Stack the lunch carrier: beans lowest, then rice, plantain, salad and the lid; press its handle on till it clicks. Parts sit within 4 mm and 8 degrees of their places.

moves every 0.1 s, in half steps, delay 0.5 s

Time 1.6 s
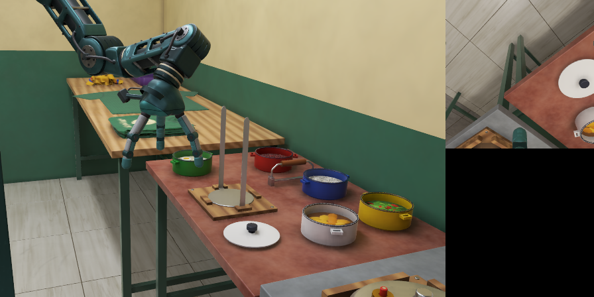C517 R471577484500600500577500564148t500416653i573542653m427542653e429530530

hold
B502500497
B508500489
B517500477
R502500501 B525499466
B533499456
B540498447
B546497439
R499500498 B551497432
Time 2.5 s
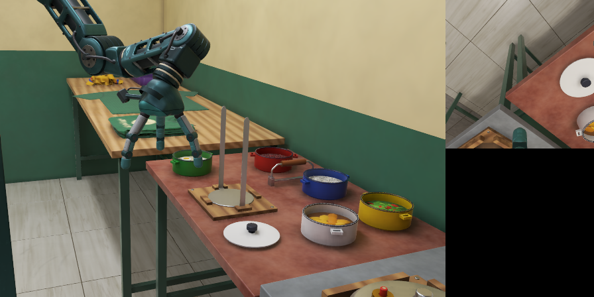C517 R471577482500600500578500562148t500416653i573542653m427542653e431530530

B555496428
B558496423
R502502499 B559496422
B559496422
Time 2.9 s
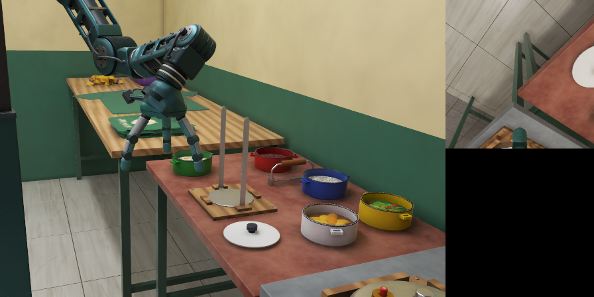C517 R473577476500600500587500549148t500416653i573542653m427542653e441530529

B559496421
B557496424
B554496429
B549497435
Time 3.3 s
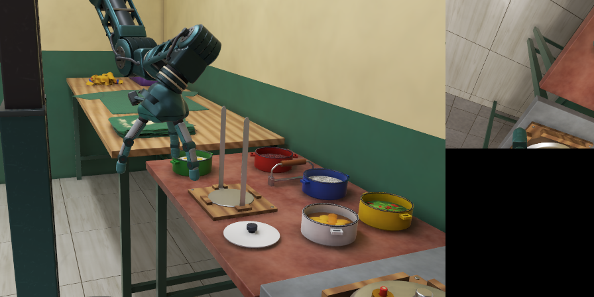C517 R474577467500600500596500528148t500416653i573542653m427542653e455530526

B543497443
B537498451
R498500501 B530498462
B522499472
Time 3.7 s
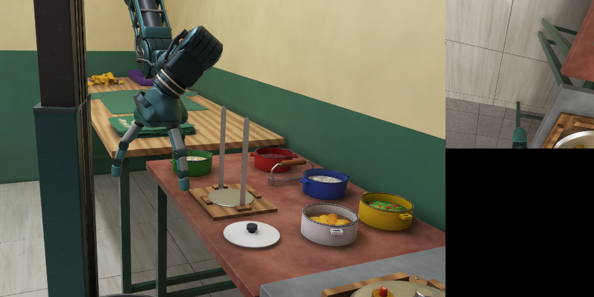C517 R473577458500600500600500505148t500416653i573542653m427542653e467530519

B514499483
R498498501 B506499493
hold
hold
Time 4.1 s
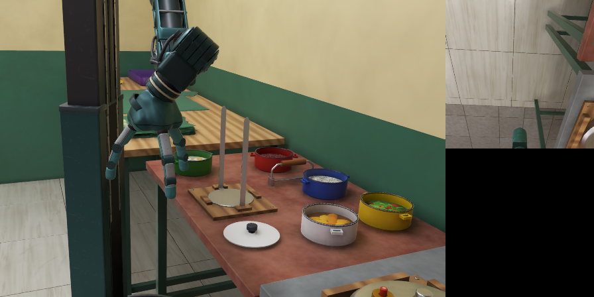C517 R471577451500600500600500490148t500416653i573542653m427542653e475530513

hold
hold
hold
R518518503499504498500 B500500500
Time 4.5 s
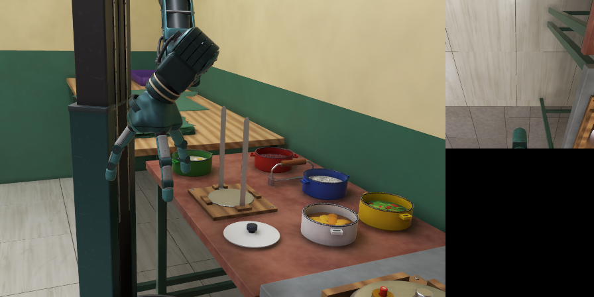C517 R472577450500600500599500487148t500416653i573542653m427542653e477530512

R533538507498508494500
R549558513497512490500
R564570519495516489500
R572574527494520487500
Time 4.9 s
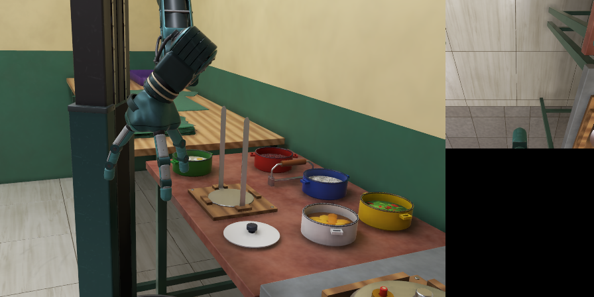C517 R471577450500600500599500487148t500416653i573542653m427542653e477530512

R576572535494522487500
R574568548494524485500
R571564559492524486500
R563558569492524486500
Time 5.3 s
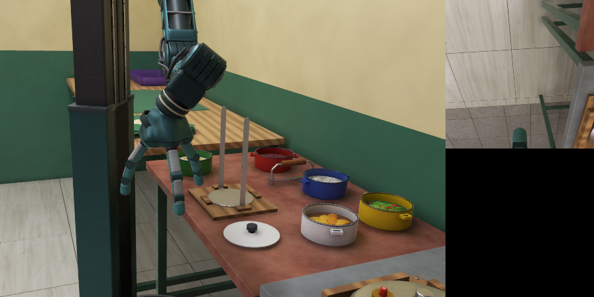C517 R481588453506600498598494479148t500416653i573542653m427542653e480531514

R559554577492526486500
R557548584492526486500
R557542590492526488500
R555534592493526490500
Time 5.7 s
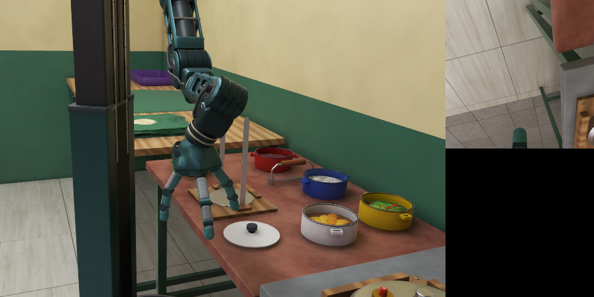C517 R498603462514599491591483463148t500416653i573542653m427542653e483537523

R556528594493526490500
R558522594495526489500
R558514594497526490500
R560506595500526494500
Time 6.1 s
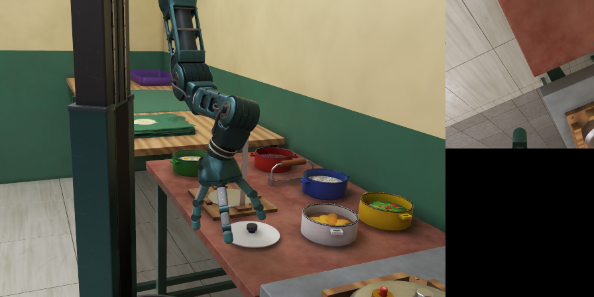C517 R510614480521596481580472447148t500416653i573542653m427542653e483547540

R562500595502526493500
R562494595503524495500
R558490596505524495500
R554486597507524496500
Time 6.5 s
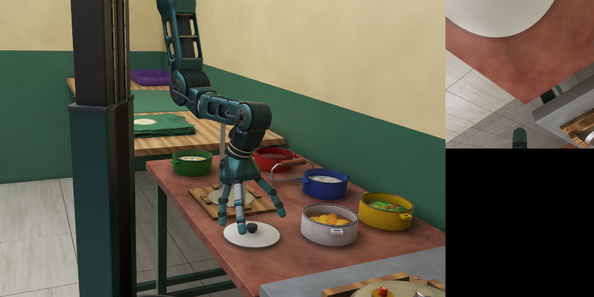C517 R523618500522594473567465434148t500416653i573542653m427542653e480551555

R552482597508522498500
R547476599510520497500
R541474601510518497500
R533474603512518499500
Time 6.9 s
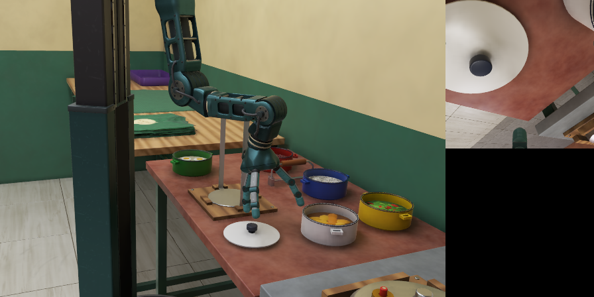C517 R535617521520593470552464422148t500416653i573542653m427542653e479553562

R527474604513516501500
R522476606513516503500
R520478607515514502500
R516480608515512500500
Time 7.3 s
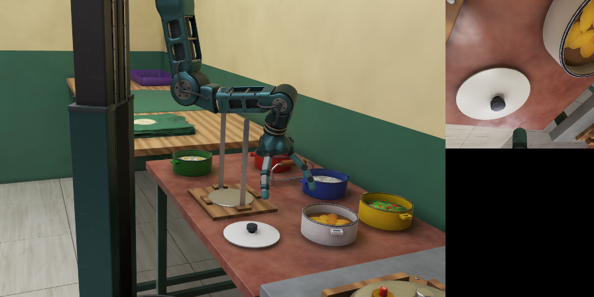C517 R545613542516595472538468413148t500416653i573542653m427542653e480553566

R513484611513512501500
R511490611511512503500
R510494609511512503500
R509498612511512503500
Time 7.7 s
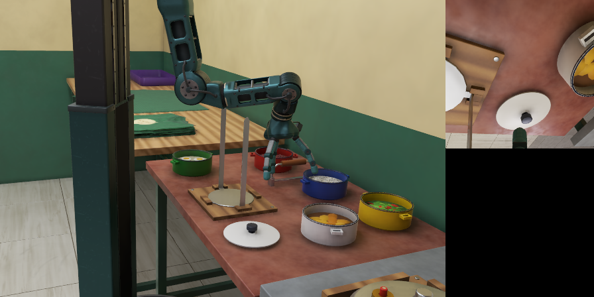C517 R549608566511597479528477407148t500416653i573542653m427542653e482553569

R509502612511512503500
R507504612509510502500
R506506610509510502500
R504508611509510502500
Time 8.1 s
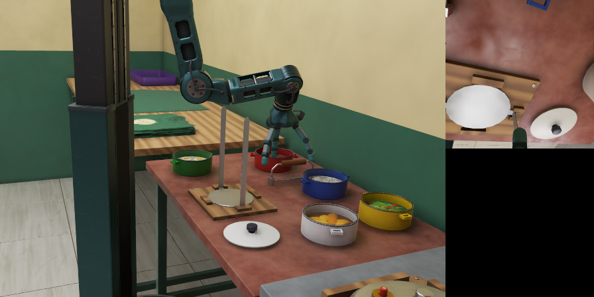C517 R551606590507599486519484403148t500416653i573542653m427542653e485552573

R504508611509512502500
R505510613509512502500
R504512611509510502500
R505514605508510500500
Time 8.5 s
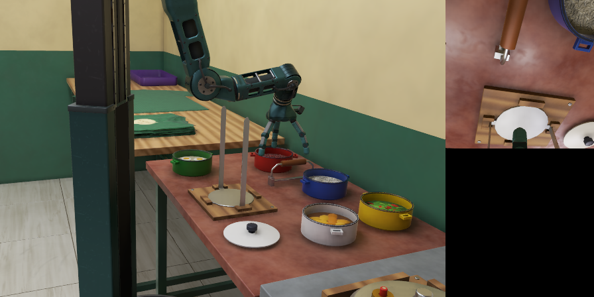C517 R551607614504600491512491401148t500416653i573542653m427542653e489551579

R504516596506510500500
R503516576506506500500
R504516551504504499500
R504510522
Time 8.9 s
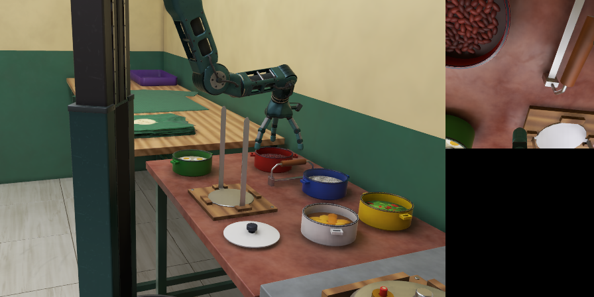C517 R551609638501600496504496400148t500416653i573542653m427542653e495547589

R504502505
hold
hold
hold
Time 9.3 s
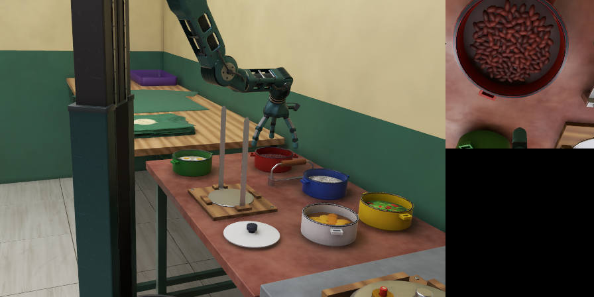C517 R551613655499600499498499400148t500416653i573542653m427542653e500542597

hold
R502518501500498500500
R505538503502494499500
R504544501
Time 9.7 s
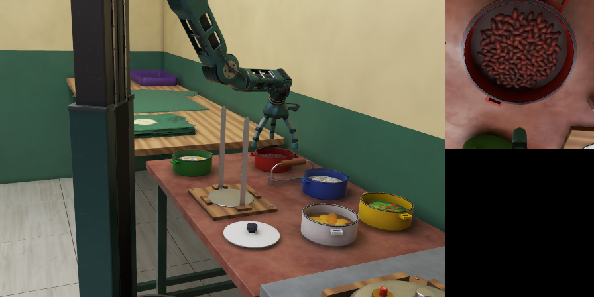C517 R551613656500600500498500400148t500416653i573542653m427542653e500542598

R502542501500498500500t500503500i498499500m502499500
R501536502t500505500i496498500m504498500
R501528502i496498500m504498500
R499516498t500504500i496498500m504498500
Rt500503500i496498500m504498500
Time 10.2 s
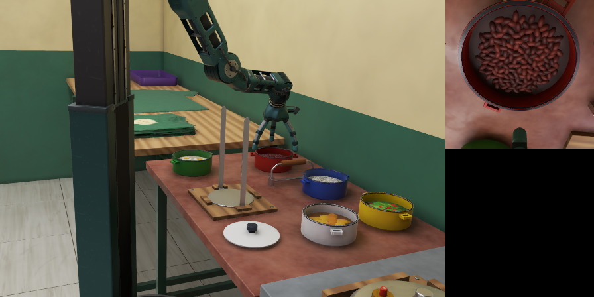C517 R552619656500600500500500400148t500416653i573542653m427542653e503540600

Rt500503500i496498500m504498500
Rt500498500i499500500m504498500
R500500500t500515503i480489503m520489503
Rt500533503i458475500m542476500
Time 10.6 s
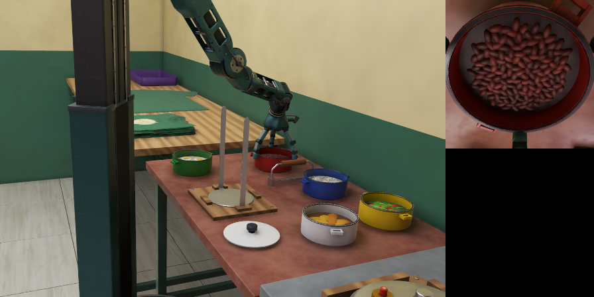C517 R552626656500600500501500400142t500421653i569540653m431540653e506537602

Rt500548499i440465491m560466491
hold
hold
R500486500
R501468496
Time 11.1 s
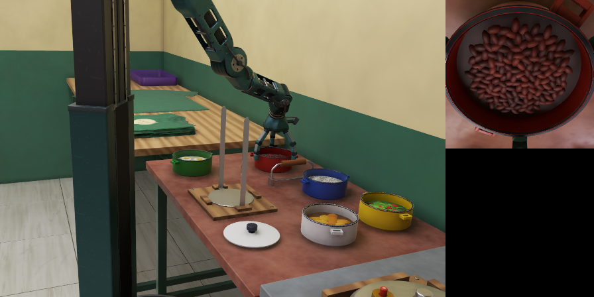C517 R552626656500600500501500400135t500423653i566538653m435538653e506537602

R504444486502506499500
R506424471500512500500
R509414452500520500500
R513414436500526500500
R516418425500530500500
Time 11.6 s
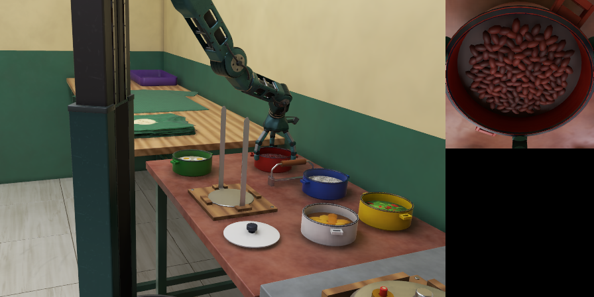C517 R552624656500600500501500400133t500425653i565537653m436537653e504539601

R521422419500532500500
R522430415498532501500
R521434413498532501500
R523438411498532501500t500545499i440467490m560467490
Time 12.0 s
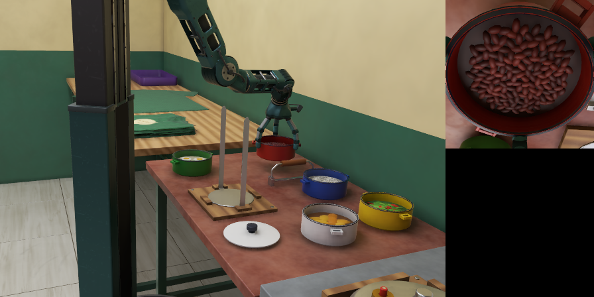C517 R554609648500600500490500401133t500425653i565537653m436537653e497546592

R524438408500532500500i440467490m560467490
R523440406500534500500i440467490m560467490
R523442406498534501500i440467490m560467490
R525444406498532501500i440467490m560467490
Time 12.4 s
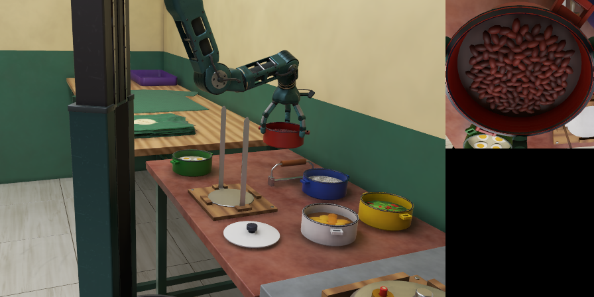C517 R558593631500600500467500406133t500425653i565537653m436537653e494549584

R525442406500532500500i440467490m560467490
R523442404500534500500i440467490m560467490
R523442406498534501500i440467490m560467490
R523444406498534501500i440468490m560467490
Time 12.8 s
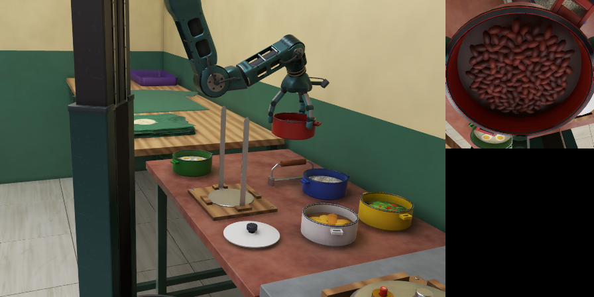C517 R563580611500600501445501417133t500425653i565537653m436537653e495549578

R525444406498532501500i440468490m560467490
R524444408498532501500i440468490m560467490
R520448417500530500500i439468490m560467490
R515460435500522500500i439468490m560468490
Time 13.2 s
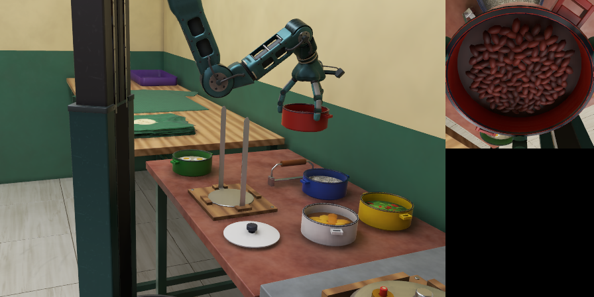C517 R567569591500600501426501433133t500425653i565537653m436537653e500547573

R510472456498516501500i439468490m560468490
R505484480i439468490m560468490
R501492496i439468490m560468490
Ri439468490m560468490
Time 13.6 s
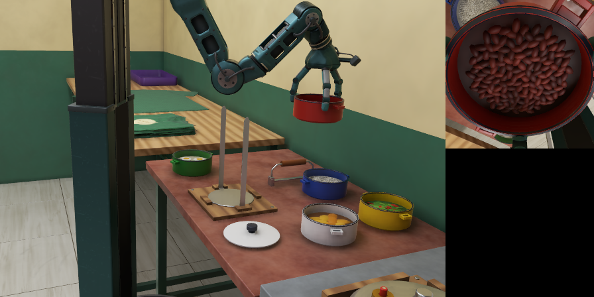C517 R572557571500600500412500452133t500425653i565537653m436537653e509543566

Ri439468490m560468490
Ri439468490m560468490
Ri439469490m560468490 B493500500
Ri439469490m561468490 B482500500
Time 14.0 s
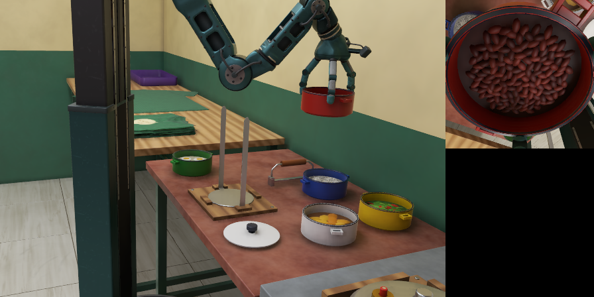C517 R574553563500600500408500461133t500425653i565537653m436537653e512541564

Ri439469490m561468490 B468500500
R488492501i439469490m561468490 B457500500
Ri439469490m561468490 B447500499
Ri439469490m561468490 B441500499
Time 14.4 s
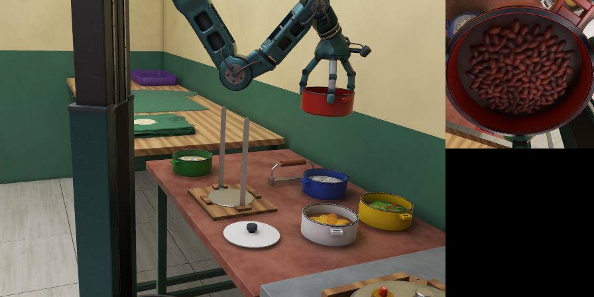C517 R574553563500600500408500461133t500425653i565537653m436537653e511541564

Ri439469490m561468490 B437500500
Ri439469490m561468490 B436500500
Ri439469490m561468490 B439500500
Ri439469490m561469490 B444500500
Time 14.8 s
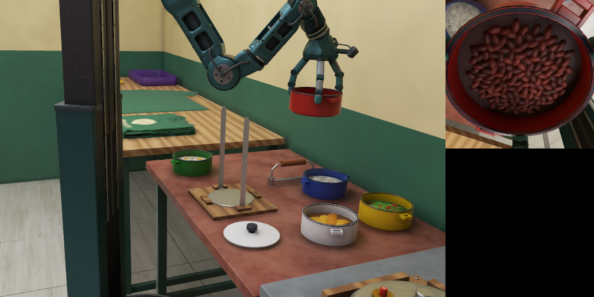C517 R560553565499600500408499461133t500425653i565537653m436537653e494541566

Ri439469490m561469490 B452500500
Ri438469490m561469490 B462500500
Ri438470490m561469490 B474500500
Ri438470490m561469490 B487500500
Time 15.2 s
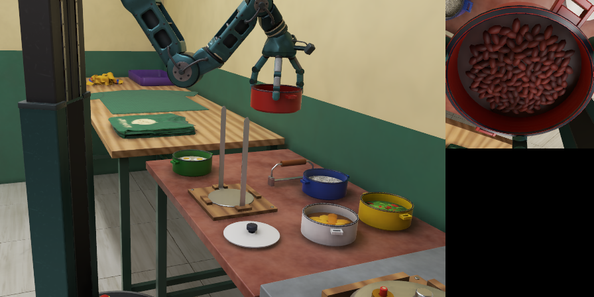C517 R533553568500600500408500461133t500425653i565537653m436537653e467541569

Ri438470490m561469490
Ri438470490m561469490
Ri438470490m561469490
Ri438470490m561469490
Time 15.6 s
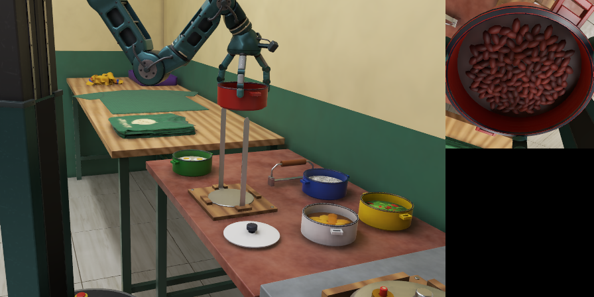C517 R513552571500600500408500461133t500425653i565537653m436537653e450541572

Ri438470490m561469490
Ri438470490m561469490
Ri438470490m561469490
Ri438470490m562469490
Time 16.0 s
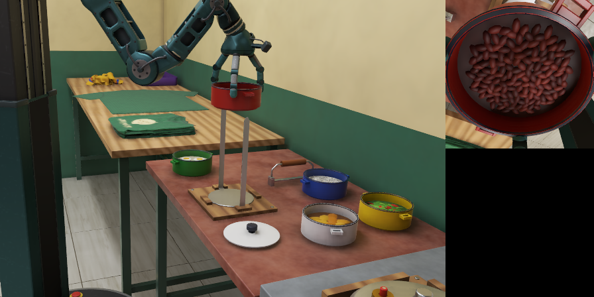C517 R513553571500600500408500461133t500425653i565537653m436537653e449541572

Ri438470490m562469490
Ri438470490m562469490
Rt500544499i438470490m562469490
R496494501i438470490m562469490
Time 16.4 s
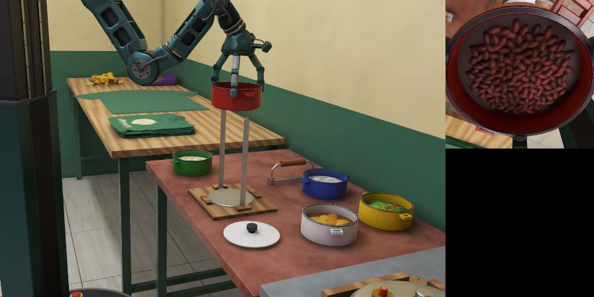C517 R512553571500600500408500461133t500425653i565537653m436537653e449541572

Ri438470490m562469490
Ri438470490m562469490
R500498500i438470490m562469490
Ri438470490m562469490
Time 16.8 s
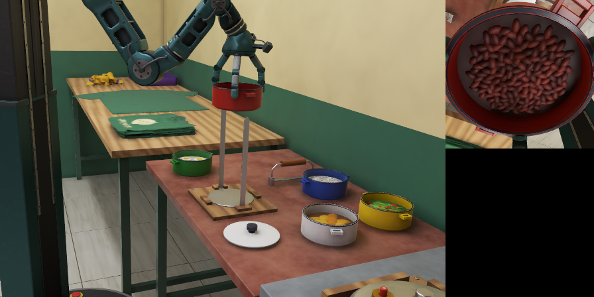C517 R512553571500600500408500461133t500425653i565537653m436537653e449541572

Ri438470490m562469490
Ri438470490m562469490
Ri437470490m562469490
R498496501i437470490m562469490
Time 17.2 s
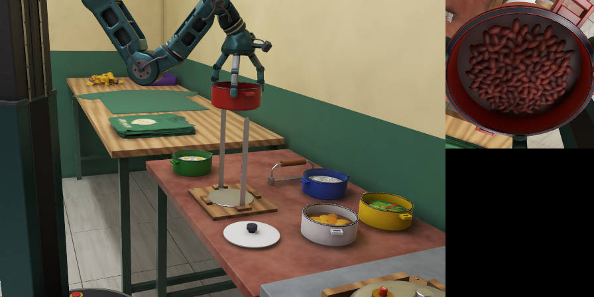C517 R512553571500600500408500461133t500425653i565537653m436537653e449541572

Ri437470490m562469490
Ri437470490m562469490
Ri437471490m562469490
Ri437471490m562469490
R498502501i437471490m563469490
R501518502i437471490m563469490
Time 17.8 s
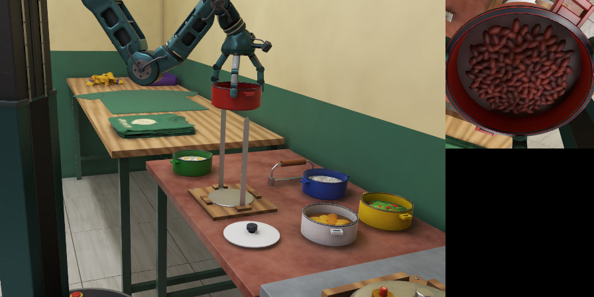C517 R512553571500600500408500461133t500425653i565537653m436537653e449541572

R501534502i437471490m563469490
R501544502i437471490m563469490
R501548502i437471489m563469489
R500542500i437471490m563469489
R498534501t500543500i437471490m563469489
R498524501499502498500i437471490m563469489
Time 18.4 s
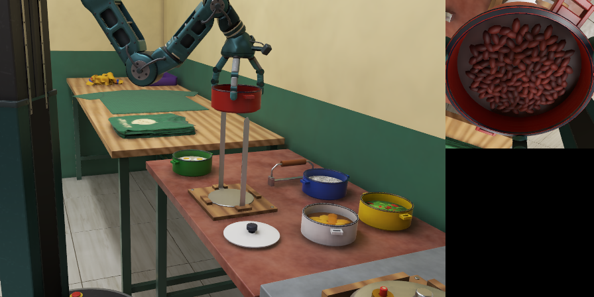C517 R512557572500600500408500461133t500425653i565537653m436537653e447542572

R500516500i437471490m563469489
Ri437471490m563469489
Ri437471490m563469489
Ri437471490m563469489
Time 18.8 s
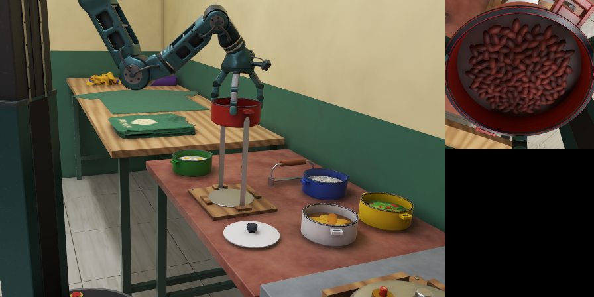C517 R512566572500600500408500461133t500425653i565537653m436537653e442545573

Ri437471490m563469489
Ri437471490m563469489
Ri437471490m563469489
R500514500i437471490m563469489
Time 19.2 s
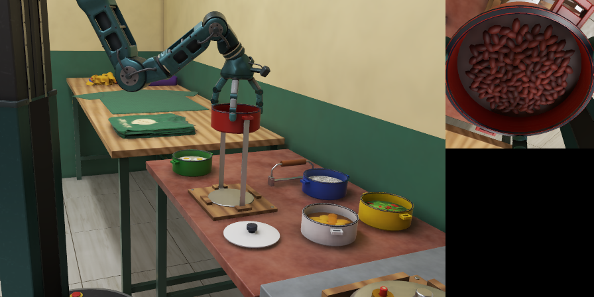C517 R512569572500600500408500462133t500425653i565537653m436537653e440546573

R500536500i437471490m563469489
R498562501i437471490m563469489
R500580500i436471490m563469489
R498590501i436471490m563469489
R498594501i436471490m563469489
R500594500i436471490m564469489
R500592500i436471490m564469489
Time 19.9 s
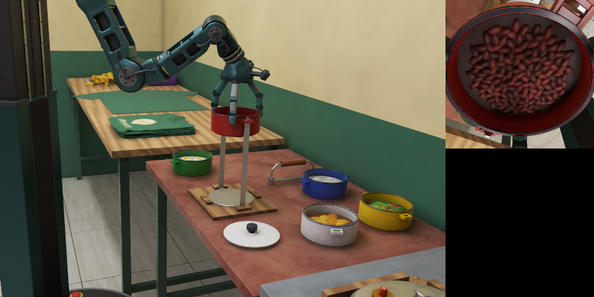C517 R512574572500600500408500462133t500425653i565537653m436537653e437547574

R500590500i436471490m563470489
R500586500i436471490m563470489
R501570502i436471490m564470489
R501552502t500537501i443471493m557471492
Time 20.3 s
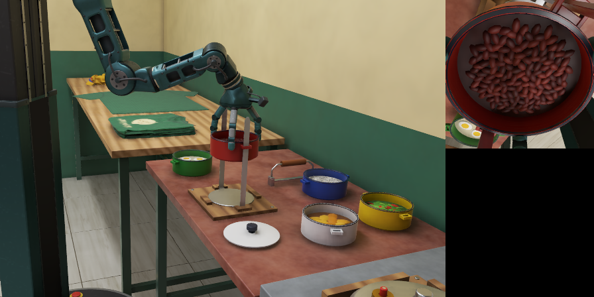C517 R512595572500600500408500462133t500425653i565537653m436537653e431549575

R502536499t500517502i473488502m527487502
R502524499t500499500i500500501m500500501
R502512499t500499500i501501500m499501500
Rt500499500i501501500m499501500
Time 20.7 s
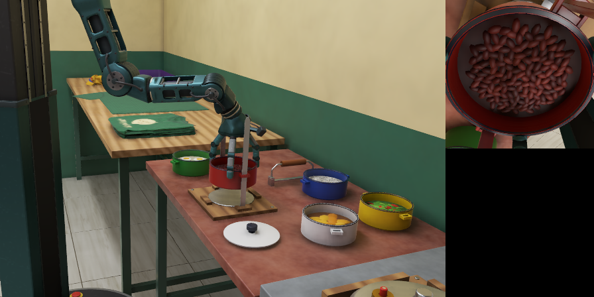C517 R512614572500600500408499462133t500425653i565537653m436537653e431550575

R498502501t500498500i501500500m499500500
Rt500496500i502501501m498501501
Rt500496500i504502500m497502500
hold
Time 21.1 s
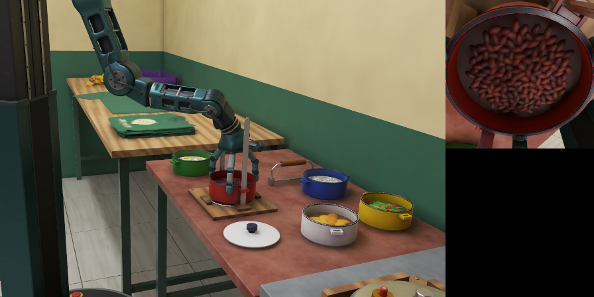C517 R512622572500600500408500462137t500423653i566538653m434538653e432549575

Ri501501500
R500484500t500497500i502501500m497502500
R500460500
R500432500m498501500
R500410500
R500396500
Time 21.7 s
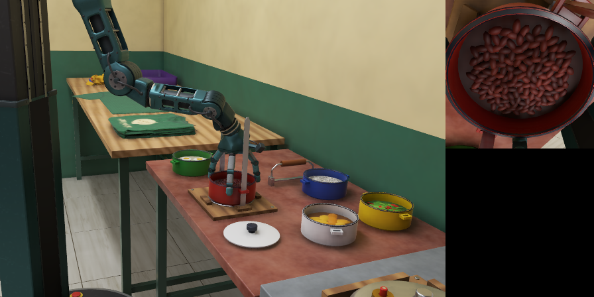C517 R512622572500600500408500462146t500418653i571541653m430540653e432549575

R500392500501500502500
R500390500
R500390500
R500394500
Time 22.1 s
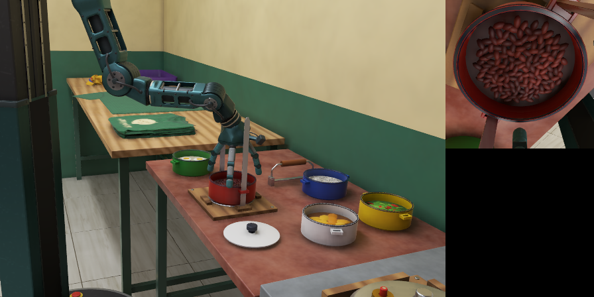C517 R512611572501600500408501462148t500415653i573542653m427542653e430550575

R500402500
R499424498501498502500
R497450497499494502500
R487482489497482503500
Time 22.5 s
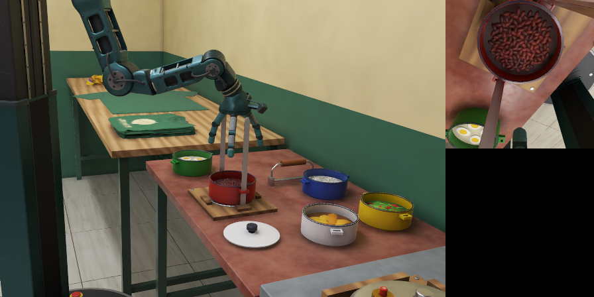C517 R512588572501600500408501462148t500415653i573542653m427542653e433549574

R474510482494470502500
R461536473492458502500
R455552467490448501500
R457560464489444499500
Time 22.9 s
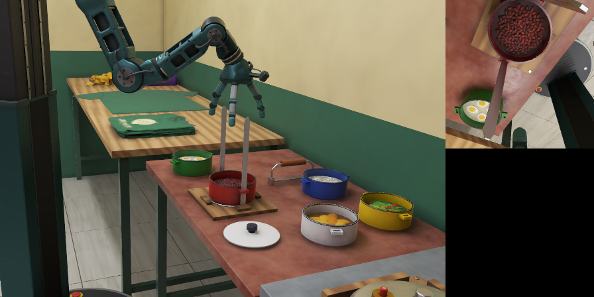C517 R512570571500600500408500461148t500415653i573542653m427542653e440546573

R458562462489444499500
R462562461491444498500
R465564458491444498500
R471566456491444498500
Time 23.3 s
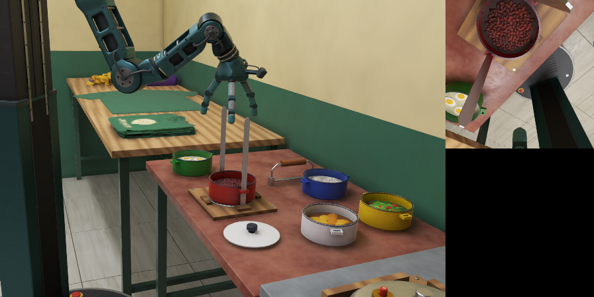C517 R505573567500600495421497439148t500415653i573542653m427542653e434548572

R477568455493444498500
R485566454493442498500
R493566452495442497500
R500564450496442499500
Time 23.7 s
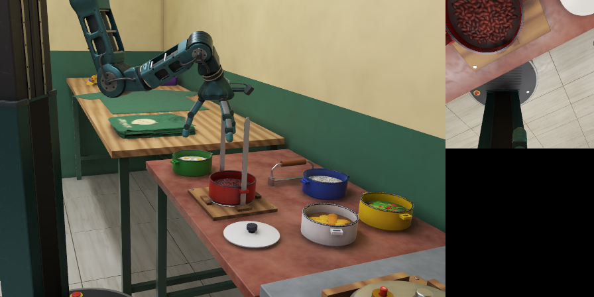C517 R497586558505599489452492412148t500415653i573542653m427542653e426551570

R503564451496442499500
R505556453498444501500
R506548455499444502500
R505536459499442502500
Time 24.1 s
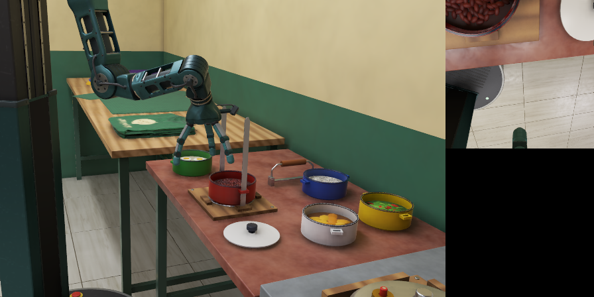C517 R492601549512598487493488401148t500415653i573542653m427542653e426550567

R502528462499442504500
R500516465499444504500
R497508468498444507500
R494502471498442507500
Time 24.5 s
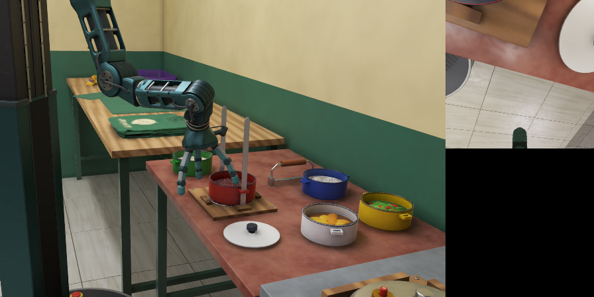C517 R493614538517598492534487407148t500415653i573542653m427542653e435546560

R492496473498442507500
R490494472498444507500
R489492470496444507500
R489492470495444505500
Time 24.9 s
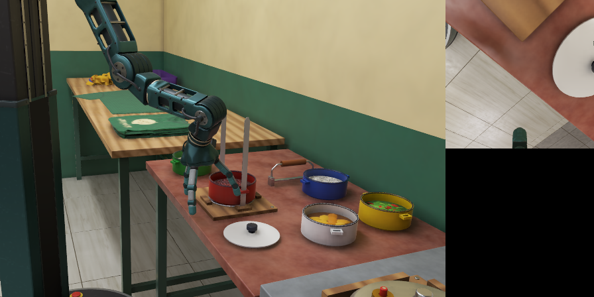C517 R493620530516599499570488429148t500415653i573542653m427542653e445539552

R489492470495444505500
R488492466495444505500
R486490465497442505500
R484492465497442503500
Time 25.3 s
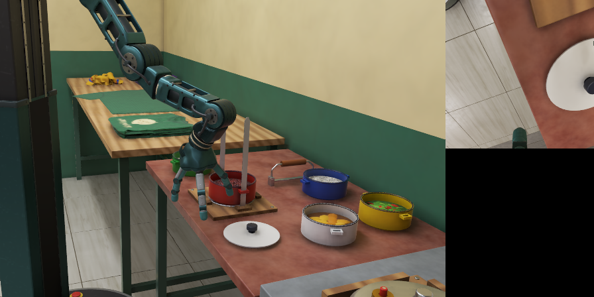C517 R491619524511599503593491465148t500415653i573542653m427542653e451533549

R484492465495444504500
R483492463495444504500
R483490463496444501500
R481492464496444501500
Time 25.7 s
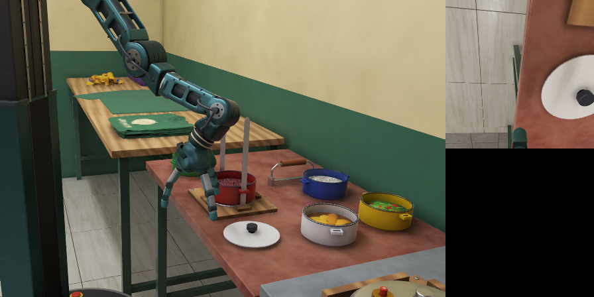C517 R488617517505600504600494507148t500415653i573542653m427542653e451533548

R481492462496444501500
R481492464496444501500
R480492466496448501500
R484494471496458499500
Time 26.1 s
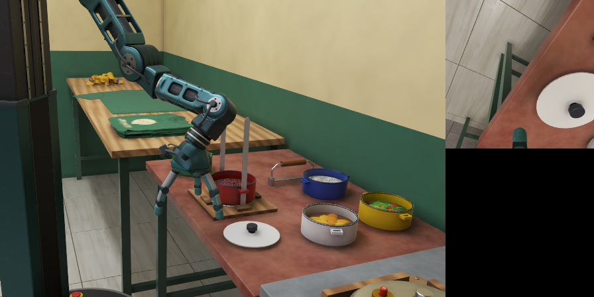C517 R485615509502600503588497548148t500415653i573542653m427542653e446537550

R490496480498470499500
R495496489498482501500
hold
hold
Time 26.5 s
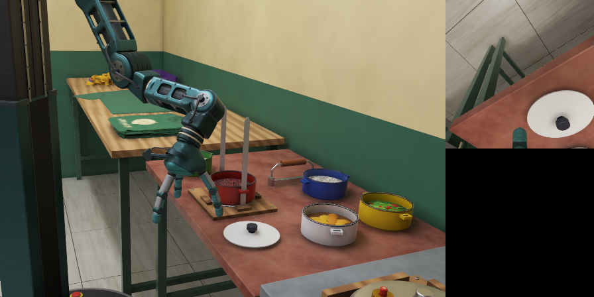C517 R481614501500600502560499580148t500415653i573542653m427542653e439542553

hold
hold
hold
R502502501
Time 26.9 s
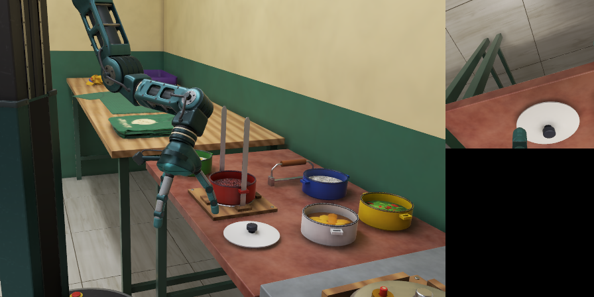C517 R479612497499600500543500590148t500415653i573542653m427542653e436544553

hold
hold
hold
B501500500
B508500500
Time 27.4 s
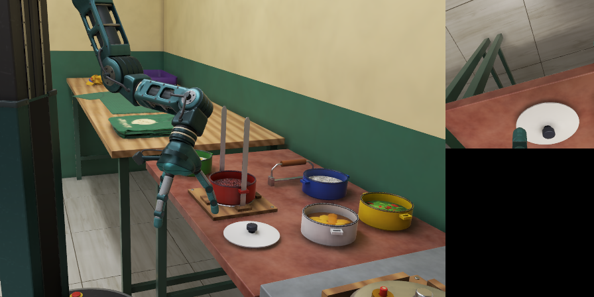C517 R479613497499600500544500590148t500415653i573542653m427542653e436544553

B520500500
B532500500
B543500500
B552500500
R504502499500500500500 B559500500
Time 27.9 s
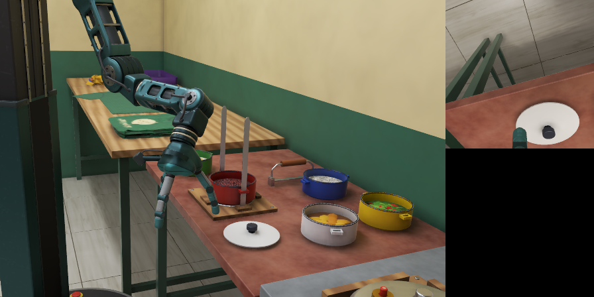C517 R479613497500600500544500590148t500415653i573542653m427542653e437544553

B563500500
B565500500
B564500500
B561500500
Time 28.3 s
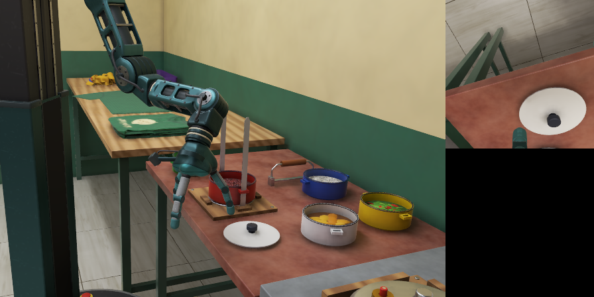C517 R494613495500600500544500590148t500415653i573542653m427542653e454544551

B555500500
B547500500
B537500500
B526500500
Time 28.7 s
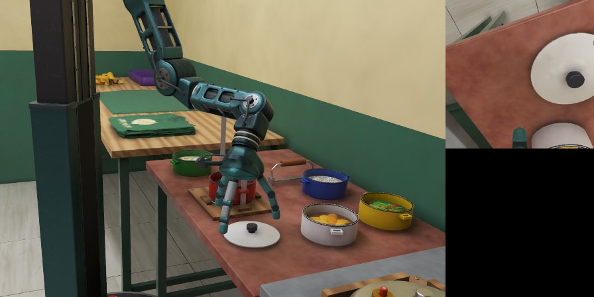C517 R521613491500600500544500590148t500415653i573542653m427542653e481544548

B513500500
B504500503
B500500510
B501500521
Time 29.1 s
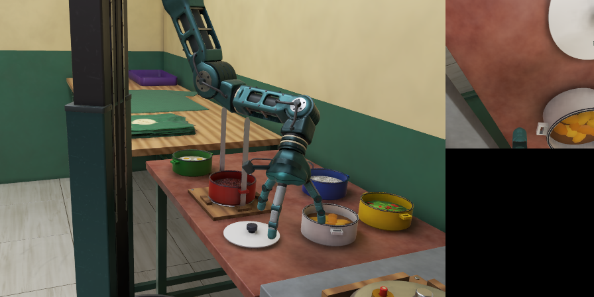C517 R544613489500600500544500590148t500415653i573542653m427542653e502544545

R502500501 B502500532
B503500542
B504500551
R501500502 B505500559
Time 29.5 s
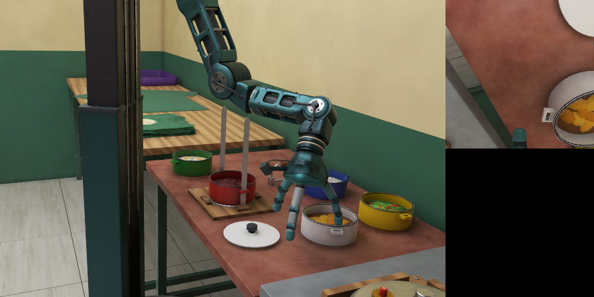C517 R549613488500600500543500590148t500415653i573542653m427542653e506544545

B505500566
R499498502 B505500572
R501500502 B506500576
R501500502500498500500 B506500579
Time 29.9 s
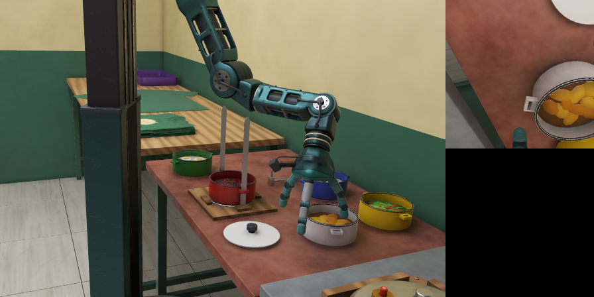C517 R558613499500600500534500594148t500415653i573542653m427542653e510544551

B506500581
B506500582
B506500580
B506500577
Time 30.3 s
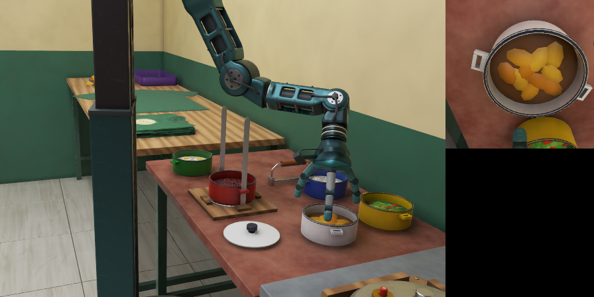C517 R573613521500600500514500599148t500415653i573542653m427542653e515544564

R500500500 B506500573
B506500568
B505500561
B504500553
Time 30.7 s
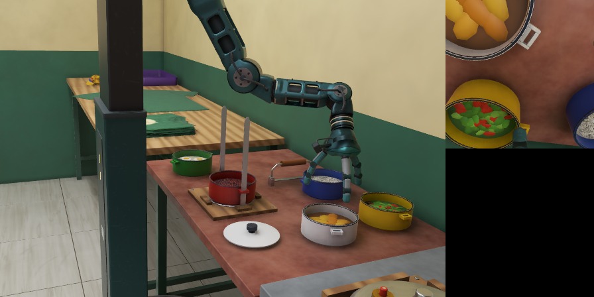C517 R585613552500600500489500599148t500415653i573542653m427542653e518544579

R499500498 B503500544
B503500533
B502500523
R501500498 B501500513
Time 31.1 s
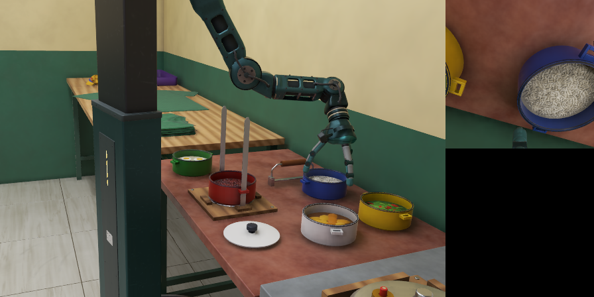C517 R588613580500600500469500595148t500415653i573542653m427542653e518544592

R501500498500502500500
hold
hold
hold
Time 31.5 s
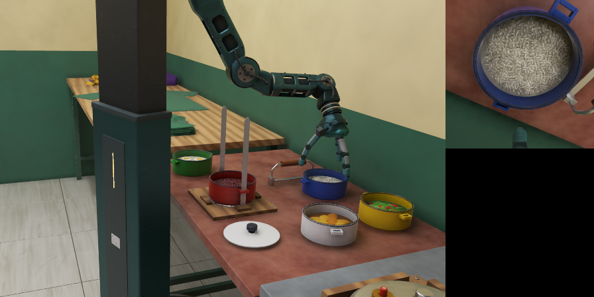C517 R588613596500600500457500590148t500415653i573542653m427542653e517544598

hold
R497520497
R496538493
R496546493
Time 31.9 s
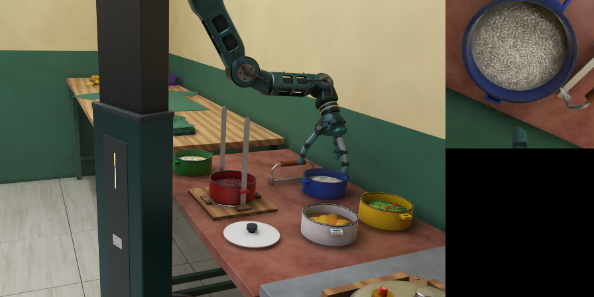C517 R588613597500600500457500590148t500415653i573542653m427542653e517544599

R499544496t500503500i498499500m502499500
R499540498t500505500i496498500m504498500
R500530500
R500516500t500504499i497498499m503498499
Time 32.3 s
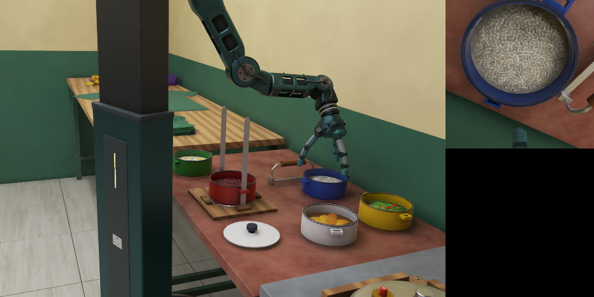C517 R587617597500600500457500590148t500415653i573542653m427542653e517544599

Ri497498499m503498499
Rt500503500i497498500m503498500
Rt500503500i499499500m500500501
Rt500504500i501500500m500500501
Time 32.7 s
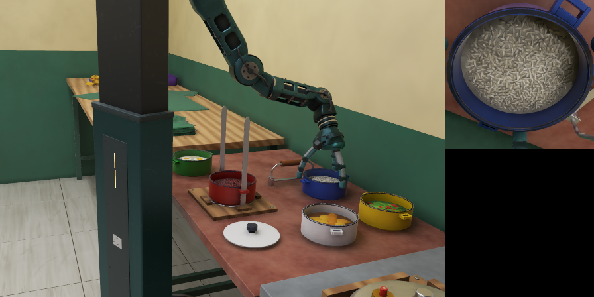C517 R587625596500600500457500590143t500420653i569540653m431540653e520542599

hold
Rt500506502i488493503m512493503
Rt500524503i465480502m535480502
Rt500542500i445468494m556468494
Rt500546498i440465490m561465491
R500498500
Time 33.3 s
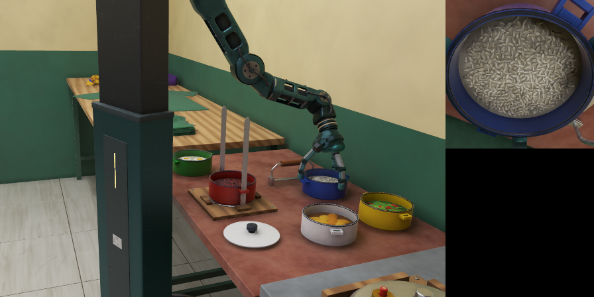C517 R587626596500600500457500590138t500425652i568539652m432539653e520542599

R500486500
R502468499500496500500
R509444493502486499500
R512424492502476499500
R508408506500466500500
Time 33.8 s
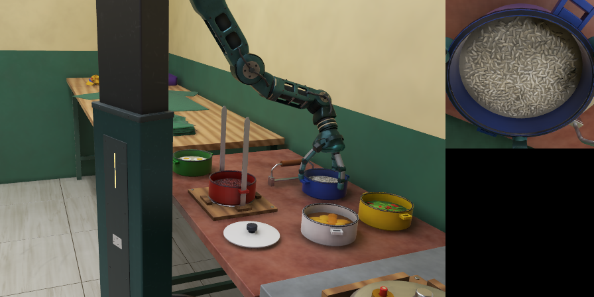C517 R587626596500600499457501590133t500427653i565537653m434538653e520542599

R502402529500458500500
R493406550500456500500
R489412563500456500500
R485416573500454500500
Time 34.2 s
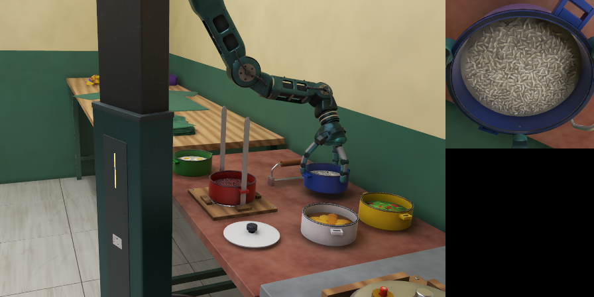C517 R589615595500600500448500586132t500428653i565538653m434538653e516544597

R484420575500454500500
R482424578500456500500
R482424578500456500500
R483424580501456502500
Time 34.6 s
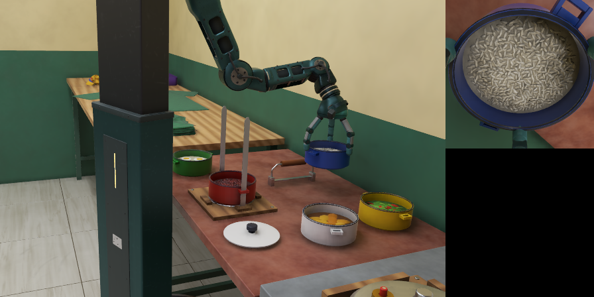C517 R588596604500600500424500565132t500428653i565538653m434538653e511547599

R483426580502458501500
R481426580502458499500
R481426580500458500500i439466490m561466490
R482430576501460502500i439466490
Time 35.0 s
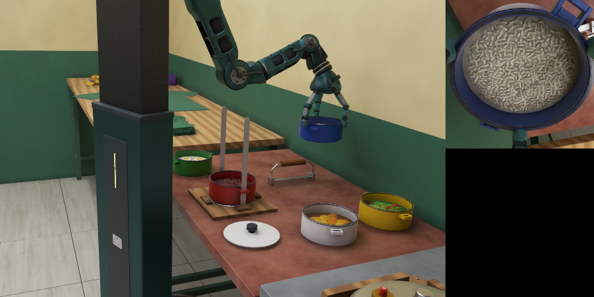C517 R584579621501600499407501536132t500428653i565538653m434538653e510546604

R482436569501462502500i439467490m561466491
R486448554502470499500i439467490m561466491
R492464538502480499500i439467490m561466491
R497480518i439467490m561466491
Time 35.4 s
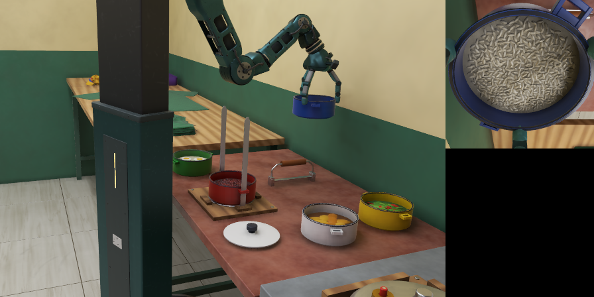C517 R580564638501600499400501505132t500428653i565538653m434538653e514542611

Ri439467490m561466491
Ri439467489m561466490
Ri439467490m561466491
R498496501i439467490m561466491
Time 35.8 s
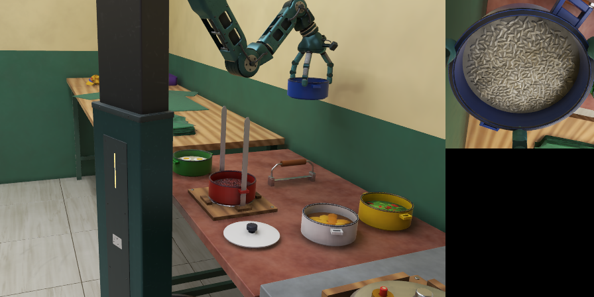C517 R577553650501600500402500482132t500428653i565538653m434538653e518538618

R500488500i439467490m561466491
R502482501i439467490m561466491
R502486499500502500500i439467489m562466490
Ri439467490m562466490
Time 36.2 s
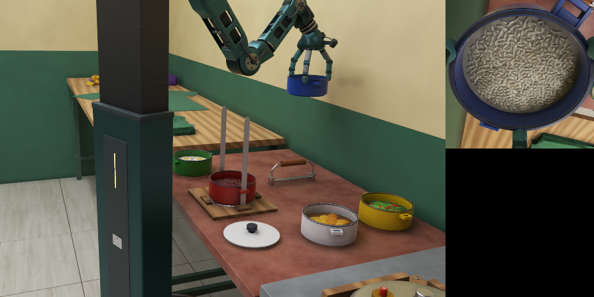C517 R577553651500600500402500481132t500428653i565538653m434538653e518538618

R500496500i439467490m562467491
Ri439468490m562467491
Ri439468490m562467491
Ri439468489m562467490
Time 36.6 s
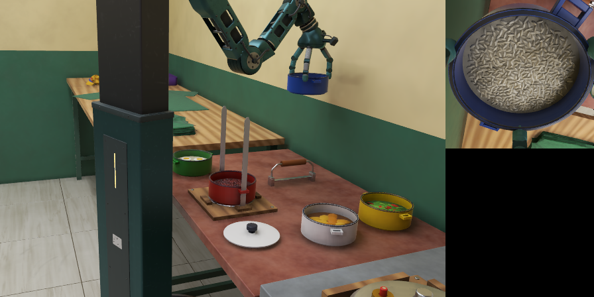C517 R577551651500600500402500482132t500428653i565538653m434538653e519537619

Ri438468490m562467490 B498500504
Ri438468490m562467491 B492500513
Ri438468490m562467491 B483500526
R493494498i438468489m562467490 B474499540
Rt500543498i438468490m562467490 B467498552
R491492496i438468489m562467490 B461498561
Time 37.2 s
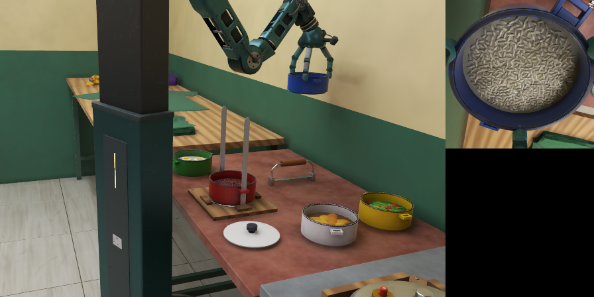C517 R577551651500600500402500482132t500428653i565538653m434538653e519537619

R495494497500498500500i438468489m562467490 B456497566
R499496498i438468489m562467490 B453497573
Ri438468489m562467490 B451497575
Ri438469489m562467490 B452497574
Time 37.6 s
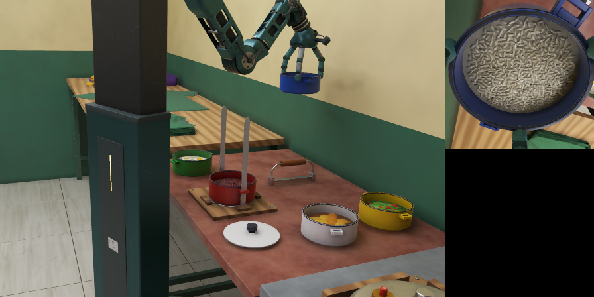C517 R565551656500600500404500473132t500428653i565538653m434538653e507537618

Ri438469489m562467490 B454497572
Ri438469489m562467490 B458497566
Ri438469489m562467490 B463498557
Ri438469489m562468490 B470498546
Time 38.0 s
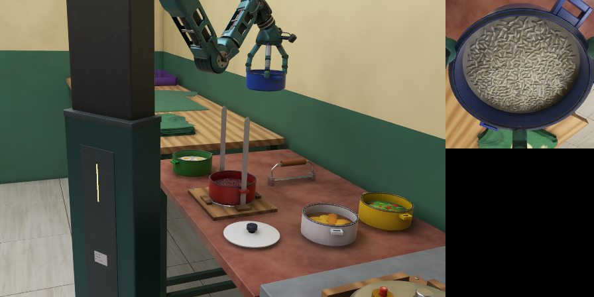C517 R533551660500600500412500453132t500428653i565538653m434538653e485536611

Ri438469489m563468490 B477499534
R505500503i438469489m563468490 B486499521
Ri438469489m563468490 B493499507
R503500503i437469489m563468490 B491500494
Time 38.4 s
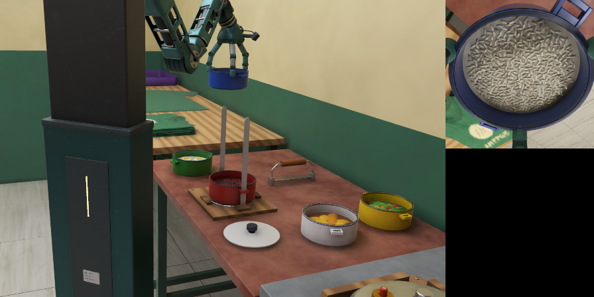C517 R501550658500600500423500436132t500428653i565538653m434538653e465536601

Ri437469489m563468490 B480500479
R501496496500502500500i437469489m563468490 B467501466
R500490485i437469489m563468490 B455501454
R501488481i437469489m563468490 B445502445
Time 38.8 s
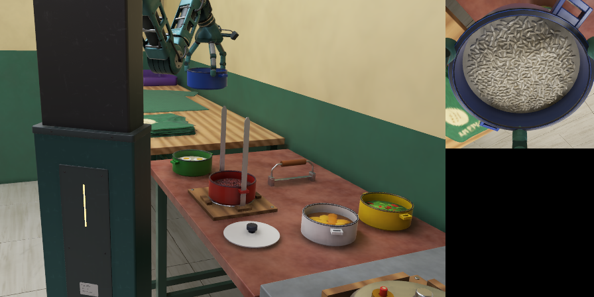C517 R488550654500600500429500429132t500428653i565538653m434538653e459536596

Ri437470489m563468490 B439503438
Ri437470489m563468490 B437504434
Ri437470489m563468490 B438504437
Ri437470489m563468490 B443503443
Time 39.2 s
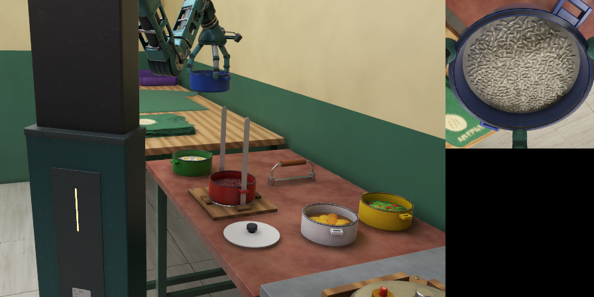C517 R495552642500600499424499435132t500428653i565538653m434538653e462536581

Rt500542498i437470490m563468490 B451503451
Ri437470490m563468490 B460502460
R499498504i437470490m563468490 B472501473
Ri437470489m563468490 B486501487
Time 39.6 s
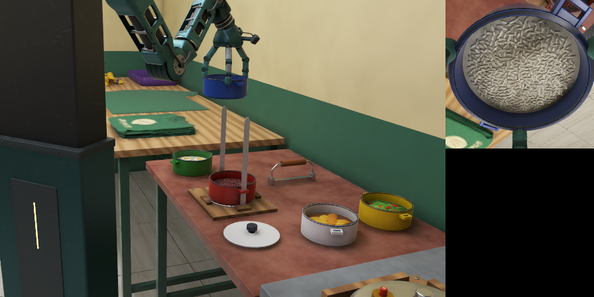C517 R508550603500600500414500450132t500428653i565538653m434538653e464536550

R501502510i437470489m563468490
Ri437470489m563468490
Ri437470489m563468490
Ri437470489m563468490
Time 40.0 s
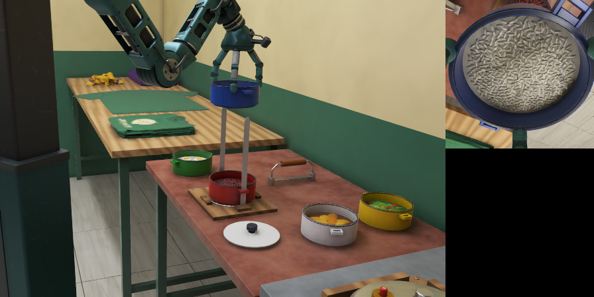C517 R512550573500600500408500462132t500428653i565538653m434538653e462536529

Ri437470489m563468490
Ri437470489m563468490
Ri437470489m563468490
Ri437470489m564468490
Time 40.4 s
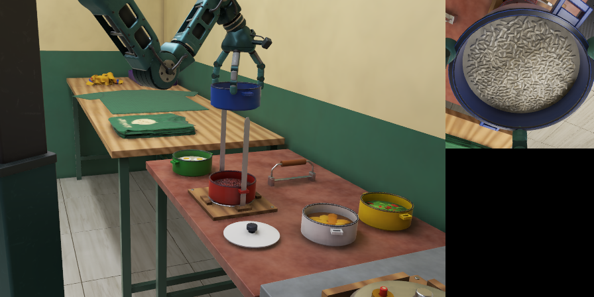C517 R512551571500600500407500463132t500428653i565538653m434538653e462536528

Rt500541498i437470489m564468490
Ri437470489m564468490 B500500500
R499508498i437470489m564468490
R500524500i437470489m564468490
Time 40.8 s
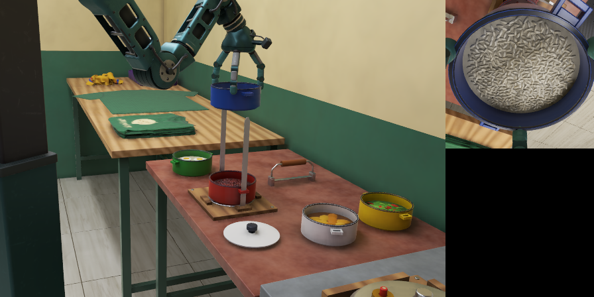C517 R512550570500600500407500463132t500428653i565538653m434538653e462536529

R501540502500498500500i437470489m564468490
R499548502i436470489m564468490
R500546500i436470489m564468490
R500538500i436470489m564468490
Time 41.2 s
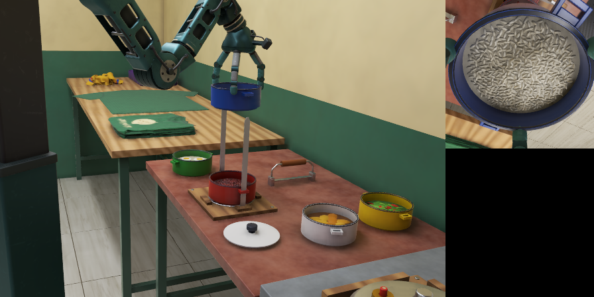C517 R512551571500600500407500463132t500428653i565538653m434538653e461537528

R499528498i436470489m564468490
R498520499i436470489m564468490
R499508498i436470489m564469490
R500502500i436470489m564469490
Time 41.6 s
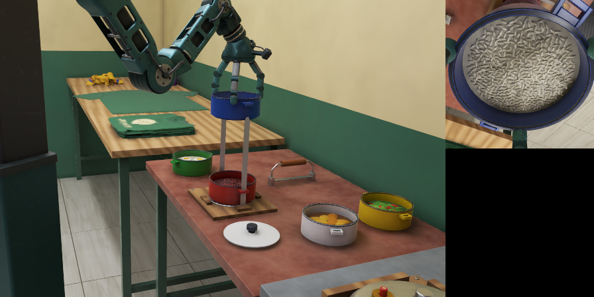C517 R512560571500600499407500462132t500428653i565538653m434538653e458540525

R500498500i436470489m564469490
Ri436470489m564469490
Ri436471489m564469490
Ri436471489m564469490
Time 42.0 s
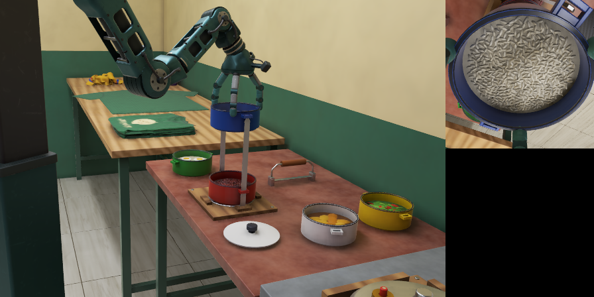C517 R512566571500600500407500462132t500428653i565538653m434538653e456541523

Rt500540498i436471489m564469490
R499496498i436471489m564469490
Ri436471489m564469490
Ri436471489m564469490
Ri436471489m564469489
Ri436471489m564469489
R498502501i436471489m564469489
R498520501i436471489m564469489
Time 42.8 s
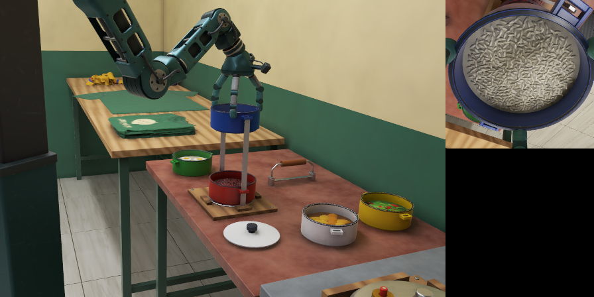C517 R512567571500600500407500462132t500428653i565538653m434538653e456542523

R499544498i436471489m564469489
R499568498i436471489m564469489
R500580500i436471489m564469489
R499588498i436471489m564469489
R499586498i436471489m565469489
R498584499i436471489m565469489
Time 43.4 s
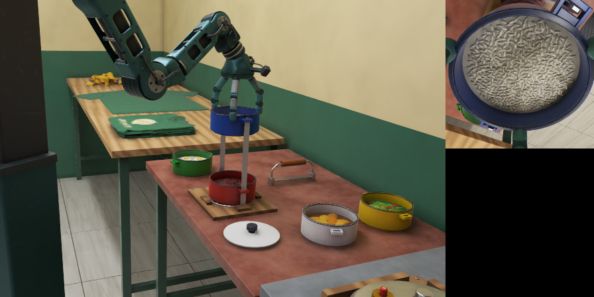C517 R512572571500600500407500462132t500428653i565538653m434538653e455543522

R498572501i436471489m565469489
R498554501i436471489m565469489
R500538500t500526501i457479499m544479500
R500528500t500506501i490495502m510495502
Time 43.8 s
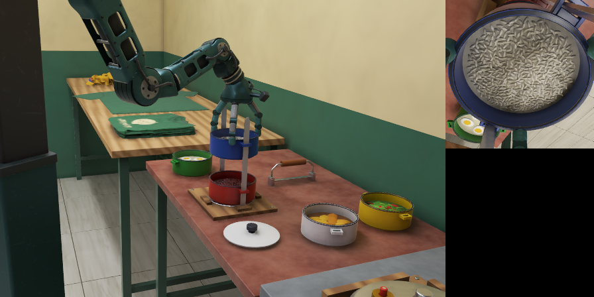C517 R512591571500600499407499462132t500428653i565538653m434538653e451546518

R499518498t500499500i501500500m499500500
R500506500t500499500i501501500m499501500
Rt500498500i501501501m499501501
Rt500498500i501501501m499501501
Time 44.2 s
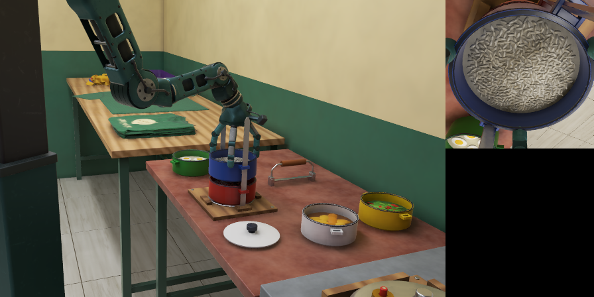C517 R512604571500600500407500462132t500428653i565538653m434538653e450546517

Rt500492500i504502501m497502501
Rt500494500i503502500m497502500
Rt500496499i501501499m498501499
Rm501499499
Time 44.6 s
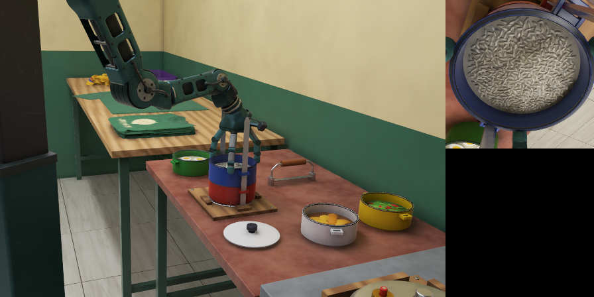C517 R512606571500600500407500462139t500425653i568539653m431540653e451546517

Rt500498499i501501499m500500499
R499484498t500497500m498501500
R500460500i502501500
R500430500
R500406500
R500394500
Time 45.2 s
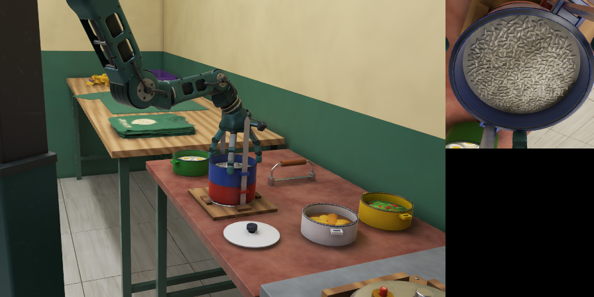C517 R512606571500600500407500462146t500419652i570541652m429541653e450546517

R500390500
R500398500
R500408500
R506432486499504502500
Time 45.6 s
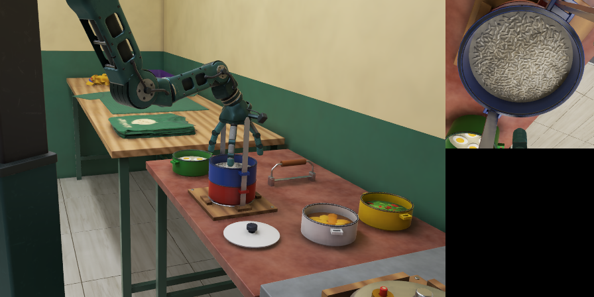C517 R512595571500600500407500462148t500416653i573542652m427542653e451546517

R513458465499510502500
R536480444498514501500
R562494433500516500500
R582500431500516500500
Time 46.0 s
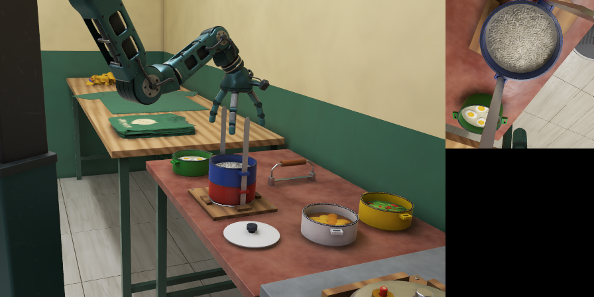C517 R512573571500600500407501462148t500416653i573542652m427542653e455543522

R589504433500514500500
R592506435500514500500
R592508435500514500500
R590506435499516498500
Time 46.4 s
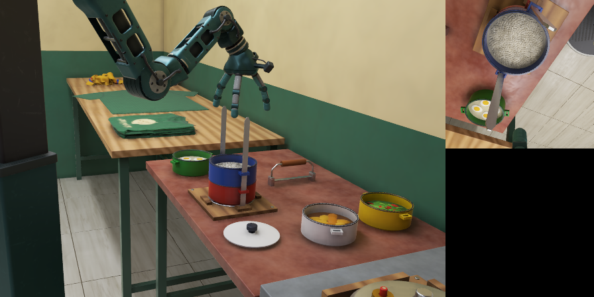C517 R517565563500600500405500469148t500416653i573542652m427542653e460542519

R589506433499516498500
R590508435499514498500
R592510435499514498500
R588512438499514498500
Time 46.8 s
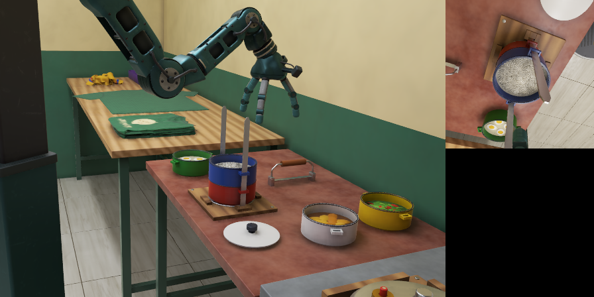C517 R537566548499600500402499480148t500416653i573542652m427542653e470537515

R583512441499514498500
R564516455499510498500
R544518471499506496500
R521516486
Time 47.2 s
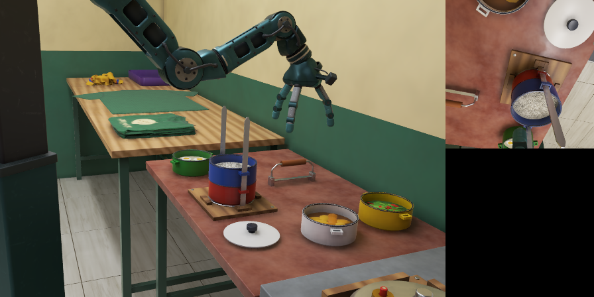C517 R556568534499600500400499491148t500416653i573542652m427542653e482530510

R507506496499502498500
hold
hold
hold
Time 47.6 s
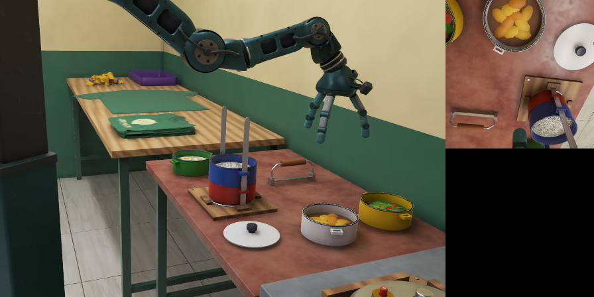C517 R572571522498600500400498500148t500416653i573542652m427542653e492520507

hold
hold
R501502502
hold
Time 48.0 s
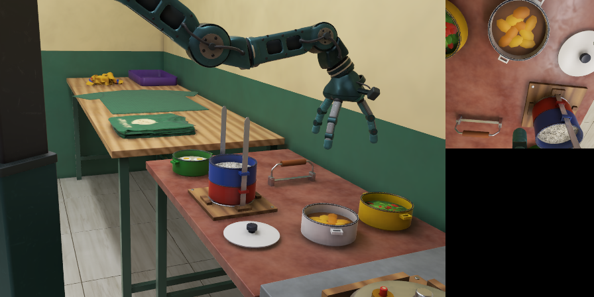C517 R574572521500600499400500501148t500416653i573542652m427542653e492520507

hold
hold
R500500500
R500508500e499510498
R500520500e499522498
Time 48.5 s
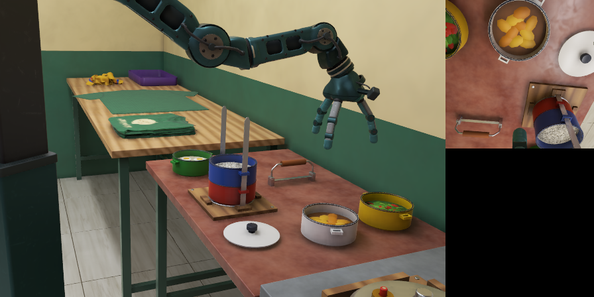C517 R574573521500600499400500501148t500416653i573542652m427542653e492520507

R500532500e499536498
R500542500e500544500
R500554500e498548499
R500558500e498546499
R500550500e498544501
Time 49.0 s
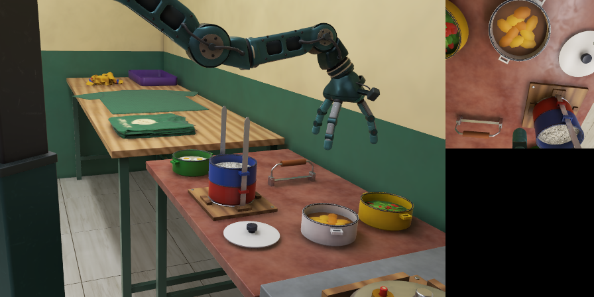C517 R574574522500600500400500501148t500416653i573542652m427542653e492522507

R500542500e500544500
R500544500e500546500
R498544501e498546501
R498542501e498544501
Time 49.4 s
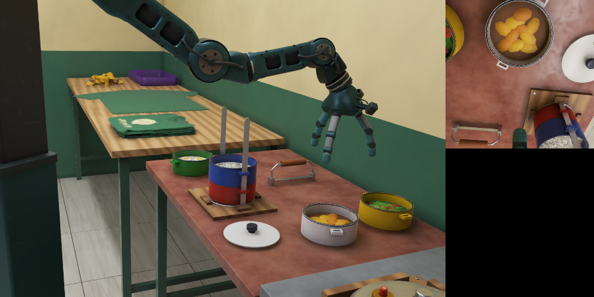C517 R574584521500600499400500501148t500416653i573542652m427542653e492532507

R501540502e500542500
R500544500e500544500
R500544500e499544498
R500544500e499544498
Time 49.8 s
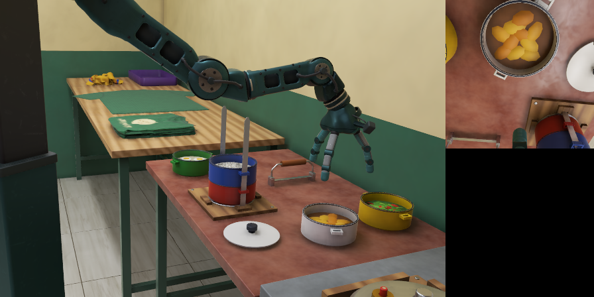C517 R574594521500600499400500501148t500416653i573542652m427542653e492541507

R500542500e500544500
R500536500e500544500
R500522500e500536500
R500508500
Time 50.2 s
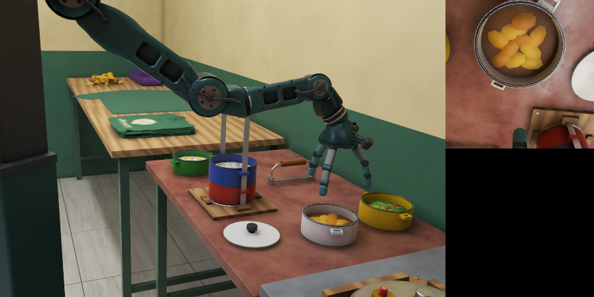C517 R574604522500600499400500501148t500416653i573542652m427542653e492551507

hold
hold
hold
hold
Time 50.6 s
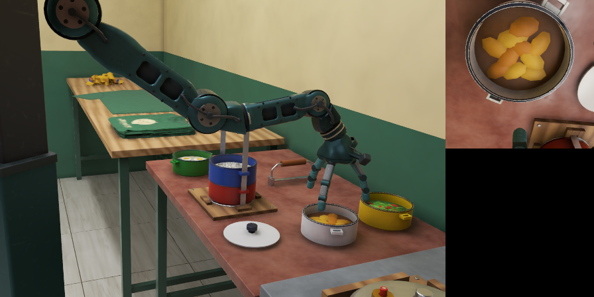C517 R574612522500600499400500501148t500416653i573542652m427542653e492560507

R498522501
R498542501502500499500
R498548499
R499544498t500503500i497498500m503498500
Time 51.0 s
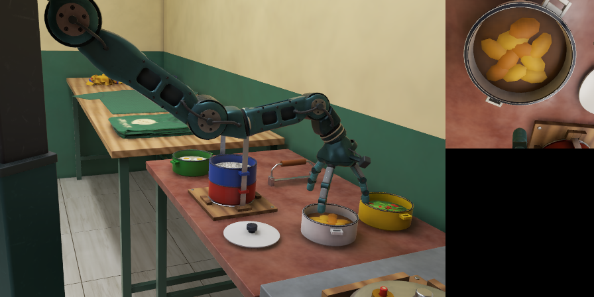C517 R574612522500600499400500501148t500416653i573542652m427542653e493560507

R500540500t500505500i495497500m505497500
R500532500t500505500
R498518501t500504500i496498500m503498500
Rt500503500i496498500m503498500
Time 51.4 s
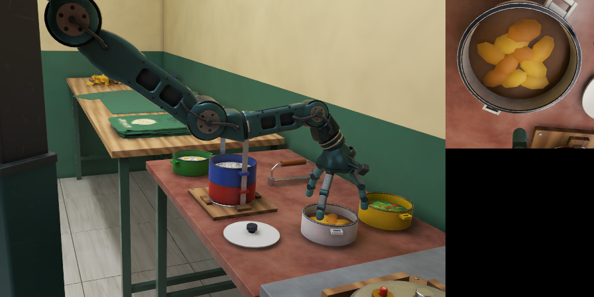C517 R574619522500600500400500501148t500416653i573542652m427542653e492561506

Rt500503500i496497500m503498500
Rt500498500i499500500m501500500
Rt500515503i479488503m520488503
Rt500534503i457475499m543475500
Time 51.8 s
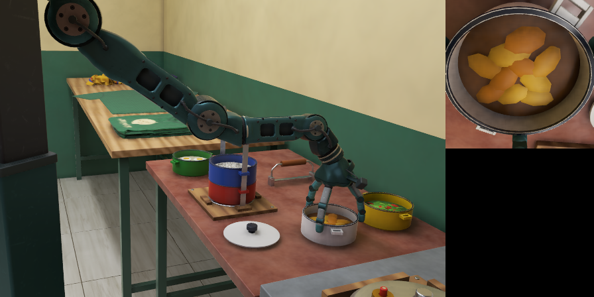C517 R574626521500600500400500501140t500421653i567539652m432539653e492560506

R500500500t500548500i440465490m560465492
Rt500547499m559466491
Rm559466491
hold
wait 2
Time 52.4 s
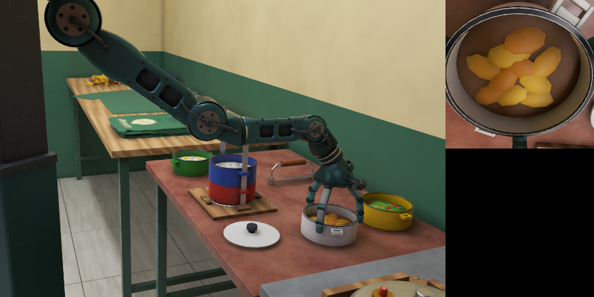C517 R574626521500600500400500501133t500424653i564537653m435538653e492560506

R500498500
R500490500e500488500
R500476500e500474500
R501458502e500462500
R500446500e498460501
R500440500e498462501
R500450500e500462500
R500456500e500462500
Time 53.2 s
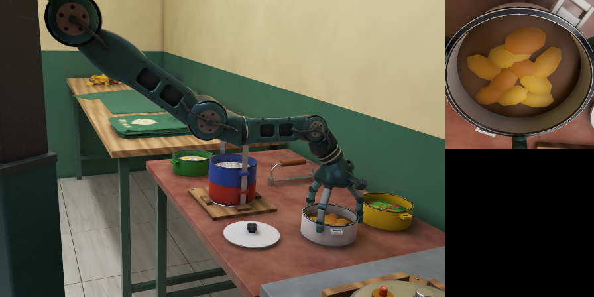C517 R573625521499600500400499501133t500425653i564537653m435538653e492558506

R500460500e500462500
R500462500e500462500
R498460501e500462500
R498458501e500460500
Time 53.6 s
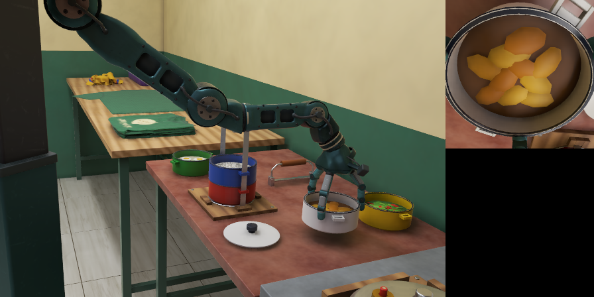C517 R574614522500600500400500501133t500425653i564537653m435538653e492550506

R498456501i440467489m560467491e500460500
R499458498i440467489m560467491e500460500
R499458498i440467489m560467491e500460500
R500458500i440467489m560467491e500458500
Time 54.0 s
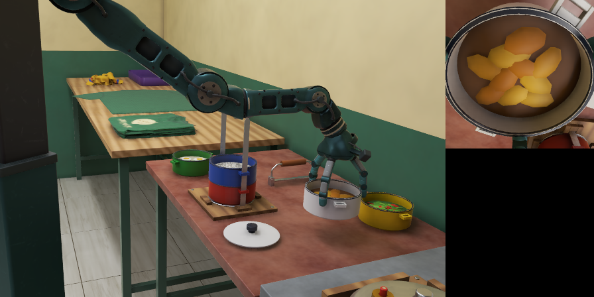C517 R574606522500600500400500501133t500425653i564537653m435538653e492542506

R500456500i440467489m560467491e500458500
R498456501i440467489m560467491e500460500
R498458501i440467489m560467491e500460500
R498466501i440467489m560467491e500458500
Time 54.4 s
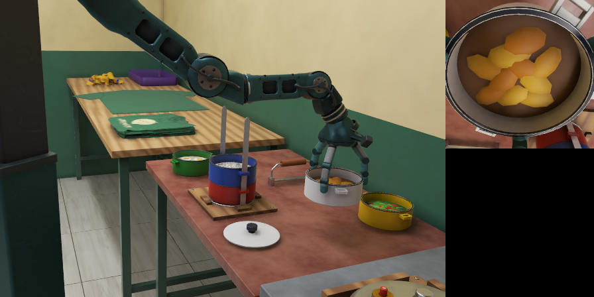C517 R574598521500600500400500501133t500425653i564537653m435538653e492533506

R500480500i440467489m560467491e502468499
Ri440467489m560467491
Ri440467489m560467491
Ri440467489m560467491
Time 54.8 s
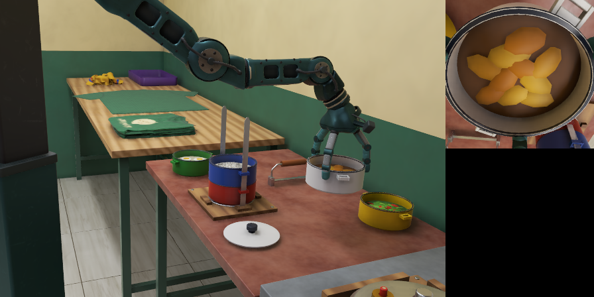C517 R574589522500600500400500501133t500425653i564537653m435538653e492524506

Ri440467489m560468491
Ri440468489m561468491
R493488504500498500500t500545499i440468489m561468491
R482472516500496500500i440468489m561468491
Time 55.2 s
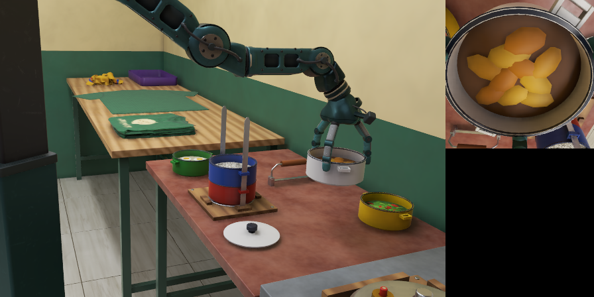C517 R574586522500600500400500501133t500425653i564537653m435538653e492520506

R467456532500492500500i440468489m561468491
R452438545500488500500i440468489m561468491
R442428554500488500500i440468489m561468491
R439422557500488500500i440468489m561468491
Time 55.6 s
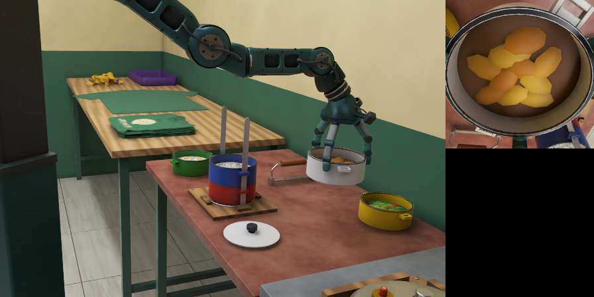C517 R573585522500600500400500500133t500425653i564537653m435538653e492521506

R437422557498486501500i440468489m561468491
R435424558498486501500i440468489m561468491
R435428558501486502500i440468489m561468491
R431432559501486502500i440468489m561468491
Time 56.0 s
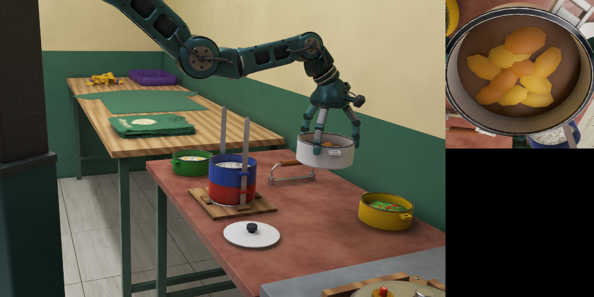C517 R564574530500600500400500493133t500425653i564537653m435538653e484528509

R426442560501486502500i439468489m561468491
R416456563501486502500i439468489m561468491
R410472565499486502500i439468489m561468491
R408486565498486501500i439468489m561468491
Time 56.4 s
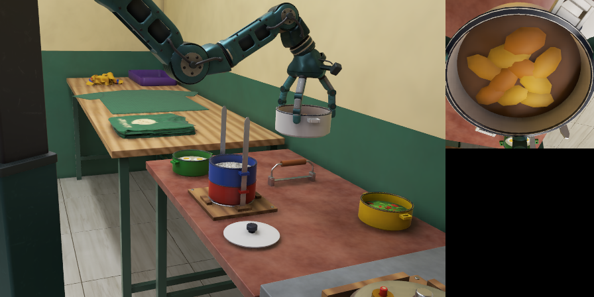C517 R551558543501600500401501483133t500425653i564537653m435538653e479531515

R410496563501486502500i439468489m561468491
R411504558501486502500i439468489m561469491
R422514549501490502500i439468489m561469491
R445522534500492500500i439469489m561469491
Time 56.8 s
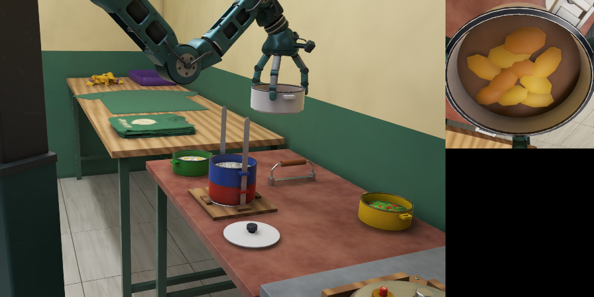C517 R534549556501600500404501473133t500425653i564537653m435538653e473532522

R470534519i439469489m561469491
R490550507i439469489m561469491
R499558502i439469489m561469491
R500552500i439469489m561469491
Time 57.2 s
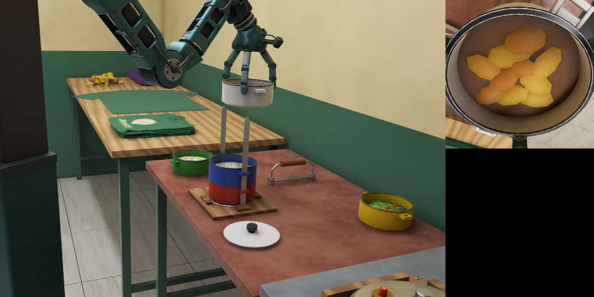C517 R515551568500600500407500464133t500425653i564537653m435538653e463536527

R499534498i439469489m562469491
R499514498i439469489m562469491
Ri439469489m562469491
Ri439469489m562469491
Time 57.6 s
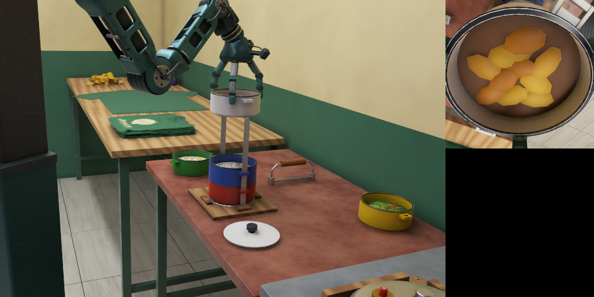C517 R511561571501600500407500462133t500425653i564537653m435538653e457540525

Ri439469489m562469491
Ri439469489m562469491
Ri439469489m562469491
R498496499i439469489m562469491
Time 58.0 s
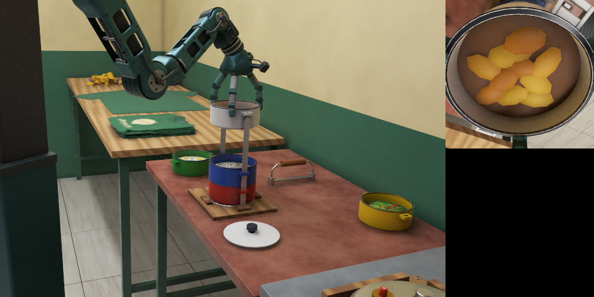C517 R511566571500600500407500462133t500425653i564537653m435538653e456542523

Ri439469489m562469491
Ri439469489m562469491
R500496500i439469489m562470491
Ri439469489m562470491
Ri439469489m562470491
R500502500i439469489m562470490
R500506500i439469489m562470490
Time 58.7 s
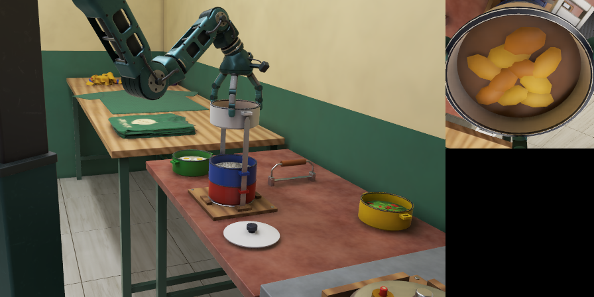C517 R511566571500600500407500462133t500425653i564537653m435538653e456542523

R500510500i439469489m562470490
R500510500i439469489m562470490
R500506500i438469489m562470490
Ri438469489m562470490
Ri438469489m562470490
Ri438469489m562470490
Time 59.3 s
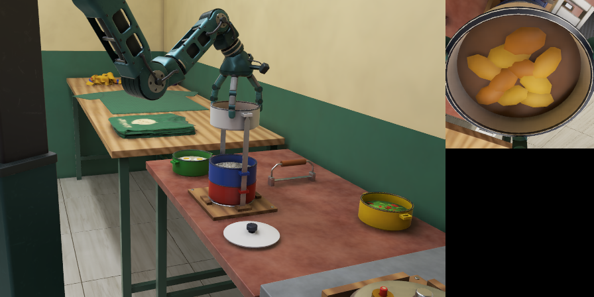C517 R511568571500600500407500462133t500425653i564537653m435538653e455542522

R499498498i438469489m562470490
R499514498i438469489m562470490
R499534498i438469489m562470490
R498556499i438469489m563470490
R498568501i438469489m563470490
R498570501i438470489m563470490
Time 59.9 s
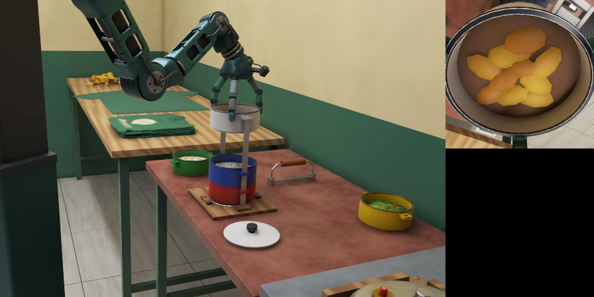C517 R512569571500600500407500462133t500424653i564537653m435538653e455542522

R500566500t500544499i438470489m563470490
R500550500i438470489m563470490
R499538498t500535501i449474495m551474496
R499526498t500514502i480490502m520491503
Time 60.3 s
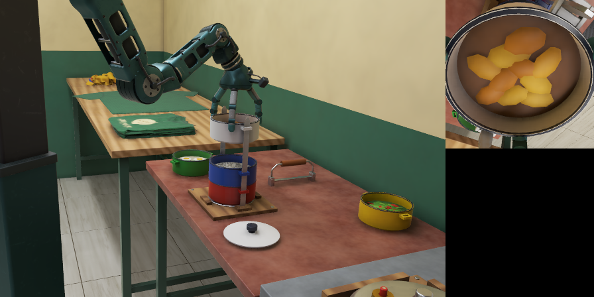C517 R511580571500600500407500462133t500424653i564537653m435538653e452545519

R499518498t500499500i501500500m499500500
R500508500
Rt500499500i501501500m499501500
Rt500499501i501501501m499501501
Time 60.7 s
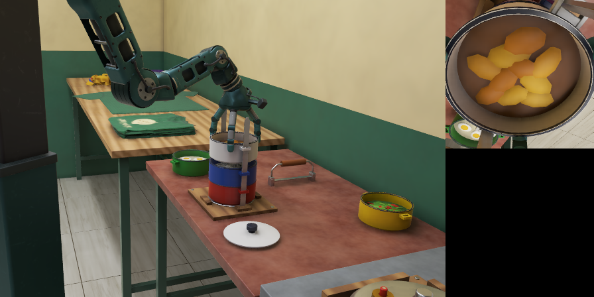C517 R512592571500600500407500462133t500424653i564537653m435538653e450546517

Rt500497501i503502501m497502501
Rt500497501
Rt500498500m499500500
R498498501t500497500i503501500m499501500
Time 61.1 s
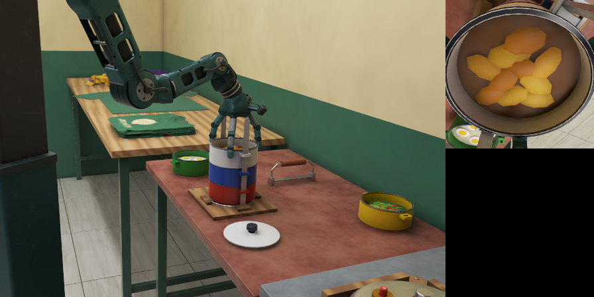C517 R512595571500600500407500462139t500421653i567538652m432539653e450546517

R500480500t500497499i503502499m498501499
R500458500t500498499
R500432500501500502500m498501499
R500414500
R500408500
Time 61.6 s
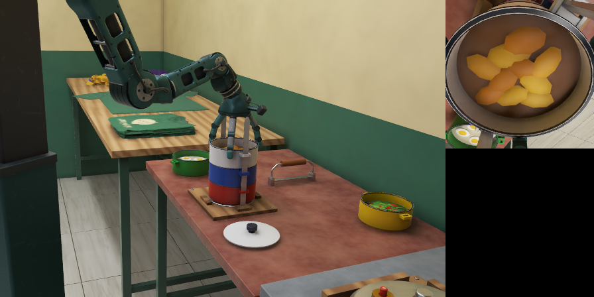C517 R511595571501600500407500462146t500418653i570540653m430540653e450546517

R499410498
R504432493498502501500
R508462485498508501500
R517504470498518501500
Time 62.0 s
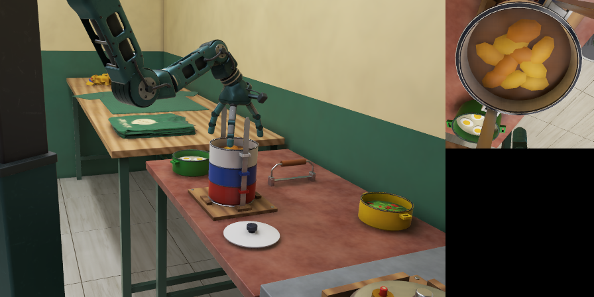C517 R511582571500600501407500462148t500416652i573542652m428542653e452545519

R525538458500524500500
R531558450500528500500
R531562448500530500500
R525550458500524500500
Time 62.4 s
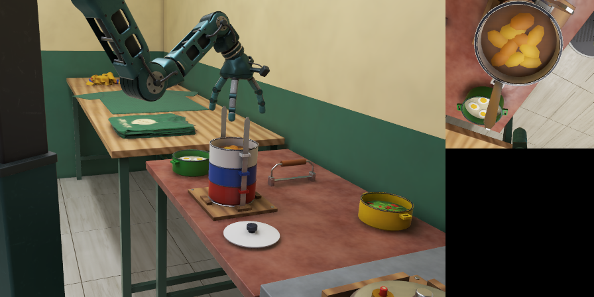C517 R512567569500600500406500465148t500416652i573542652m427542652e456542522

R519536472500516500500
R510518485499510498500
R503506495
hold
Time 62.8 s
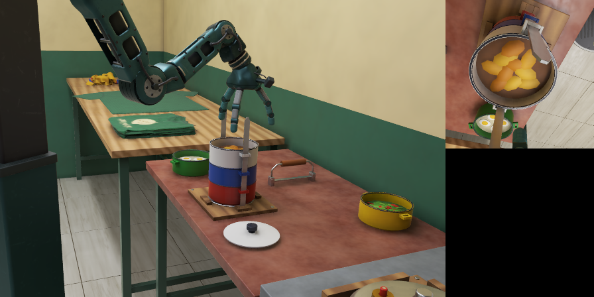C517 R518577559500600500401500484148t500416652i573542652m427542652e455545516

hold
hold
B504500497
B513500491
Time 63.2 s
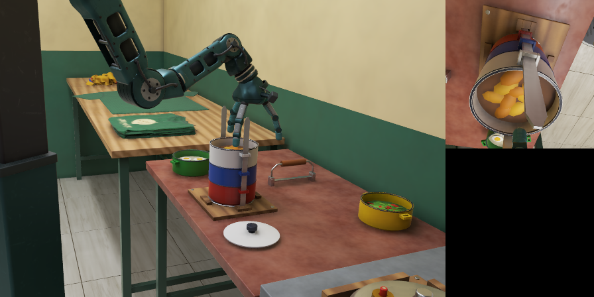C517 R521582555500600500400500492148t500416652i573542652m427542652e455545514

R501502502 B523500484
B533499477
B542499470
R505504503 B550498465
R504502501 B556498461
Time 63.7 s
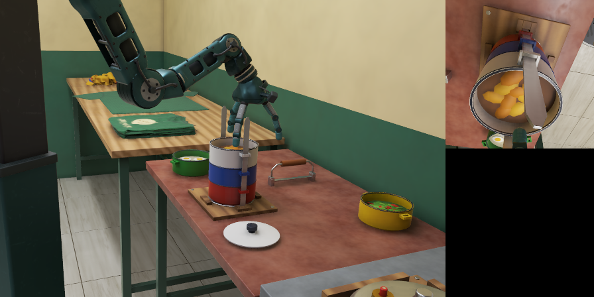C517 R522582555501600500400501493148t500416652i573542652m427542652e456545516

B562498458
B566497456
B568497453
B569497453
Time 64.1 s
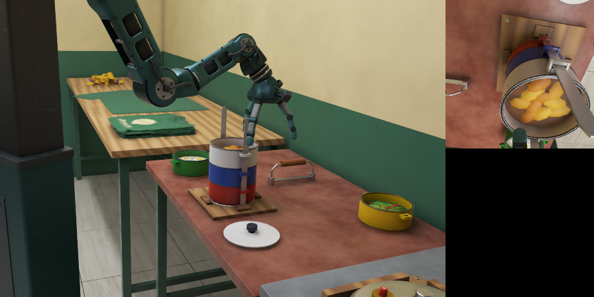C517 R536582560501600500400501500148t500416652i573542652m427542652e470545526

B569497453
B567497454
B563497458
B557498461
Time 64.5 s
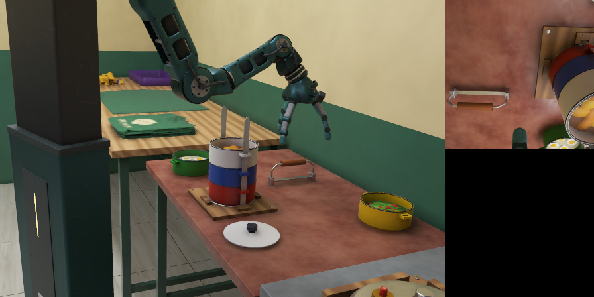C517 R563582564500600500401500513148t500416652i573542652m427542652e493545540

B551498466
B543499471
B535499476
B525499482
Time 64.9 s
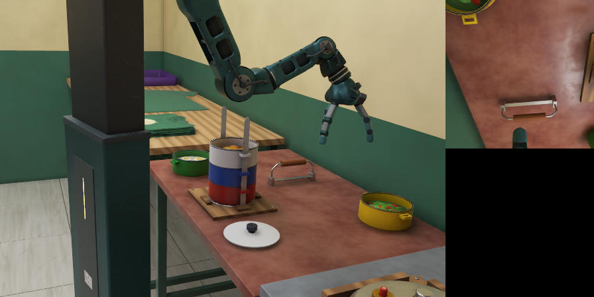C517 R593583566500600500404500527148t500416652i573542652m427542652e520545551

R496498499 B516499489
hold
hold
hold
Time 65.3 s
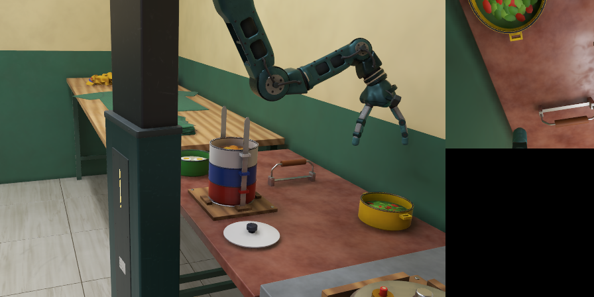C517 R614583564500600500407500536148t500416652i573542652m427542652e538545556

hold
hold
hold
hold
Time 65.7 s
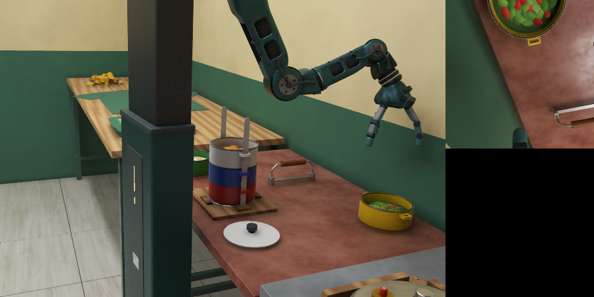C517 R620583564500600500408500539148t500416652i573542652m427542652e542545558

hold
hold
R499514490500504500500 B500500500
R500532479500510500500
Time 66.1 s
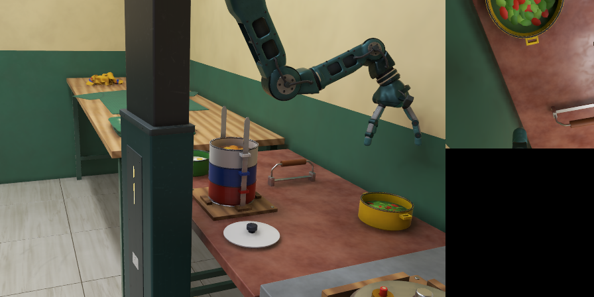C517 R619582563500600500408500539148t500416652i573542652m427542652e541545557

R501550466500518500500
R501562458500522500500
R499572452500524500500
R499574451500524500500
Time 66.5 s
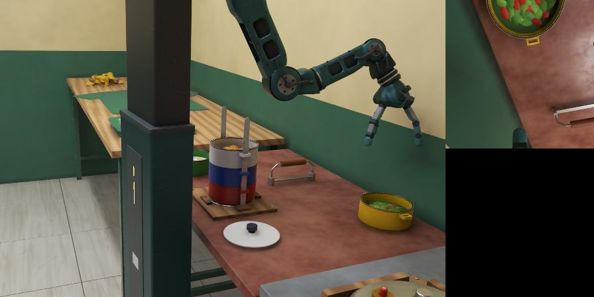C517 R619583563500600500408500539148t500416652i573542652m427542652e541546557

R498572457499522498500
R498564463499518498500
R499552475500512500500
R501536487500506500500
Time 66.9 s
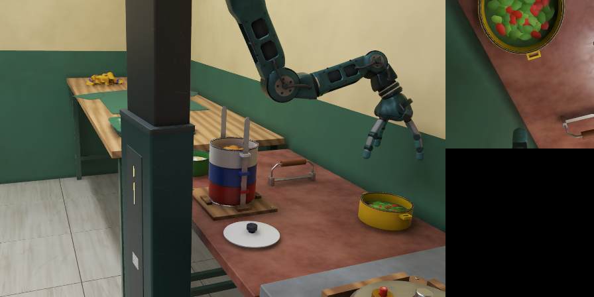C517 R619594556500600500414500551148t500416652i573542652m427542652e540547555

R501518496
hold
hold
R499518502
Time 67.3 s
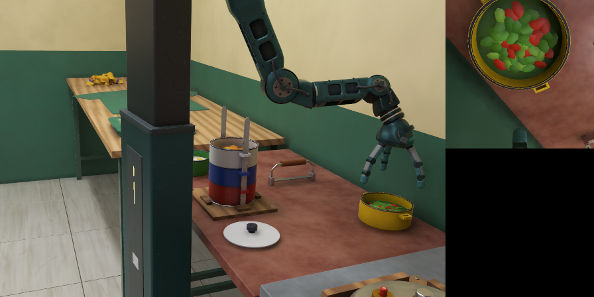C517 R619609547500600500423500564148t500416652i573542652m427542652e540546552

R499540502
R500546500
R502544499499500498500t500503500i497498500m503499500
R500538500t500506500i495497500m504497500
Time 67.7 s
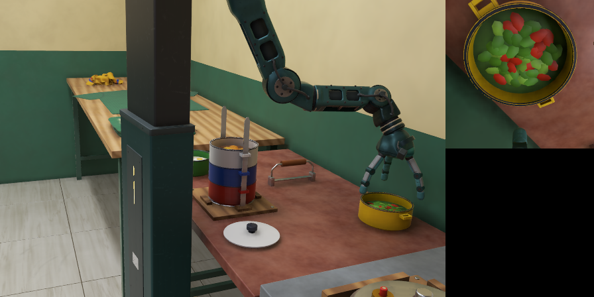C517 R619613546500600500424500565148t500416652i573542652m427542652e540546552

R498530501
R500516500t500504500i496497500m504498500
R500506500t500503500i496497500m504498500
Ri495497500m504498500
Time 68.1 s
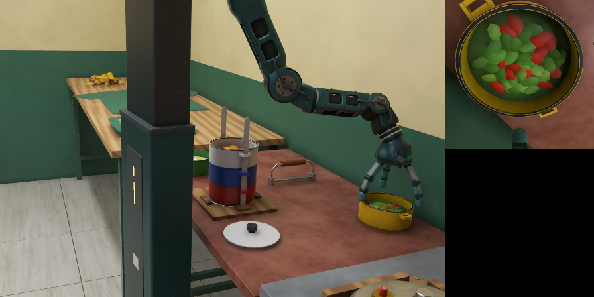C517 R619620546500600500424500565148t500416652i573542652m427542652e542545553

Ri500500501m499500500
Rt500515503i479488503m521488503
Rt500533503i456475499m544475500
Rt500547499i439465489m561465490
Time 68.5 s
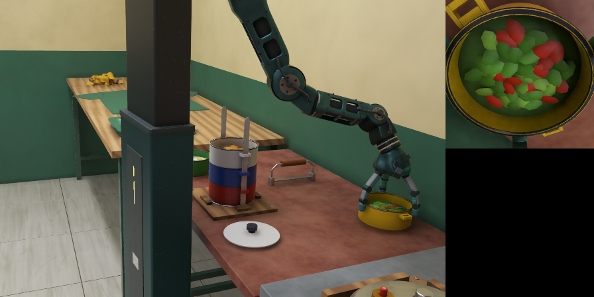C517 R619626546500600500424500565139t500422653i567539652m432539653e544545553

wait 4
R502502501
hold
hold
hold
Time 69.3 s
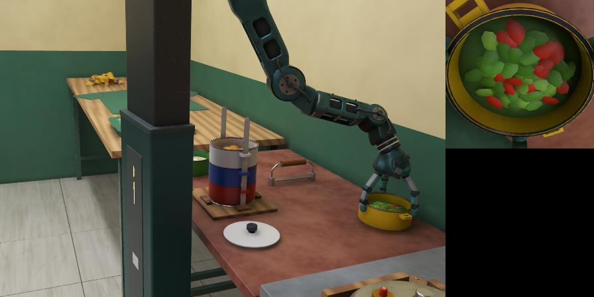C517 R619626546501600500424501565133t500425653i564537653m435538653e544545553

R500486500
R501468502
R504444505
R503430512500498500500
R503434512500496500500
R505450511
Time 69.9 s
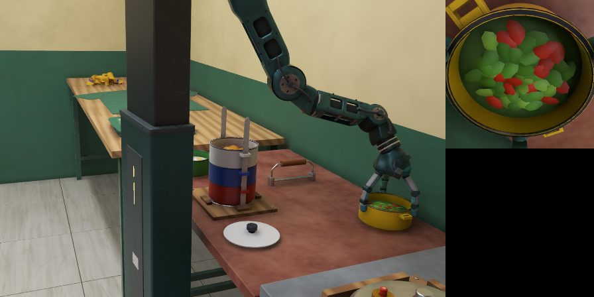C517 R619626546501600500424500565133t500425653i564537653m435538653e543545553

R504472507
hold
hold
hold
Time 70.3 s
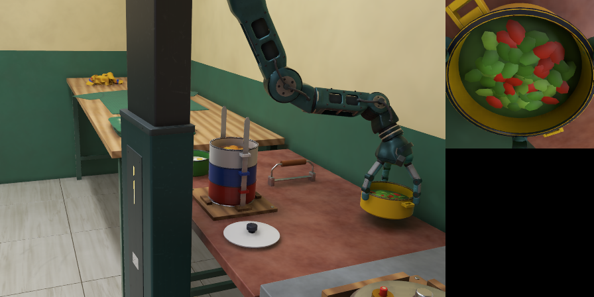C517 R620614548501600500423501564133t500425653i564537653m435538653e540546553

hold
B495500501
B487500503
B478500504
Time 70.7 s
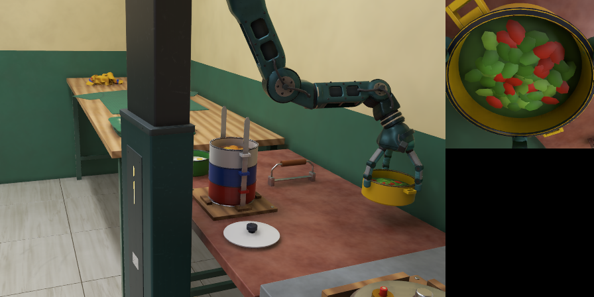C517 R620609549500600500423500563133t500425653i564537653m435538653e541546553

B470500505
B462500507
B454500509
B447500511
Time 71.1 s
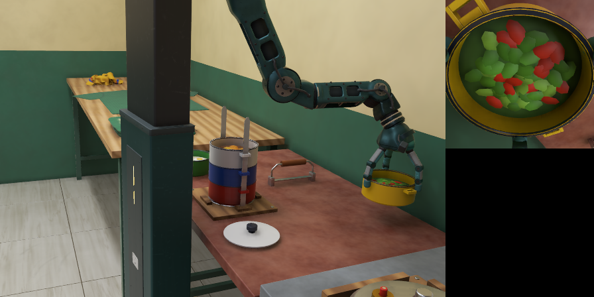C517 R619609549500600500422500563133t500425653i564537653m435538653e539546553

B441499513
B437499514
B433499514
B431499514
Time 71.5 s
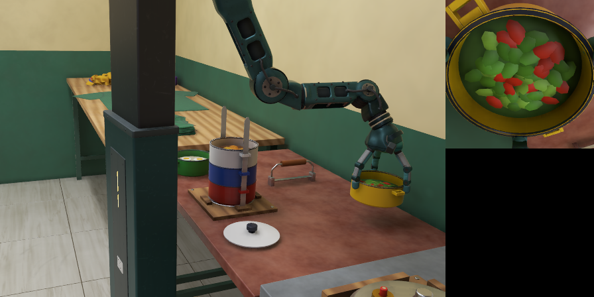C517 R607609545500600500421500562133t500425653i564537653m435538653e525546546

B430499515
B430499514
B430499515
B433499515
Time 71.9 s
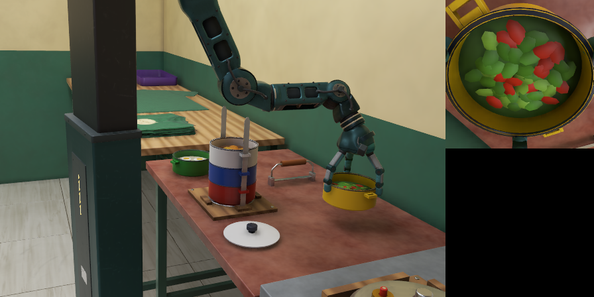C517 R584609536500600500419500559133t500425653i564537653m435538653e501546534

B437499513
B441499512
B447500511
Ri440467489m561465490 B454500510
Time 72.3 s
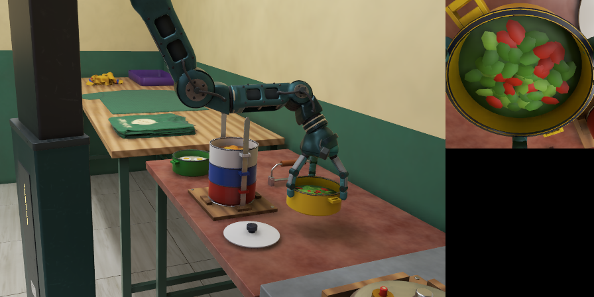C517 R558609526500600500416500555133t500425653i564537653m435538653e475546520

Ri440467489 B461500509
Ri440467489 B469500508
Ri440467489 B478500505
Ri440467489 B487500503
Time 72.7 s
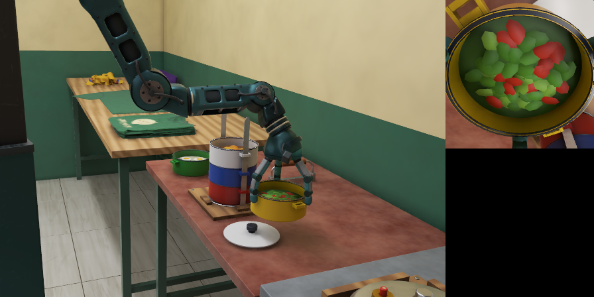C517 R535609515501600500414500551133t500425653i564537653m435538653e454546507

Ri440467490
Ri440467490
Ri440467490
Rt500545499i440467489
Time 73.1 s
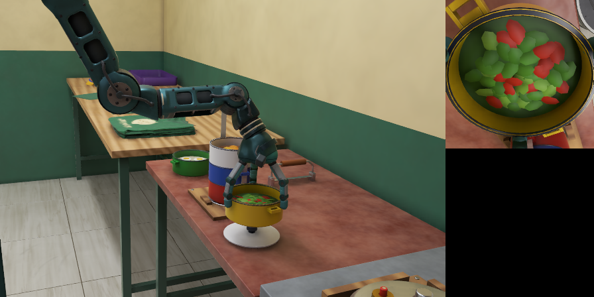C517 R521609509501600500413500549133t500425653i564537653m435538653e442546499

Ri440467489
Ri440467490
Ri440467490
Ri440467490
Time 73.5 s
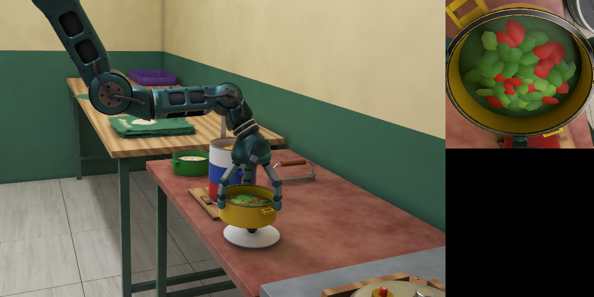C517 R520609508500600500413500549133t500425653i564537653m435538653e441546499

Ri440467490
Ri440467490
R498490501i440467490
R493470506i440467490
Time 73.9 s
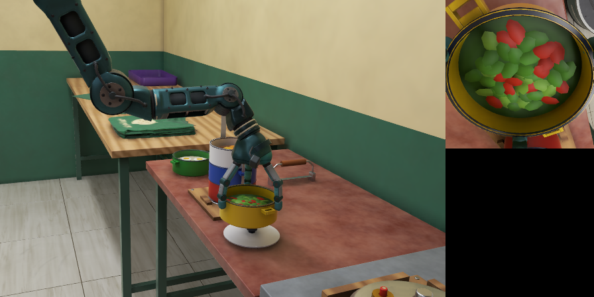C517 R520609508501600500413500549133t500425653i564537653m435538653e441546499

R490446515i440467490
R488420522i440467490
R487402527i440468490
R485394529i440468490
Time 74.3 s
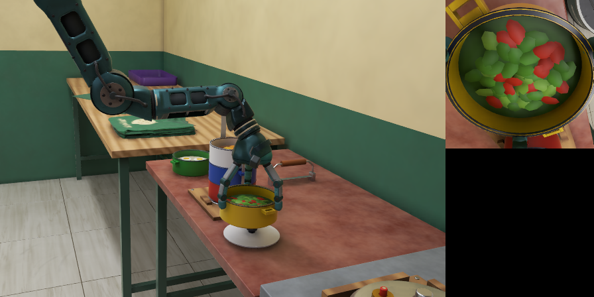C517 R520609508500600500413500549133t500425653i564537653m435538653e441546499

R486392531i440468490
R486392531i440468490
R486392533i440468490
R490392538501502502500i440468490
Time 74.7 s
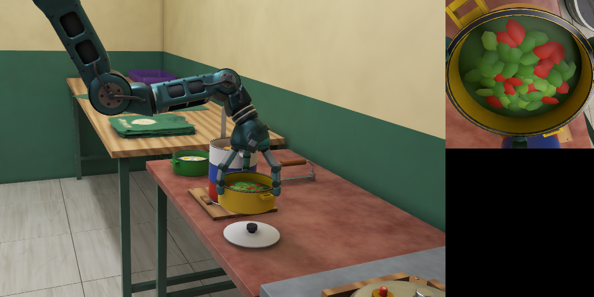C517 R518596511501600500413501549133t500425653i564537653m435538653e440546500

R492396546i440468490
R495410564501504502500i440468490
R496428582500506500500i440468490
R499454600498506501500i440468490
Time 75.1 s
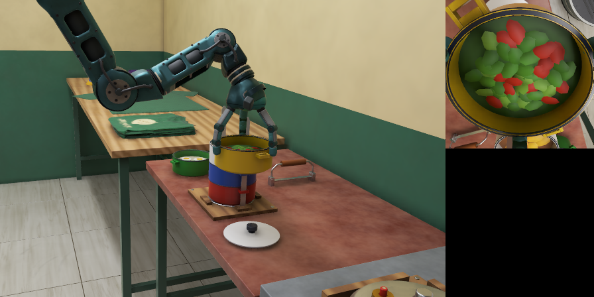C517 R515573518501600500413501549133t500425653i564537653m435538653e445543505

R499478608499508502500i440468490
R497494613501508502500i440468490
R494502610502508499500i440468490
R492508604502510499500i440468490
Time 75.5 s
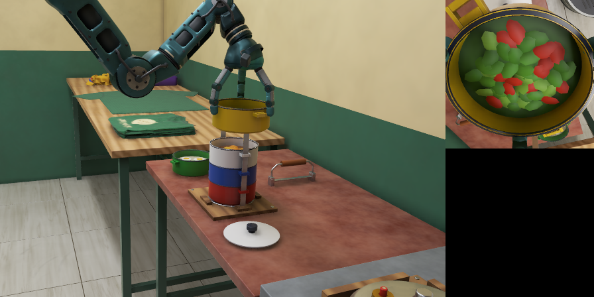C517 R514553530501600501414500551133t500425653i564537653m435538653e453535516

R491512592502510499500i440468490
R494518566i440468490
R496528538500502500500i440468490
R498546515500502500500i440468490
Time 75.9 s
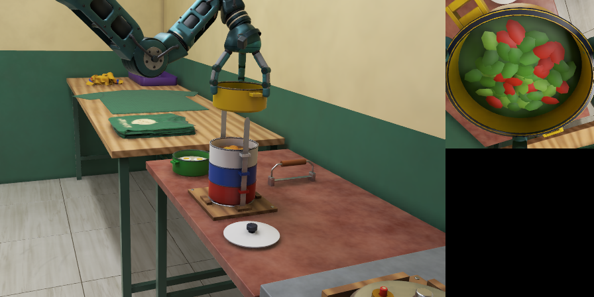C517 R513549553500600500417500556133t500425653i564537653m435538653e455526530

R499556502i440468490
R499554498i440468489
R499540498i440468489
R499520498i440468489
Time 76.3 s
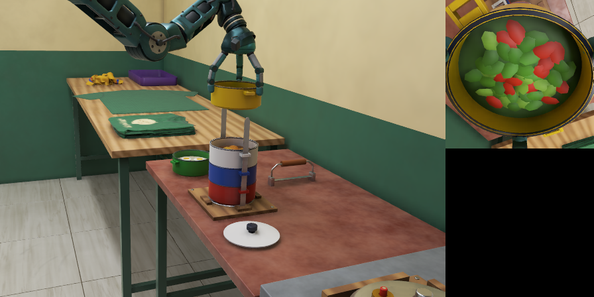C517 R512553570500600500420500561133t500425653i564537653m435538653e455520538

R500504500i440468490
Ri440468490
Ri440468489
Ri440468489
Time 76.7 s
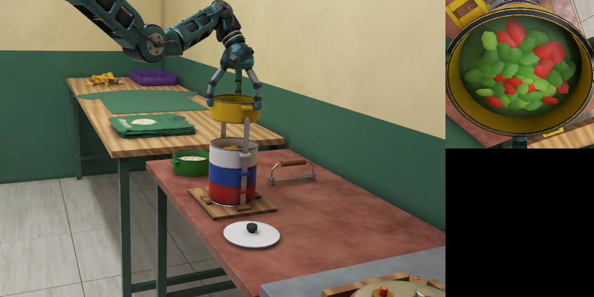C517 R511564571500600500421500561133t500425653i564537653m435538653e453523536

Ri440468489
Ri440468489
R499496498i440468489
Ri440468489
Ri440468489
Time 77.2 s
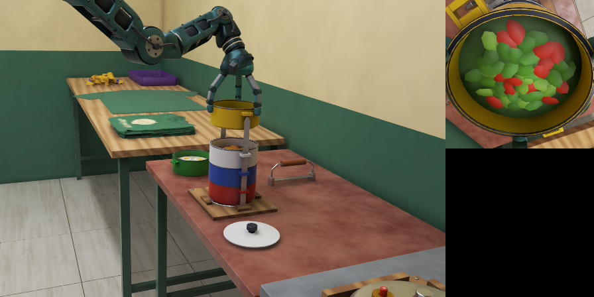C517 R512566571500600500421500561133t500425653i564537653m435538653e453523536

Ri440468489
Ri440468489
R500502500i440468489
R500508500502498499500i440468489
R500512500i440468489
R499512498i440468489
R499508498i440468489
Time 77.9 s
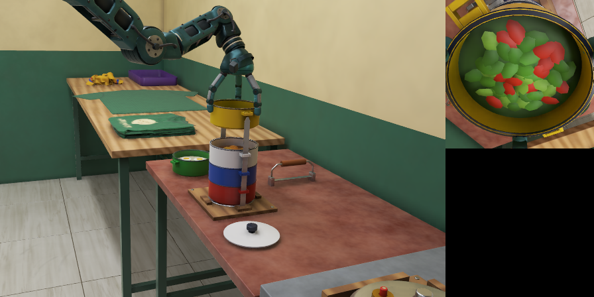C517 R512566571500600500421500561133t500425653i564537653m435538653e453523536

Ri440468489
Rt500544498i440468489
Ri440468489m562464489
Ri440468489
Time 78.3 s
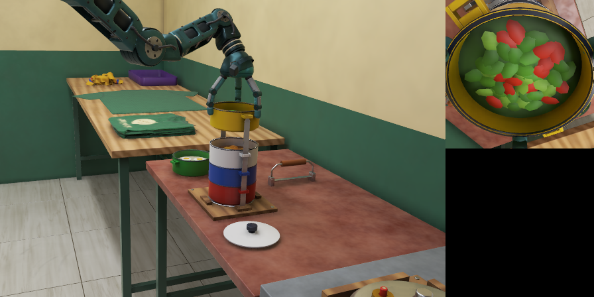C517 R512568571500600501420500560133t500425653i564537653m435538653e452524535

R498514501i440468490
R498536501i440469489
R500546500i440469489
R500544500t500539501i445471493m556467493
R500536500t500518502i474487502m526485503
R500526500t500499500i500500501m500500501
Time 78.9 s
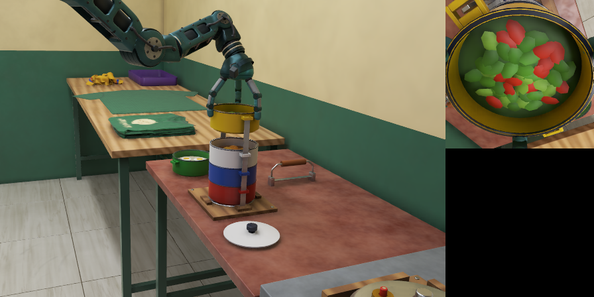C517 R512569571500600501420500560133t500425653i564537653m435538653e452524535

R500514500i501501500m499500500
Rt500499500i501501500m499501500
Rt500499500i501501500m499501500
Rt500497500i503501500m498501500
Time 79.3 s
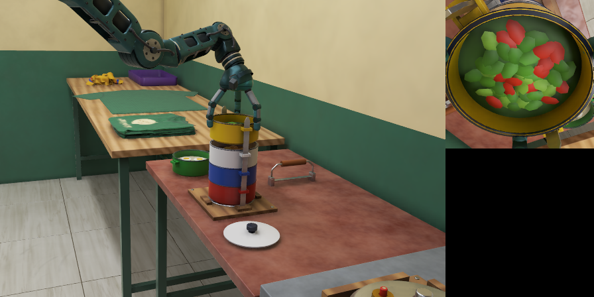C517 R512579571500600500420500560133t500425653i564537653m435538653e451526534

Rt500495500i504502500m496502500
Rt500496500
Rt500499500i501500500m501500500
R500482500t500498500i503502500m499501500
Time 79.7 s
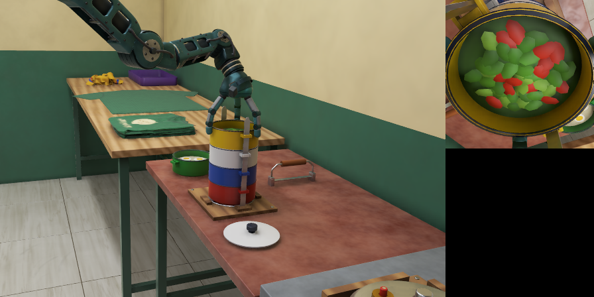C517 R512581571500600501420500560139t500422652i567538653m432539652e451526534

R500460500t500501500i499499500m501499500
R500442500t500508500i494496500m505497500
R499434498t500513500i490494500m511494500
R500442484498498501500t500511500i490494500m510494500
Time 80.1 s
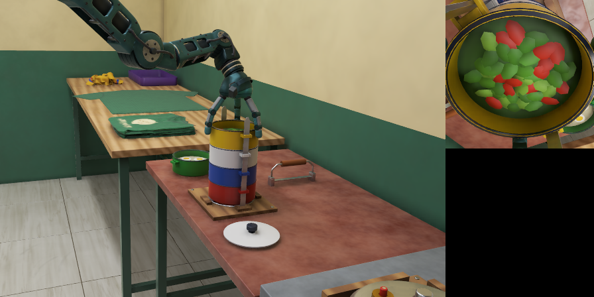C517 R512582571500600501420500560148t500418652i571541652m428541652e451526534

R500462465498494501500t500508500i490494500m510494500
R500484435500490500500t500505500i490494500m510494500
R499496409502486499500t500504500i490494500m510494500
R495506393502482501500t500505500i490494500m510494500
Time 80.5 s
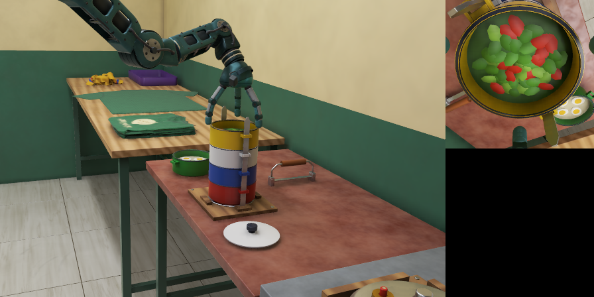C517 R512571571500600501420500560134t500425653i565538653m434538653e452525535

R494510391501482502500t500507500i490494500m510494500
R496516391501482502500t500508500i490494500m510494500
R501522394502482499500t500509500i490494500m510494500
R510540404500482500500t500509500i490494500m510494500
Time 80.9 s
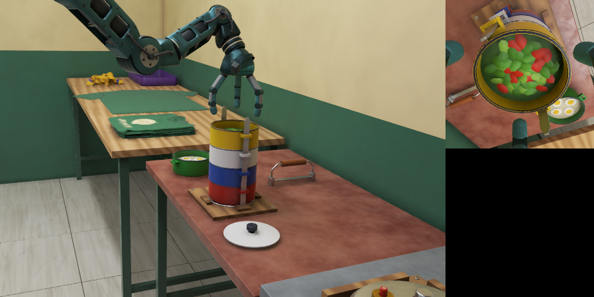C517 R512565558501600501416500555110t500434653i553531653m447531653e450532527

R522558417500482500500t500509500i489494500m510494500
R530578437498482501500t500508500i489494500m511494500
R534592457498482499500t500511500i490494500m510494500
R533600470498484499500t500512500i495497500m505497500
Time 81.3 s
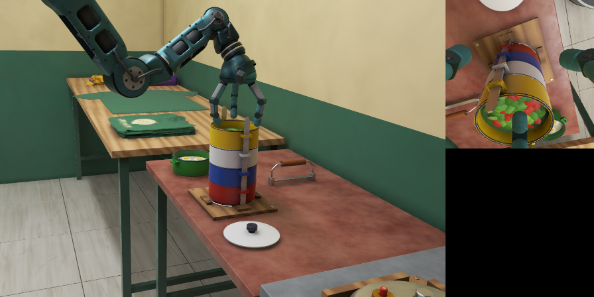C517 R511569535500600503409499542086t500442653i542524653m458524653e445542511

R529602479498484499500t500512500i497498500m504498500
R525600485499486496500t500512500
R521598486499488496500t500506498i490494497m510494497
R514580490499492498500t500501500i499500500m501500500
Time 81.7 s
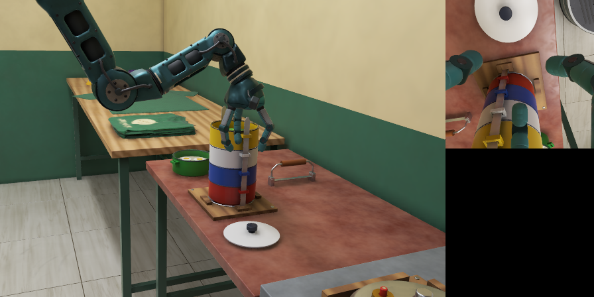C517 R517584521499600502404499530060t500453653i530517653m470517653e441545502

R507558496499496498500t500502500
R502532501
R501512502
hold
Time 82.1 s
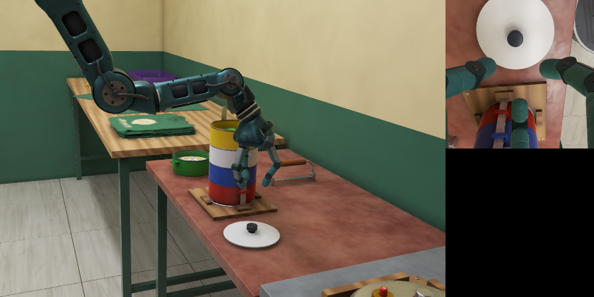C517 R522606516499600500402499519044t500468653i525515652m475515652e442545500

hold
R500516500
R502534499
R502546501
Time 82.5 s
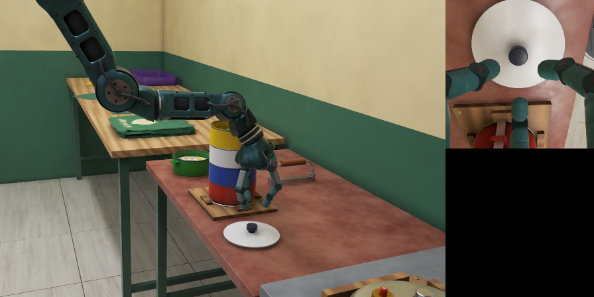C517 R523614516500600500402500518043t500470652i526515653m474515653e444545500

R502550501
R501544502
R500536500t500503500i497498500m503499500
R500530500t500508500i495497500m504497500
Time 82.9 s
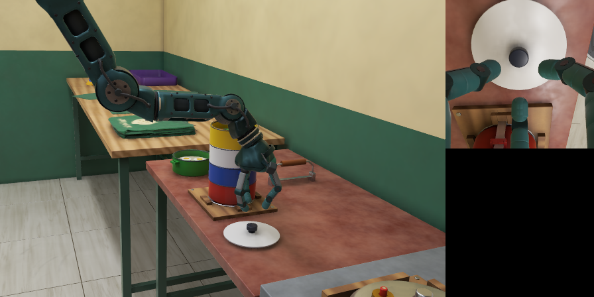C517 R523618516500600500402500518043t500470652i526515653m474515653e445544500

R500526500
R500514500i495497500m505497500
R500504500t500504500i495497500m505497500
hold
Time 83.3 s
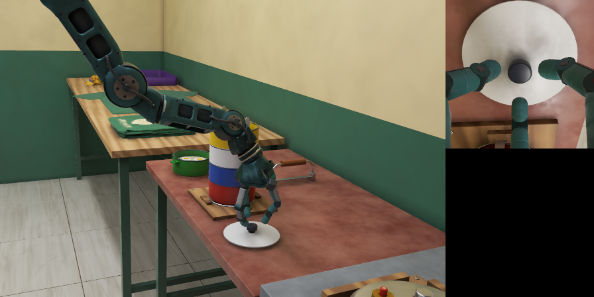C517 R524627516500600500402500518043t500470652i526515653m474515653e449542502

Rt500506498i492496497m507496497
R500500500500498500500t500511495i487492493m513493493
Rt500508497i491495495m508495496
Ri492495496
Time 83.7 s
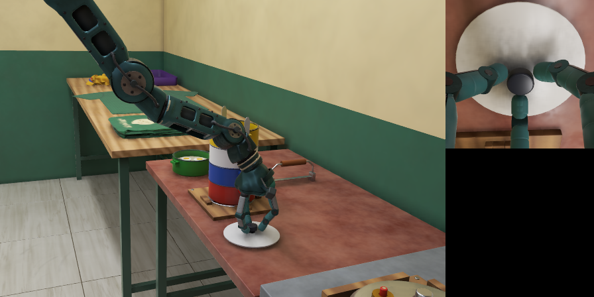C517 R524631516500600500402500518029t500478652i520511653m480512653e451540502

R500496500t500508497i490494495m509495496
R500484500
R498470501i491495496
R495448504500502500500t500507497m508495496
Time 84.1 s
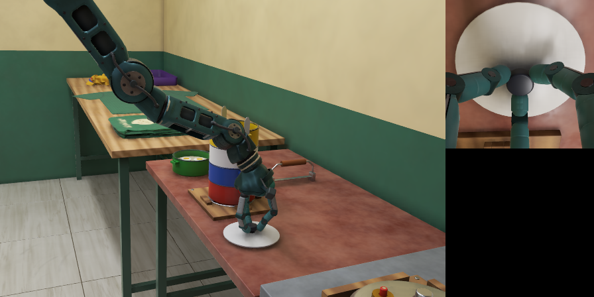C517 R524631516500600500401500517022t500481652i517510652m483510651e451540502

R488430508
R477414513
R468406517500502500500
R465404522
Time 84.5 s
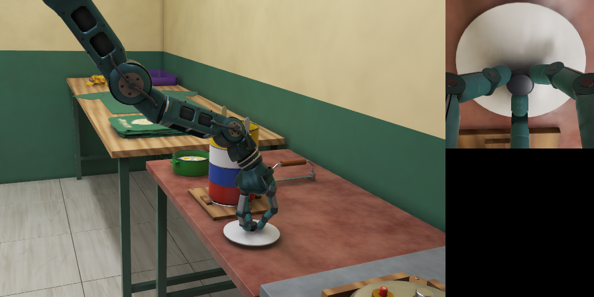C517 R524628516500600500401500517022t500481652i517510652m483510652e449542502

R461404525501504502500
R461404525
R460404526499504502500
R460404528
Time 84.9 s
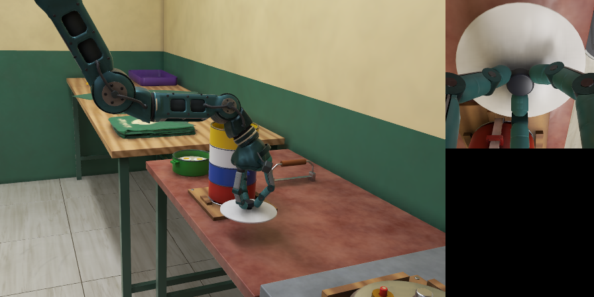C517 R519610518501600500402501518022t500481652i517510652m483510652e439547500

R461406530501504502500
R462406534501504502500
R465406539499504502500
R469410546499504502500
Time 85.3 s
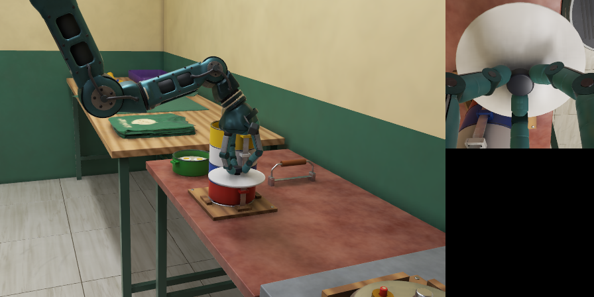C517 R511589524501600500402501521022t500481652i517510652m483510652e434548501

R476416557500506500500
R494434574500506500500
R513456590499504502500
R529478596499504502500
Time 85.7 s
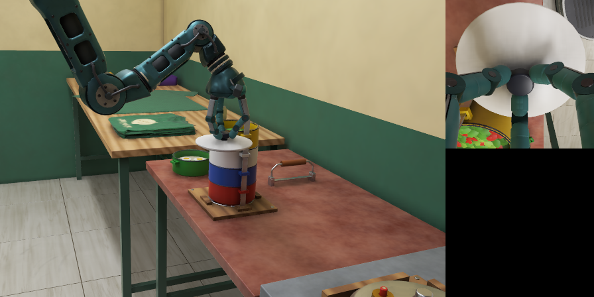C517 R502569531501600500403501523022t500481652i517510652m483510652e436547506

R540496597500504500500
R543506592502504499500
R538510583502504499500
R530510562
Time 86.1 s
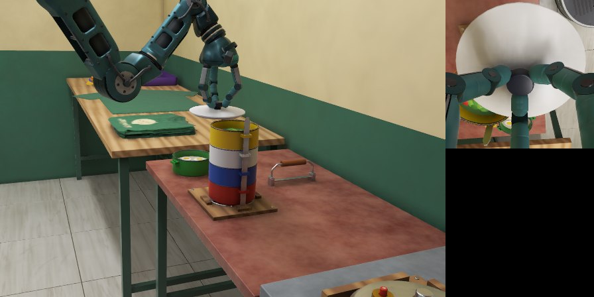C517 R500555546501600500404501526022t500481652i517510652m483510652e443540519

R521510544
R512506521
hold
hold
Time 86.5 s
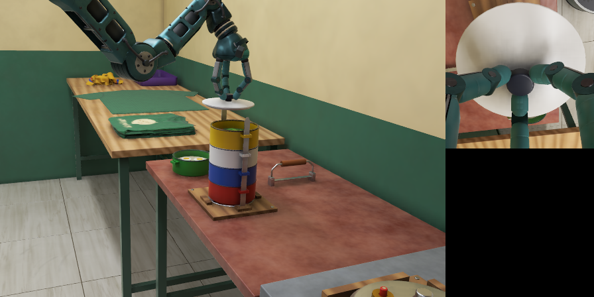C517 R508556565500600500404500529022t500481652i517510652m483510652e450530530

hold
R500518500500502500500
R502538499
R502550499500500500500
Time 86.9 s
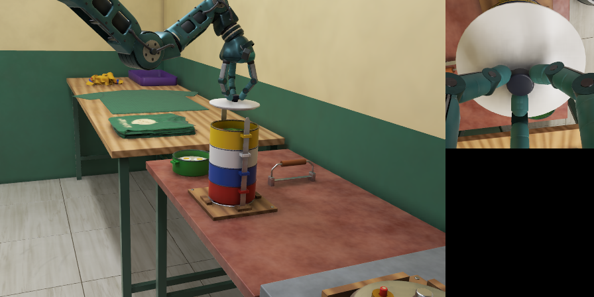C517 R511557571500600500404500529022t500481652i517510652m483510652e452526534

R502550499
R500542500
R500530500
R500522500
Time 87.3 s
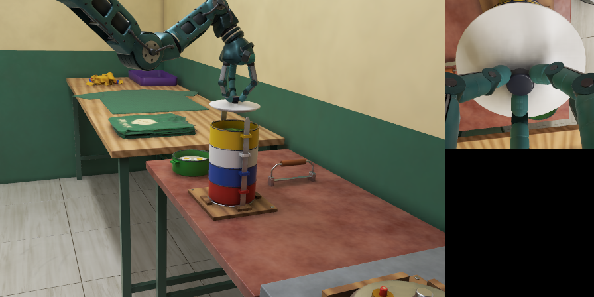C517 R511561571500600500405500530022t500481652i517510652m483510652e451527533

R500518500t500506498i493496497m506497498
Rt500502499i498499499m502499499
Rt500499500i501500500m499500500
Rt500498500i501501500m499501500
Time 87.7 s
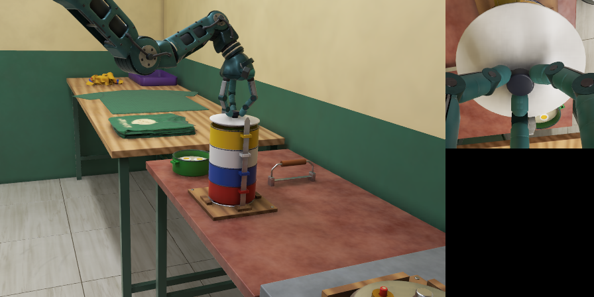C517 R512571571500600500405500530022t500481652i517510652m483510652e449529532

Rt500498500i502501500m498501500
Rt500498500i502501500m498501500
Rt500495500i504502500m496502500
Rt500495500i504502500
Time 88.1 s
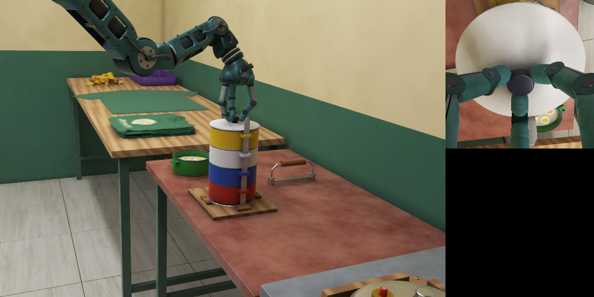C517 R512573571500600500405500530025t500480652i518511652m482511652e449530531

Rt500496500m497502500
Rt500498500
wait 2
R500480500t500497500i503502500m497502500
R499458496
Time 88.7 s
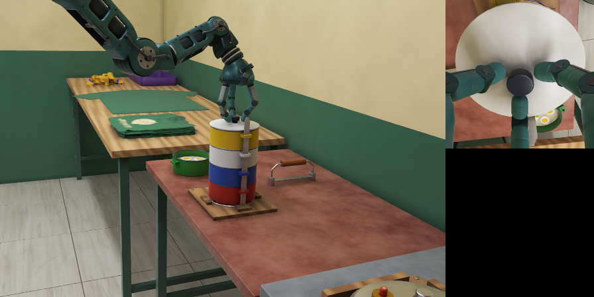C517 R512573571500600500405500530036t500474652i523513652m477513652e449530531

R496448487500506500500t500493500i506504500m494504500
R493452467500514500500
R489462439499526498500
R486474413498536501500
R488496399498542501500
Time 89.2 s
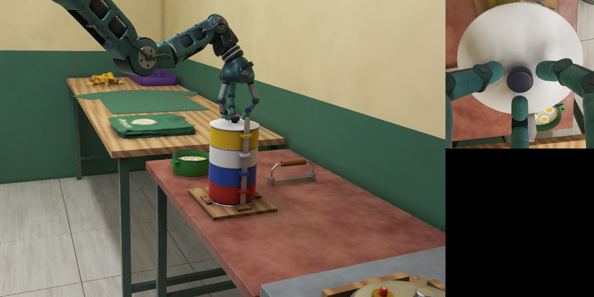C517 R512568571500600500405500530041t500471652i525514652m475514652e450529532

R492516396498544501500
R496534399498544501500
R502544404498542501500
R505550407499540502500
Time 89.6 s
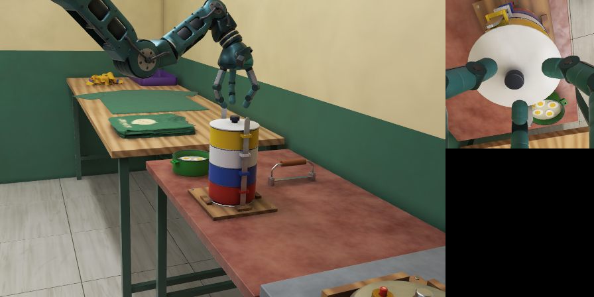C517 R509560559501600500411501546051t500466652i530517652m471517652e449532527

R506554409501540502500
R508556410500538500500
R510558410498538501500
R512558411498538501500
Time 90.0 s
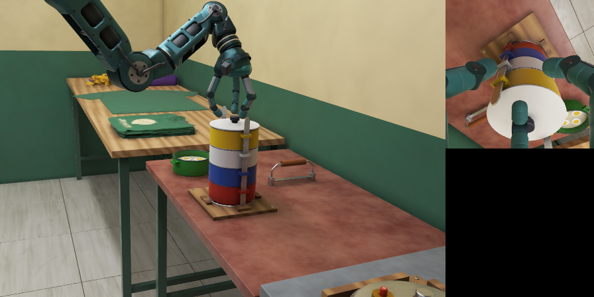C517 R509566537501600500431501572052t500466652i530517652m470517652e447538517

R510558412500536500500
R513558413499536498500
R513558413500536500500
R513558413500534500500
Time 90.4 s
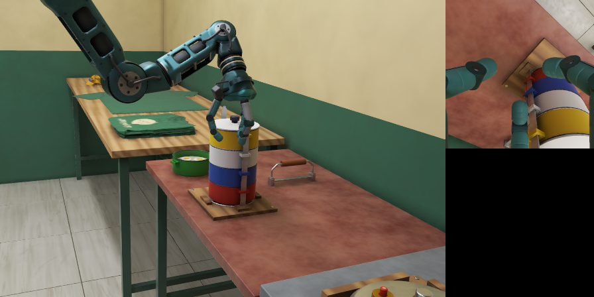C517 R510578518500600500454500589052t500466652i530517652m470517652e446542507

R513558415499534498500
R513556420499532498500
R510550426500528500500
R508540442500522500500
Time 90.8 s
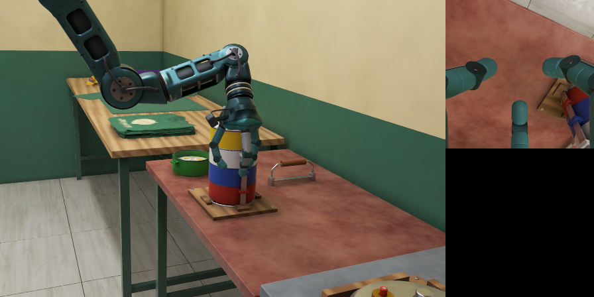C517 R513591499500600500480500598052t500466652i530517652m470517652e447543500

R506528461498516501500
R503512481498508499500
R500502494
hold
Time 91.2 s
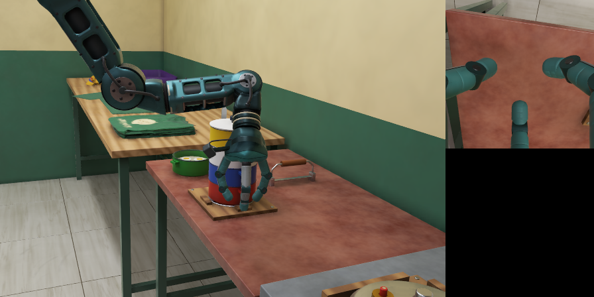C517 R516603482500600501504499600052t500466652i530517652m470517652e451542493

hold
hold
hold
R501502502
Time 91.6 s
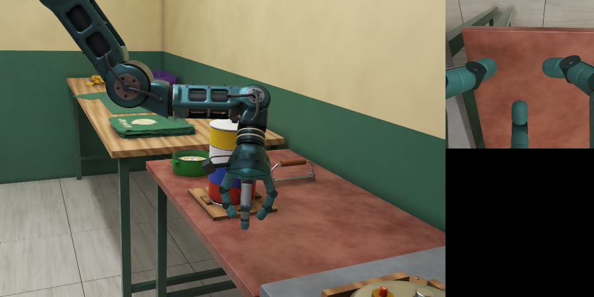C517 R516607476500600500511500599052t500466652i530517652m470517652e453540491

hold
hold
hold
B502500501
B509500506
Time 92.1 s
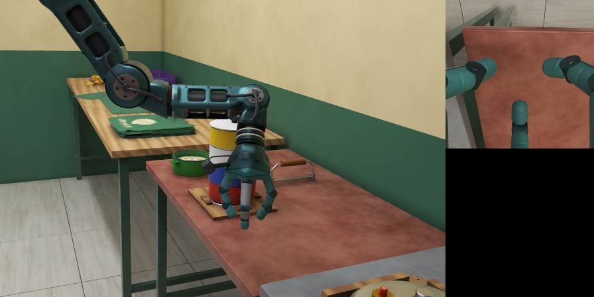C517 R516607476500600500511500599052t500466652i530517652m470517652e453540491

B518500513
B528500519
B537501525
R506502507 B545501531
B552502536
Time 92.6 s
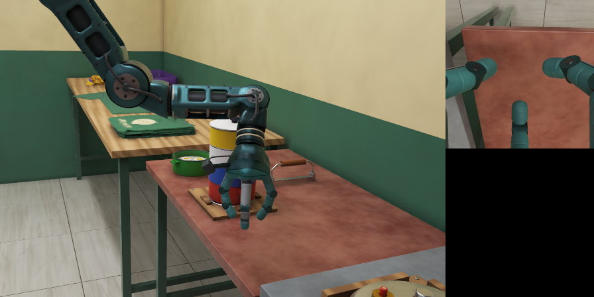C517 R517607477500600500511500599052t500466652i530517652m470517652e454540492

B558502539
B563502542
B567503545
B569503548
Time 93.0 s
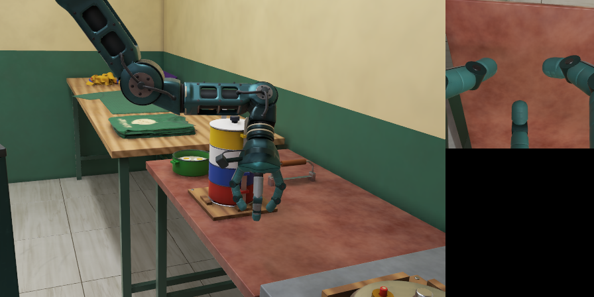C517 R527607493501600500504500600052t500466652i530517652m470517652e464540507

B570503547
B569503546
B567503545
B564503542
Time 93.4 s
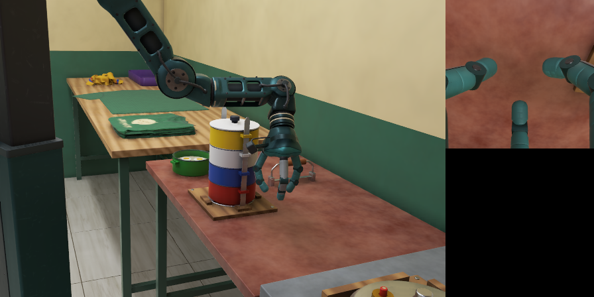C517 R543607527500600500492500600052t500466652i530517652m470517652e480540534

B559502540
B553502535
B546502531
B538501526
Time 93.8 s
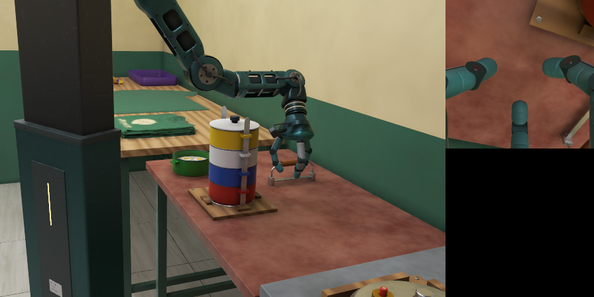C517 R556607569500600500478500598052t500466652i530517652m470517652e493540565

B529501519
B520501513
R498498494 B510501506
hold
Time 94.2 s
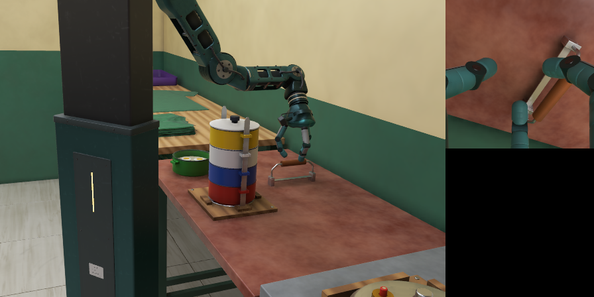C517 R563607604500600500467500594052t500466652i530517652m470517652e500540592

hold
hold
hold
hold
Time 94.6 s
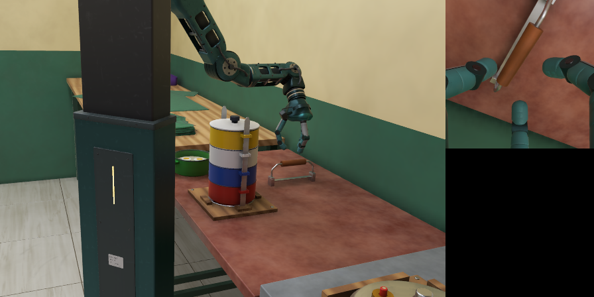C517 R565607620500600499462501592052t500466652i530517652m470517652e502540602

hold
hold
hold
R499502498
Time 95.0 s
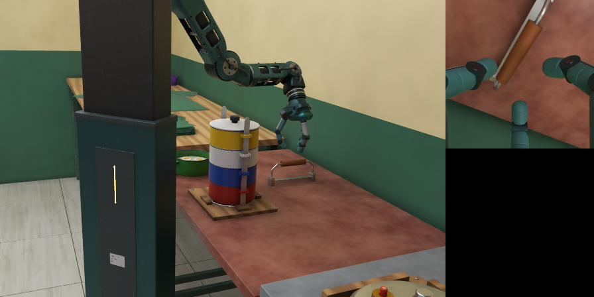C517 R565607619500600500462500593052t500466652i530517652m470517652e502540602

R496518495
R494534493
R494542493
R497542497t500502500i498499500m502499500
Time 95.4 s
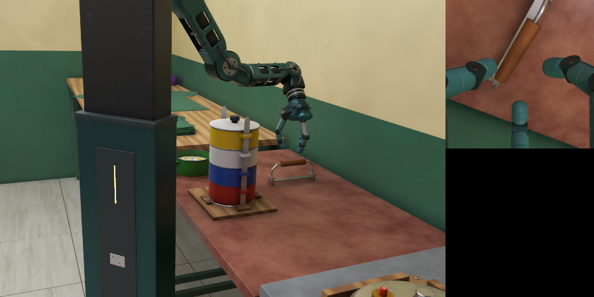C517 R565607620500600500462500593052t500466652i530517652m470517652e502540602

R499536498t500508500i493496500m507496500
R499530498t500512500i490494500m510494500
R500516500t500512500i490494500m510494500
Rt500501499i498499499m502499499
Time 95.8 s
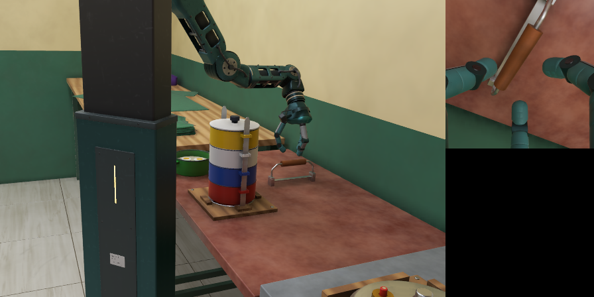C517 R564612619500600500462500592052t500466652i530517652m470517652e502540602

Rt500504498i493496497m506497497
Rt500506497i492495496m507496496
hold
Rm505497499
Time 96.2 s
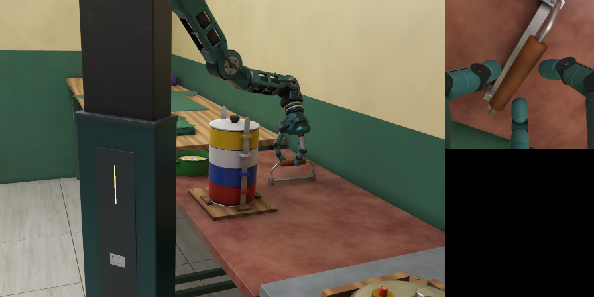C517 R563619618500600500462500593035t500475652i523513653m477513652e503539603

hold
hold
hold
R500488500
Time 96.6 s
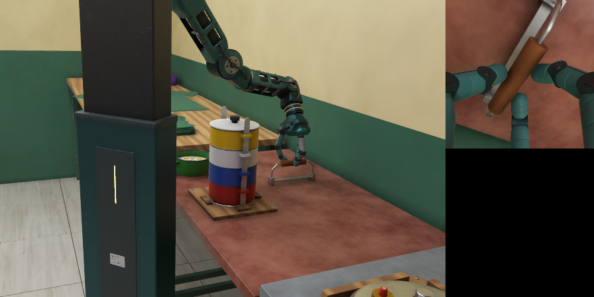C517 R563619618500600500462500593025t500478651i517510651m483510650e503539603

R499472502500498500500
R497450511500488500500
R491434519500476500500
R486422533500462500500
R481416543500452500500
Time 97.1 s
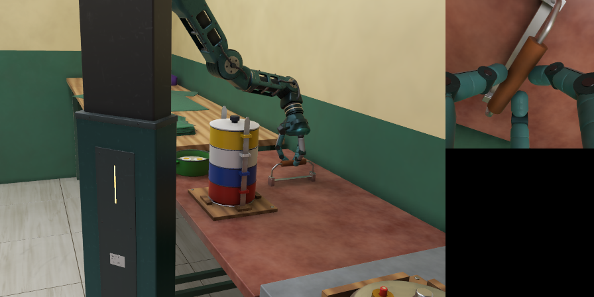C517 R563618618500600500462500593023t500477652i516509650m484509650e503539602

R480414547500448500500
R480418547499446502500
R480422547499446502500
R481422549500446500500
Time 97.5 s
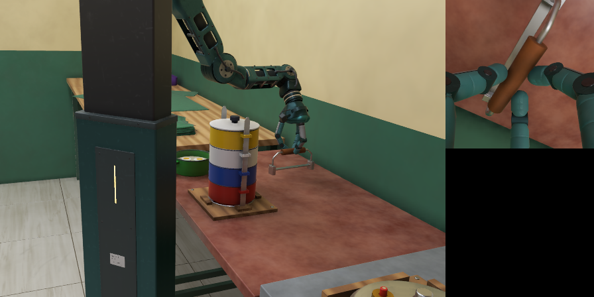C517 R562605622501600500447500585023t500477652i516509650m484509650e497543601

R480422547500446500500
R480422547500446500500
R482422547501446502500
R482424547501446502500
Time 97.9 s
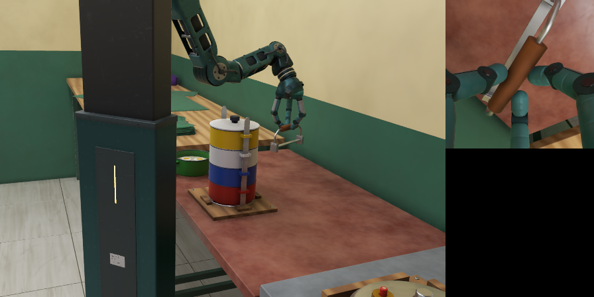C517 R557587633500600500418500558023t500477652i516509650m484509650e493544603

R480424547500446500500
R480424547500446500500
R481426545500448500500
R482434540501454502500
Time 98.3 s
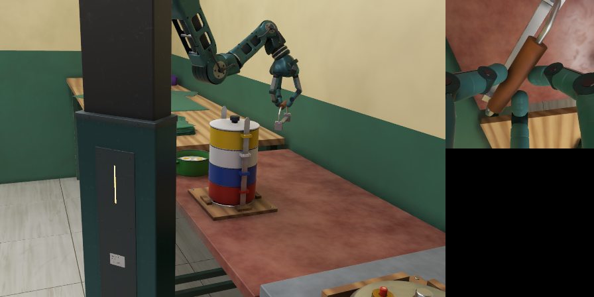C517 R553570643500600500402500521023t500477652i516509650m484509650e493543607

R488448532501464502500
R493464521500476500500
R494482510500488500500
R497494503502496501500
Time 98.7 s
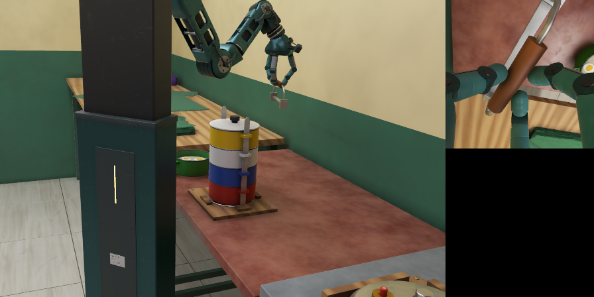C517 R549554653501600499402501481023t500477652i516509650m484509650e496538613

hold
R502500499
B500500500
B495500500
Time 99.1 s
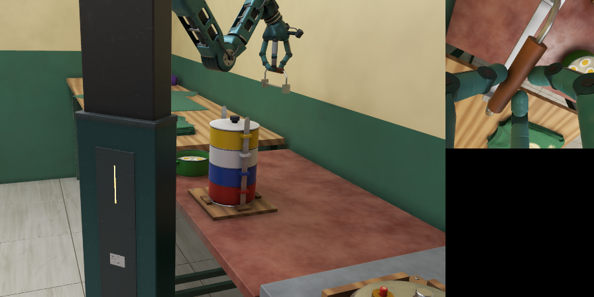C517 R547546658501600499407500462023t500477652i516509650m484509650e499535617

B486500500
B475500504
B465499510
B456499513
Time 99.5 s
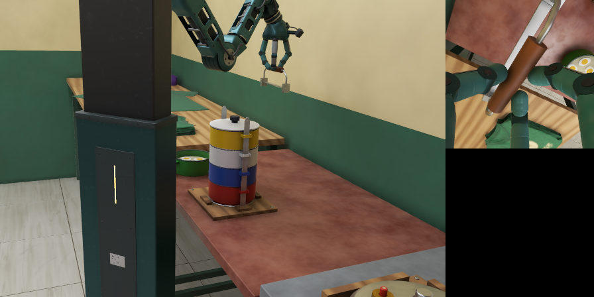C517 R547546658500600500408500462023t500477652i516509650m484509650e499535617

B449498512
B442498511
B437497509
B433497507
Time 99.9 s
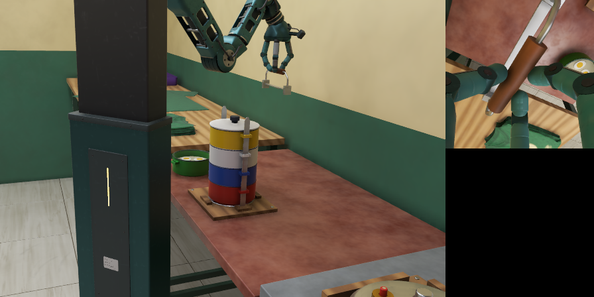C517 R546546648500600500407500464023t500477652i516509650m484509650e496535607

B432497505
B431497502
B433498500
B436498498
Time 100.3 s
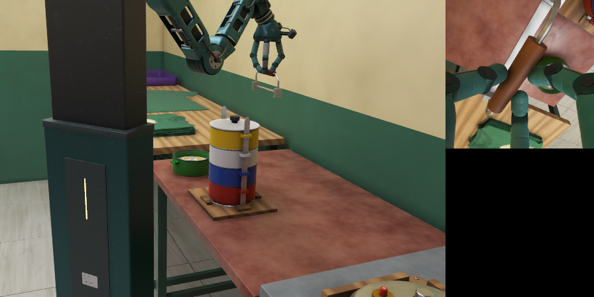C517 R534546627500600500407500463023t500477652i516509650m484509650e486535586

B441498498
B446498498
B453498497
B462498496
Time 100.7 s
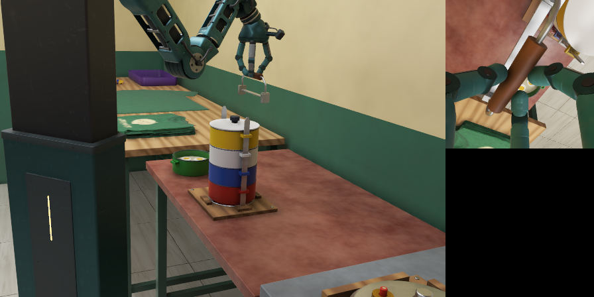C517 R522546600500600501408500462023t500477652i516509650m484509650e474535559

B472498495
B482499495
R502504508498500501500 B492498496
hold
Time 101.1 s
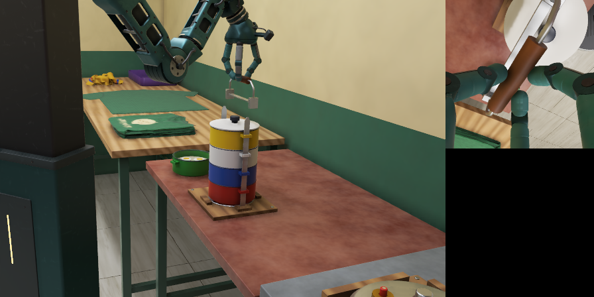C517 R512546579500600501408500461023t500477652i516509650m484509650e464535538

R502502506
hold
hold
hold
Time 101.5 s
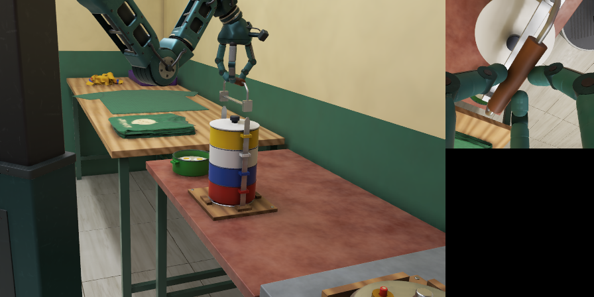C517 R510546569500600501407500462023t500477652i516509650m484509650e461535529

hold
hold
hold
R502506501501500502500 B500500500
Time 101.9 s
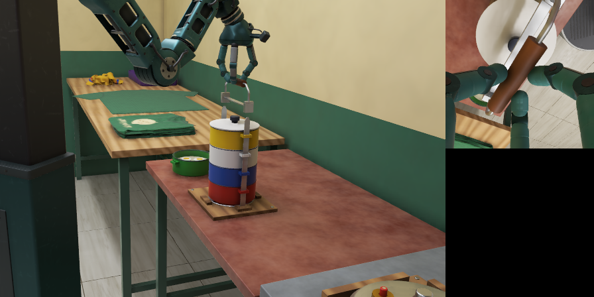C517 R510546570500600500407500462023t500477652i516509650m484509650e462535530

R502512499502502501500
R501514498502502501500
R501512498
R500512500
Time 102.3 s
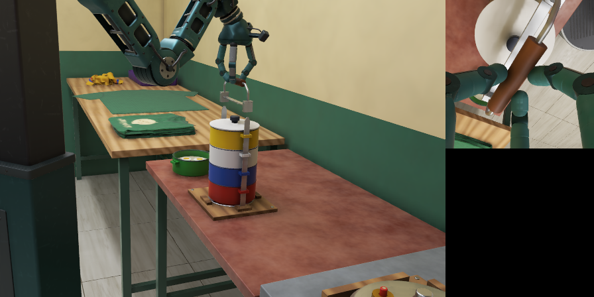C517 R510546570500600500407500462023t500477652i516509650m484509650e461535530

R500512500
R500508500
hold
hold
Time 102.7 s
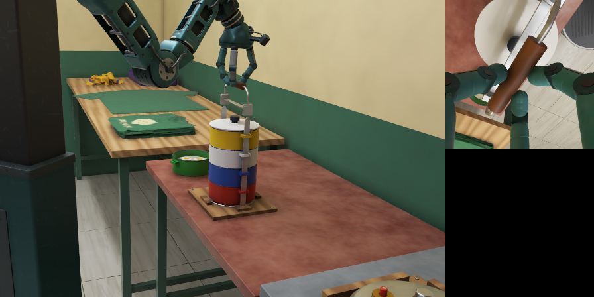C517 R510549570499600501407499463023t500477652i516509650m484509650e461536528

hold
hold
R500510500t500515494i487492493m513492493
R500520500t500527486i473484480m527484480
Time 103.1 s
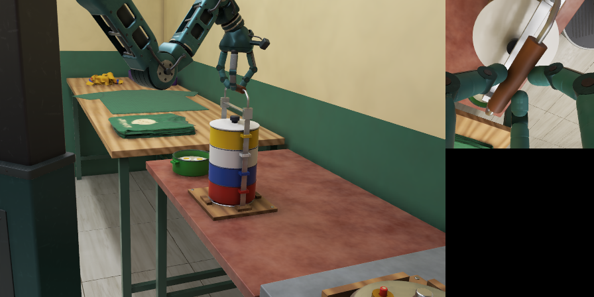C517 R510550570499600501407499463023t500477652i516509650m484509650e460537528

R498524501t500535477i465480468m535480468
R498522501
R498514499t500538475i472484473m528484473
Rt500519489i477487482m524486481
R493514496t500515492i481489487m520488486
R488516495t500485508i512507510m489506509
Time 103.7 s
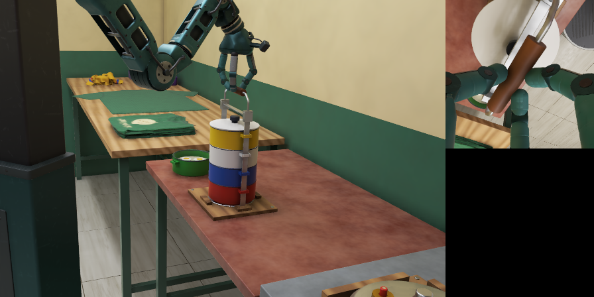C517 R510553570499600501407499463016t500477652i511506648m489506648e459538526

R488524493t500492504i506504506m494503505
R488534495
R493542496t500503501i502501504m499501503
R496546499i502501504
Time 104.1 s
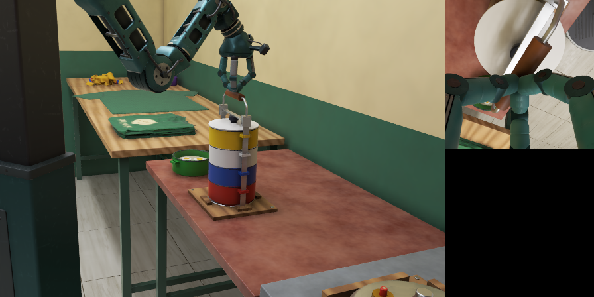C517 R511554571500600502407501463000t500492645i504503643m495503644e459538526

R498546499
hold
Rt500505499
hold
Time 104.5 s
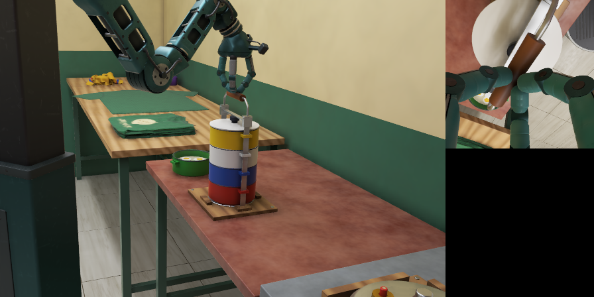C517 R510554570501600503407502463007t500482650i506503646m491505647e458539525

R498546501
R499534502
R501522502491500507500i503502503m500500501
R503512503t500501500i507504504m496502502
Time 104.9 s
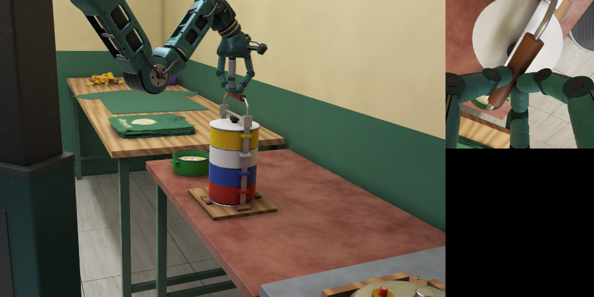C517 R510554570502600504407504463006t500482651i505503646m491505648e458539525

R503502503495498504500t500494501i514508505m489506503
R503502503t500489501i518511505m484509503
Rt500488501i517510504m486508503
R500512500i509505501
R498520499t500498500
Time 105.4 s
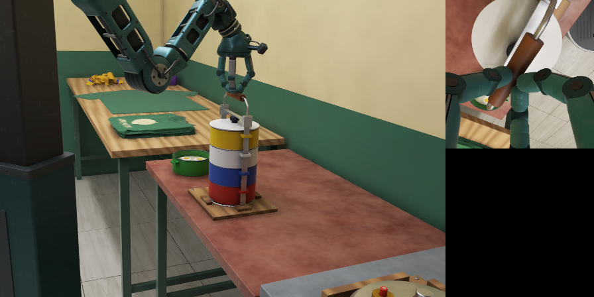C517 R510554570501600502407502462006t500483651i506503647m491505649e458538526

R498516499t500505500i496498500m504498500
R500506500i496498500
Rt500505500m505497500
Rt500505500i496498500m505497500
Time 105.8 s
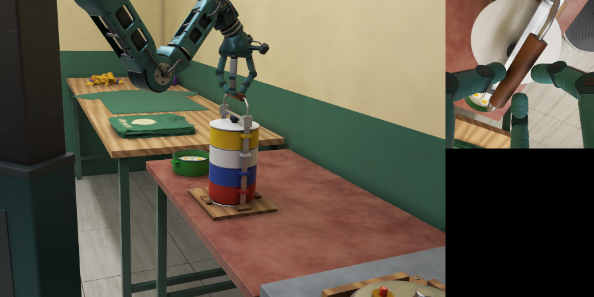C517 R510554571500600500408500462037t500472652i523513652m477513652e459538526

Rt500505500i496498500
Rt500500499i496498500
Rt500508497i492495496m510494495
Rt500516493i483490490m519489489
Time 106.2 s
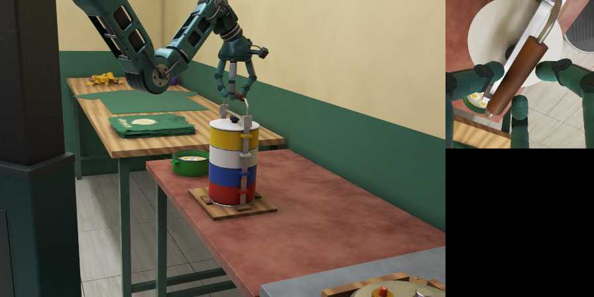C517 R510557571500600500408500462033t500475653i522512652m479512653e458539526

Rt500522490i477487485m524486484
Rt500522489i480488487
Rt500524488i483490489m520488487
R500498500t500523489i483490489
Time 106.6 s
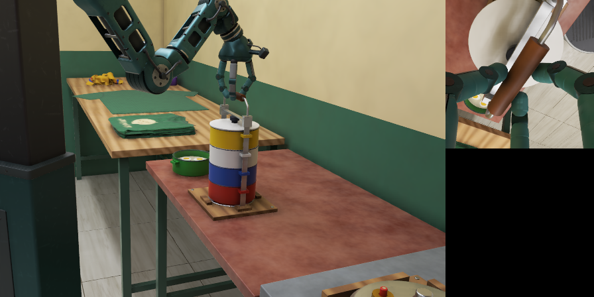C517 R510557571500600500408500462028t500476653i519511653m481511653e458539526

hold
R500498500
Rt500522490i485491491m517490489
hold
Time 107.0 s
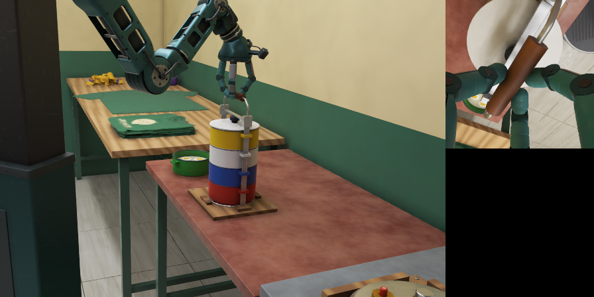C517 R510557570500600500408500462017t500477653i512507649m488507650e458539525

R500500500t500521491i487493492m515491491
Rt500520491i488493492m514492491
R500500500t500519491i489494493m513493492
Rt500518492i490494494m512493493
Ri491495494m511494493
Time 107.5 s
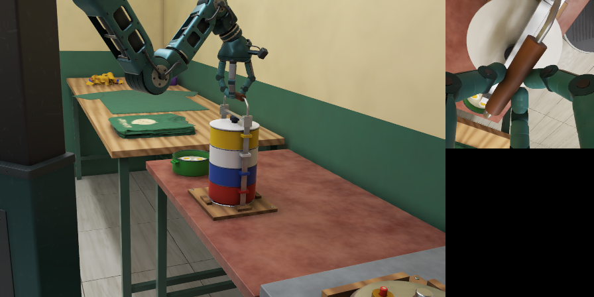C517 R510557570500600500408500462016t500476653i511506649m489506649e457539525

R500498500i492495495
R500496500t500517493m510494494
R500494500
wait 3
R500498500t500515493i494497496m508495495
R500500500t500507496i502501500m499501499
Rt500498498i512507503m489507502
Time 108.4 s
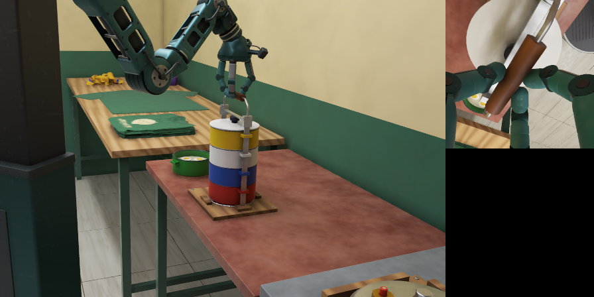C517 R509557570500600500408500462016t500475653i511506649m489506650e457539525

Rt500495499i515509504m485509503
Rt500494500i516509504m484509503
Ri508505502m491505502
Rt500498500i503501500m497502500
R500498500t500498500i502501500m498501500
R500480500t500493500i506504500m494504500
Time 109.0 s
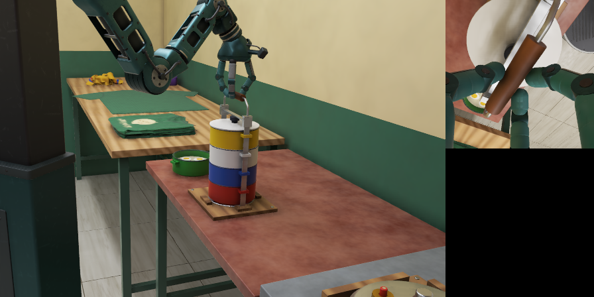C517 R510557570500600500408500462030t500473652i519511651m481511651e458539525

R498456499499500498500t500488500i511506500m490506500
R495436495502500493500m491505500
R490422493506500486500
R476420482507500481500
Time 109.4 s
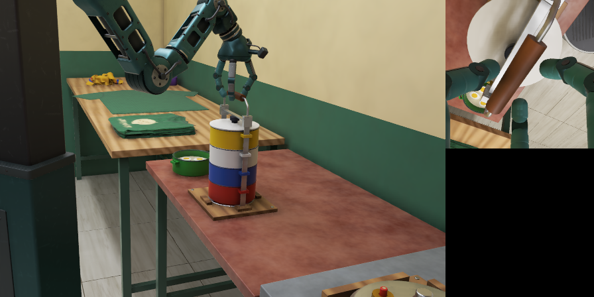C517 R510556570500600500408500462046t500469652i527516653m473516652e458539526

R465426472507500479500
R465446472506500484500
R473466478504500491500
R486486487501500496500
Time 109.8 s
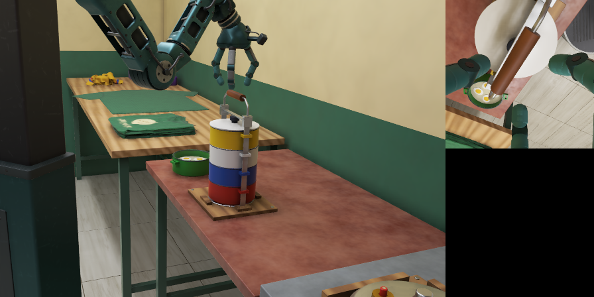C517 R509544570506600503408506462068t500457652i537521653m464521653e459536529

hold
hold
hold
R500498500
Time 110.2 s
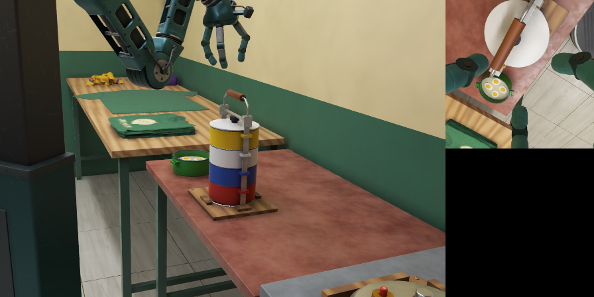C517 R502531564518598508409519462070t500457652i538522653m463521653e457537530

hold
hold
hold
hold
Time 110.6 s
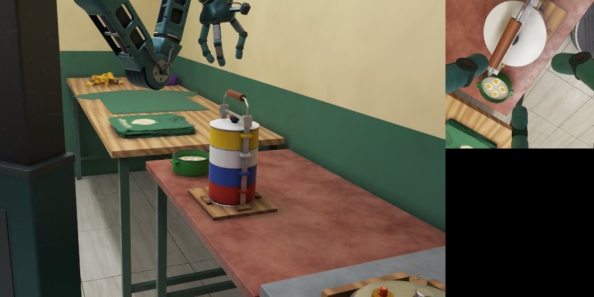C517 R502531564518598507409520462070t500457652i538522653m463521653e457537530

hold
hold
hold
hold
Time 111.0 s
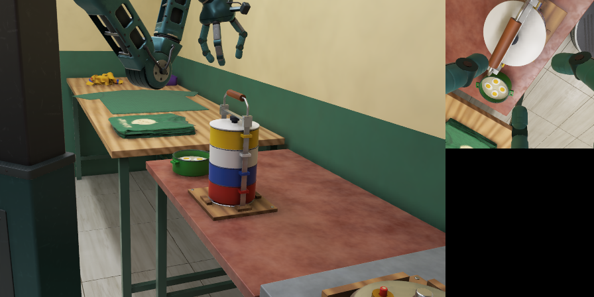C517 R502531564518598507409520462070t500457652i538522653m463521653e457537530

hold
hold
hold
hold
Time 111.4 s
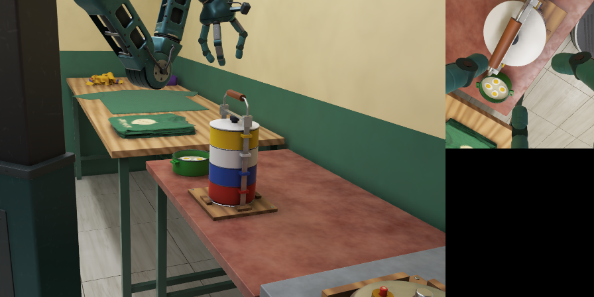C517 R502531564518598507409520462070t500457652i538522653m463521653e457537530

hold
hold
hold
hold
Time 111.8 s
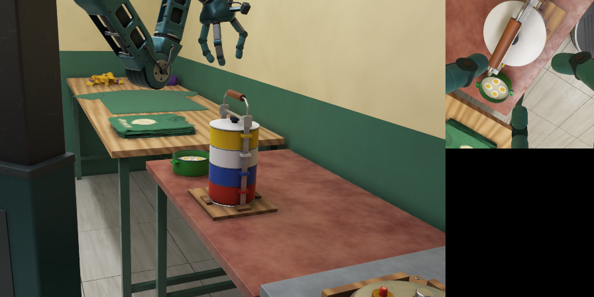C517 R502531564518598507409520462070t500457652i538522653m463521653e457537530

done
